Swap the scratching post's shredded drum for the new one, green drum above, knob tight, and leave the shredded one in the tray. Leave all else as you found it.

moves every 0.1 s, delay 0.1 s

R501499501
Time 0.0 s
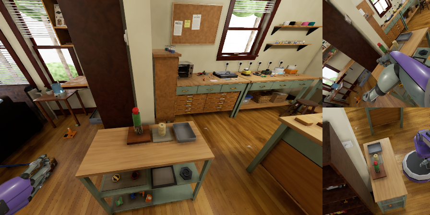C531 R402569289428523566569516570093t515490622i521603619m504605623r487605619l472601598e442568239

R501498501
R501494501e499495500
R502489500e500490499
R502483500e499484500
R501479501e499480500
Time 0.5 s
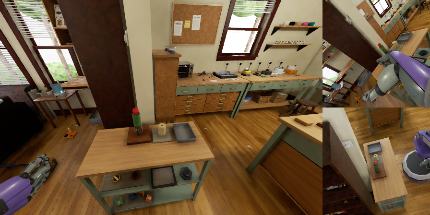C531 R402569289428523566569516570093t515490622i521603619m504605623r487605619l472601598e442568239

R501474501e498476500
R501472501e499473501
R501473501e499474500
R501477501e499478500
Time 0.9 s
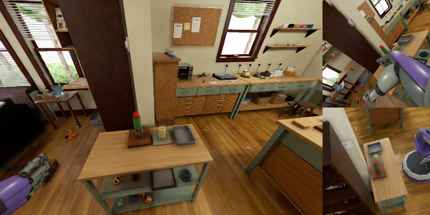C531 R402568289428523566569516570093t515490622i521603619m504605623r487605619l472601598e441567239

R501481501e499482500
R502482500e499483500
R502479501e499480500
R501477501e499478500
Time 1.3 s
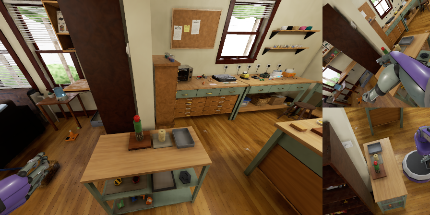C531 R402567289428523566569516570093t515490622i521603619m504605623r487605619l472601598e441567239

R501480501e499480501
R501478501e499479500
R502479501e499480500
R502478501e499479500
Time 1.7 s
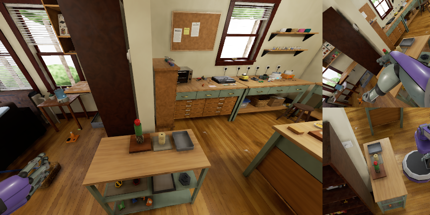C531 R402568289428523566569516570093t515490622i521603619m504605623r487605619l472601598e442567239

R501476500e499477500
R501479500e498480500
R501478501e499479500
R501480501e499480500
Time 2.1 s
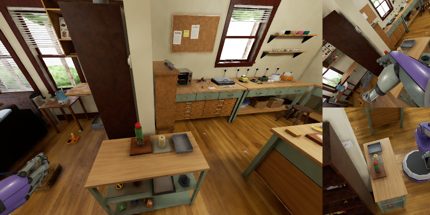C531 R402568289428523566569516570093t515490622i521603619m504605623r487605619l472601598e441567239

R501478501e498479500
R502478501e499479500
R502476501e499477500
R502477501e499478500
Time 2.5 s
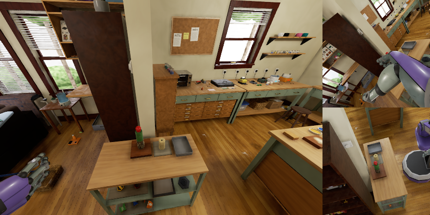C531 R402568289428523566569516570093t515490622i521603619m504605623r487605619l472601598e442567239

R501479501e498479499
R501484501e499484500
R501489501
hold
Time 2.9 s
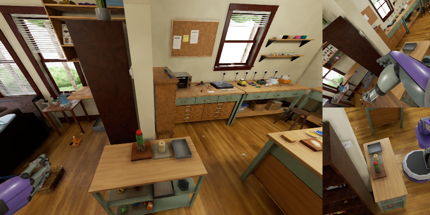C531 R402569289428523566569516570093t515490622i521603619m504605623r487605619l472601598e442568239

hold
hold
R502498501
hold
hold
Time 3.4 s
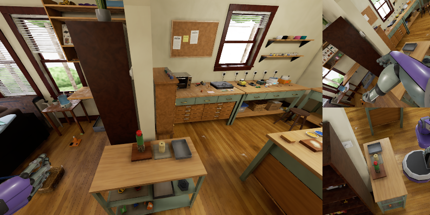C531 R402569289428523566569516570093t515490622i521603619m504605623r487605619l472601598e442568239

Rr500499500
Ri501500500m501500500r500485503l500495503
Ri502500500r500456498l502473507
Ri502500500m502500500r503435474l506447497
Rr504446459l509442475
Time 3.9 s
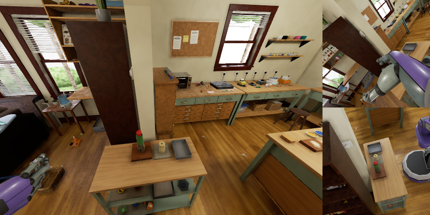C531 R402569289428523566569516570093t515490622i523603619m505605623r487574621l473584605e442568239

Rr503473467l507462470
Rr501495484l505484475
Rr500498495l502495488
Rt500502500i500499500m500499500r501498494l502498494
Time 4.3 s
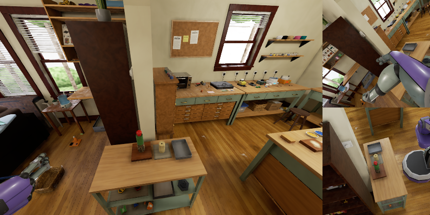C531 R402569289428523566569516570093t515490622i523603619m506605623r491533584l480535577e442568239

R504502508499499498500t500505500i500496501m500495500
R507506517499497495500t500508500i500493502m500492500
R510511530498494492500t500510500i500491503m500490500
R513516540498492489500t500511500i500491503m500489500
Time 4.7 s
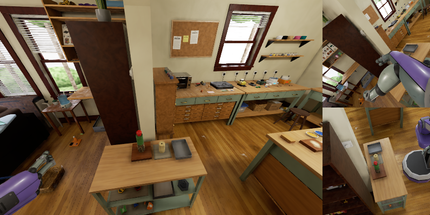C531 R404571293427527563568514572087t515497622i523598621m506599623r492532579l482533571e443568242

R516519547497491487500t500505500i500493502m500495500
R518521550497491486500t500504500i500498500m500495500
R518521551497490485500t500501500m501500500
R518522551497490485500t500505500i500497500m500497500r500499498l500500499
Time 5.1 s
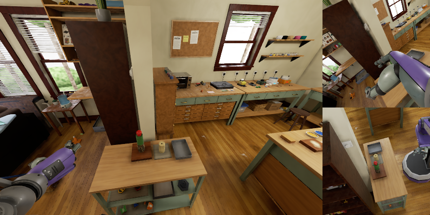C531 R409580312426542553560505580071t515505622i523591623m506590623r492532579l482533571e452572258

R519523551497490485500t500499500i500499500m500499500r500500499l500500501
R520524551497490485500t499500500i500498500l500500501
R520524550497490485500t500499500i501500500
R520524550497491485500
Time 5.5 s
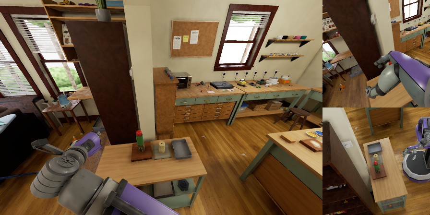C531 R416590332430560540547496588068t515506622i523589623m506589623r492532578l482532571e460575278

R519524549497491485500
R519525549497490485500
R519526549497490485500
R520526548497490485500
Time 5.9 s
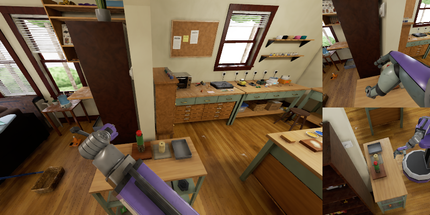C531 R423601352440575528533492594068t515506622i524589623m506589623r492532578l482532571e466579297

R520526548497490484500
R520526548498491484500
R520527548498491485500
R520527548497490485500
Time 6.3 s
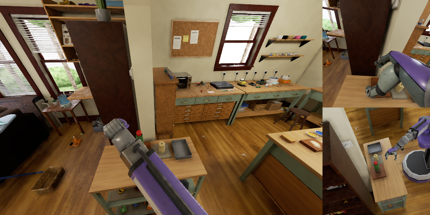C531 R431613371455587517517490598068t515506622i524589623m506589623r492532578l482532571e470582317

R522527547497490485500
R523527546497490485500
R523527545497491485500
R523527544497491485500
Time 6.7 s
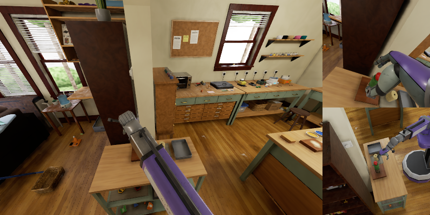C531 R440625390472596507501493600068t515506622i524589623m506589623r492532578l482532571e473587337

R524526543498490485500
R523527541498490486500
R520525535498492488500
R515523528499494490500
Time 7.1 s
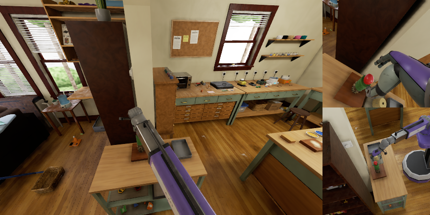C531 R450637408492600501486498599068t515506622i524589623m506589623r492532578l482532571e475592357

R510518517500497494500
R506513508500498497500
R503506502
hold
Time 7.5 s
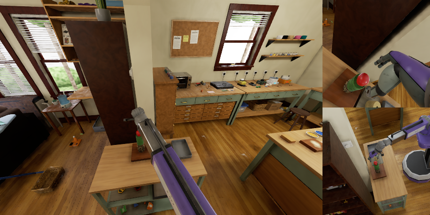C531 R454644414500600499481500598068t515506622i524589623m506589623r492532578l482532571e476598366

R501499499
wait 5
R502497499
hold
hold
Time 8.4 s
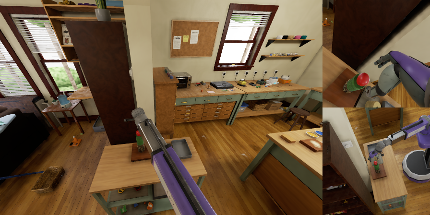C531 R454644414500600500481500598068t515506622i524589623m506589623r492532578l482532571e476598366

hold
R500503498500515500500t500504500i499495500m500497500
R499508497500531500500t500505500i499494500m500495500
R497512496500546499500t500505500m500495500
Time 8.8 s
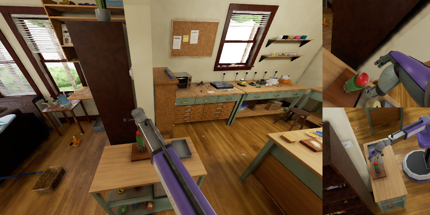C531 R454644414499600500488500599067t515506622i524588623m506589623r492532578l482532571e474598366

R497513496500554499500
R497514497500559499500m500498500
R497515497500560499500t500502500i500497501m500498500l501500499
R497515497500560499500t500498500i501500500m500499500l501500500
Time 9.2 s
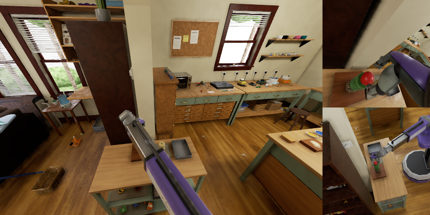C531 R453650413499600499556501583057t515511622i523583623m506584623r492532578l482532571e456603368

R498515497500557499500t500499500
R499512498499549499500t499500500
R500509499499538499500t500501500i500501500
R501504499499521499500
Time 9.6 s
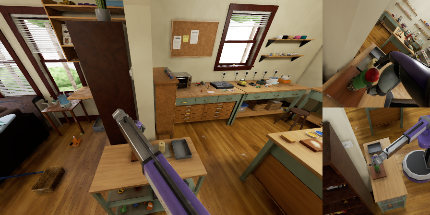C531 R451656412499600501598501519057t515511622i524583623m506583623r492532578l482532570e441608383

hold
hold
hold
hold
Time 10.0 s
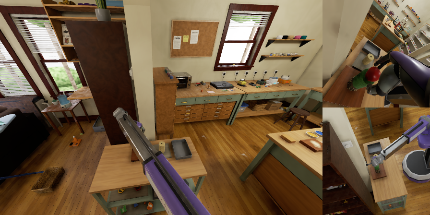C531 R451658412500600500600500500056t515512622i524583623m506583623r492532578l482532570e439609388

R503500500t500504500i500496500m500496500
R505501500t500505500i500494500m500495500
R505500499t500505500m500495500
Ri500495500m500495500
Ri500495500m500495500
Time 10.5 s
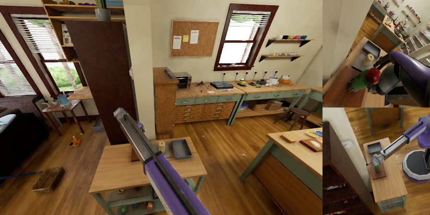C531 R452658412500600500600500500047t515516622i524578623m506578623r492532578l482532570e440610388

R501499499500501500500t500501500i500495500m500495500
Rt500502500i500495500m500494500
Rt500503500i500495500m500494500
Rt500501500i499500500m500499500
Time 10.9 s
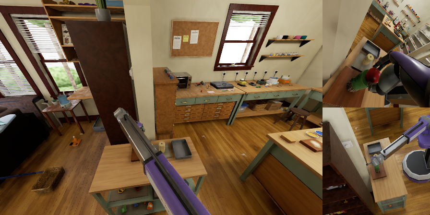C531 R453658412500600500600500499040t515517622i524572623m506572623r492532578l482532570e440610388

Rt500511497i499496499m500495498r500499498l500500499
R500499499500496500500t501522494i499491498m500490496r500499496l501499497
R501499499500477501500t502528491i499486497m499486495l502499496
R501498499500456501500r500499496l502499496
R501498499501445500500t502527492i498485497m500485495r500499496l502499496
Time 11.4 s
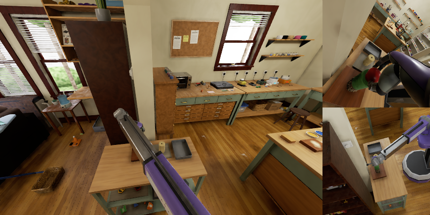C531 R453658412500600499599500512036t515520622i524572623m506571623r492531575l483531568e441610385

R501498499501442500500r500499496l501499496
R501498498501442501500r500499496l501499496
R501498498501442501500r500499496l501500497
R501499498501443501500r500499496l501500497
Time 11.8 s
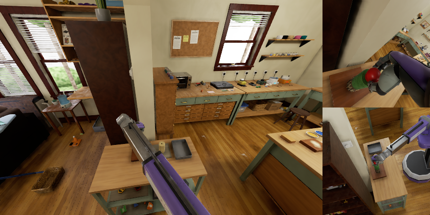C531 R452658412500600499560501580036t516520622i524572623m506571623r492530571l484530562e454610368

R501499498501443501500r500499496
R501499497500443501500i498484497r500499496l500500498
R501499497500443501500
R502499497500442501500t501525492m499483494r499500497l500501499
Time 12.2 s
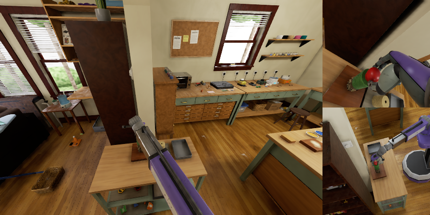C531 R452658412501600500494500600036t516520622i524572623m506571623r492528568l484530559e473610364

R502499498500443502500
R502499498499443501500
R502499498499442501500r500501497l500501500
R502499498499442501500
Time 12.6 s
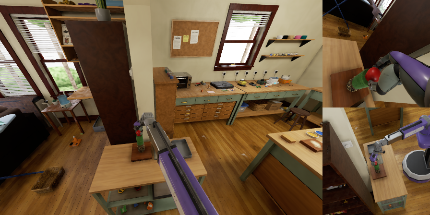C531 R452658412501600501417501556036t515521622i524573623m506572623r492528565l483531557e487610376

R503498498499445501500t501519495i499487498m500487496r500500498
R503497498499465501500t501507499i500496500m500496499r500500501l500500501
R503497498498485500500t501500500i500501500m500501500r500499501
Rt500499500
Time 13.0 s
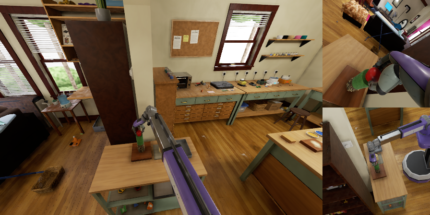C531 R452658412500600501401500490037t515521622i524573623m505572623r492529564l482531557e489609394

R502498498499500500500i499500500
Rt500498500i499500500m500499500
Rt500497500i500502500m500501500
Rt500494500i500506499m501506499r500500503l500500504
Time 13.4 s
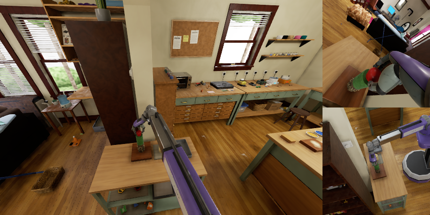C531 R452658412500600500401500487041t515519622i523576623m505575624r492528565l482531557e489609395

Ri500506500m501507499r499501506
Rt500497500i500503500m501505499l500500509
Rm500501500r499503508l500500505
Rm500499500r500502505l501500506
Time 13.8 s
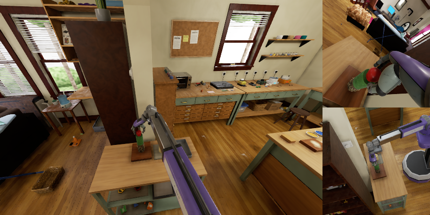C531 R452658412500600500401500488052t515514622i523581623m506581623r492529569l482531561e489609396

R501499499r500501503l501500504
R501500499500514500500r500501503l500501504
R501500499500536500500t500501500
R501499498500551500500
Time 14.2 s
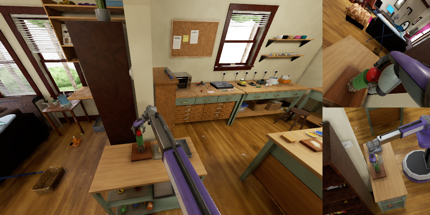C531 R452658412500600500400500494052t515514622i523581623m506581623r491531577l483531568e489610394

R501498498501557500500l500501502
R501498499501558500500
R501498499501558500500
R500498499501558500500
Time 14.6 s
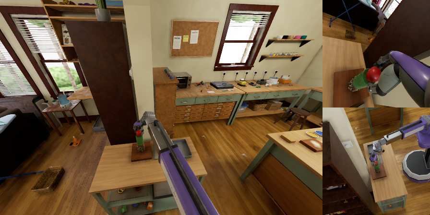C531 R452658412500600498424501564051t515515622i523581623m506581623r491532578l482532570e487610375

R500498499501558499500
R500498499501557499500
R501499500502558499500t500499500i500502500
R501499500501559498500t500503500i500499500m500496500
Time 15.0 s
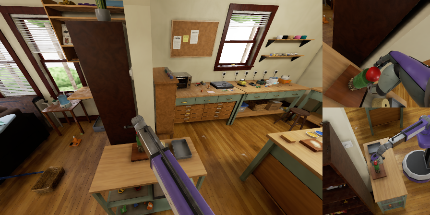C531 R452658412499600498484502599051t515515622i523581623m506581623r491532578l482532570e472610364

R501499500500558498500t500504500i500497500m500495500
R500499500500558498500i500497500m500495500
R500499499500558499500i500498500m500495500
R501498500500557499500i500498500m500495500
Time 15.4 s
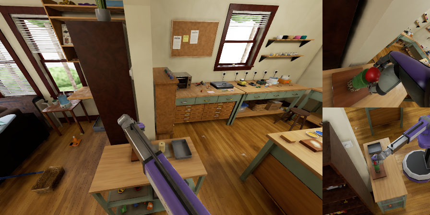C531 R452658412499600499570501572045t515518622i523579623m506577623r491532578l482532570e452610370

R501498500499557499500t500501500i500496500m500495500
R501498500499543498500t500502500m500495500
R501498500499522498500t500498500i500494500m500500499
Ri500493500
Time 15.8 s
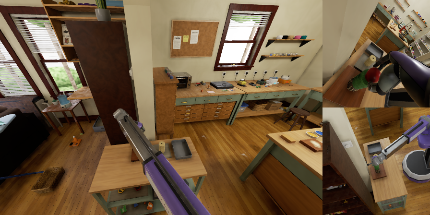C531 R452658412499600501600501505041t515518622i523576623m506573623r491532578l482532570e441609386

Ri500493500
R501499499t501508499i500495499m500496499
Rt501515498i499493499m500493499r500499496l501499497
Rt501514497m500493499l502499496
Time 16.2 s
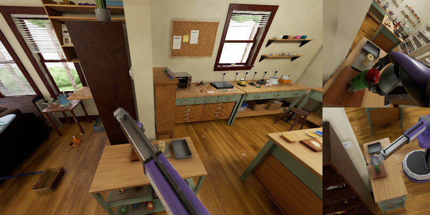C531 R453658412500600500600500500039t515518622i524572623m506572622r491532578l482532570e440609388

Rt501516496i499491498m500493498r500499496
Rt501518496i499489498m500491498r500499496l502500496
Rt502519495i499488497m500490497r500499496l501499496
Ri498489498r500499496l501499496
Rr500499496l501499496
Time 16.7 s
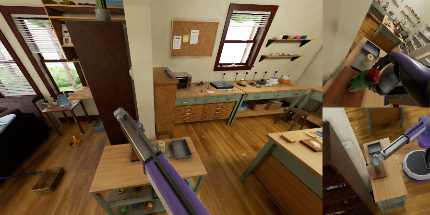C531 R453658412501600500600499500037t515519622i524571623m506571623r492530573l484531564e440609388

R501499499500486501500r500499496
R501499499500463501500r500499496l500500498
R501499499501448501500t502520495i499488498r500499496l500501498
R501499499501443500500t501523493i499486497m500489496r500500496
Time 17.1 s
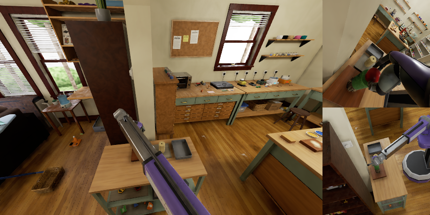C531 R453658412500600499597500522037t516519622i524572623m506571622r492529569l484530559e442609383

R500499498501442500500t501525493i498485497m500488496r500500496l500501499
R500499498501442501500t501527492i498484497m500487496
R501499498500443501500t501526492r500500497
R501499498500442501500r500500497
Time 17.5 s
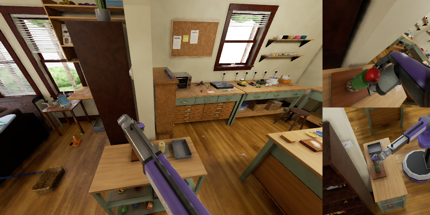C531 R452658412500600499551501586036t516520622i524572623m506571622r492529566l483531557e457610367

R501499497501442501500
R501499497501442501500
R501499497500443501500t501524492m499485494l501500500
R502499497499443501500
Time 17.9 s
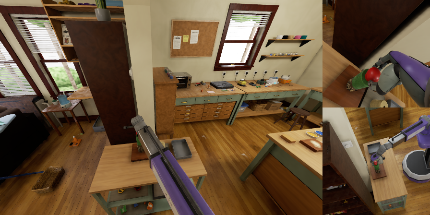C531 R452658412501600500472500596036t516521622i525573623m506572623r492529564l483531557e476610365

R502499497499443501500
R502499498499442501500
R502499498499442501500
R502499498499442501500t502522493m500485495l500500501
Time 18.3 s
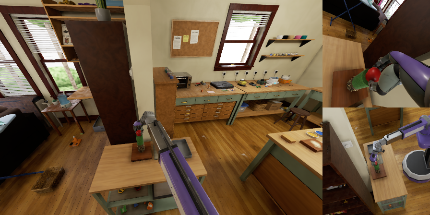C531 R452658412501600501416501555036t515521621i524573623m505572622r492528564l483531556e488609379

R503498498498456501500t501511498i499492499m500493498r500500499
R503497498498478501500t501500500i500501500m500501500r500500501l501500500
R503497498499494500500r499500500l501500500
Rt501500500i500501500r500500499
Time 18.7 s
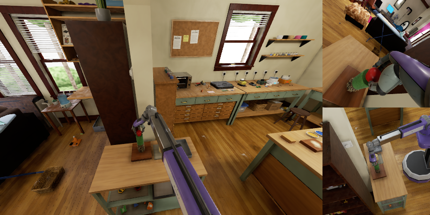C531 R452658412500600500401500488038t514520622i524573623m505573623r492528564l483531556e489609395

Rt500499500m500499500r500500499
Rt500498500i500501500m500500499
Rt500495500i500505500m500504500r500500501l500500502
Rt500495500i499508499m501507499r500500503l500499505
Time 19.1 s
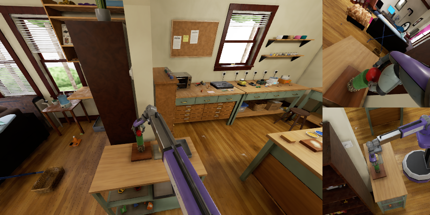C531 R452657412500600500401500488042t514519622i525576623m505576623r492528565l483531556e489609395

Ri499505499m502506500r499502509l499501507
Rm501502500l499501510
Ri500499500m500499500r499501504
R501500499m500498500r500501503l500500505
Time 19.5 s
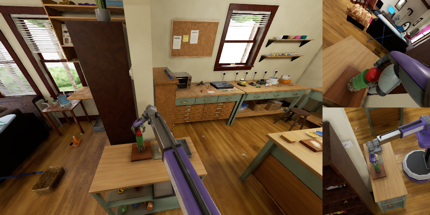C531 R452657412500600500401500488052t514515622i524582623m506582622r491530573l482531565e489609396

R501500499500507500500r500501503l500501504
R501500499500527500500r500501503l500501502
R501499498500546500500l500501502
R501498498500555500500r500500501l500501502
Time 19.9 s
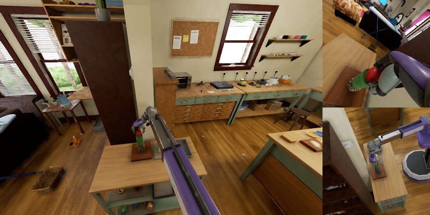C531 R452658412500600499401500512051t514514622i524581623m506580622r491531577l482532569e489610391

R501498499501557500500
R500498499501557500500
R501499498502558500500
R501499499502558499500
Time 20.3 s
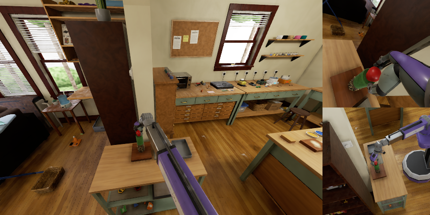C531 R452658412500600498440501580051t514514622i524581623m506580622r491531578l481532570e485610372

R500498499501557499500
R500498500501557499500
R500498500501558499500t501501500i500496500m500498500
R501499500501558498500t501504500i500494500m500496500
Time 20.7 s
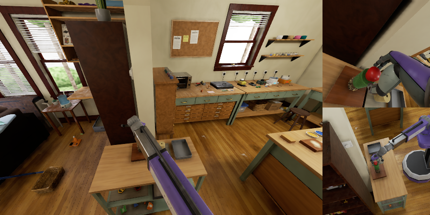C531 R452658412499600499507501600051t514514622i524581623m506580622r491531578l481532570e469610364

R501499500500558498500i500494500m500496500
R501499500500559499500i500495500m500496500
R501499500500559499500i500496500m500496500
R500499499499558499500t500502500i500501500m500496500
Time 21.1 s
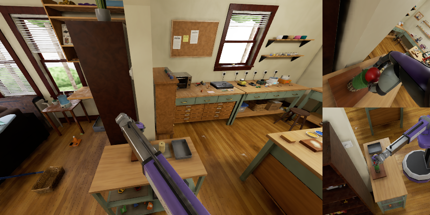C531 R453658412498600501584501554042t515518622i524574623m506575622r491531578l481532570e450609372

R500498499499551499500t500497500m500496500
R501498500499530499500m500496500
R502498500499511499500t500507499i499496500m500497499r500500499l501500500
Rt501519496i499491499m500493498r500499496l501499497
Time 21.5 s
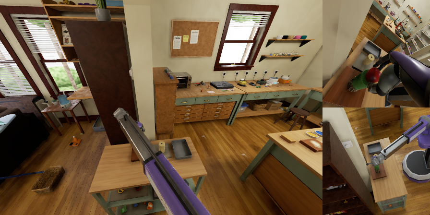C531 R452658412499600501600501501043t515516622i524575623m506572623r491531578l481532570e441609387

Rt502528492i498486498m499488496l502499496
Rt502527492m499487496r500499496
Rt502527492i499486497m500486495r500499496l502500496
Rr500499496l501500496
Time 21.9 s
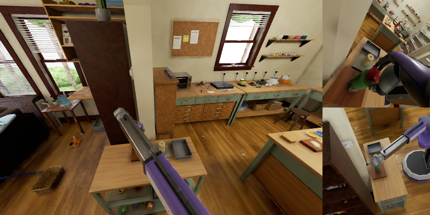C531 R453658412500600500600500500037t515520621i523572623m506571622r492530574l483531566e440609388

Rr500499496l501499496
Ri498488498m499487496r500499496l501499496
Rr500499496l501500496
Rr500499496
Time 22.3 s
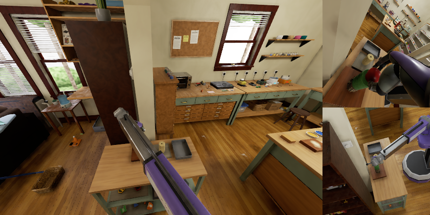C531 R453658412500600500600500500037t515520622i524572623m506571622r492529570l483530561e441609388

R501499499500493500500r500499496l500500498
R501499498500473500500
R501499498500453500500
R501499498500444500500r500500497l500501499
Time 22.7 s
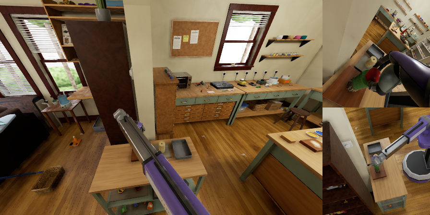C531 R452658412500600500597500524037t516520622i523572623m506571623r492528566l483530558e442609384

R501499498500442500500
R501499498501442500500
R501499498501442501500
R502499498501442501500
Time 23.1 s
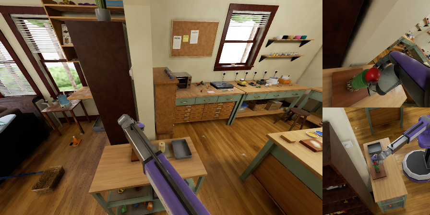C531 R452658412501600499549500587036t517521622i523573623m506571623r492528564l483531556e455609368

R501499498501442501500t500526492i499485497r500501498
R502499498500443501500
R502499498500442501500
R502499498500442502500
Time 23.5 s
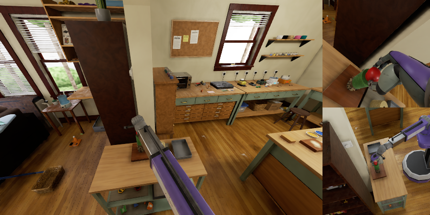C531 R452658412501600499470501595036t516522622i524573623m506572623r492528564l483531556e474609364

R502499498500443502500t500524493m500484495
R502499498499443501500
R502499498499443501500
R502499498499442501500
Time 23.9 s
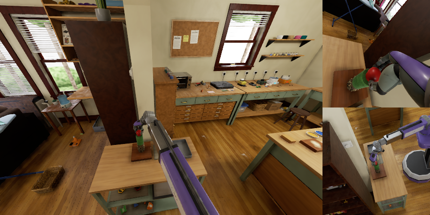C531 R452658412501600500410501544036t514522622i524573623m506573623r492529563l483531556e488609377

R502499498499449501500t501516496i499490499m500489497
R502498498499470501500t501504499i500498500m500497499r500500499
Rt501500500i500501500m500501500r500500501
R502498498499498500500t501500500i500501500r499500500
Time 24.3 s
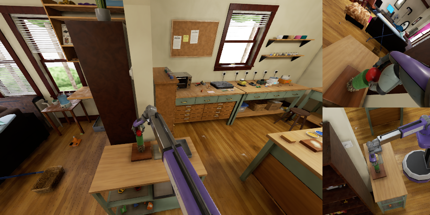C531 R452657412500600501401500488038t513521622i524574623m506574623r492529563l483531556e489609394

Rt501499500i500501500m500500499r500500499
R501498499m500500499r500500499
Rt500496500i500503500m500502500r500500501
Rt500494500i499507500m500506500r500501505l500500506
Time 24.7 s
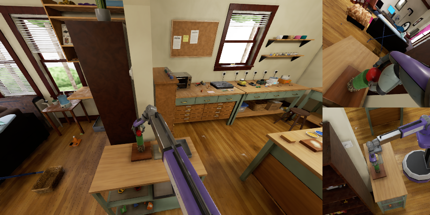C531 R452657412500600500401500488041t514520622i524576623m506577623r492528564l483531556e489609395

R501499499t501495500i499505500m501506500r499501506l500500509
R501500499500505500500i500502500m501503500l500499508
R501500499500524500500m501500500r499501507l500501505
R501499499500544500500m500499500r500502506l500502504
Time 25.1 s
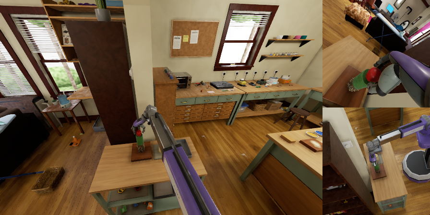C531 R452658412500600500400500494052t515515622i524581623m506582623r492529571l482531564e489609395

R501498498500555500500r500502504l500502504
R501499498501558500500r500501503l500501505
R501499498501558500500
R501498499501558500500l500500501
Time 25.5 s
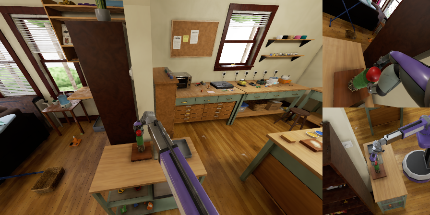C531 R452658412500600498424501565052t515514622i524581623m506581623r492531578l482533569e488609377

R500498499502558500500l500500501
R500498499502558499500
R500499499501558499500
R500498500501557499500t500501500i500501500m500498500
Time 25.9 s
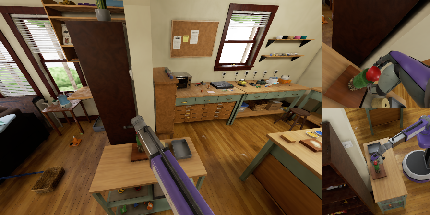C531 R452658412499600499495501600052t515514622i524581623m506581623r492531578l482532570e474610364

R501499500501557498500t500504500i500498500m500495500
R501499500500558498500m500495500
R501499500500558499500m500495500
R500498500500558499500m500495500
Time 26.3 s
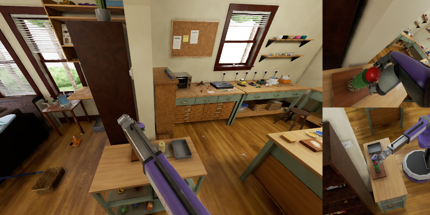C531 R453658412499600500569501572045t515518622i524580623m506576623r492531578l482532570e455609368

R500499500499558499500t500501500i500499500m500495500
R501499500499553499500t500497500i500498500m500495500
R501498500499533499500m500499500
R501498499499513499500
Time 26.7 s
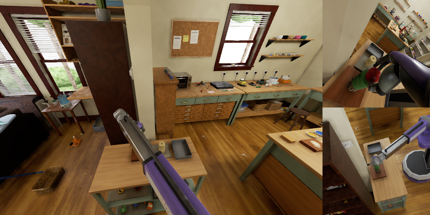C531 R453658412499600501600501505044t515517622i524578623m506572623r492531578l482532570e442609384

Ri500496500
Ri500493500
Ri500492499
Ri500492499
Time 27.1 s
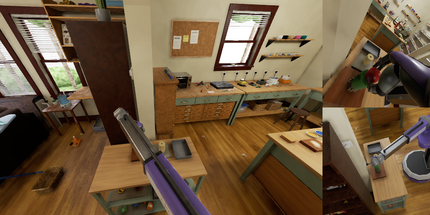C531 R452658412500600500600500500043t515515622i524573623m506573623r492531578l482532570e440609388

Rt500507499i499494499m500495498r500500499
Rt501517497i498490499m500490497r500499496l501499497
Rt502526493i498485497m499486495l501499496
Rt502526493i498484497r500499496l502499496
Rt503527492i498482496m499485495r500499496l502500496
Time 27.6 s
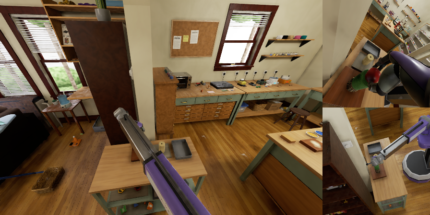C531 R452658412500600500600500500037t515519621i524571623m506571623r492531576l482532568e440609388

R501498499500496500500r500499496l502500496
R501498499500477500500r500499496l501499496
R501498499500457501500r500499496l500499496
R501498499500445501500t502526492r500499496l500499496
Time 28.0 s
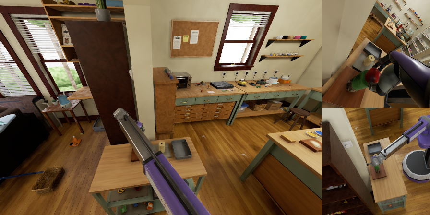C531 R453658412500600500599500512036t515519622i524571623m505570623r492529572l484531562e441609385

R500498499501442500500r500499496
R500498498501442500500r500499496l500501498
R500499497501443501500
R501499497501442501500t501526492r500500497l500501499
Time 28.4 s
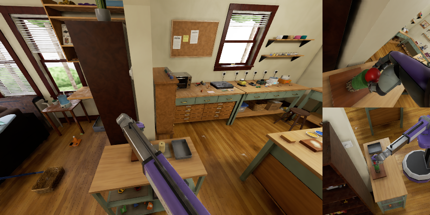C531 R452658412500600499561501579036t516519622i524571623m505570623r492528567l483530558e454609368

R501498497501442501500
R501499497500443501500
R501499497500443501500r500501498
R502499497500442501500
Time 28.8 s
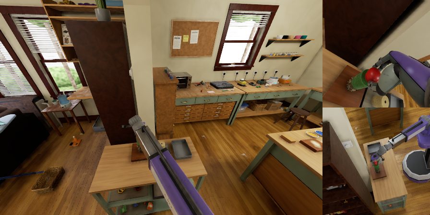C531 R452658412501600499484501599036t515520621i525571623m505570623r492528565l483531557e473609364

R502499497500443502500
R503499497499442501500
R503499498499442501500
R503499498499441501500
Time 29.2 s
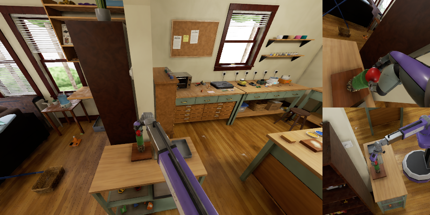C531 R452657412501600500424500565036t515520621i525571623m505571623r492529565l483531557e487609376

R503499498499446501500t502519495i498486497m501488496
R503498498499465501500t501506499i499495499m500496499
R504497498499485500500t501500500i500501500m499500500r500499500
R504497498499497500500t501499500m499500500r500499500
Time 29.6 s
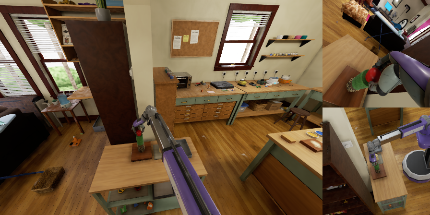C531 R452657412500600501400500490037t514520621i525572623m505572623r492529564l483531557e489609394

Ri500501500m500499499r500500499
Rt501498500m501499499r500501500
Rt500496500i500501500m501500499
Rt500494500i499506499m501505499r500500503l500500504
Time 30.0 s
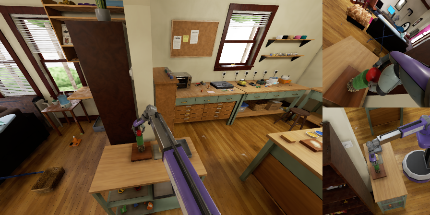C531 R452657412500600500401500487041t514519621i525575623m505575623r492529565l483531557e489609395

R501499499i499508499m501506499r499500503l499500505
R501500499500502500500t500499501i499506500m501505500r499502509l499500506
R500500499500520500500i500501500m501502500l500501509
R501499498500541500500r500501506
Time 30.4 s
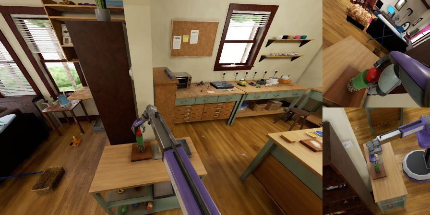C531 R452657412500600500401500489053t514513622i524582623m506581622r492529570l482531561e489609395

R501498498500554500500m500499500r500501504l500501506
R501498498501557500500i500499500
R501499499501558500500
R501499499501558500500
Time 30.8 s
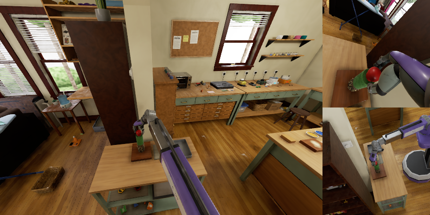C531 R452657412500600499415501553051t514514622i524581623m506581623r492531577l482532569e488609378

R501498499501558499500l500500501
R500498499502557499500
R500498499502558499500
R501499500501558499500i500497500m500499500
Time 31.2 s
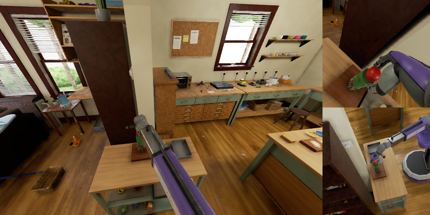C531 R452658412499600498480502598051t514515622i524580623m506581623r492531578l482532570e475609365

R501499500501558499500t500504499i500494500m500496500
R501499500500558498500m500496500
R500498500500558498500i500495500m500496500
R500498500500558499500t500502500i500496500m500496500
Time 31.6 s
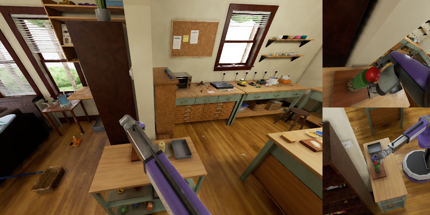C531 R453658412499600500558501581044t515517622i524576623m506577623r492531578l482532570e456609367

R501499499500558499500i500501500m500496500
R501499499499555499500t501497500m500496500
R501498500499538499500m500496500
R501498500t501501500i499500500m500501500
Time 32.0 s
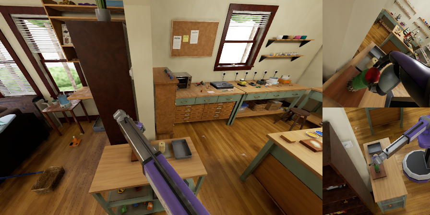C531 R452658412499600501599501514041t514518622i524575623m506573623r492531578l482532570e442609384

Rt501511499i499495500m500496499r500500499l501500499
R501498499499500500500t501522495i499489499m500491497r500499496l501500497
R501499499499498500500t502528492i499486498m500487496l502499496
R502499499500480500500m500487496r500499496l502499496
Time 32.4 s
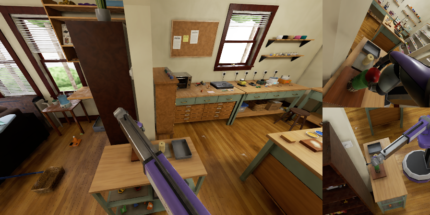C531 R452657412500600500600500500038t516520622i523573623m506572623r492531577l482532569e440609388

R502499499500458500500t502527491i499486497m499485495r500499496l502500496
R502498499500445500500r500499496l501499496
R501498499501442500500r500499496l501499496
R501499499501443501500m500487496r500499496l501499496
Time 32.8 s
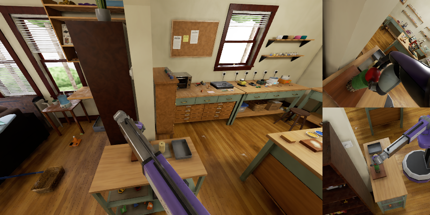C531 R453657412500600499593500538036t516520622i524572623m506571622r492530573l483531564e446609376

R501499499501443501500r500499496
R501499499501442501500r500499496
R501499498501442501500r500499496l500501499
R501499498501443501500
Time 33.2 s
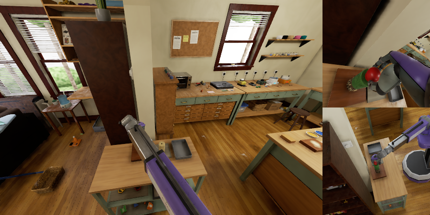C531 R452657412501600499526501596036t516521622i524573623m506571623r492528568l484530559e463609364

R501499498500442501500
R501499498500442501500t501525492i498484497m500485495r500500497l500501499
R501499498500443502500
R501499498499443502500
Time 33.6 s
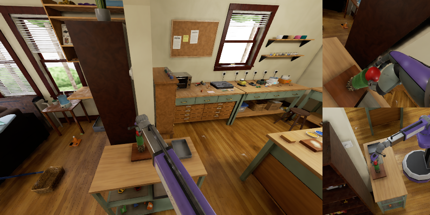C531 R452657412502600500448501585036t516522621i524574623m506572623r492528566l483531557e481609368

R502499498499442501500
R502498498499442501500
R502498497499445501500t502520494i498487498m500487496r500501499
R502498498499463501500t501508499i499495500m500495499
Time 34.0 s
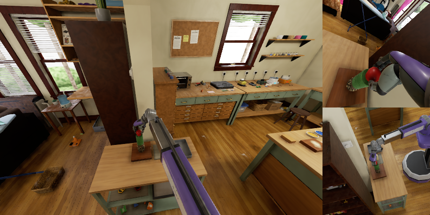C531 R452657412501600501402500521036t514522621i524574623m506572623r492528564l483531556e490609386

R502497498498484500500t501500500i500501500m500501500r500499500
Rt501500500r500499500
R502498498499499500500t501499500i500501500
Rm500500499
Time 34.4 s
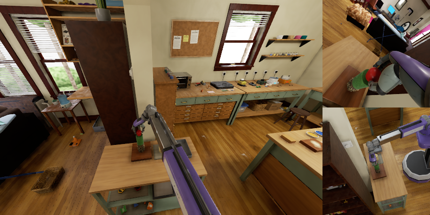C531 R452657412500600500401500488040t515520622i524576623m505575623r493528565l483531556e489609395

Rt500497500i500502500m500501500
Rt500494500i500506500m501505500r500500503l500500503
Ri500506500m501506500r499501506l500500505
R501499499500502500500i500504500r499501506l499500509
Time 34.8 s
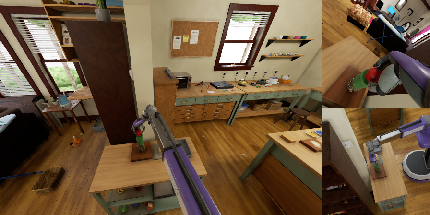C531 R452657412500600500401500487043t515519622i524577623m505577623r493528565l483531557e489609396

R500500499500519500500i500500499m500501500r499503507l500499507
R500500498500540500500i500498500l500501507
R501499498500553500500m500499500r500502505l500501506
R502498498501557500500r500501503l500502504
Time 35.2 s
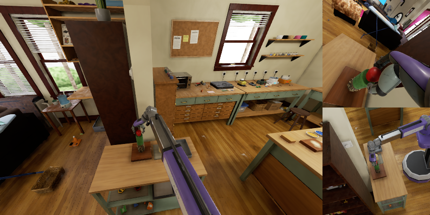C531 R452657412500600499401500514052t515514622i524581623m506582623r492530574l482531566e490609389

R501498499501558500500r500500502
R501498499501557500500l500501502
R500498499502557500500
R500498499502558499500l500500501
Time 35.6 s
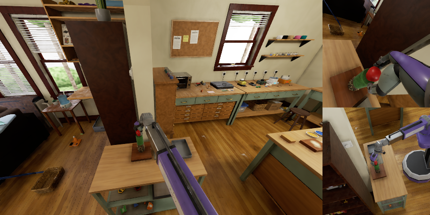C531 R453657412500600498441502581051t515514622i524580623m506581623r492531578l482532570e484609370

R500498499501558499500
R501498500501558499500m500498500
R501499500501558499500t500503500i500497500m500495500
R501499500501558498500t500504500m500494500
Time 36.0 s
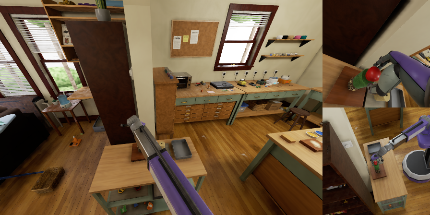C531 R452657412499600499519501598051t515514622i524580623m506581623r492531578l482532570e466609364

R500499500500559498500i500496500m500494500
R500498500499558499500i500495500m500494500
R501498500499558499500t500502500i500494500m500494500
R501499500499557499500i500493500m500499500
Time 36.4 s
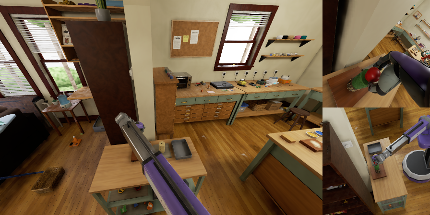C531 R452657412499600500585501553042t515518622i524576623m506574623r492531578l482532570e448609374

R500499499499539499500t500498500
R501498499499518499500t501508499i499495499m500494498r500500498l501500499
Rt502518496i498490498m500488496r500499496l501499496
R501498499t502520495i498490498l502499496
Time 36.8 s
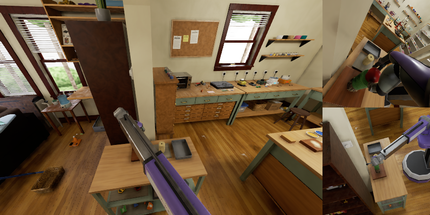C531 R453657412499600500600501500039t515518622i524572623m506572623r492531578l482532570e441609388

R500498499500498500500t502520495i498489498m500489497r500499496l502499496
R501498499500481500500r500499496l501499496
R501498499500460500500t501521495i499488498m499488497r500499496l501499496
R501498499500446500500t502523494i499486498m499487496r500499496l501499496
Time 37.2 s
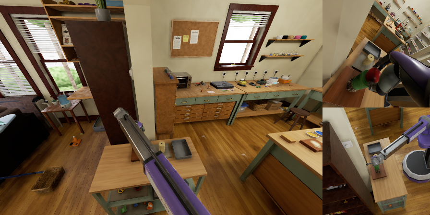C531 R453657412500600500600500509037t515519622i524571623m506571623r492530574l483531565e441609386

R500498499501442500500t501526492i498485497m500486495r500499496l501500496
R500498498501442501500t501527492m500485495r500499496
R501499498501442501500r500499496l500500498
R501499497501442501500i498484497r500499496l500500498
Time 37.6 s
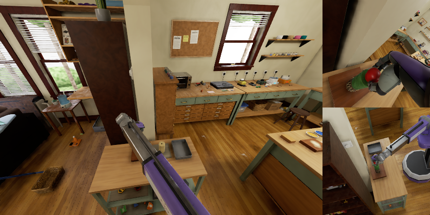C531 R452657412500600499564501577036t516520622i524571623m506570623r492529569l484530559e453609369

R501499497501443501500
R501499497500442501500
R501499497500442501500t500525492i498483496m500484494r500501498l500501500
R502499497500442501500
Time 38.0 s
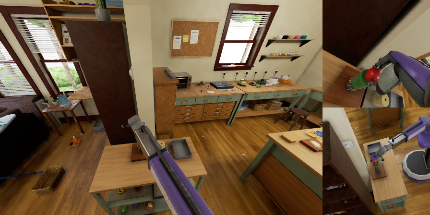C531 R452657412501600499488501599036t516521622i524572623m506571624r492528566l483530557e472609364

R502499497500443501500
R502499498500442502500m500483494r500501497
R503499498499442502500
R503499498499442501500
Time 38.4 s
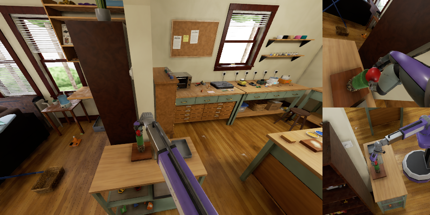C531 R452657412501600500420501560036t514521622i524572623m506572623r492529565l483531557e487609375

R503499498499443500500
R503497498499460501500
R503496499499483501500
R503496499499496500500
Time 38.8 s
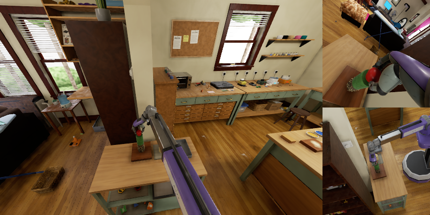C531 R452657412500600501400500491036t513521622i524571623m506572623r492529564l483531557e489609394

Rt505525492m499482494
hold
hold
R503493498500503500500
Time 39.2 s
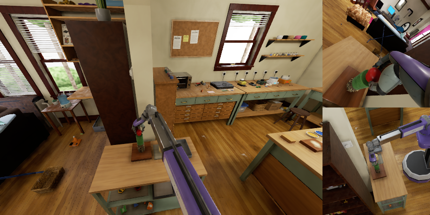C531 R452656412500600500401500487036t514521622i524572623m506572623r492529564l483531557e489608395

R502488498500507500500
R502483496500512500500
R501482494500515500500
R499486490500518500500
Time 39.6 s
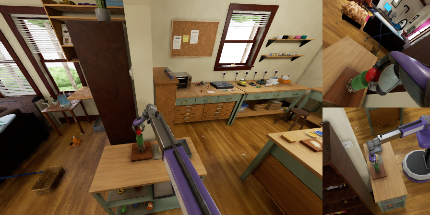C531 R452653412499600500400499496036t515519622i524571623m506570623r492529564l483531557e490605393

R497493485500519500500t502527491i498485497m500485494
R497502480500520500500
R497509478500520500500
R498514478500520500500
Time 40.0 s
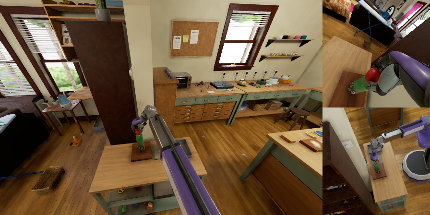C531 R451650407500600500402500519036t515519622i524570623m506570623r492529564l483531557e489603381

R500517478500519500500
R501519479500519500500
R503520481501520500500
R504521483501520500500
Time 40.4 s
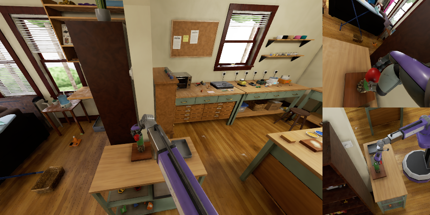C531 R451657398500600500413500549036t515519622i524570623m506570623r492529564l483531557e488610365

R505522484500519500500
R504522484500519500500
R505523485500520499500
R505523485500520499500
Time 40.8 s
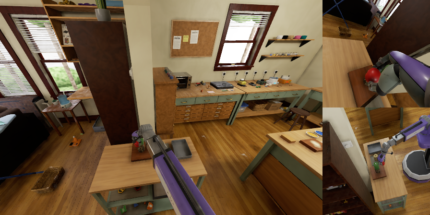C531 R452667391499600500430500572036t515519622i524570623m506570623r492529564l483531557e487618352

R506523486500520500500
R506523487501519500500
R507523488501519500500
R506524488500520500500
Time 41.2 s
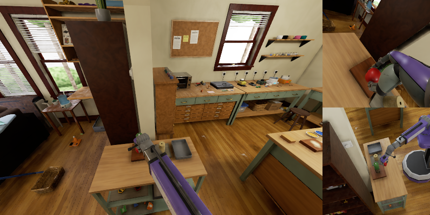C531 R454677386500600500453500588036t515519622i524570623m506570623r492529564l483531557e485626342

R507524488500520500500
R507524489500520499500
R507525489500520499500t501528492i498486497m500486495
R506524489500520500500
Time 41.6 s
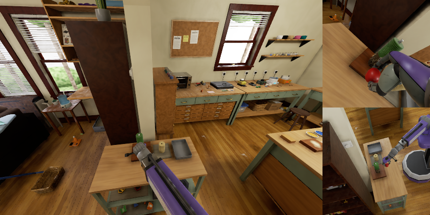C531 R456686382500600501477499597036t515519622i524570623m506570623r492529564l483531557e481634335

R507524489500520500500
R507525489500519500500
R506525490500518500500
R505525491500515499500
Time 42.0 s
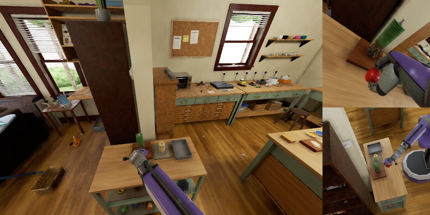C531 R459698377500600501508499600036t514519622i524570623m506570623r492529564l483531557e477643330

R505524493499512499500
R503520496499508500500
R502515498500504500500
R501508499
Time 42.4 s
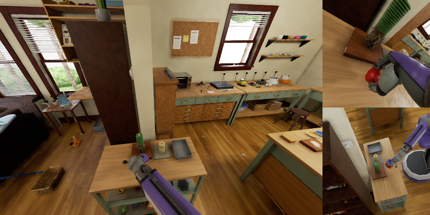C531 R461708374500600500526500597036t514519622i524570623m506570623r492529564l483531557e474651329

hold
hold
hold
R501501500
R501503501
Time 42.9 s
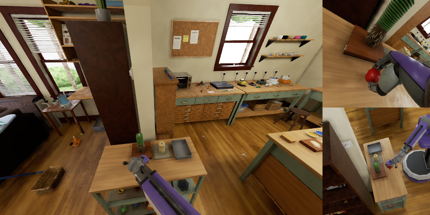C531 R461711374501600500527499596036t514519622i524570623m506570623r492529564l483531557e473653328

R501505502
R501506501
R501505500
R501503500t502522494i499490498m500489496
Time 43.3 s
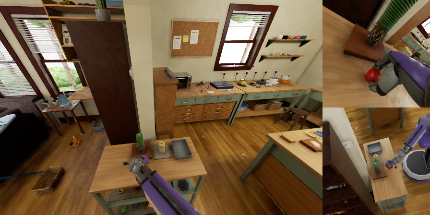C531 R461713375501600500527499596036t514519622i524570623m506570623r492529564l483531557e473655329

R501502500t501507499i500497500m500496499r500500499
Rt500499500i500501500m500501500r500500501l500501500
Rr499500500l499500500
Ri499501500m500501500r500500499l500499500
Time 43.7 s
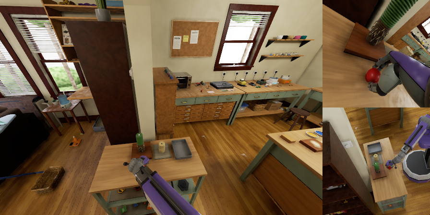C531 R461714375501600500527499596039t514517622i525571623m506571623r493529564l483531556e473656329

Rt500500499r500500499l501500500
Rt500498500i500503500m500503500l501500500
Rt500494500i500507500m500509500r500500503l500500502
Rt501492500i500510499m500511499r500499506l500500509
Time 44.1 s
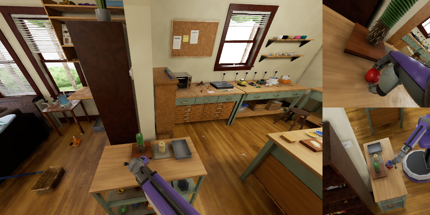C531 R461714375501600500527499596041t514516621i524573623m506572623r492529564l483531556e473656329

Rt501496500i500503499m500503499r499501509l500500506
R501494500t501500500i500502500m500502500l500501508
R501487500t500499500i500504500m500504500
R501477501501501501500t500495500i500507500m500508500r500501503l499501504
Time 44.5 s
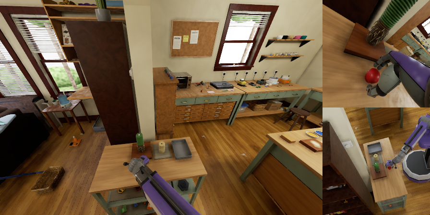C531 R461713375501600500527499596055t515510622i524580623m506581623r492530573l483531564e473656329

R500469503502503503500t500491500i500508500m500510500r500501503l500501502
R501464508504506507500t500491500i500508499m500509500r500501503l500501502
R501461513507509510500t500495500i500507499l500500504
R501461518510511513500t500499500l500500503
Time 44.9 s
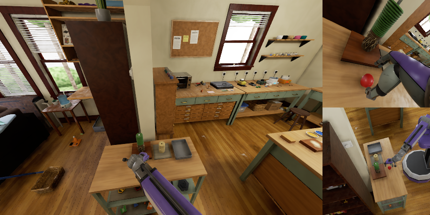C531 R461702377496600503531498595073t515502622i524589623m506591623r492531577l482532568e474647329

R501461521512514516500
R501462523513516518500
R500461523513516518500
R500462523514516518500
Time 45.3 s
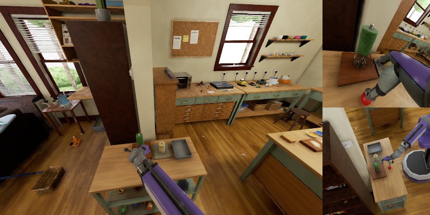C531 R460686385477595520549493587078t515501622i524594622m506594623r492531578l482532570e477637330

R500462523514516518500
R500463523514516518500
R499464523513515518500
R499469521512514516500
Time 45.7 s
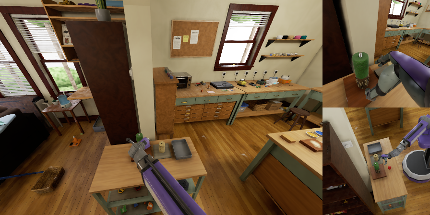C531 R459670396462582544569494572078t515501622i524594622m506594623r492531578l482532570e477631333

R499476517511512514500
R500486511508509510500
R500494507505505506500
hold
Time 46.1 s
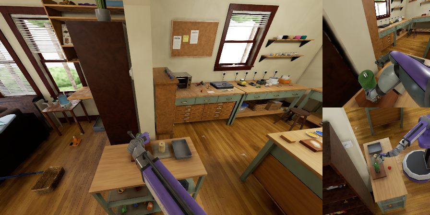C531 R458660404456566561581500559078t515501622i524594622m506594623r492531578l482532570e475628335

R501499501
hold
hold
R500504501t500502500i500498500m500498500
R498509504
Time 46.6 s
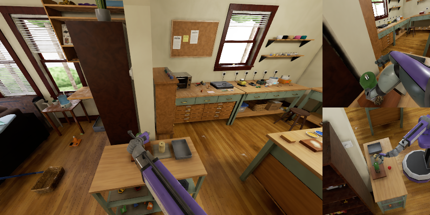C531 R458659405456564563582500557078t515501622i524594622m506594623r492531578l482532570e475628336

R496514508
R494518510i500492501m500499500
R493520510t500504500i500488501m500495500
R494520510i500489501
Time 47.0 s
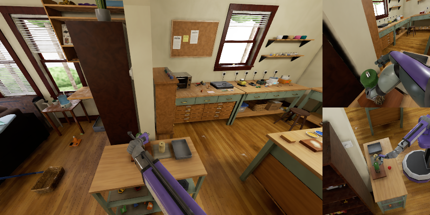C531 R456664407456564563582500557074t515503622i524592622m506592623r492531578l482532570e473633339

R496516508t500504500i500493500m500495500
R497512506t500503500i500495500m500495500
Rt500503500i500501500m500495500
R500501500t500503500i500501500m500495500
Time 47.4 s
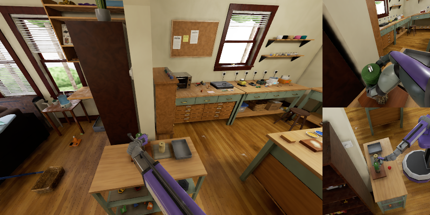C531 R453672411456564563582500557060t515508622i524580623m506586623r492531578l482532570e470639342

Rt500504500m500495500
Rt500504500m500495500
Rt500499500m500495500
R501499500t500504500i499497500m500498500
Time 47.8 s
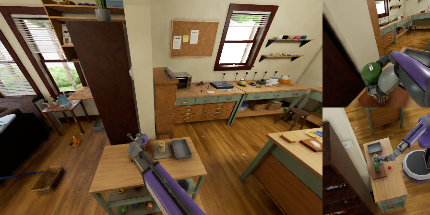C531 R453673411456564563582500557055t515511622i524581623m506580623r492531578l482532570e470640343

Rt501513499i499493500m500494499r500499497l501500498
Rt501523496i499489499m500491497r500499496l501499496
R501498500t501525495i499488499m500489497r500499496l502499496
R501491500t501525495i499487499m500487497r500499496l502499496
R501481499r500499496l502500496
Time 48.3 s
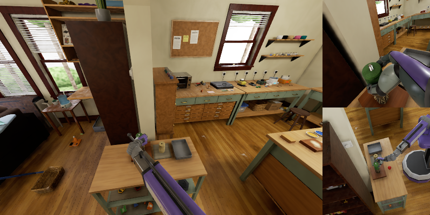C531 R453672412456564563582500557051t515513622i524580623m506579623r492530574l483531566e470640343

R501468499r500499496l501499496
R501459499r500499496l501499496
R502452500t503525494r500499496l500500497
R501449499r500499496
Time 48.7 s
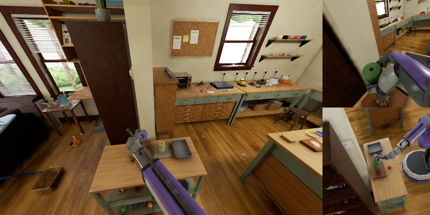C531 R453659411456564563582500557051t514513622i524579623m506579623r492529570l484530561e470630342

R501449498r500499496l500500498
R500454495
R499468487r500500496l500501498
R497484479501499500500
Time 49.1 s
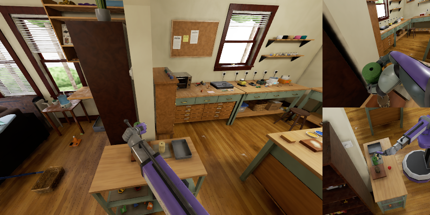C531 R453640410456564563582500557051t515513622i524580623m506579623r492528567l483530558e470614342

R493504471501497500500
R489521469
R485533473500497501500
R481539481500496501500
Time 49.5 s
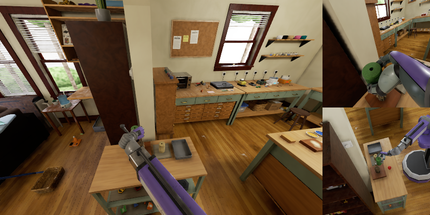C531 R449644399454563562580500560051t515513622i524580623m506579623r492528565l483531556e469615332

R478542491500496500500
R476544498499496500500
R474544504499496500500
R473544508499496500500
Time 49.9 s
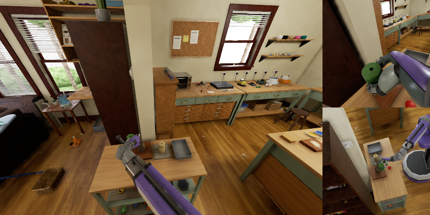C531 R439662396451563559577500564051t515513622i524580623m506579623r492528565l483531556e464629329

R472543511500496500500
R472542512500497500500
R472541512500497500500
R473540512499497500500
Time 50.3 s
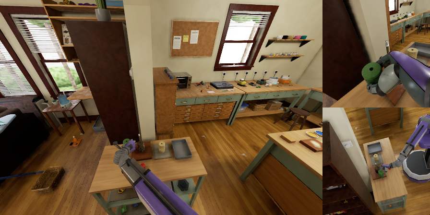C531 R427680400448563557574500567051t515513622i524580623m506579623r492528565l483531556e454644334

R479537510499497500500
R484534508500497500500
R491526505
R496517502
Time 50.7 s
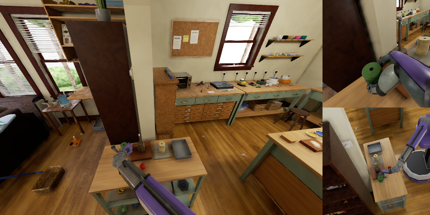C531 R418696404446564555571499570051t515513622i524580623m506579623r492528565l483531556e446658339

R500508500
hold
hold
hold
R501501499499500500500
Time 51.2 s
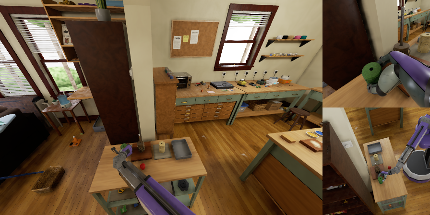C531 R418699405446564555571500571051t515513622i524580623m506579623r492528565l483531556e445663340

R501504499
R501506500499500501500
R501507500
R501506499
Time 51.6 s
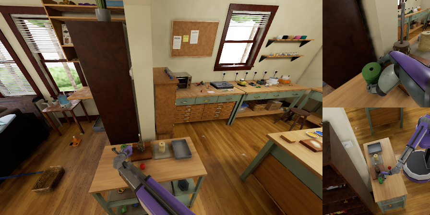C531 R418701405445564554571501571051t515513622i524580623m506579623r492528565l483531556e445664340

R501505499t502518497i499490500m499490498
Rt501506499i500497500m500497499
R501501500t500499500i500500499m500501500r500500501
Ri500501500r500501500
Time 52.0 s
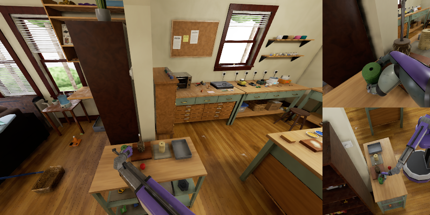C531 R418704405445564554571501571052t515513622i524581623m506579623r492528565l483531556e445666340

Rt500499500r500500499
Rt500499500i500501500m500501500r500500499
Rt500497500i500502500m500503500
Rt500494499i500506500m500508500r500500503l500500502
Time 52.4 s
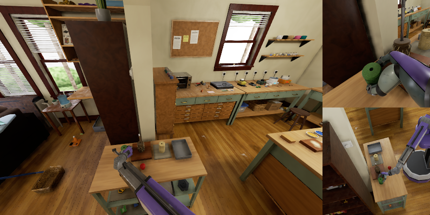C531 R418704405445564554571501571056t515511623i524582623m506581623r492528565l483531556e445666340

Rt500492499i500507500m500510500r499501506l500500508
Rt500492500i500509499m500510500l500499508
Rl500500506
R501498499t500498500r500501503
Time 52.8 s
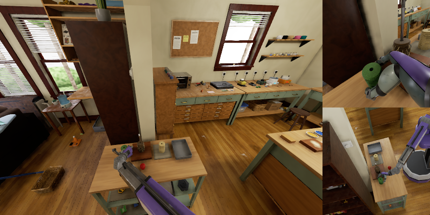C531 R418704405445564554571501571075t515502622i524592622m506593623r492529571l483531563e445666340

R501497499r500501503l500500502
R503491497r500501503l500501502
R506485494r500501503l500501502
R511478490r500501503l500501502
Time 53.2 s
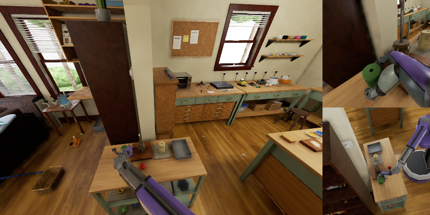C531 R418702404445564554571501571078t515501622i524594622m506594623r492530575l482531566e445665340

R515475485500501500500l500501505
R521475479500502500500
R528480473500503500500l500501502
R535487471500504500500l500500501
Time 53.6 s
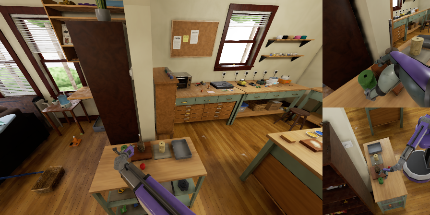C531 R425692397446564555572501569078t515501622i524594622m506594623r492531578l482532570e451657334

R541493473500505499500l500500501
R545495482500506499500
R547494494500506500500
R546493509500506500500
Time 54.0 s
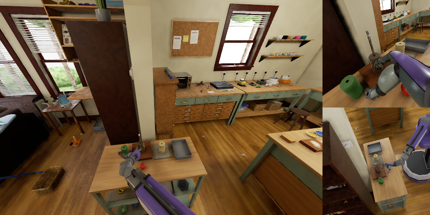C531 R442689388451564559577501564078t515501622i524594622m506594623r492531578l482532570e463653323

R543493519500505499500
R534495524500505499500
R525498524500504500500
R514501519500503500500
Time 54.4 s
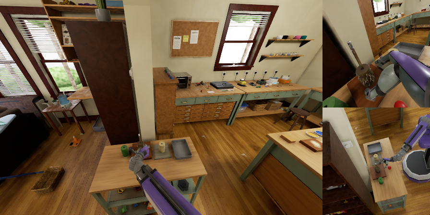C531 R458687396455565562581500559078t515501622i524594622m506594623r492531578l482532570e475650328

R507502512
R502501505
hold
hold
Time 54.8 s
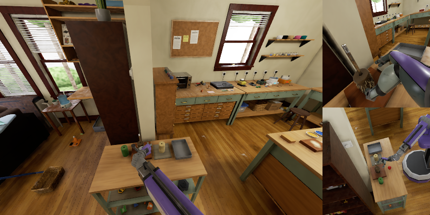C531 R461688401456565562582500557078t515501622i524594622m506594623r492531578l482532570e477651333

R499502503t500501500i499498500m500499500
R496506507t500503501
R493510512t501509501i499496501m500496500r500499498l501500499
R490513516t500501500i500493501m500499500r499500500l500500501
R489514517t500502500i500491501m500496500
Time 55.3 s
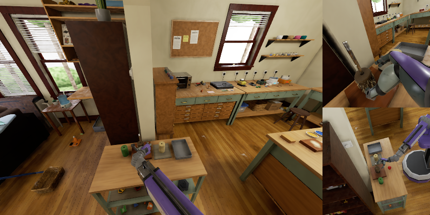C531 R459690403456565562582500557075t515503622i523592622m506593623r492531578l482532570e475653336

R489514517t500501499i500494500m500495500
R492511514i500496500
R495508510t500503500i500497500m500495500r500500499
R498503504t500503500i500495500m500495500
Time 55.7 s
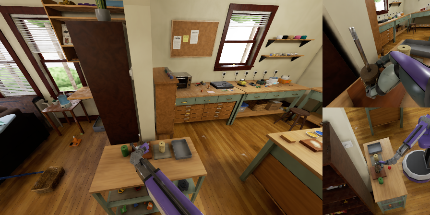C531 R454696410456565562582500557063t515507622i523583623m506588623r491532579l481532571e470659343

Rt500504500m500495500
Rt500504500i500496500m500495500
Rt500499500i500502500m500495500
Rm500494500
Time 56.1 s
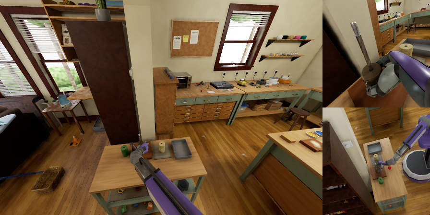C531 R453697411456565562582500557056t515510622i523580623m506582623r491532578l481532571e469660344

Rm500494500
Rt500505500i500499500m500498499
Rt500515499i500494500m500494498r501499496l501500498
R500498499t501523497i499490500m500490497l502499496
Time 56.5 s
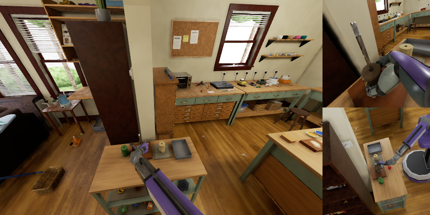C531 R453697411456565562582500557056t515508622i523581623m506578624r491532578l481532571e469660344

R501491500t501523495i499489499m500487496r500499496
R501481500t502524495i499488499m500485496r500499496l502500496
R501468499r500499496l502500496
R501457499r500499496l501500496
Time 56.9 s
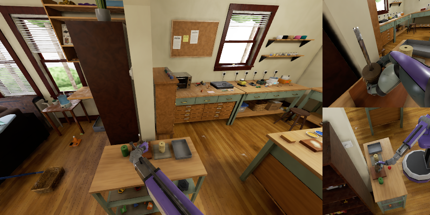C531 R453694412456565562582500557051t515513622i523579623m506578623r492530574l483531566e469657344

R501450499r500499496l501499496
R501447500r500499496l500499496
R501446500r500499496
R501445500r500499496l500500498
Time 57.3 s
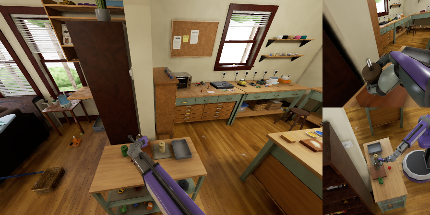C531 R453675411456565562582501557051t515512622i523579623m507578623r492529570l483530561e470641343

R501446500r500500496l501501498
R501446500
R502447500
R505451500501501500500r500500497
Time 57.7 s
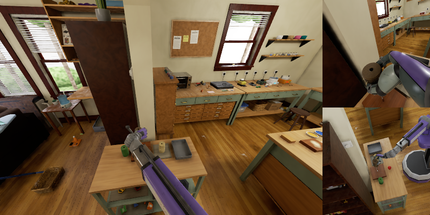C531 R453653411456565562582501557051t515512622i523579623m507578623r492529566l484531557e470623343

R512463500501503500500
R520477500501505500500
R530496500501507500500
R539511500500508500500
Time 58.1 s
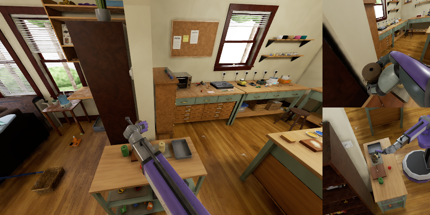C531 R458638412459565564584500554051t516512622i523579623m507578623r492529565l484531557e472610343

R546521500500510500500
R548524500500511500500
R549525500500511500500
R548526500500511500500
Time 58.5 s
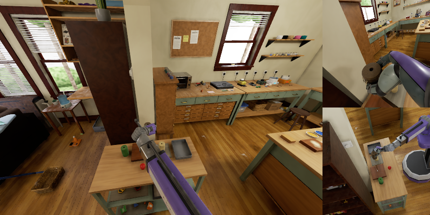C531 R475645412468565569591500543051t516512622i523579623m507578623r492529565l484531557e482616343

R548526499500511500500
R548526500500511500500
R549526500500511500500
R549526500500511500500
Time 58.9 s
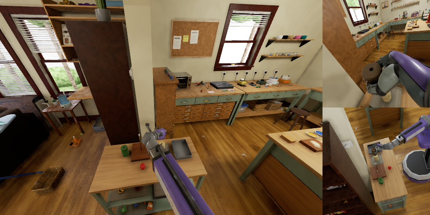C531 R495656413478565573596501529051t516512622i523579623m507578623r492529565l484531557e493625344

R549526500499511500500
R548526500499512500500
R549526500500512500500
R548526500500511500500
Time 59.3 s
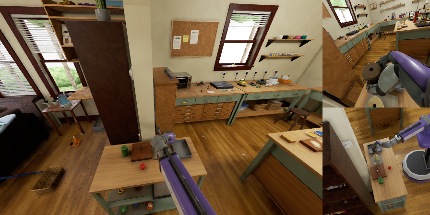C531 R515668414489565575599501514051t516512622i523579623m507578623r492529565l484531557e504634347

R548526500499511499500
R545526501499511499500
R537526501500509500500
R529525500500507500500
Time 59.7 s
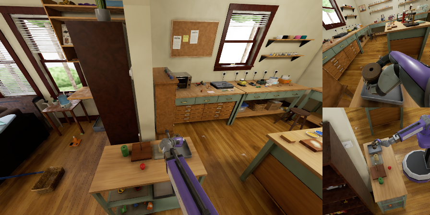C531 R535679414501565576600500498051t516512622i523579623m507578623r492529565l484531557e514644350

R518521499t500523495m499486497
R509515499500502500500
R504507499
hold
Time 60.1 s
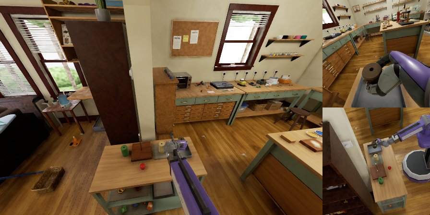C531 R543688414506565576600501492051t515512622i523579623m506578623r492529565l484531557e519651353

hold
hold
R501503499
R501507499
R501511499
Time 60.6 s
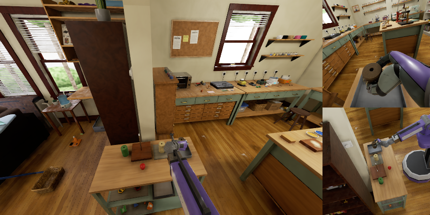C531 R544689414506565576600501492051t515512622i523579623m506578623r492529565l484531557e519652353

R501514499
R502517498
R502519498499500501500
R501517498
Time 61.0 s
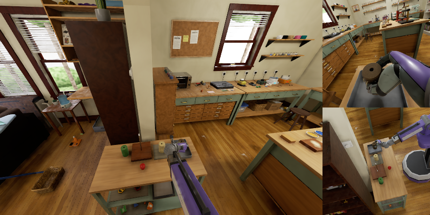C531 R544695414506565576600501492051t515512622i523579623m506578623r492529565l484531557e519657353

R501514499
R501510499
R501506499t501518497i500491500m500489498
R501503499t500506499i500497500m500496499r500500499
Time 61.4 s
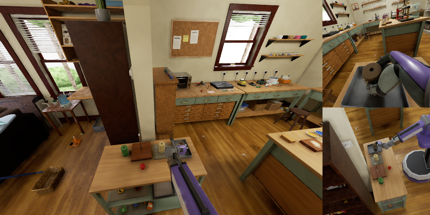C531 R544702414506565575600501492051t515512622i523579623m506578623r492529565l484531557e519662353

Rt500499500i500501500m500501500r499500500l499500500
Rr499500500l499500500
Rt500499500r500500499l501500500
Rt500499500i500501500m500501500r501500500l501500500
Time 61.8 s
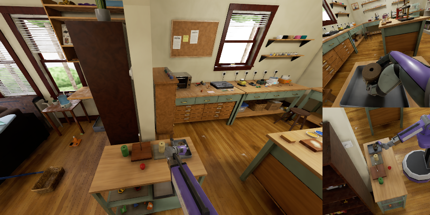C531 R544703414506566575600501492055t514510623i524581623m506580623r492529565l483531556e519663353

Rt500497500i500503500m500503500
Rt501494499i500507499m500509499r500500503l500500502
Rt501492499i500509499m500511499r499499505l500500508
Rt500492500i500509499m500510500r499502508l499500507
R500494497t500496500r499502507l499501509
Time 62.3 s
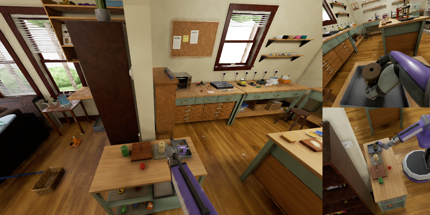C531 R544703414505566575600501492071t515503622i524589622m506590623r492528569l483530561e519663353

R500488494r500501504
R498480490r500501503l500501506
R494474487500499500500r500501503
R484473486500497500500
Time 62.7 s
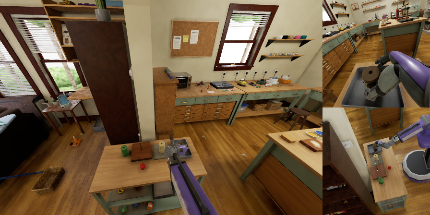C531 R544698412505566575600501492078t515501622i524594622m506594623r492530575l482531568e519659351

R473477488500495500500l500501502
R461483491500493499500
R453489495501491499500
R447492497501490500500
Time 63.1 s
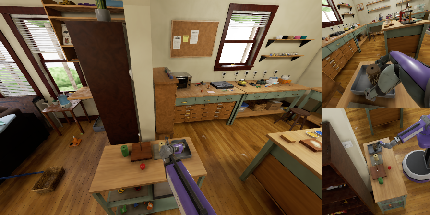C531 R530688406500566575600500500078t515501622i524594622m506594623r492531578l482532570e512651344

R445494497500490500500
R449496497500490500500
R457499498500491500500
R469502498500493501500
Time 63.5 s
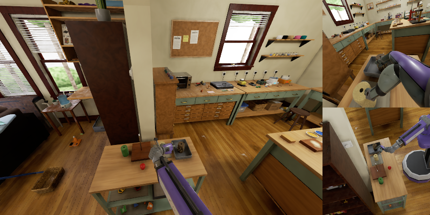C531 R508687405490566575599500513078t515501622i524593622m506594623r492531578l482532571e499650341

R481504499500496501500
R491503499
R497501500500499500500
hold
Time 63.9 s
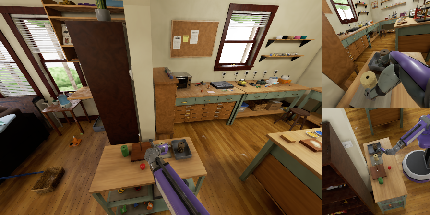C531 R501688405487566574598500518078t515501622i524593622m506594623r492531578l482532571e493651339

hold
hold
hold
R501504502t500502500i500498500m500499500
R501509505t500504500l501500500
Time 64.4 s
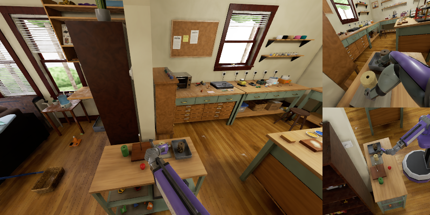C531 R501688405486566574598500518078t515501622i524593622m506594623r492531578l482532571e493651339

R501515509t500511500i500495501m500494500r500499497l501500498
R500519511t500501500i500494501m500499500r499500500l500500501
R500521512t500501500i500491501m500497500l500500501
R501521512t500501500i500495500m500495500
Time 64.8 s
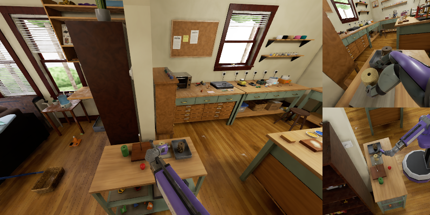C531 R500695409486566574598500518067t515507622i524587623m506591623r491531578l482532570e492656343

R501517510500501500500i500497500m500495500
R501512507t500503500i500497500m500495500
R501506503t500503500i500496500m500495500
Rt500503500m500495500
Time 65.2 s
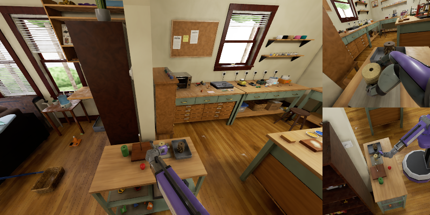C531 R500702413487566574599500517059t515509622i524582623m506585623r491531578l481532570e491663348

Rt500504500i500502500m500495500
Rt500499500m500494500
Rm500494500
Rt500505499i500499500m500498499
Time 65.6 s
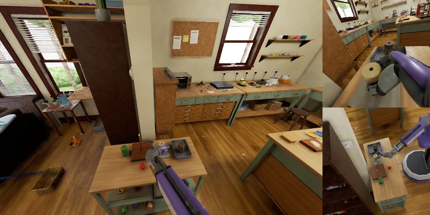C531 R500702413487566574599500517056t515510622i524583623m506579623r491531578l481532570e491663348

Rt500516498i500494500m500495498r501499496l501500498
Rt501524496i499490500m500491498l502499496
R501498500t501523495i499490499m500487497r500499496
R501492499t502523495i499489499m500486497r500499496l502500496
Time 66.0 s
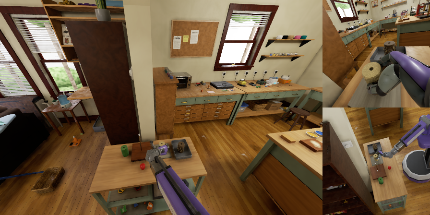C531 R500702413487566574599500517051t515513622i524581623m506579623r492530575l482531568e491663348

R500483499r500499496l502500496
R497472498500499500500r500499496l501500496
R494464497500497500500r500499496l501499496
R487457496500495500500r500499496l500499496
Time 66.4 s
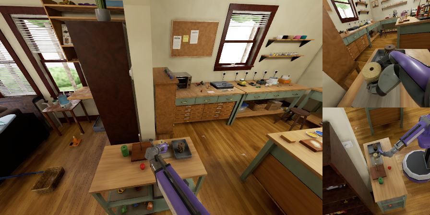C531 R499694413486566574598500518051t515514622i523580623m506579623r492529571l483531562e491658347

R481455494500493500500r500499496
R475453494501491500500r500499496l500500498
R473453494501490501500
R471453496501490501500r500500497l501501499
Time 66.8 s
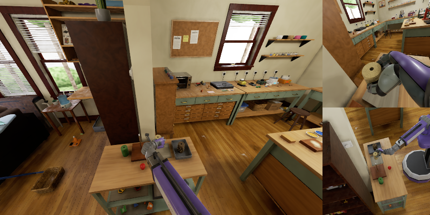C531 R490676411479566572596500528051t515514622i523580623m506579623r492528567l483530558e489643344

R470454497501490500500
R468454500501490500500
R467455501500489501500t501523495r500501497
R467456503500489501500
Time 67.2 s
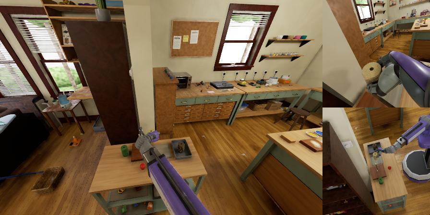C531 R477657410469566568591500541051t515514622i523580623m506579623r492528566l484531557e484628341

R467457504501490500500
R468464504501491500500
R471473504501492501500
R475485502501494501500
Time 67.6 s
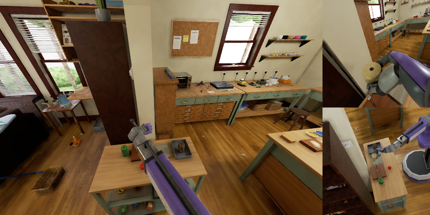C531 R463641411460566563585500553051t515514622i524580623m506579623r492529565l483531557e477614342

R479495501
R486503500
R491506499
R496504499500499500500
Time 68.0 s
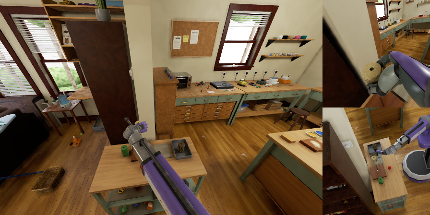C531 R455640412457566562583500556051t515514622i524580623m506579623r492529565l483531557e471612343

hold
hold
R502498499
hold
hold
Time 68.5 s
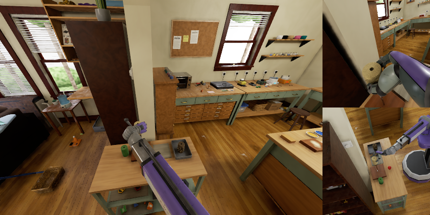C531 R454641412457566562582500557051t515514622i524580623m506579623r492529565l483531557e470613343

hold
R501501499499500500500
R500502499497500499500
R500503499
R500503499
R501504499
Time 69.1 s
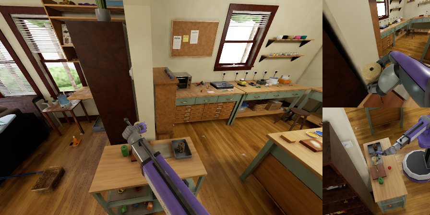C531 R453642411458568560582501557051t515514622i524580623m506579623r492529565l483531557e469612344

R502503500
R502503500
R501503499
R501502499
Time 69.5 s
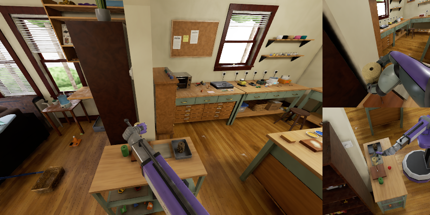C531 R454644412458568560582501557051t516514622i523580623m506579623r492529565l483531557e470614344

hold
hold
hold
R501503499
R501508499
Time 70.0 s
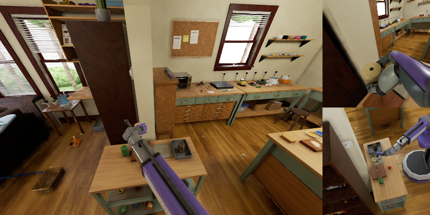C531 R454645411458568560582501557051t515514622i523580623m506579623r492529565l483531557e470615344

R501517500
R501524500
R501533499
R502539499
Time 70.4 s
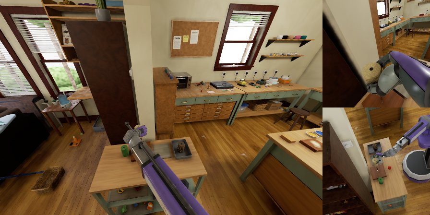C531 R453652412458568560582501557051t515514622i523580623m506579623r492529565l483531557e469620344

R502543499
R502544500
R501544500
R501544500
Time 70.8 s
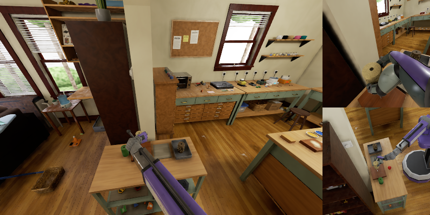C531 R453669411457568560582501557051t515513622i523580623m506578623r492529565l483531557e469635344

R501543499
R502542499
R502536500
R501529500
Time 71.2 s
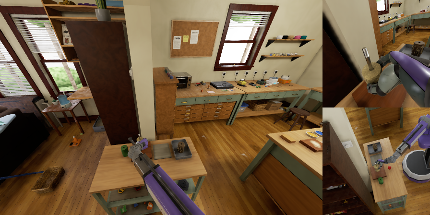C531 R453688411458568560582501557051t515513622i524579623m506578623r492529565l483531557e469650344

R501520499
R501511499
R501504500
hold
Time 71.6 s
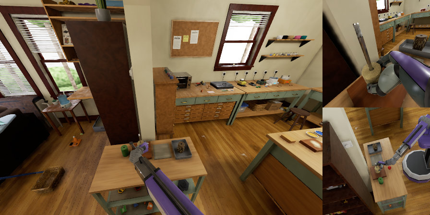C531 R453697411458568560582501557051t515513622i524579623m506578623r492529565l483531557e469658344

hold
Rt501518497i500493500m500491498l501500500
R501498500t500506499i500498500m500497499r500500499l501500500
Rt500499500i500501500m500501500r500500501l500500501
Rr499500500l500500501
Rt500499500i500501500m500501500r500500499
R502498499m500501500r500500499
R505495494t501498500i500503500m500503500
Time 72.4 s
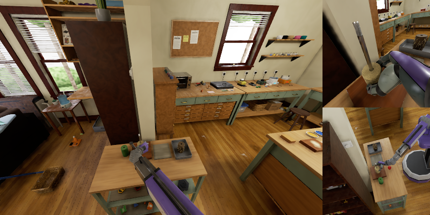C531 R453697411458568560582501557054t515511623i524581623m506580623r492529565l483531557e469658345

R508492489t501494499i500506500m500507500r500500503l500500503
R511487482t500492499i500508500m500510500r499501505l499500505
R512483477t500491500i500510499m500511500r499501505l500499507
R506481473500499500500t500495500l500501508
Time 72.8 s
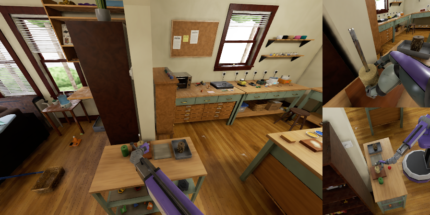C531 R455695409458568560582501557063t516507622i524586623m506585623r492529567l483531558e471656341

R495481473501498501500t500498500r500501503l500501505
R480481476501496501500r500501503l500501504
R467482479502495501500r500501503
R458486484502494501500r500501503l500501502
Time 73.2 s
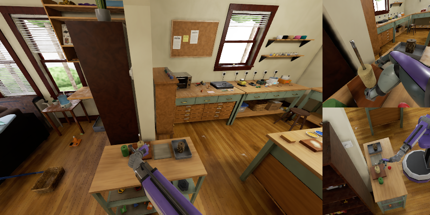C531 R454687397455567559580501560078t515501622i524594622m506594623r492530574l482531566e472649331

R455490490502494502500r500501503l500501502
R455498500502494502500l500501502
R458505508502494502500l500501503
R465511513501495501500
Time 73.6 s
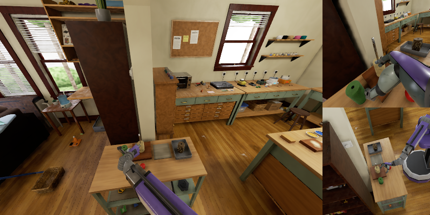C531 R436683393450565558576500566078t515501622i524594622m506594623r492531577l482532569e460648328

R475514515501496501500
R485513512501497501500
R492510507
R498505502
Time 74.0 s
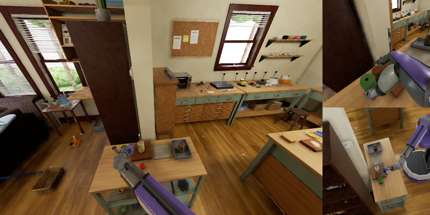C531 R424688398446563556572500570078t515501622i524594622m506594623r492532578l482532570e451653333

R500502500500499500500
hold
R501499500
hold
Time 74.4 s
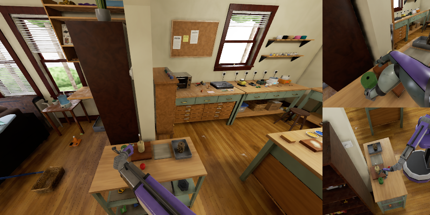C531 R423690399445563555571500571078t515501622i524594622m506594623r492532578l482532570e451655334

hold
R500503502t500501500i500499500
R498508504t500506501i500497501m500497500r500499499l501500499
R495515506t500501500i500499500m500499500r499500500l500500501
R493519508t500503500i500494501m500499500l500500501
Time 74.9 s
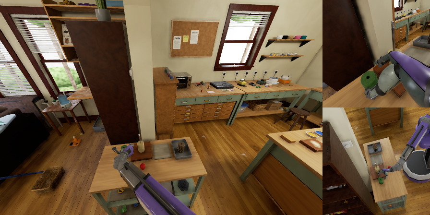C531 R422692400445563555571500571074t515504622i524592622m506593623r492531578l482532570e450656335

R492522509t500509500i500490501m500496500r500499497l501500499
R492521509t500501500i500499500m500497500r500500499l501500500
R494516507t500502500i500499500m500495500
R497512504t500501500i500497500m500495500r500500501
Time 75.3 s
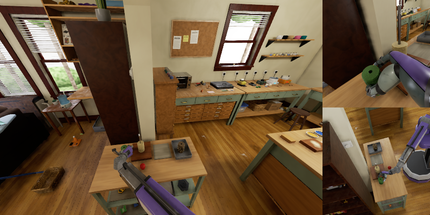C531 R419700403445563555571500571064t515509622i524585623m506590623r491531577l482532569e446664338

R499506502m500495500
Rt500503500i500496500m500495500
Rt500503500i500497500m500495500
Rt500503500i500497500m500495500
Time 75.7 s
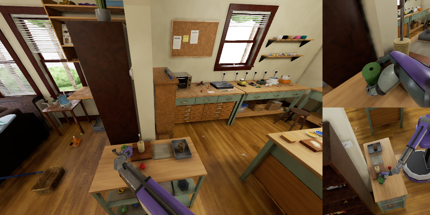C531 R418704405445563555571500571058t515510622i524582623m506583623r491531579l482532570e445667340

Rt500503500i500501500m500495500
Rt500499500m500495500
Rt500505499i500498500m500497499r500500499
Rt501515497i499493500m500493498r500499496l501500497
R501498499t501524495i499489499m500489497l501499496
R501492499i499489499m500488497r500499496l502499496
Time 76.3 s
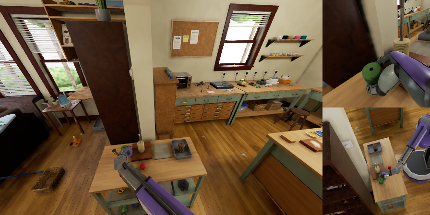C531 R418704405445563555571500571053t515512622i524581623m506580623r491531578l482532569e445667340

R501483499t501523495i499488499m500486497r500499496l502499496
R503472499500501500500t502523495r500499496l501500496
R507464499r500499496l501499496
R511456499500502501500r500499496l501499496
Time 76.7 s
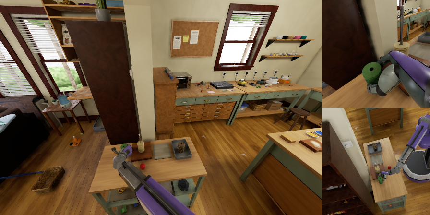C531 R418700404445563555571500570051t515514622i524581623m506579623r492530574l483531564e445662339

R515452498500503501500r500499496l501500496
R518449498500504500500
R521450498501504500500r500499496
R523449499501504500500r500500496l500501499
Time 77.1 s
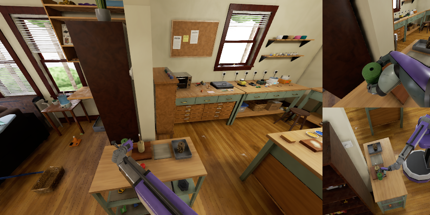C531 R423679404447563557574501567051t515514622i524581623m506579623r492529569l484530559e449646338

R523450499500504500500
R524450501500504500500
R525451503500504500500r500500497
R527453506501504500500
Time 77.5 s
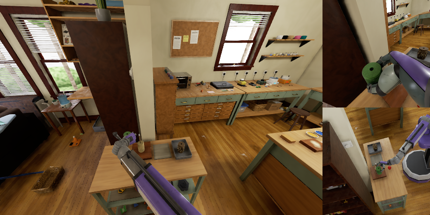C531 R433659404451563560577501563051t515514622i524581623m506579623r492529566l484531557e456628337

R528456509501504500500
R529465511501504501500
R528475512500504501500
R526488510500503500500
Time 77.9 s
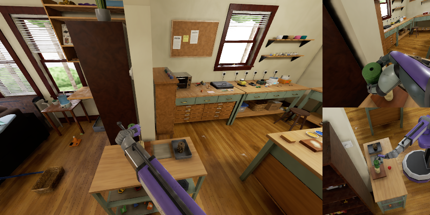C531 R444641408454563562581501559051t515514622i524581623m506579623r492528565l483531557e463614340

R521498508
R515505504
R511506502
R506503500
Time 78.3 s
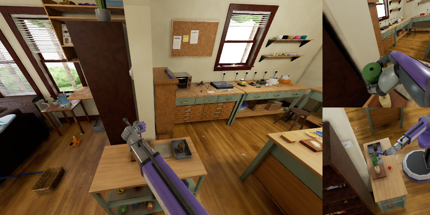C531 R452640411455563563582501557051t515514622i524581623m506579623r492528565l483531557e469613342

hold
R501499499
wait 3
R501500499
R500502499499500499500
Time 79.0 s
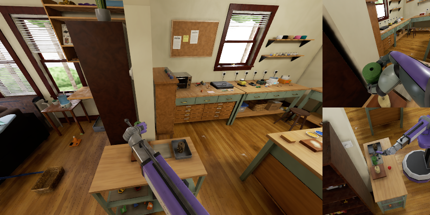C531 R454641412455563563582501557051t515514622i524581623m506579623r492528565l483531557e471614342

R500503500t503523495
R501503500
R501503499
R501504499
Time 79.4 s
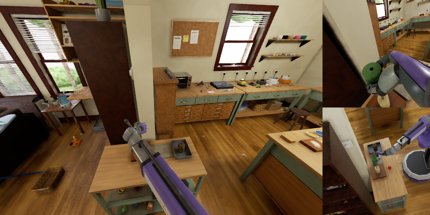C531 R453642412456564563582500557051t516514622i524581623m506579623r492528565l483531557e470614343

R501504499
R502503499
R501501499
hold
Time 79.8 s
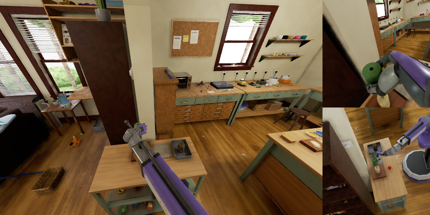C531 R453644412456564563582500557051t516514622i524581623m506579623r492528565l483531557e470616343

hold
hold
R502503499
R502509499
R501519500
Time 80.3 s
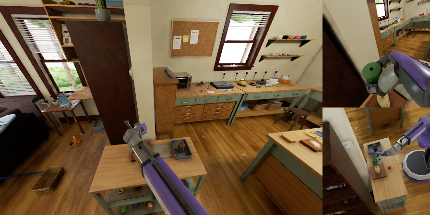C531 R453645412456564563582500557051t516514622i524581623m506579623r492528565l483531557e470617343

R501528500
R501537499
R502542499
R501539499t500523495
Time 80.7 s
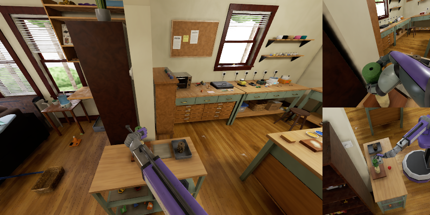C531 R453657412456564563582500557051t517513622i523580623m506579623r492528565l483531557e470626343

R501533499
R502523500
R502513500
hold
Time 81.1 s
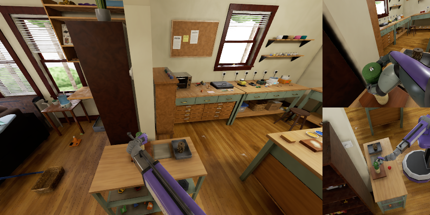C531 R453671412456564563582500557051t516513622i523580623m506579623r492528565l483531557e470638343

R501500500
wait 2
Rt500512498i500495500m500494499r500500499l500499500
R502498500t501500500i501500500m501500500r500500499l501500500
Rt500499500i500501500m500501500r499500500l500501500
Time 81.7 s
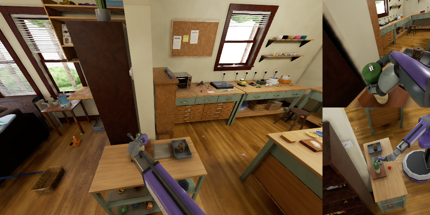C531 R453672412456564563582500557052t515513622i524580623m506579623r492528565l483531556e470639343

R501498500r499500500l500501500
Rt500500499i499501500m500501500r500501500
R501497499i500502500m500501500r501500500
R503492497t501496500i500505500m500505500l500500501
R505484494t501492500i500508500m500509500r500500505l500500505
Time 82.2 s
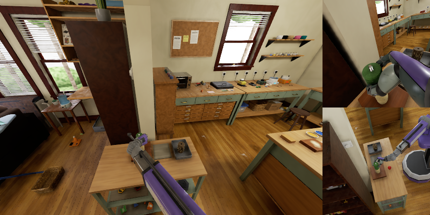C531 R453672412456564563582500557056t515510622i523582623m506581623r492529565l483532556e470639343

R507476490t500488499i500509499m500511500r499500506l500500507
R508473487499499499500t500493500i500507499m500509500r499502509l499500510
R508479484497496495500t499498500l499500505
R507490480494492491500t500502501i500497501m500498500r500502506l499501508
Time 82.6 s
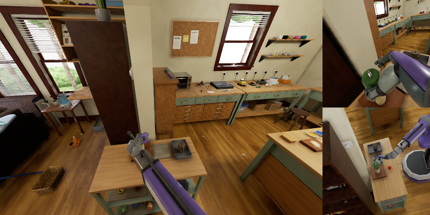C531 R456664408456565562582500557077t515500622i524592622m506592623r492529572l483532563e472632339

R506507477491489487500t500505500i500495501m500495500l500501505
R505522475488486484500t500505500i500495501r500501502
R504532473487483482500t500504500i500496500m500495500
R503535472486482481500t500504500m500497500
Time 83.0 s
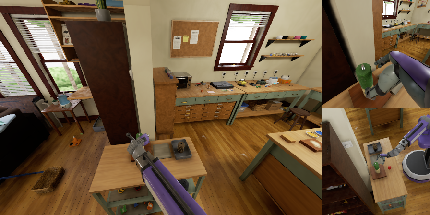C531 R458664400460576551574495567071t515503622i524589623m506590623r492531578l482532570e476629334

R503536472485482481500
R502537472485483480500
R502537472485483480500t500504500i500498501m500497500r500500499
R502536473486483481500t500499500i500501500m500499500
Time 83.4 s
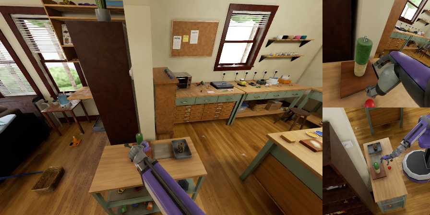C531 R459682386476595522550492586063t515507622i524586623m506586623r492532578l482532570e477635330

R502533478488486485500t499500500i500499500
R501529483490489488500t499500500i500501500m500501500
R501522489493493492500t500501500m500501500
R501516494
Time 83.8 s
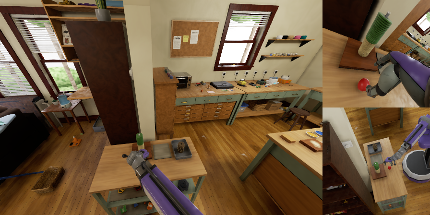C531 R461696376496600503530498595062t515508622i524585623m506585623r492532578l482532570e474642329

R501507497499499499500
R501502499
hold
hold
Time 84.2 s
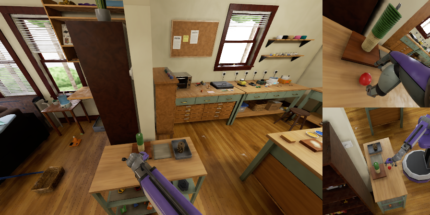C531 R461701375500600500527500596062t515509622i524586623m506586623r492532578l482532570e474645329

hold
R501503500t500502500i500503500m500498500
R501508499t500504500i500499500m500496500
R501514499i500499500
R501518499t500504500i500497500m500496500
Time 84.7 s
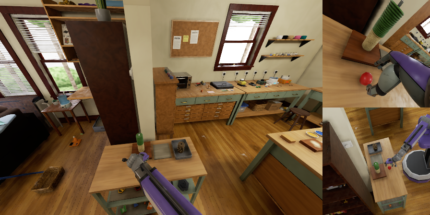C531 R461703375500600500527500596059t515511622i524587623m506583623r492532578l482532570e474647329

R501520500i500497500m500495500
R501519500i500497500m500495500
R501515500t500502500i500497500m500494500
R501511499t500502500i500497500m500494500
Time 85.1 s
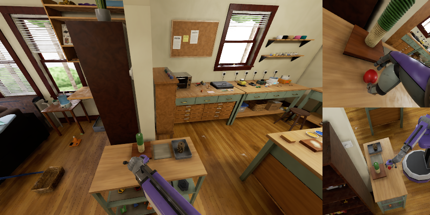C531 R461712375500600500527500596051t515515622i524583623m506577623r492532578l482532570e473653329

Rt500502500m500494500
R501501499t500502500i500498500m500494500
Rt500503500i500498500m500494500
Rt500498500i500498500m500499500
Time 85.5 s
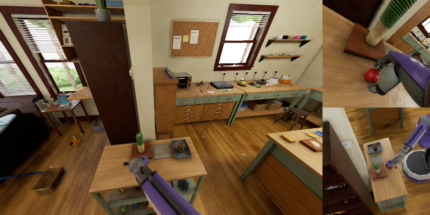C531 R461714374500600500527500596044t515516622i523580623m506571623r492532578l482532570e473656329

Ri500498500
R501500500i500498500
Ri500497500
Ri500495500
Ri500493500
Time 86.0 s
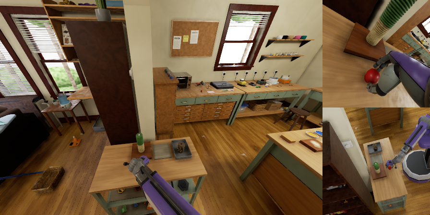C531 R461714374500600500527500596044t515514622i523577623m506571623r492532578l482532570e473656329

Ri500493500
Ri500493500
Ri500492500
Rt500509499i500495499m500495499
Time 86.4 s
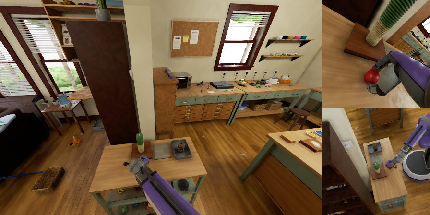C531 R461714374500600500527500596041t515514622i524569623m506571623r492532578l482532570e473656329

Rt501516498i499495499m500493498r500499496l501499496
Rt501519496i499494498m500492497l502499496
Ri499492498r500499496
Rt502517497i499489498m500491498r500499496l502500496
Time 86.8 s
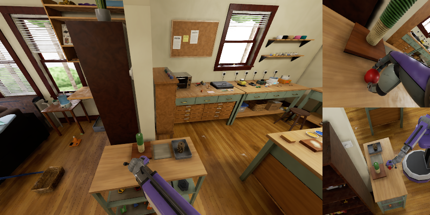C531 R461714374500600500527500596037t515517622i524569623m506569623r492531575l483531567e473656329

R501498500r500499496l501499496
R501492500r500499496l501499496
R501484500r500499496l500499496
R501473501500498500500
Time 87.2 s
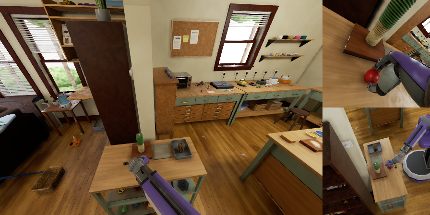C531 R461712375500600500527500596037t515516622i524568623m507568623r492530571l484530562e473655329

R500465503500495500500t501518496r500499496l500500497
R499459507500491500500r500499496
R498456511500488500500
R497455514500485500500r500500496l501501499
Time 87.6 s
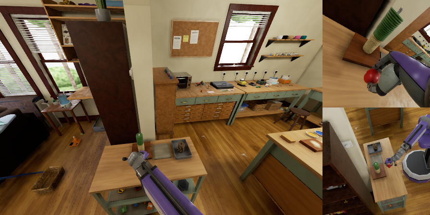C531 R460698377500600500519500598037t515516622i524568623m507568623r492528567l483530558e475644330

R497456516500483501500t502520496i498489498m499491497
R496455517500482501500t502522495i498488497m499490496
R496455518501481500500t502524494i498487497m499489496
R496456519501481500500
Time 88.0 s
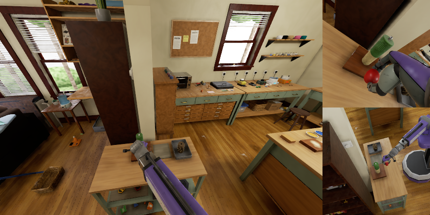C531 R458679383500600499494501600037t515516622i524568623m506567623r492528565l484531557e479629335

R496457521500482501500
R496458523500482501500
R496460525500481501500
R496462528500481500500
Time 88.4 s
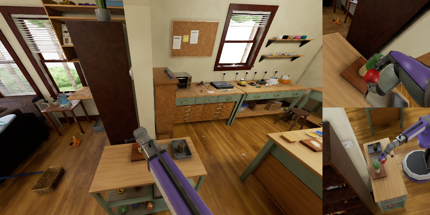C531 R456664391500600500472500596036t515516622i524568623m506567623r492528565l484531557e482615345

R495466531500482500500
R494474532501484501500
R495483530501487501500
R496493526500491501500
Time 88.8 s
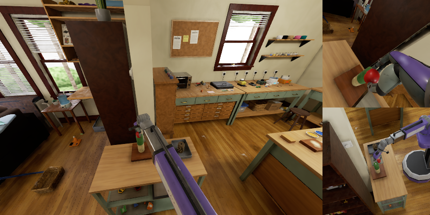C531 R453650405500600500446500584036t515516622i524568623m506567623r492528565l484531557e484604360

R497501520500495500500
R498505513
R500505508t502521496i498489498m500491497r500500498
Rt502518496i498490498m500493497
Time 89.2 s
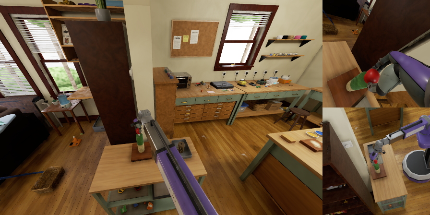C531 R452650413500600500440501580036t515516622i524568623m506567623r492528565l484531557e483603370

R501500500
Rt501518496i499490498
hold
hold
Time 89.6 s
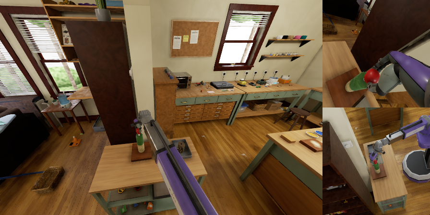C531 R452651413500600500441500581037t516516622i524568623m506567623r492528564l484531557e483604371

R501500500
R502502500
R502503499500496501500
R501502499500489501500
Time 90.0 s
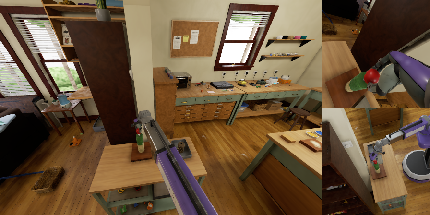C531 R452652414500600500440500580037t515516622i524568623m506567623r492528564l484531557e483604371

R500501499500483500500
R500501499500480500500t501519496m500492498
R500501498500480500500t501521495i498488497m500491497
R500500499500480500500t501523494i498487497m500490496
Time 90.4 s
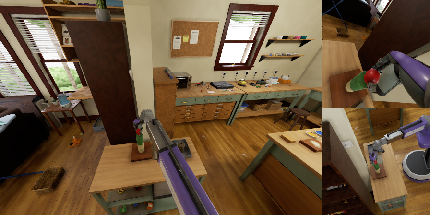C531 R452653413500600500423500564037t515516622i524568623m506568623r492528564l484531557e486605375

R500500498500480501500t502524494m500489496
R500500498500479501500
R501500498500480500500
R501499499499480500500
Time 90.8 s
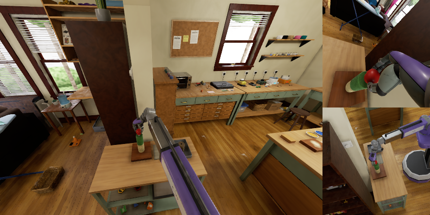C531 R451654413500600501408500539036t515516622i524568623m506567623r492528564l484531557e488606381

R501500499499480500500
R500501498500480500500
R500502498500480500500
R501501498499480500500
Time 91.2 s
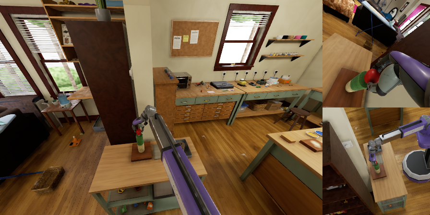C531 R451654413500600501401500511036t515516622i524568623m506567623r492528564l484531557e489606389

R501501499499482500500
R501502499
R501503499500497500500t502522495i499488498m500491497
R501502498t501518496i499490498m500493498
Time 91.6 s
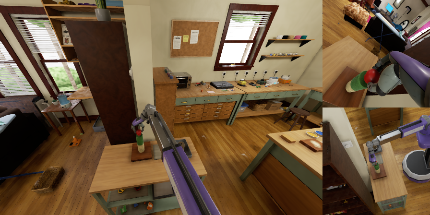C531 R451655412500600500400500491036t515516622i524568623m506567623r492528564l484531557e488607395

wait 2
Rt502519496i498489498m499491497
Rt502518496i498490498m499492497
Rt502520496i498488498m500491497
R502499499500505500500t502519496i499489498
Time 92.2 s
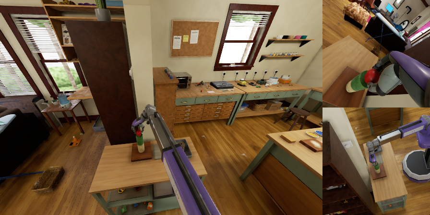C531 R451656412500600500400500491037t515516622i524568623m506568623r492528564l484531557e488608395

R502499500500518500500t503521496i498488498m500490497
R502499501500529500500t502518497i498489498m500492498
R503499501500534500500t503520496m499491497
R503499501500535500500t502522495i498487497m499490496
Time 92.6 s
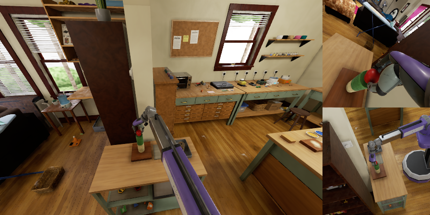C531 R451656413500600499402500519037t515516622i524569624m507568623r492528564l484531557e489608390

R503499500501535500500t502523494i498486497m499488496
R503499500501535499500m500489496
R503499500501535499500
R503499500500535500500t501523494
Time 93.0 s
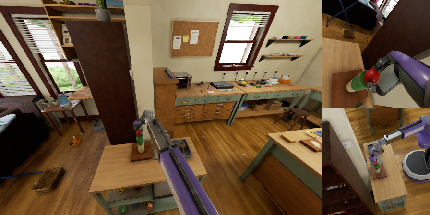C531 R452656413500600499423500563036t516517622i524569623m506568623r492528564l484531557e487608378

R504499500500535500500
R504499500501535499500
R504499499501534499500
R504499499500535499500
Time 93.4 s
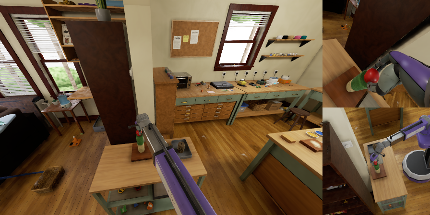C531 R452656414500600500462500593036t517517622i524569623m507568623r492528564l484531557e480608369

R504499499500535500500
R504499499500535500500
R504499498500535499500t499523494
R504499498500535499500
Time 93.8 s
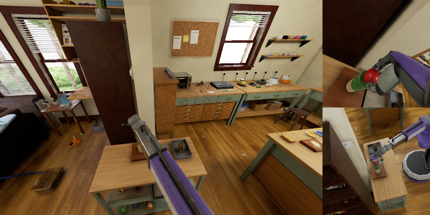C531 R453656413499600500512500599036t517516622i524569623m507567623r492528564l484531557e470608365

R504499498500535499500
R503499498499535499500
R503499498499535500500
R503499497499534500500t498524494
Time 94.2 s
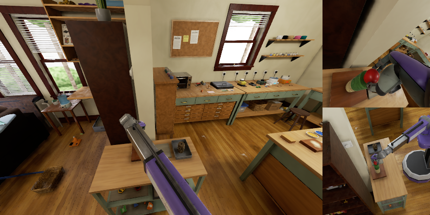C531 R454656413500600500558500582037t517516622i524568623m507567623r492528564l484531557e458608367

R503499497499535499500
R503499497499535499500
R503499496499535500500
R503499496499535500500
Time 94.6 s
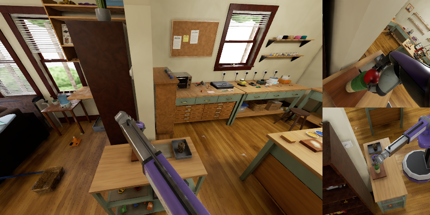C531 R454656412500600501590500545037t516515622i524567623m507566623r492528564l484531557e448608375

R502499496499535500500
R502499496499529500500t499515497i499493498m500495498
R502498497499517500500t500503500i500499500m500499500r500500499
R502497497t501500500i500501500m500501500r500500501l499500500
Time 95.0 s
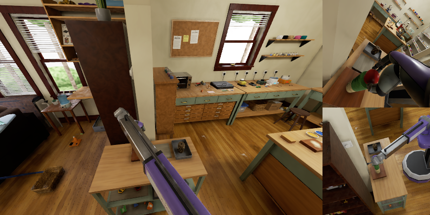C531 R454656411500600501600500505037t515514622i524567623m507566623r492528564l484531557e443608385

Ri500502500m500502500r499500500l499500500
Rt500501499i500502500r500500499l501500500
Rt500501499i500502500m500502500r500500499l501500500
Rt500498499i500504500m500504500
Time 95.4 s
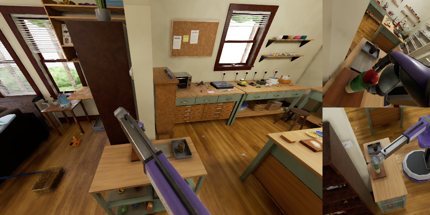C531 R454656411500600501600500500042t516512623i524569623m507568623r492528565l483531556e442608387

Rt499496499i500509500m500511500r499501505l500500506
R499499500t499494499i500513500m500513500l500500505
R497499501t499497500l499501509
R497499501t499501500r500502507l499500505
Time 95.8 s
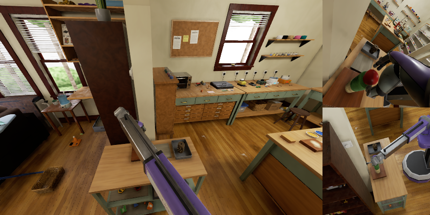C531 R454656412500600500600500500058t515506621i524580623m507580623r492529569l483531561e442608387

R497499501500493500500t500503500r500502507l500500506
R499499500500473500500t500504500r500501506l500500505
R500499499500454500500t500503500l500501505
R502499498500444501500t500503500
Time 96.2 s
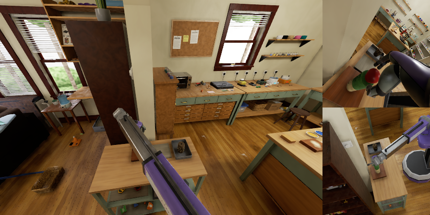C531 R453656412500600500597500524058t515510622i524583623m507582623r492531577l482531568e441608384

R501499498500442501500i500499500
R502499498501442500500l500501501
R501499499501443500500
R502499499501442501500
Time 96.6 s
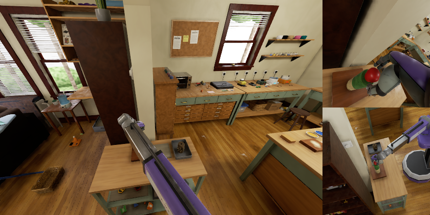C531 R452656412500600499558501582055t515512622i524582623m507582623r492531578l482532570e455608368

R501499499501442502500
R502498499501442502500
R502498499501443501500t500501500i500501500m500498500
R502498500501443501500t500504500i500498500m500495500
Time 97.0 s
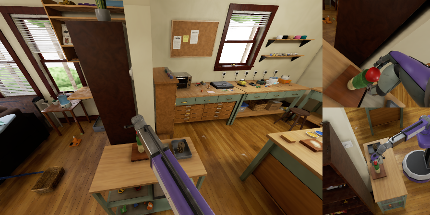C531 R452657412501600499470501595055t515512622i524582623m507582623r492531578l482532570e474608365

R502499500500443502500
R502499500500442502500t500504500m500495500
R501498500500442502500i500498500m500495500
R501498500499443502500m499500500
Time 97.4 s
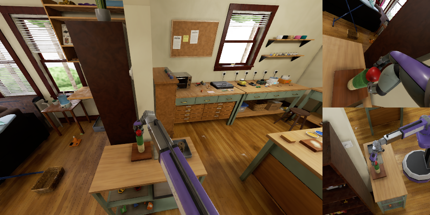C531 R452657412501600501410501544047t515516622i524580623m507577623r492531578l482532570e488608377

R502499500499449501500t500502500m500501500
R502499500499469501500t500502500i500498500
Rt500503500
hold
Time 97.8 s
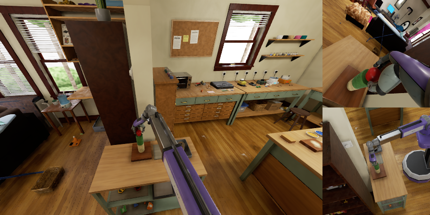C531 R452657412500600501401500488044t515519622i524578623m507578623r492531578l482532570e489608395

Rt500503500i500497500
Rt499503500i500494500
Rt499503500i500492500
Rt500499500i500496500m500499500
Rt501510498i499492499m500494499r500500498l501500499
Rt502520494i498487497m499489497r500499496l501499496
Rt503527491i498483497m499486496l502499496
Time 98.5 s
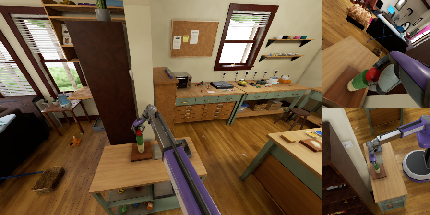C531 R452657412500600500401500488039t515521622i524575624m507576623r492531578l482532570e489608396

Rm499488496r500499496l502499496
R501498499500505500500t502518495i499487498m500492498r500499496l502500496
R501498499500525500500r500499496l501499496
R501499499500545500500r500499496l501499496
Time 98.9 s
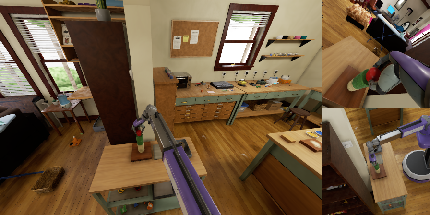C531 R452657412500600500401500490037t515523622i524574623m506575622r492530573l484531564e489608395

R502499498500555500500r500499496l500499496
R502499499501557500500t502521494i497486498m500491498r500499496
R501499499501558500500t503523492i497484497m500489497r500499496l500500498
R501499499501557499500t503526491i497482497m500487497r500500496
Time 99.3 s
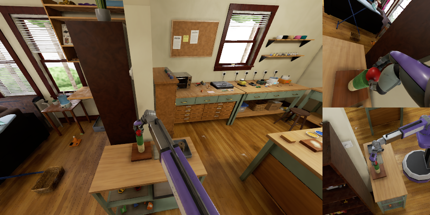C531 R452657412500600499418501557037t515523622i525574623m506575622r492528569l484530559e488609377

R501499499501557499500l500501499
R502499499501558499500r500500497l500501499
R502499500501557499500
R502499500500558499500
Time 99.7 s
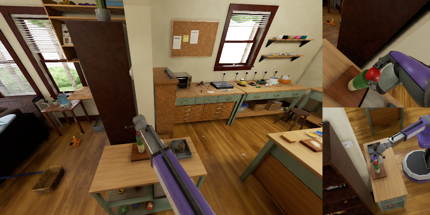C531 R452657412499600499485501599036t516523622i524574623m507575623r492528566l483531557e474609364

R502499500500558499500t501526491m499489497r500501498
R502499500500557498500
R502499500500557498500
R502499499499557499500
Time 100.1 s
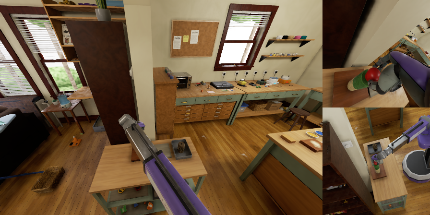C531 R453657412499600500562501578036t517522622i524574623m506574623r492529564l483531557e455608368

R502499499499558500500
R503499499499553499500t500519494i498489498m500493498
R503498499499532499500t500506499i500497500m500498500
R503497499499512500500t501500500i500501500m500501500r500499500
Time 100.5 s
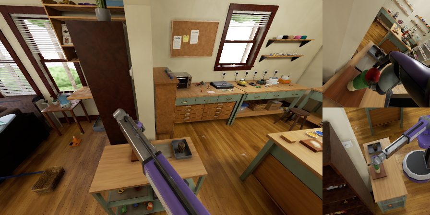C531 R452657412499600501598501518036t516521622i524573623m506573622r492529564l483531557e441608385

Rt501501500i500502500r500499500
Rt501502500i500502500m500502500r500501500
Rt501502499i500502500m500502500r500501500
Rt501500499i500504500m500504500
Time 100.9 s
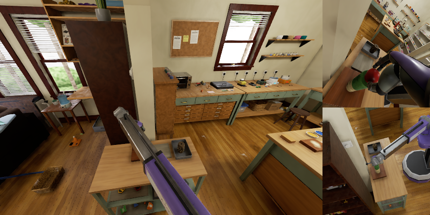C531 R453656412500600500600500499042t516517622i524574623m506574622r493528565l483531557e441608388

Rt500496499i500508500m500507500r499500503l500500502
R501499499i500506499r499501507l500500509
R500500499500496500500t499497500i500503500r499501505l500500506
R500500499500477500500t499500500m501500500r500500503l499501509
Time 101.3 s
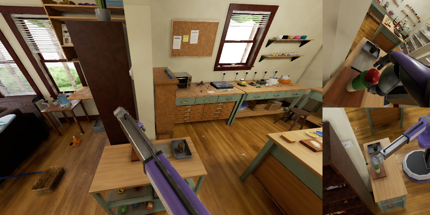C531 R453656412500600500600500500051t516514622i524581623m506580623r492529568l483531560e441608388

R501499499500456500500r500501503
R502498498500444500500r500501503l500501506
R501498498501443500500r499501503
R501499498501443501500r499501503
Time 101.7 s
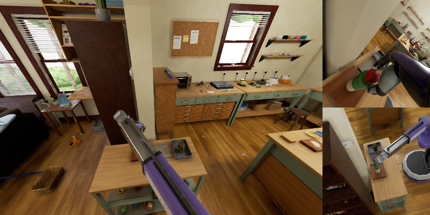C531 R453657412500600499587500549051t516514622i524581623m507580623r492531574l482531568e446608376

R501499498501442501500l500501502
R502499499501442501500
R501499499501442501500r500500501
R501499499501442501500
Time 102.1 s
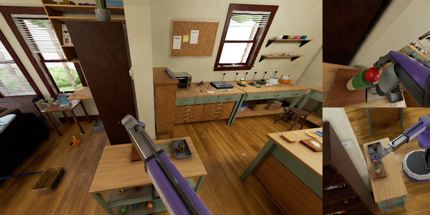C531 R452657412501600499534501594051t516514622i524581623m507580623r491531577l481532570e464609364

R502498499501443502500i500502499m500499500
R502498500500443502500t499503500i500499499m500496500l501500500
R502498500500443502500i500497500
R501498500500443502500i500493500m500495500
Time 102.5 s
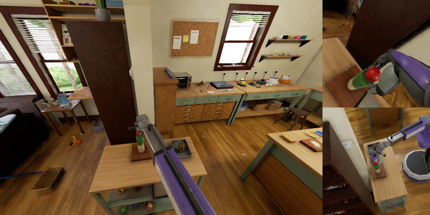C531 R452657412501600499455501589051t515514622i524582623m507580623r491531578l481532571e482609369

R501498500500442502500t500502500i500494500m499500500
R501499500500442501500i500495500m500501500
R502499500499446501500t500502500i499496500m500501500
R502498500499464501500t500503500i499501500
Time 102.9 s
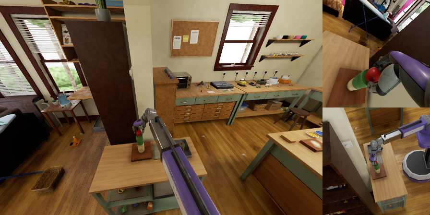C531 R452657412501600501404501529044t515518622i524576623m506577623r491531578l482532571e489609386

R502498500t500503500
R502499498499497501500t500504500i500501500
R501499498
Rt500504500
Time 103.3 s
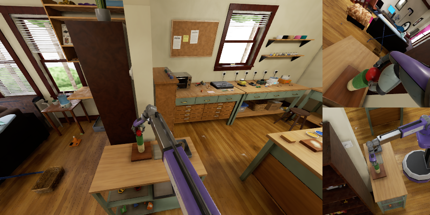C531 R453657412500600500401500487042t515521622i523577623m506578623r491531578l482532571e489609395

Ri500497500m500497500r500500499
Rt501514496i499492499m500492498r500499496l501500497
Rt502524492i499487498m499487496l502499496
Rt503526491i499487498m499487496r500499496
Rt503526491i499487498m500487497r500499496l502500496
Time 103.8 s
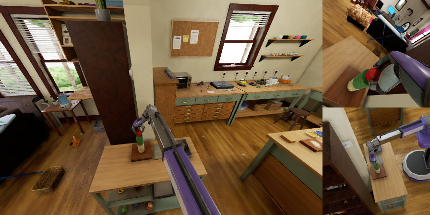C531 R452657412500600500401500487037t515523621i524575623m506576622r491531575l482531567e489609396

Rm500487497r500499496l502500496
Rt502526491r500499496l501499496
R501498499500504500500i498487498r500499496l501499496
R501499499500523500500
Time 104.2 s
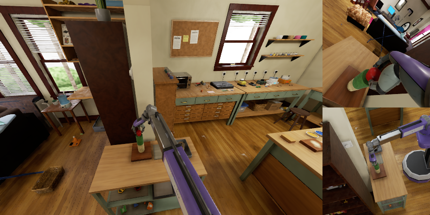C531 R452657412500600500401500488037t515524622i524575623m506576623r492529571l483531562e489609396

R501499499500544500500r500499496l501500497
R501499499500555500500r500499496
R501499499501557500500
R501499500501557499500r500500496l500501499
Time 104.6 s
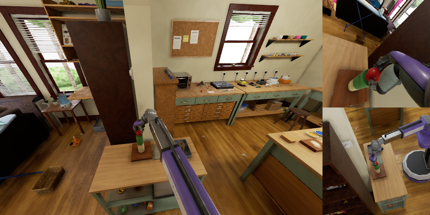C531 R452657412500600499411500546037t515524622i524575623m506576623r492528568l484530558e489609382

R501499500501558499500
R502499500501558499500
R502499500501557499500
R502499500501557499500r500500497
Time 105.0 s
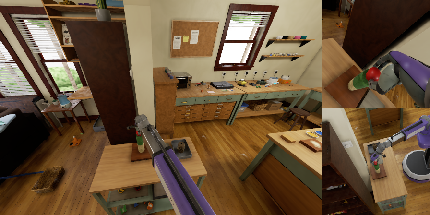C531 R452657412500600499473501596037t516524622i524575623m506576623r492528565l483531557e479609366

R502499500501558499500
R502499500500558499500
R502499500500558499500
R503499500500558499500
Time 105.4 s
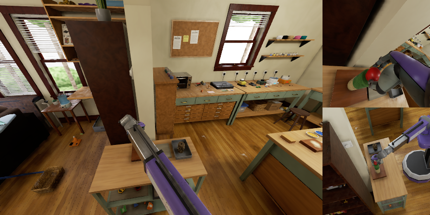C531 R452657412499600500552501585036t516523622i524575623m506575623r492528564l483531557e460609365

R503499500500557499500
R503499500499558500500
R502499499499554500500t500520494i498490499m500491498r500500499l501500500
R502498499499535499500t500507499i499497500m500497500l501500500
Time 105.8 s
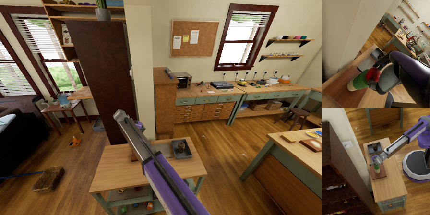C531 R453657412499600501598501521037t516523622i524574623m506574623r492528564l483531557e444608380

Rt500501500i500501500m500501500r499500500l500500501
Rt501501500i500502500m500502500r499500500l500500501
R502498499499500501500t501502499i500502500r500500499
R502499499t500502499i500503500m500502500r500500499
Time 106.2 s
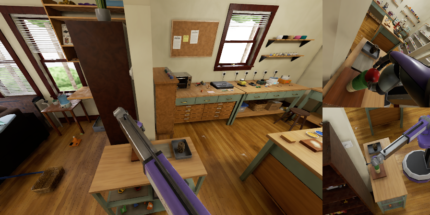C531 R453656412501600501600499499042t517518623i524575623m506575623r492528565l483531557e440608388

Rt500501499i500504500m500504500
Rt499496499i500506500m500506500r500500503l500500504
Ri500504500m500504500l500500505
R501500499500498500500t498497500i500501500m500501500r499502507l500501507
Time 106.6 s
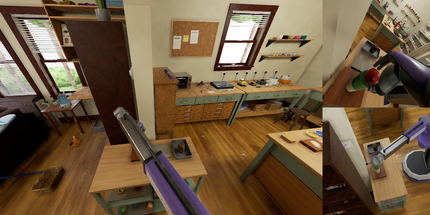C531 R453657412500600500600500499048t517516622i524579623m506579623r492528565l483531558e440608388

R500500499500481500500t499499500r500501506l500501506
R500500499500459501500r500501504
R501498499500446501500t500501500r500501503
R502498498501443500500r500501503l500501502
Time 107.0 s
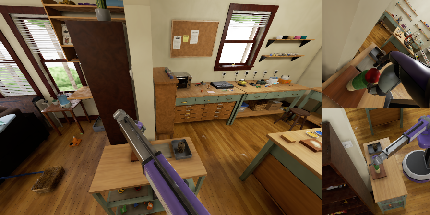C531 R453657412500600499593501536051t515514622i524580623m506581623r492530573l482532565e443608382

R501499498501442500500l500501502
R501499498501442501500r499501503l500500505
R501499499501442501500l500500504
R502499499501443501500l500500502
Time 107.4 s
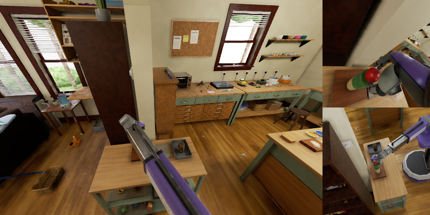C531 R452657412500600499538501593050t515515622i524580623m506581623r491531577l482532569e458609366

R502499499501443501500l500500501
R501498499501442502500i500498500m500499500l500500501
R501498500501442502500t500504500i500495500m500496500
R502498500500442502500i500494500m500495500
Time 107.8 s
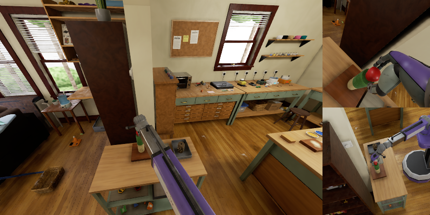C531 R452657412501600499458501591050t515515622i524579623m506580623r491531578l482532570e477609365

R502498500500443502500i500495500m500495500
R502498500500442502500t500502500i499500500m500495500
R501499500500442501500m501500500
R501499499499443501500t500502500m500501500
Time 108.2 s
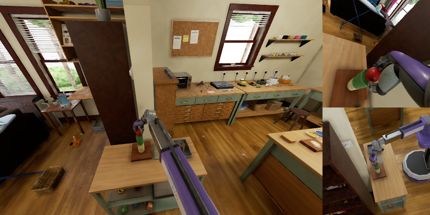C531 R452657412501600501406501533042t515519622i524577623m506576623r491531578l482532570e489609380

R501498499499460501500t500504500
R502498500499483502500
R502499499499496501500t500501500
Rt500507499i500495500m500495499r500500498l501500500
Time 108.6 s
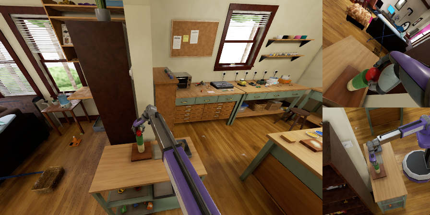C531 R453657412500600500401500488041t515521622i523577623m506577623r491531578l482532570e489609395

R500499499500501500500t501517495i499490499m500489497r501499496l501500497
R500499499500518500500t502526491i499485498m500485496l502499496
R501499498500540500500i499487498r500499496l502499496
R501499498500554500500t502526491i499486498m500486496r500499496l501499496
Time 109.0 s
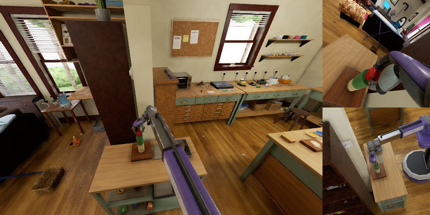C531 R452657412500600500400500505037t516523622i524575623m506575623r492531575l483531567e489609393

R501499499500557500500r500499496l501499496
R501499499501558500500t503526491r500499496l501499496
R501499499501558500500r500499496l501500496
R501499499501557499500r500499496
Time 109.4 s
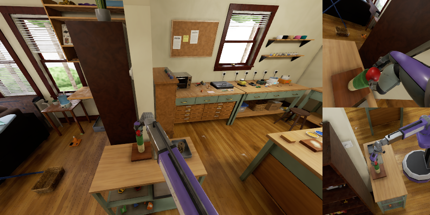C531 R452657412500600499434501575036t515523622i525575623m507575623r492529571l484530561e486609374

R501499499501558499500t503526491m499485496r500499496l500500498
R502499500501558499500r500499496l500500498
R502499500500558499500
R502499500500558499500r500500497l500501499
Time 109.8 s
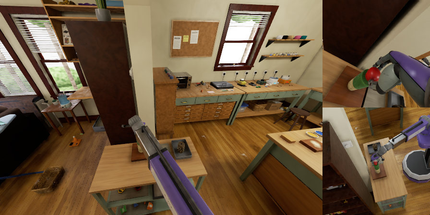C531 R452657412499600499510501600036t517523622i525574623m506574623r492528567l483530558e471609364

R502499500500557499500
R502499500500558499500
R502499500499557499500m500488497r500501497
R502499500499558499500
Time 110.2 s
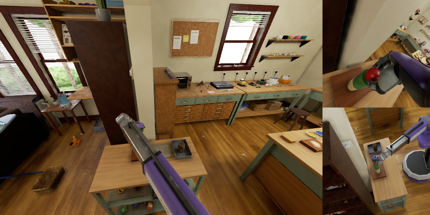C531 R452657412498600501579501561036t517522622i524574623m506573623r492528565l483531557e452609370

R502499500499556499500t500523492i498489498m500490497r500500498
R503498500499539499500t500510498i499496500m500496499r500499500
R503497499t501500500i500501500m499500500r500500501
R503497499499504500500m500501500r500500501
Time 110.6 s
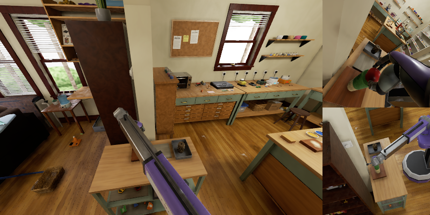C531 R453657412500600501600500501038t516520622i524573623m507573623r492528565l483531557e441608387

Rt501501500i500502500m500502500
Rt501502499i500502500
Rt501501499i500503500m500503500
Rt501496499i500506500m500506500r500500502l500500502
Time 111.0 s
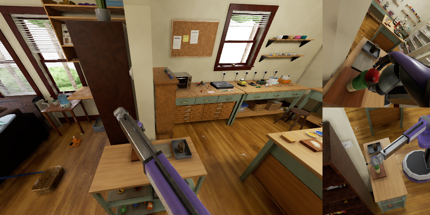C531 R453657412500600500600500500043t516517622i524575623m506575623r492528566l483531557e441608388

R501499499t500496500r499501505l500499505
Rt499496500m500503500r499501505l499500509
R500500499500485500500t498499500l500500506
R501500499500463500500r500501503
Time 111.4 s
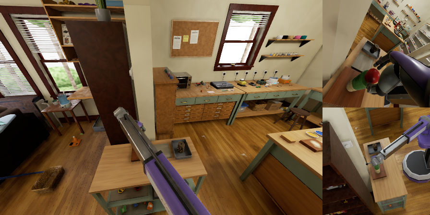C531 R453657412500600500600500501052t516513622i524581623m506581623r492529571l482530563e441608388

R501499498500448500500t499501500r500501503l500501502
R501498498500443500500r500501503l500501502
R501498498501442500500r500501503l500501502
R501499499501442501500r500501503l500501502
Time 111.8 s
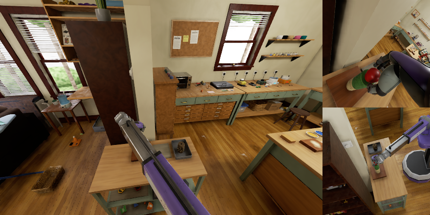C531 R452657412500600499574501567052t515514622i524581623m506581623r492530575l482531566e448609374

R501499499501442501500l500501505
R502499499501442501500
R502499498501442501500r500500501
R502499499501443502500
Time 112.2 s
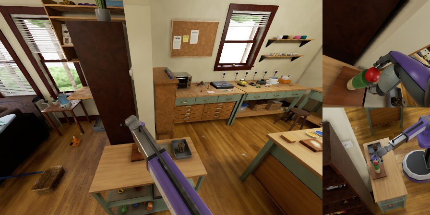C531 R452657412501600499502501600052t515514622i524581623m506581623r492531578l482532570e467609364

R501498500501443502500t500503500i499497500m500496500
R501498500500442502500t500505500i499496500m500495500
R501498500500442501500t500504500i500496500m500495500
R502499500500442502500i500496500m500495500
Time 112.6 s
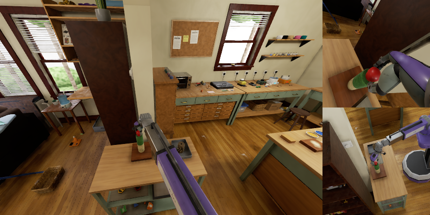C531 R452657412501600499437501577046t515516622i523579623m506577623r492531578l482532570e484609371

R501499499500442502500i500495500m500499500
R501499499499442502500t500501500i500499500
R501498499499457501500t500502500
R502498500499478501500t500504500
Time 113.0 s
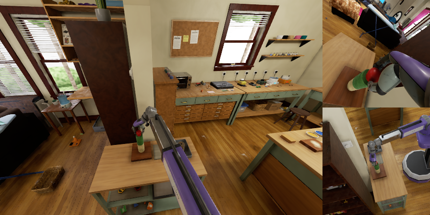C531 R452657412500600501400500498042t515519622i524576623m506576623r492531578l482532570e489609390

Rt500504500
Rt500504500
Rt500505499i500495500m500496499r500500499
Rt501515496i499489499m500490498r500499496l501500497
Rt502524492i498484498m499485496l502499496
Rt502526491i498485497m499485495r500499496
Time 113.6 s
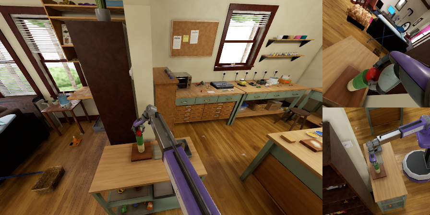C531 R452657412500600500401500487038t516522622i524575623m506576623r492531578l482532570e489609396

Rt502527491i498483497m500484496r500499496l502499496
Rr500499496l501499496
Rr500499496l501499496
Rt502527490m500485495r500499496l501499496
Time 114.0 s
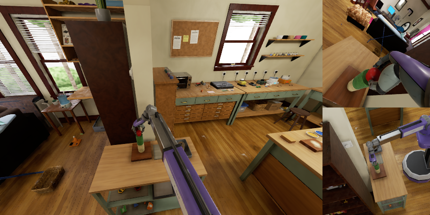C531 R452657412500600500401500487036t515523622i524574623m506574623r492530573l483531564e489609396

R502499499500514500500r500499496l501500497
R501499499500536500500r500499496
R501499499500552500500i498484497r500499496l500501498
R502499499501557500500
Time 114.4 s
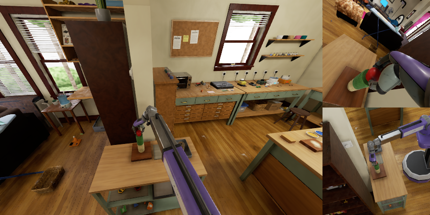C531 R452657412500600499401500510036t515523622i524574623m507574623r492529569l484530560e490609390

R502499499501558499500t503527490r500500496l500501498
R502499499501558499500
R502499499501557500500
R502499499501557500500
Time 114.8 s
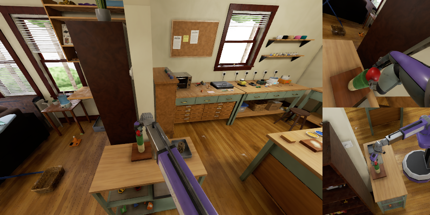C531 R452657412500600499439501579036t515523622i524574623m507575623r492528565l483531557e484609370

R502499499500558499500t502527491r499501498
R502499500500558498500
R502499500500558498500
R502499500500558499500
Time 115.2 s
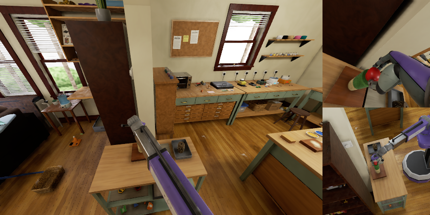C531 R452657412499600499516501599036t517523622i525574623m507574623r492529564l483531557e467609364

R502499500500558499500
R502499499500557499500
R502499499499557499500
R502499499499557499500t501527490i498486497m499488496
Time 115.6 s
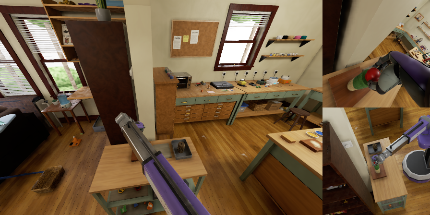C531 R452657412499600500577501564036t517522622i524573623m507573623r492529564l483531556e448609373

R502498499499543499500t500514497i499494499m500494499r500500499
R503498499499522499500t500501500i500501500m500501500r500499500
R503497499t501500500r499500500
R502498499t501501500i500502500m500501500r500501500
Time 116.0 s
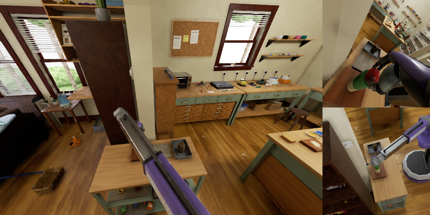C531 R452657412500600501600500501037t516520622i524573623m507573623r492529564l483531556e440609388

Rt501502499i500502500m500502500r500501500
Rt500501499i500503500m500503500r500500499
Rt500497499i500505500m500506500r500500501l500500501
Rt500495499i500506500m500507500r500501504l500500506
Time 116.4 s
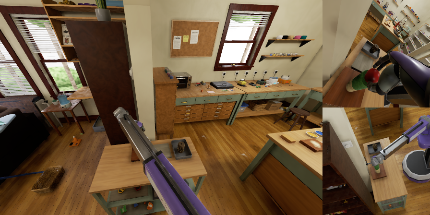C531 R453657412500600500600500499043t516517622i524575623m507575623r492529565l483531557e440609388

R501499499t499496500m500504500r500501506l500499507
R501500499500489501500t499499500i499502500l500501509
R501500499500468501500r499501503l499501505
R501499498500451500500r499501503l500501505
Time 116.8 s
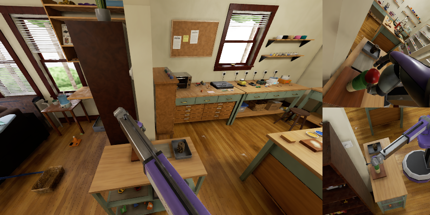C531 R453657412500600500600500505053t516513622i524581623m507581623r492530571l483531563e441609387

R501498498501443500500t499501500r499501503l500501502
R501498498501442501500r500501503l500501502
R501498498501442501500r500500502l500501502
R501499499501443501500r500500502
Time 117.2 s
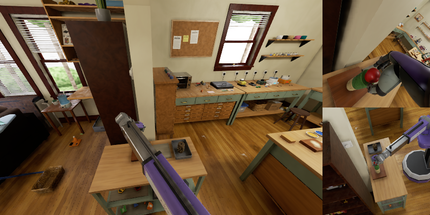C531 R453657412500600499570501571052t515514622i523581623m507581623r491531575l482532567e452609370

R501499499501443501500
R501499499501442501500r500500501l500500501
R502499499501442501500
R502499499501442502500t500502500i500497500m500497500l501500502
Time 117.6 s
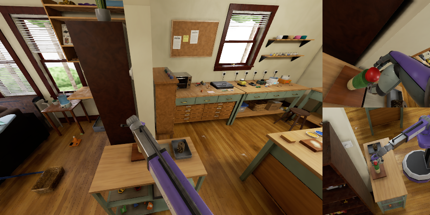C531 R452657412501600499496501600051t515514622i523581623m507581623r491531578l482532569e471609364

R502498500500443502500t500504500i500495500m500495500
R501498500500443502500m500495500
R501499500500443502500i500495500m500495500
R501499500500442502500i501500500m499500500
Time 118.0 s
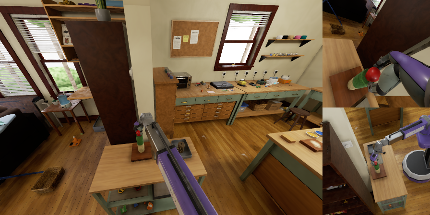C531 R452657412502600500425501566045t515517622i524577623m507577623r491531578l482532570e486609374

R501499500499442501500t500502500i500501500m500501500
R502498499499452501500t500502500m500501500
R502498499499474501500t500504500
Rt500504500
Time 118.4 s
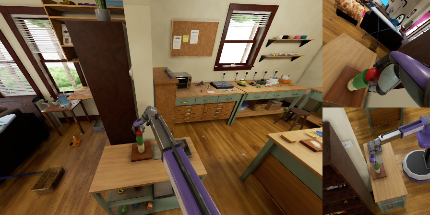C531 R452657412501600501400501495043t515519622i524577623m506577623r491531579l482532570e489609393

R501499499499499501500t500504500
Rt500502500i500498500m500497500
Rt501512497i500493499m500492498r500499497l501500498
R500499499500510500500t502522493i499488499m499487497r500499496l501499496
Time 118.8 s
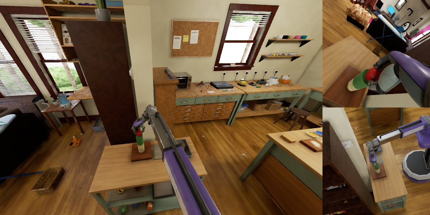C531 R453657412500600500401500488041t515522622i524577623m506578623r491531579l482532570e489609396

R501499499500531500500t503526491i499487498m499486496r500499496
R501499498500549500500r500499496l502499496
R501499499500557500500t502527491i498486498m500486496r500499496l502500496
R501499499501558500500r500499496l501500496
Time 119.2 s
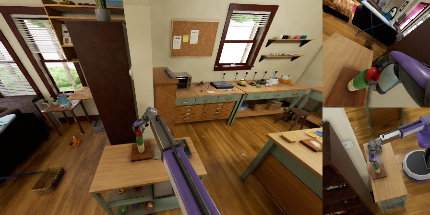C531 R452658412500600499403500525036t515524622i524575623m505575623r492530575l483531566e490609386

R501499499501558499500r500499496l501499496
R501499499501558499500r500499496l500499496
R501499500501557499500r500499496
R502499500501557499500r500499496l500500498
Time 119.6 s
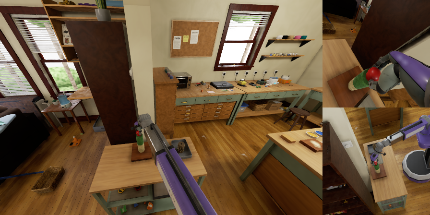C531 R452657412500600499453501588036t515524622i524575623m506575623r492529570l484530560e481609368

R502499500501557499500r500500496l500501498
R502499500500558499500
R502499500500558499500t501527490r500500497
R502499500500557499500
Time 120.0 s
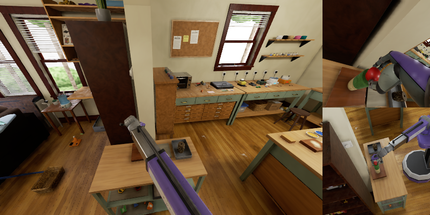C531 R452657412499600499532501595036t516523622i525575623m506575623r492529566l483531557e463609364

R502499500500558499500r500500497
R503499500499557499500
R503499500499557499500
R503499499499547499500t500516496i499493499m500493498r500500499
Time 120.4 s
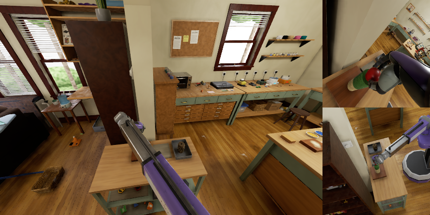C531 R453657412499600501591501542036t516522622i524574623m506574623r492528565l483531556e445609377

R502498499499526500500t500502500i499500500m500500499r500500501
R503497499499508500500t501501500i500502500m500501500
Rt502501500m500502500
Rt502502499i501502500
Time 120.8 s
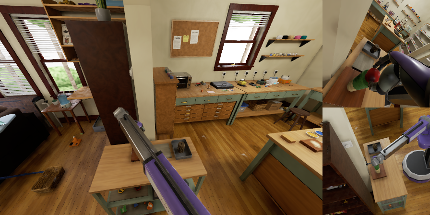C531 R453657412500600501600500500040t514519623i524574623m506574622r492528565l483531557e440609388

Rt502502499i500502500m500503500r500500499
Rt502499499i500505500m500505500
Rt501496499i500506500m500506500r500500503l500500506
R501500499i500504500m500504500r500500505l500500505
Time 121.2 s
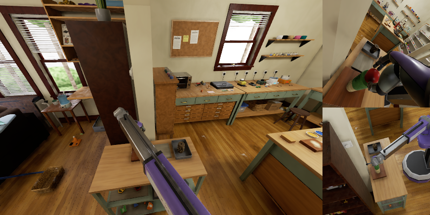C531 R453657412500600500600500500045t516517622i524577623m506577622r492528565l483531557e440609388

R501500499500493501500t499497500m500501500r499502508l499501509
R500500499500474501500t499500500i499500500r499502506l500500505
R501499498500455500500r500501503l500500503
R501498498500446500500r500501503l500501502
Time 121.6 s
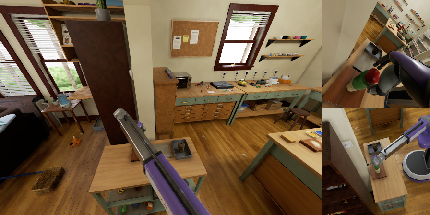C531 R452658412499600500599501515052t516514622i524581623m506581622r491530574l482531565e442609384

R501498498501444500500r500501503l500501502
R501499499501444500500l500501502
R501499499501444501500t500501500i500498500m500498500l500501504
R501499499501445501500t500503500i500495500m500496500
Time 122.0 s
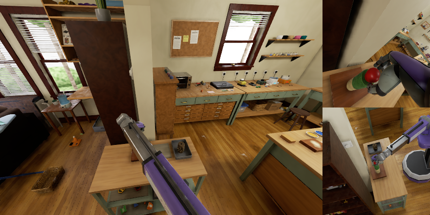C531 R452658412500600499560501580051t515515622i523581623m506581622r492531577l482532567e454609368

R502499499501445501500
R502499499501445501500t500503500i500495500m500496500
R502498499501451502500i500495500m500496500l500500501
R501498499501471502500t499502500i501500500m500496500
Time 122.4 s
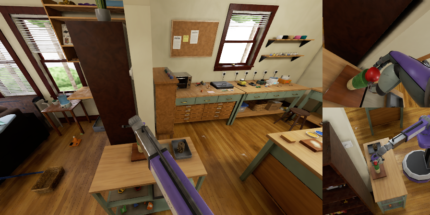C531 R452658412501600499486501599044t516517622i524576623m506576622r491531578l482533570e473609364

Rt499502500i500501500m500501500
Rt500503500
R501499499t500504500
Ri500499500
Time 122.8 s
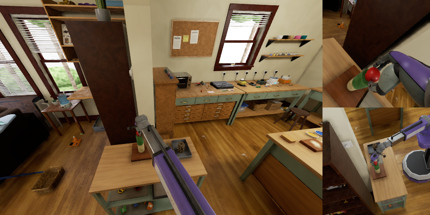C531 R452657412500600500461500592042t515520622i524577623m506576623r491531578l482532570e479610366

Rt500501500i500498500
Rt501512497i499492499m500494499r500499497l501500499
Rt502524493i499487498m500488497r500499496l501499496
Rt503529490i498484498m500486496r500499496l502499496
Rr500499496l502499496
Rt503529490i498484497m500486496r500499496l501500496
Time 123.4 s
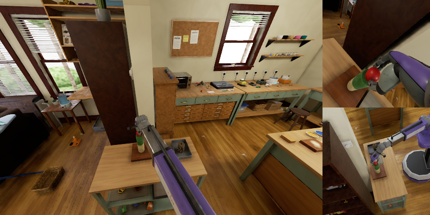C531 R452658412500600500462500592037t515523621i524575623m506574622r492530575l483531566e479610366

R501499499500502500500r500499496l501499496
R501499499500509500500r500499496l501499496
R501499499500516500500r500499496l501500496
R502499499500519500500r500499496
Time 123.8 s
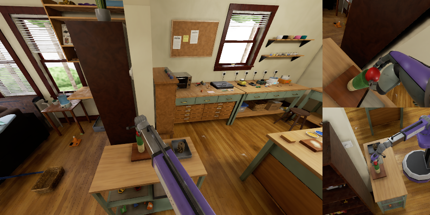C531 R452657412500600500469500595036t514523622i524574623m506574622r492529570l484530561e478610365

R502499499500520500500r500499496l500500498
R502499499500520500500r500500496l500500498
R502499500500520500500
R502499500500520499500
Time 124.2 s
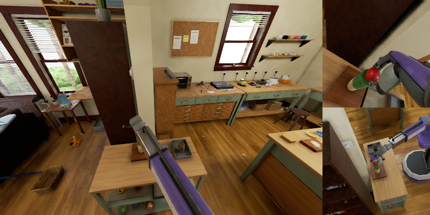C531 R453657412499600500497500600036t514523622i524574623m507574622r492528566l483531557e472609363

R502499499500520499500t505529489r500500497
R502499499500520500500
R502499500500520500500
R502499500500520499500t507529489r500501498
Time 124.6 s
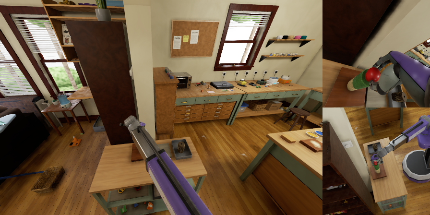C531 R453657412499600500524500597036t512523621i525574623m507574622r492528565l483531556e466609363

R502499500500518499500
R501499500500514500500t510530489
R500499500500510500500
R500499500500507500500
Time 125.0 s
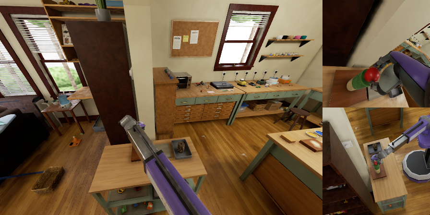C531 R453657412500600500544500590035t511523621i524574623m506572622r492529564l483531556e459609365

R500499500499506500500t512530488
R500499500499507500500
R500499500500507500500t513530489
R500499500500507500500
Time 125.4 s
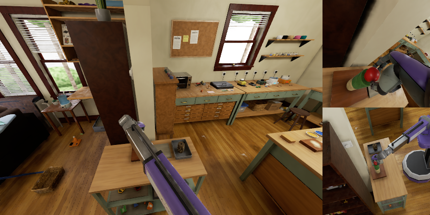C531 R453657412500600500554500584035t510523621i524574623m507572622r492529564l483531556e457609366

R500499501500507500500t514530489i497484497m499488496
R500499501500507500500
R500499501500507501500t515530488m499490496
R499499501499507501500
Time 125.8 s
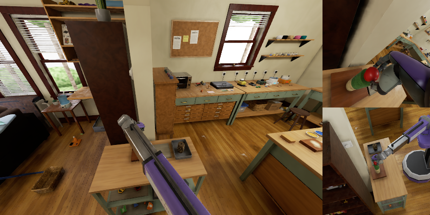C531 R453657412500600500561499579033t511523621i524574623m506570622r492529564l483531556e454610367

R498499501499508500500
R498499501500513500500t515529489i498483497m500493498
R499499501500516500500
R499500502500514500500i497481496
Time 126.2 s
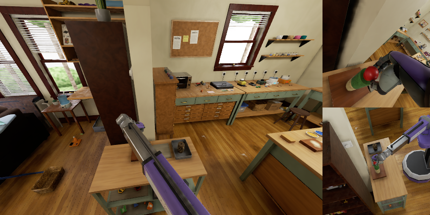C531 R453657412500600500570500571031t511525621i524575623m505568621r492529564l483531556e452609370

R498500502499510500500t513525490i497479496m500496499
R498501502499507501500
R499501502500506501500t510519492m501497499
R499501501500506500500
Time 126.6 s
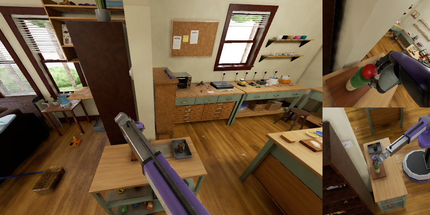C531 R453657412500600500581500559024t516531620i522576623m505563620r492529564l483531556e448609373

R499501502500508500500
R499501502499513500500
R499501502499517501500t506520493i500476495m500495499
R499501502500519501500
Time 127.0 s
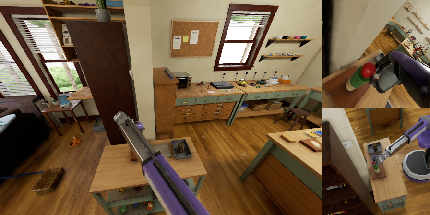C531 R453657412500600500589500545016t520534618i521571623m506561619r492529564l483531556e446609376

R500501502500519500500t502516495i500481495m500495499
R500500502499519500500t497512495i500492498m500496499
R500499502499519501500t498511495m500496499
R500499502499519501500t499511495i500492498m500496499
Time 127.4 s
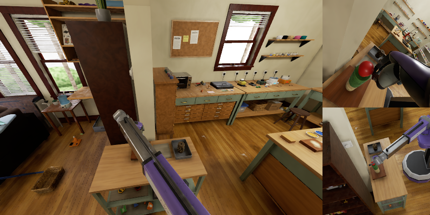C531 R453657412500600500598500519000t519548615i522557621m506554617r492529564l483531556e442609382

R500499502500517500500t500511495i499491498m499496500
R501500502500510500500t501511495i499490498m499496500
Rt501512494i499489497m500496499
R501500501499500501500t502513494i499488496m500495499
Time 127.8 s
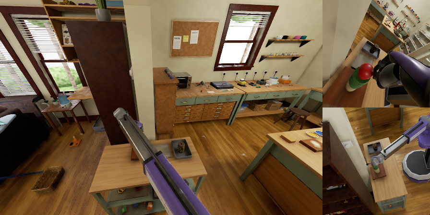C531 R453657412501600501600499500000t517549616i522557622m505552618r492529564l483531556e440609388

Rt502515493i498487495m500494498
Rt498485506i501505501m501510505r499501510l499501511
R500500502t498481505i501508501m501514504
Rt498478505i501511501m500515503
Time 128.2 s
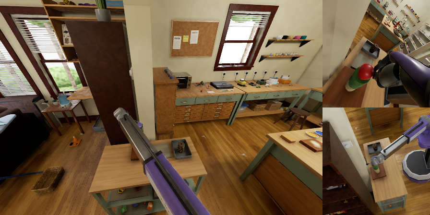C531 R453657412500600500600500499000t516546618i523559622m506555621r492529570l483531562e440609388

Rt500478503i501512501m500513501r500501503
R500500502t505478501i500514499m500512500r500501503l500501502
Rt508481499i500515499m500512500r500501503l500501502
Rt507486498m500509500l500501502
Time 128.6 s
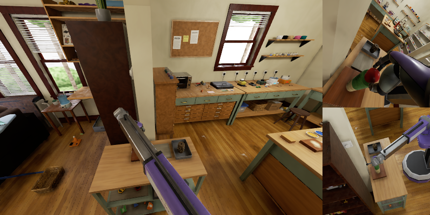C531 R453658412500600500600500499044t514516622i524576623m506574623r492531576l482532567e440609388

Rt501497500i500503500l500500503
Rt499505501i500498501
Rt498508501
R501499499500494500500
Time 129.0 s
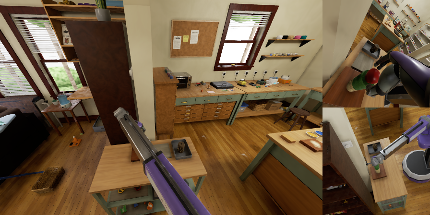C531 R453658412500600500600500500055t516511622i524582623m506581623r492531578l482532570e440609388

R501499499500476500500
R501499498500460500500
R501498498501452500500
R501498499501451501500
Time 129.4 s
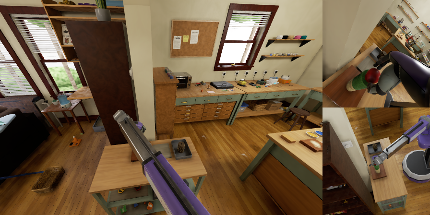C531 R453658412500600499593500537051t515514622i524581623m506581623r492531578l482532570e443609381

R501498499501451501500
R501498499501451500500t500499500i500501500m500497500
R501498498501452500500t500502500i500498500m500495500
R501499499501451501500m500495500
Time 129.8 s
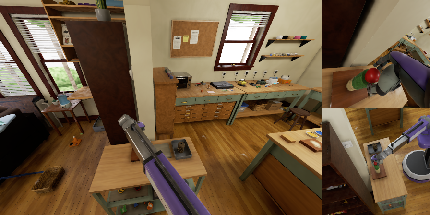C531 R452658412501600499547500588051t515514622i524581623m506579623r492531578l482532570e456609367

R501499499500451501500t500504500m500494500
R502498499501457501500i500498500m500494500
R502498499501474501500i500498500m500494500
Rt500502500m500500499
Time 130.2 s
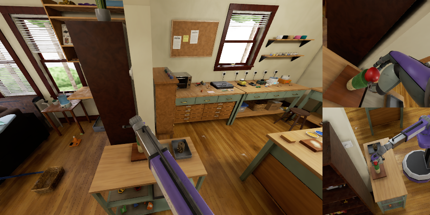C531 R452657412501600500486500599043t515518622i524578623m506573624r492531578l482532570e472609364

Rt500503500i500497500m500501499
Rt499504500i500494500
Rt499505500i500492500
Rt500504499i500496499m500498499
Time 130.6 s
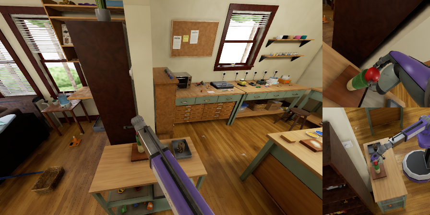C531 R452657412500600500483500599040t515520622i524575623m506575623r492531578l482532570e474609364

Rt502515496i499491499m500492498r500499497l501500498
Rt503526491i498485497m500486496r500499496l502499496
Rt503530489i498482496m500485495r500499496
Rt503530489i498481496m500484495r500499496l502499496
Rr500499496l502499496
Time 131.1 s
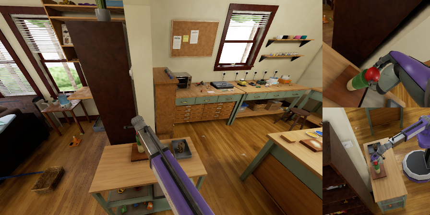C531 R453658412500600500483500599036t515522622i524574623m506572622r492530575l483531567e474610364

Rr500499496l501499496
Rr500499496l501499496
R501499499500506501500t504530489r500499496
R501499499500513501500r500499496l501500498
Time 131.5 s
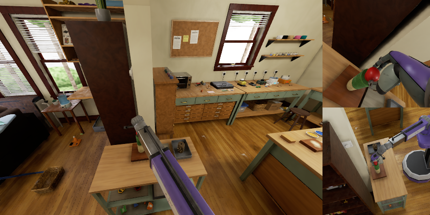C531 R453658412500600500484500599036t515522622i524574623m507572622r492529570l484530561e474610364

R501499499500519500500m499485495r500499496l500501498
R501499499500520499500
R501499499500521500500t509530489r500500497l500501499
R502499499500521500500
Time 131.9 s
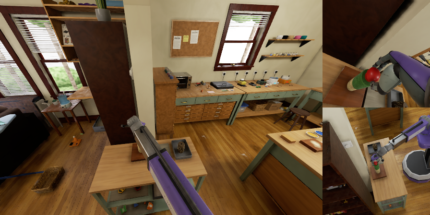C531 R452658412500600500509500600035t509523621i526573623m507573623r492528567l483530558e469609363

R501498499500517500500t513530489r500500497l500501499
R499498500500512500500
R499499500500508500500t515530489r500501498
R499499500500507500500
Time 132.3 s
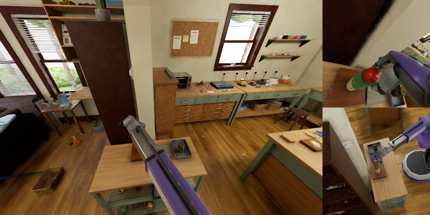C531 R453658412499600500530500595033t509523621i525573623m506570622r492528565l483531557e463609364

R499499500500507500500t516531488i496482496m500489496r499501498
R499499500500507500500
R499499501500511500500t518531488
R499499502500516500500
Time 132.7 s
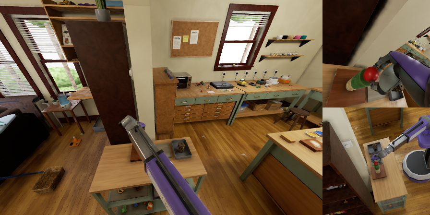C531 R453657412500600500538500593032t510523622i524573623m506568621r492529564l483531556e461610364

R498499502500520500500m499492498
R498500502500521500500i497481496m499495499
R498501502500521500500t513527489i497479495m500499500
R498501502500520500500
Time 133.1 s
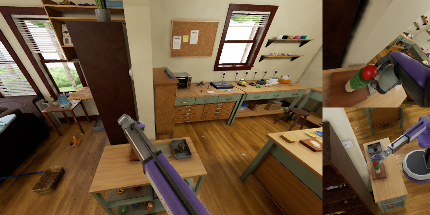C531 R453657412500600500563500578023t515529620i522574623m505561620r492529564l483531556e455609368

R498502502500520500500t511520492m500497498
R498502502499520500500t507514495
R498501502499521500500t503513496i500478495m500493498
R499500502499520500500t496512495i501489498
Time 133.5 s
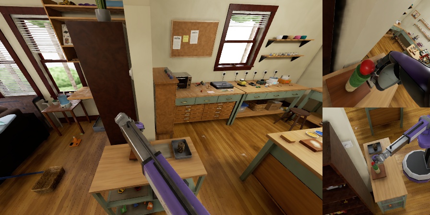C531 R453657412500600500582500557001t522543616i520559620m505558618r492529564l483531556e449609372

R500500502500520500500t496511496m500495500
R500500502500520500500t498512495i501493499m500496500
R500500502499520500500t499512495i500492498m500496500
R501500502499520500500t500513494i500490497m500496499
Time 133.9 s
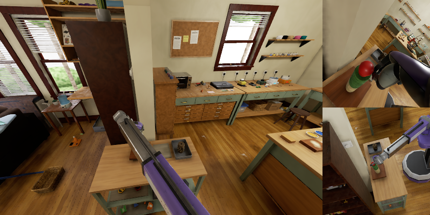C531 R453657412500600501595500530000t519547616i522556621m506552618r492529564l483531556e444609379

R501500502499520500500t500513494i499489496m500495499
R501500502500520500500t500514494
R501499502500514500500t497489506i501506501m501510505r500500502l501500504
R501499502t497492506i501507502m501507505r499502514l499501514
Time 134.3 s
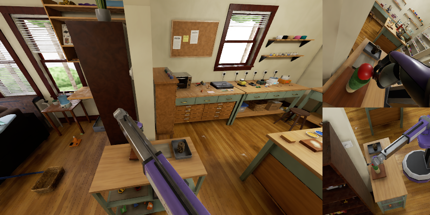C531 R453657412500600501600500503000t517548617i523556621m506550618r492529564l483531557e441609386

R501499502499502501500t498495505m500503504
Rt501499503i500504501
Rm500495500r500501502
Rt506506498i499496499m500497498
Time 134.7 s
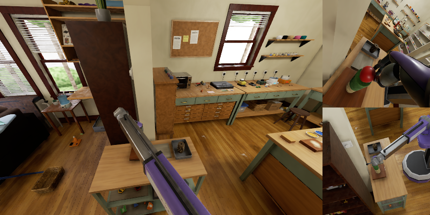C531 R453657412500600500600500499002t509543622i524564623m506555623r491531578l481532570e440609388

R501500502t506501499i500498500m500502499
R501501502t506487501i500507501m500514501
Rt505475501i500514500m500518500
Rt505474501i500513500m500520500
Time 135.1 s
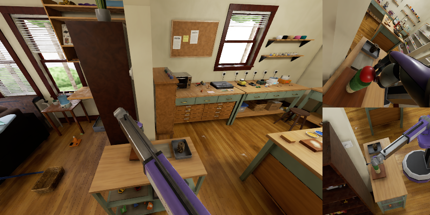C531 R453658412500600500600500499011t509539621i524567623m506563624r491531578l481532570e440609388

Rt507475500i500511499m500514499
Rt511484499
Rt509494498
Rt502502500
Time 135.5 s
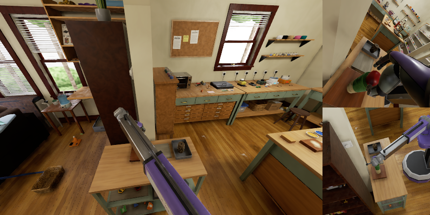C531 R453658412500600500600500499057t516508621i523580623m507580623r491531578l481532570e440609388

Rt498506501
R501499499500499500500t497506501
R501499499500485500500
R501499499500467500500t499503500
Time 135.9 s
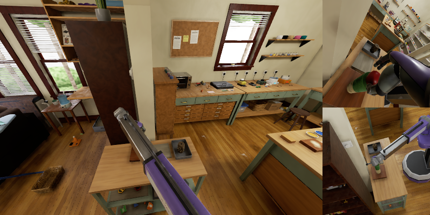C531 R453658412500600500600500501053t516512622i523581623m507581623r491531578l481532570e440609388

R501498498501454500500
R502498498501451500500t498504500
R502498498501451500500
R502498498501451501500t498504499i500498500m500499500
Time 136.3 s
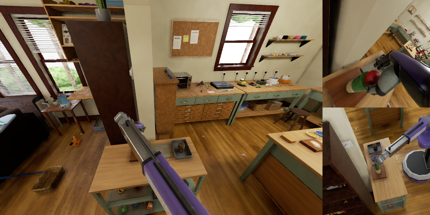C531 R452658412500600499580500560054t516511622i523581623m507581623r491531578l482532570e447609375

R502498499501451501500t498502499i500495500m500496500
R503498499501451501500t499502500i500494500m500495500
R502499499501451500500t500501500i500495500m500495500
R502499499501452501500i500495500m500495500
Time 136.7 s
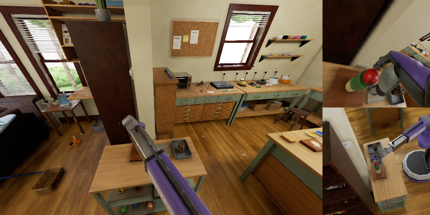C531 R452658412500600499523501597048t515513622i523576623m507576623r491531578l482532570e462609365

R501498500501464501500i500496500m500495500
Rt500499500i500496500m500495500
R501499499500496501500i500496500m500495500
Ri500501500m500495500
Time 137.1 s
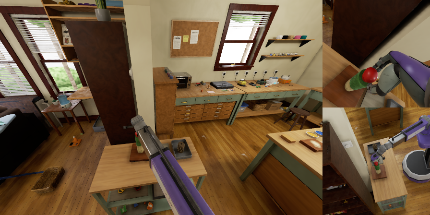C531 R452657412500600500483500599043t515513622i524571623m506570623r491531578l482532570e474609364

Rm500495500
Rm500495500
Rm500495500
Rt500508499i500497500m500497499r500500499l501500500
Rt501518497i499492499m499492496r500499496l501500497
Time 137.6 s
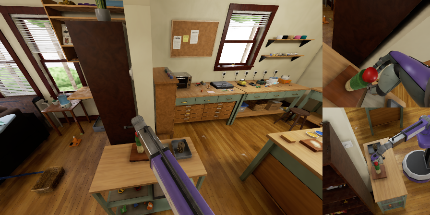C531 R452657412500600500483500599041t515513622i524573623m507565623r491531578l482532570e474609364

Rt502528493i499486498m499487494l502499496
Rt502523494i499488498m499488495r500499496
Rt502520495i499487497m500489496r500499496l502500496
Rt502523494i498485497m500488496r500499496l501499496
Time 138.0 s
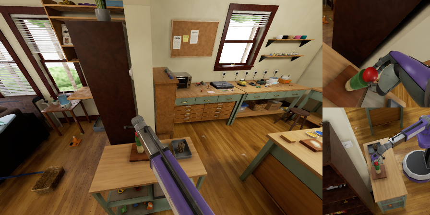C531 R453658412500600500483500599032t515519621i524570623m506563622r491530575l483531566e474610364

Rt502526492i498484496m500487495r500499496l501499496
R500499499500501500500t503529491i498483496m500486494r500499496l501499496
R500499499500508500500r500499496
R500499499500516500500m499487494r500499496l500500497
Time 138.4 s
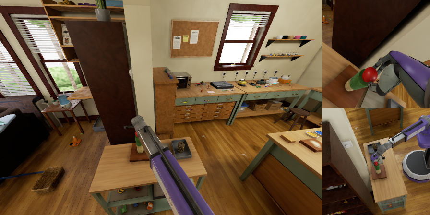C531 R453658412500600500484500599032t515519622i524570623m506562622r492529571l484530561e474610364

R500499499500520500500r500499496
R500499499500521500500
R499499499500521500500t509529491r500500497l500501499
R499499499500521500500
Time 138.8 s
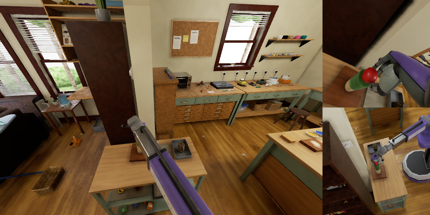C531 R453658412500600500508500600029t510520621i524568623m505560622r492528567l483530558e468610363

R499499500500521500500t512528491i497484496m500491496r500501497
R499499501500521500500
R499499502500521500500t513527491m500497499
R498500502500521499500i498485496m501499500r500500498
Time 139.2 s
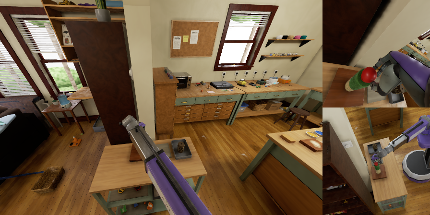C531 R453657412499600500537501593021t509523620i523566622m505553619r492528565l483531556e461609365

R498500502500520499500t513523492i498483495m501502501
R498501502500521500500t508525492i498481496m500491497
R498501502500521500500m499490497
R498500502500521500500t505515495i499488497m499490497
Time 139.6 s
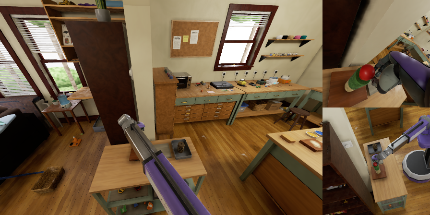C531 R453657412500600500562500579002t513538617i522559621m506551619r492528564l483531556e454609368

R499499501500521500500t505513495i499492497m499489496
R499499501500521500500t506515494i499492497m499486495
R499500502500521499500t506516493i499491496m498487494
R498500502500520499500t506516493
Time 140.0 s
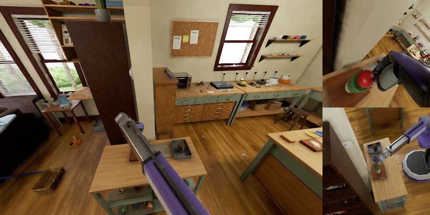C531 R453657412499600500582501557000t512543617i521549619m505549621r492528564l483531556e448609373

R498501502500521500500t506517493i499491496
R498501502500521500500t506518492i498491496
R499502502499521500500t506518492m498483492
R498502502499520500500t506518492i496491496
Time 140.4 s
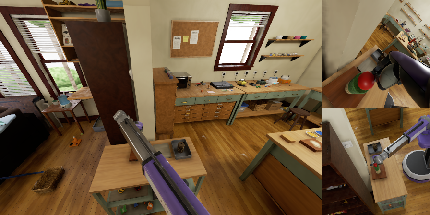C531 R453657412499600501595500531000t513545617i524547619m506550622r492528564l483531556e443609380

R498502503499521500500t506518491
R498503503499519499500m498486490
R498503503500512499500
hold
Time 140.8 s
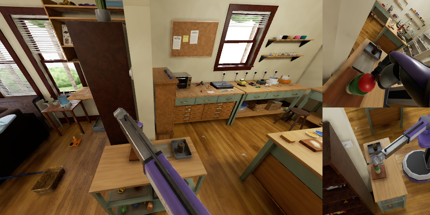C531 R453656412499600500600501504000t511545618i521547619m506551624r492528564l483531556e441608387

Rm498484491
R499503503499501499500i499490495
Rm498484491
hold
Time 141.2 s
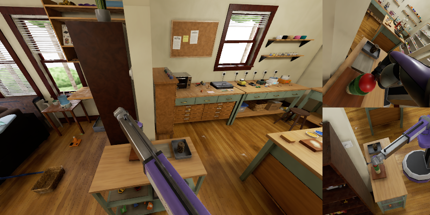C531 R453656412499600501600501500000t511547617i521548619m506552623r492528564l483531556e440608388

R500500501500500500500
hold
R500500501
hold
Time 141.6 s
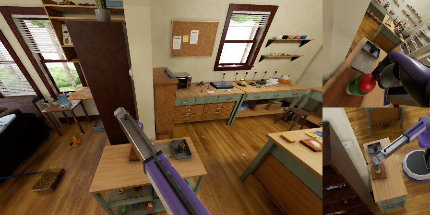C531 R453656412499600500600501500000t511547617i520548619m506553623r492528564l483531556e441608388

hold
hold
hold
hold
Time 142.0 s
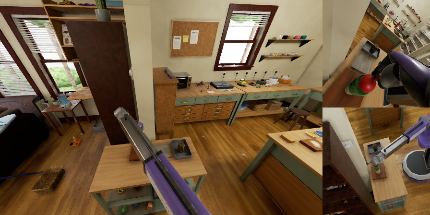C531 R453656411500600500600500500000t511547617i520548619m506553623r492528564l483531556e441608388

hold
R500501502
R502501501
R503501501
R503500500
R504500500
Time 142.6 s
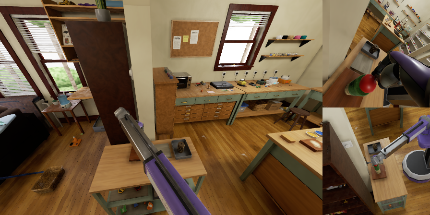C531 R454656411500600500600500500000t510547617i520548619m506553623r492528564l483531556e442608387

R504500500
R504500500
R505499500
R505498500
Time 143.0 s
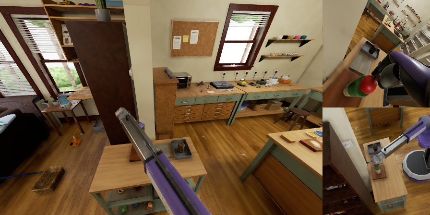C531 R456657411500600500600500500000t511547617i520548619m506553623r492528564l483531556e444608387

R505498499
R505497498
R506497498
R506495498
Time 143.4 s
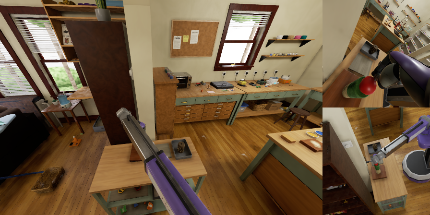C531 R458657410500600500600500500000t511546618i520548619m506552623r492528564l483531556e446608386

R504492498
R503488499500499500500
R502485499500498500500
R500484500500494500500
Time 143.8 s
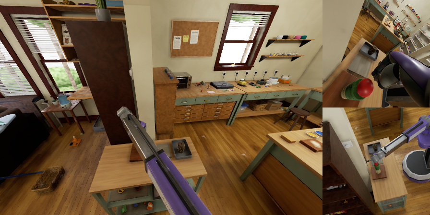C531 R460654410500600500600500501000t511546618i520547619m506552623r492528564l483531556e447606385

R498484500500489500500t507517492i500491496
R496488501500484500500t506506497i501498499m500495496r500501502l500500502
R494491501500479500500t504483503i503518504m500514500r500501506l500500508
R494495501500477500500t502468504i503532504m501528500r499502512l499501513
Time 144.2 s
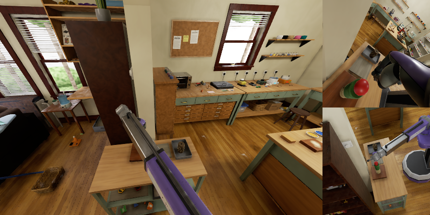C531 R459648410500600500599500515000t511546618i520548619m506552623r492529565l483531557e447601382

R495497501501477500500t502467505i502528504m501530501r499502510
R496498501501478500500t501479502i501520501m500519500
R497498501501478500500t501491500m499507499r500501502
R497499501500478501500l501501502
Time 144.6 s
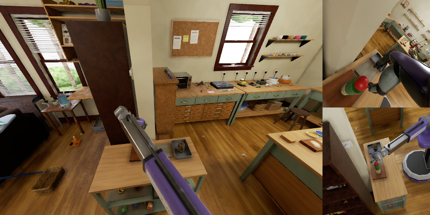C531 R456647411500600500589500546052t514514622i523579624m507582624r491531577l482532569e449600375

R497500500500478501500r500500501
R498499500501479500500
R498499501501479500500l500500501
R497499501500478501500
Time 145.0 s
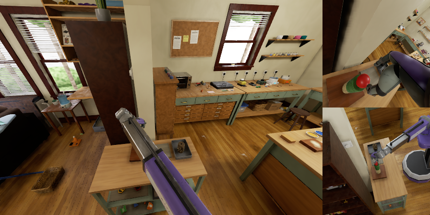C531 R454647412500600500570500571058t515511622i524584623m506584623r491531579l482532570e453600370

R497500501500478501500
R497500500500478500500
R497500500501479500500
R497499501501479501500
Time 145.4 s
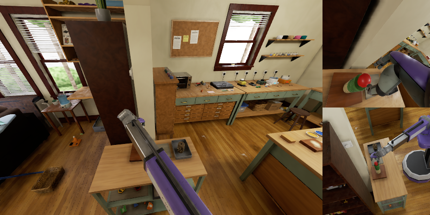C531 R453647413500600499545500589058t515511622i524584623m506584623r491531579l482532570e459601366

R498499501500479501500
R498499501500480500500
R498499500500481500500
R498499500500485501500
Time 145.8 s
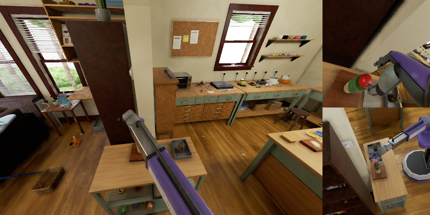C531 R451647413501600500517500599058t515511622i524584623m506584623r491531579l482532570e465601365

R499499500500490501500
R500499500500495501500
R501499499
hold
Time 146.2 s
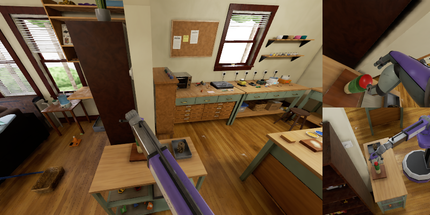C531 R450647414500600500500500600058t515511622i524584623m506584623r491531579l482532570e468601365

hold
hold
R501502497500496500500
R501505495501492500500
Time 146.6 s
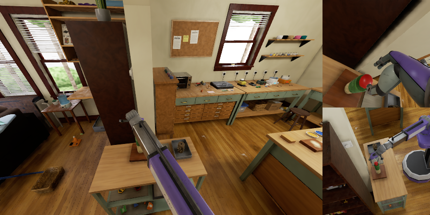C531 R450648413500600500500500600058t515511622i524584623m506584623r491531579l482532570e468601365

R502510493501490500500
R501513492500490500500t500502500i500503499m500498500
R501515494500492500500i500500499
R501515496500495500500t500503500i500498500m500497500
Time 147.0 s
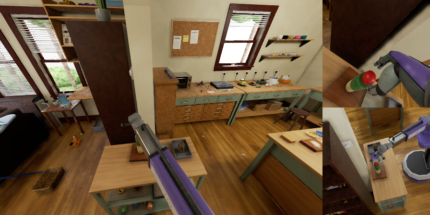C531 R450652411500600500486500599057t515512622i524585623m506583623r491531579l482532570e471605363

R501513498500497500500t500504500i500494500m500495500
R501509498i500494500m500495500
R501504499m500495500
Rt500502500i500495500m500495500
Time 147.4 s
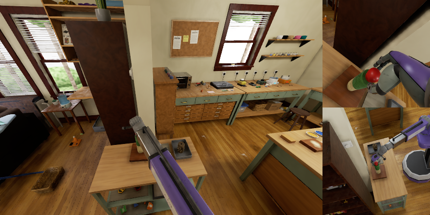C531 R450658410501600500482500598048t515516622i524579623m506578623r491531579l482532570e472609362

Ri500495500m500495500
Rt500502500i500495500m501500500
Rt500503500i500495500m500501500
Rt500503500i500501500
Rt500505500i500501500
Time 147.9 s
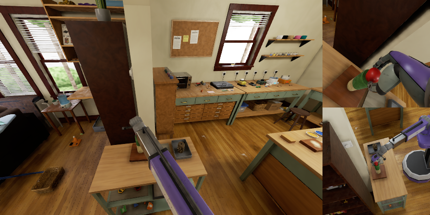C531 R450658410501600500482500598041t515519622i524574623m506576623r491531579l482532570e472610362

Rt500505500
Rt500501500i500499500m500499500
Rt501512497i499492499m500492498r500499497l501500499
Rt502524492i499486498m500486496r500499496l501499496
Rt503533487i498482496m500483494r500499496l502499496
Ri498483497r500499496l502499496
Ri498482496m499482494r500499496l502500496
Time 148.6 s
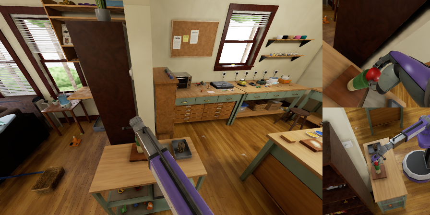C531 R450658410501600500482500598036t515523622i524573623m506574622r491530575l483531566e472610362

R501499499500501501500r500499496l501499496
R501499499500504501500r500499496l501499496
R501498500500507500500t504532487r500499496l500499496
R501498500500509500500r500499496
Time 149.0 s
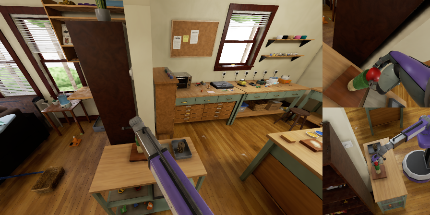C531 R450658410500600500486500599036t514523622i525573623m506574623r492529571l484530561e472610362

R502499499500510500500i497483497r500499496
R502499499500511500500t507533487r500500496l500501499
R502498499500510500500
R503499499500508499500
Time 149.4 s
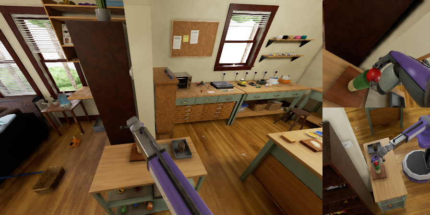C531 R450658410500600500499500600036t511523622i525572623m506575623r492528567l483530558e469610362

R501499499500499500500t510533487r500500497l501501499
hold
hold
hold
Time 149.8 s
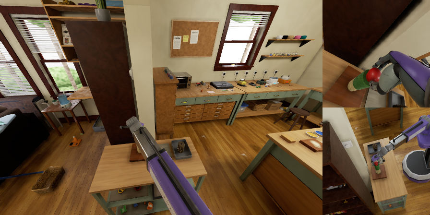C531 R450658410500600500499500600036t512523622i525572623m506575623r492528565l484531556e468610362

Rt510533487r500500497
Rt508525491i497487497m500486496r500500498
R501498499t503509498i499496499m500495499r500500499
R501497499t499500500i500501500m500501500r500500501
Rt499499500
Ri500501500
Rt500499500m500501500
Rt500498500i500502500m500503500
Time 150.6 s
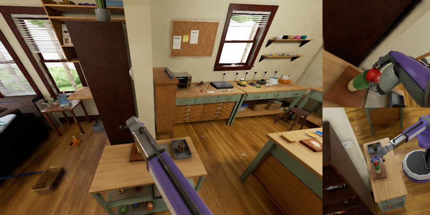C531 R450657410500600500500500600040t512520622i525575623m506577623r492528566l484531556e468609362

Rt501492500i499506500m500507500r500500503l500499504
Rt502491500i499509500m500509500r499501506l499500505
Rt502490500i499510500m501510500l499501509
R501498500t502498500i500503500m501503500r500500505l499501508
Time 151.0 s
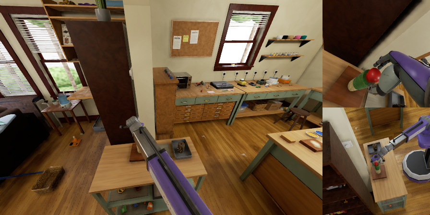C531 R450657410500600500500500600056t513513622i524582623m506585623r492529570l483531560e468609362

R501492500t501497500i500503500m501503500r500501503l500500504
R502484499t501495500i500505500m500505500r500501503l500500502
R502474498501501501500t500491500i500508499m500509500r500501502l500501502
R503468497502503503500t500490500i500509498m500511500r500501502
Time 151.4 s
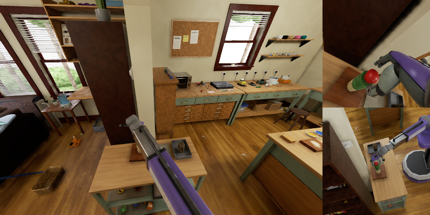C531 R450653410500600500500500600068t515507622i524589623m506591623r492530575l482531566e468607362

R505469494503507507500t500492500i500507499r500501502l500501502
R507471492505512511500m500503500l500500502
R510476489507516514500m500499500l500500503
R511480487509519517500
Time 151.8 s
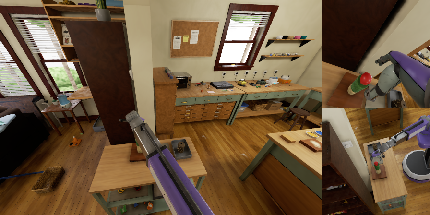C531 R451641408489599506513495599085t515498622i524597621m507600623r492531578l482532569e471598358

R511483485510520518500m500498500
R511484485510520518500
R510484486510521518500
R510484486510521518500
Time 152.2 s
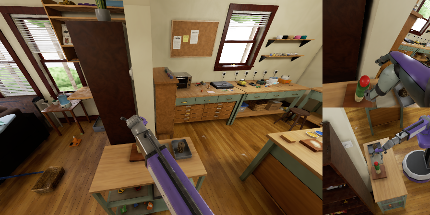C531 R455634403468591526542489590085t515498622i524597621m507598623r492531578l482532570e477598346

R510484486509520518500
R510485486509520518500
R510486487509520517500
R508488488508518516500
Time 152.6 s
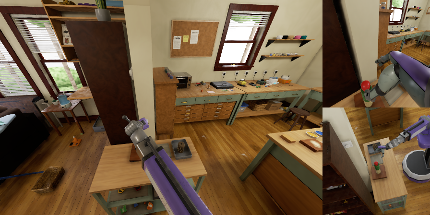C531 R458627399457576548569493572085t515498622i524597621m507598623r492531578l482532570e478598335

R506490490507514513500
R505492493505510509500
hold
hold
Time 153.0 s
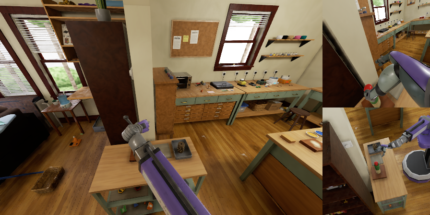C531 R460623396456564562581500558085t515498622i524597621m507598623r492531578l482532570e478599328

R501499500500500500500
hold
hold
hold
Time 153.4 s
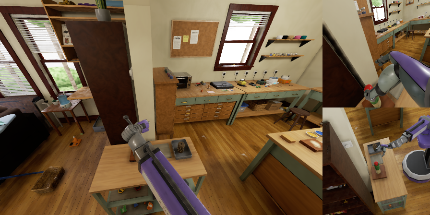C531 R460623396456564562581500558085t515498622i524597621m507598623r492531578l482532570e478599328

hold
hold
hold
hold
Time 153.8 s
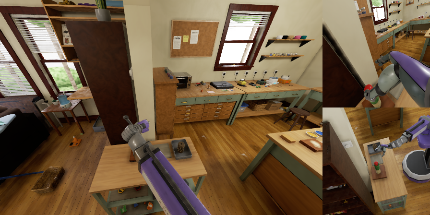C531 R460623396456564562581500558085t515498622i524597621m507598623r492531578l482532570e478599328

done
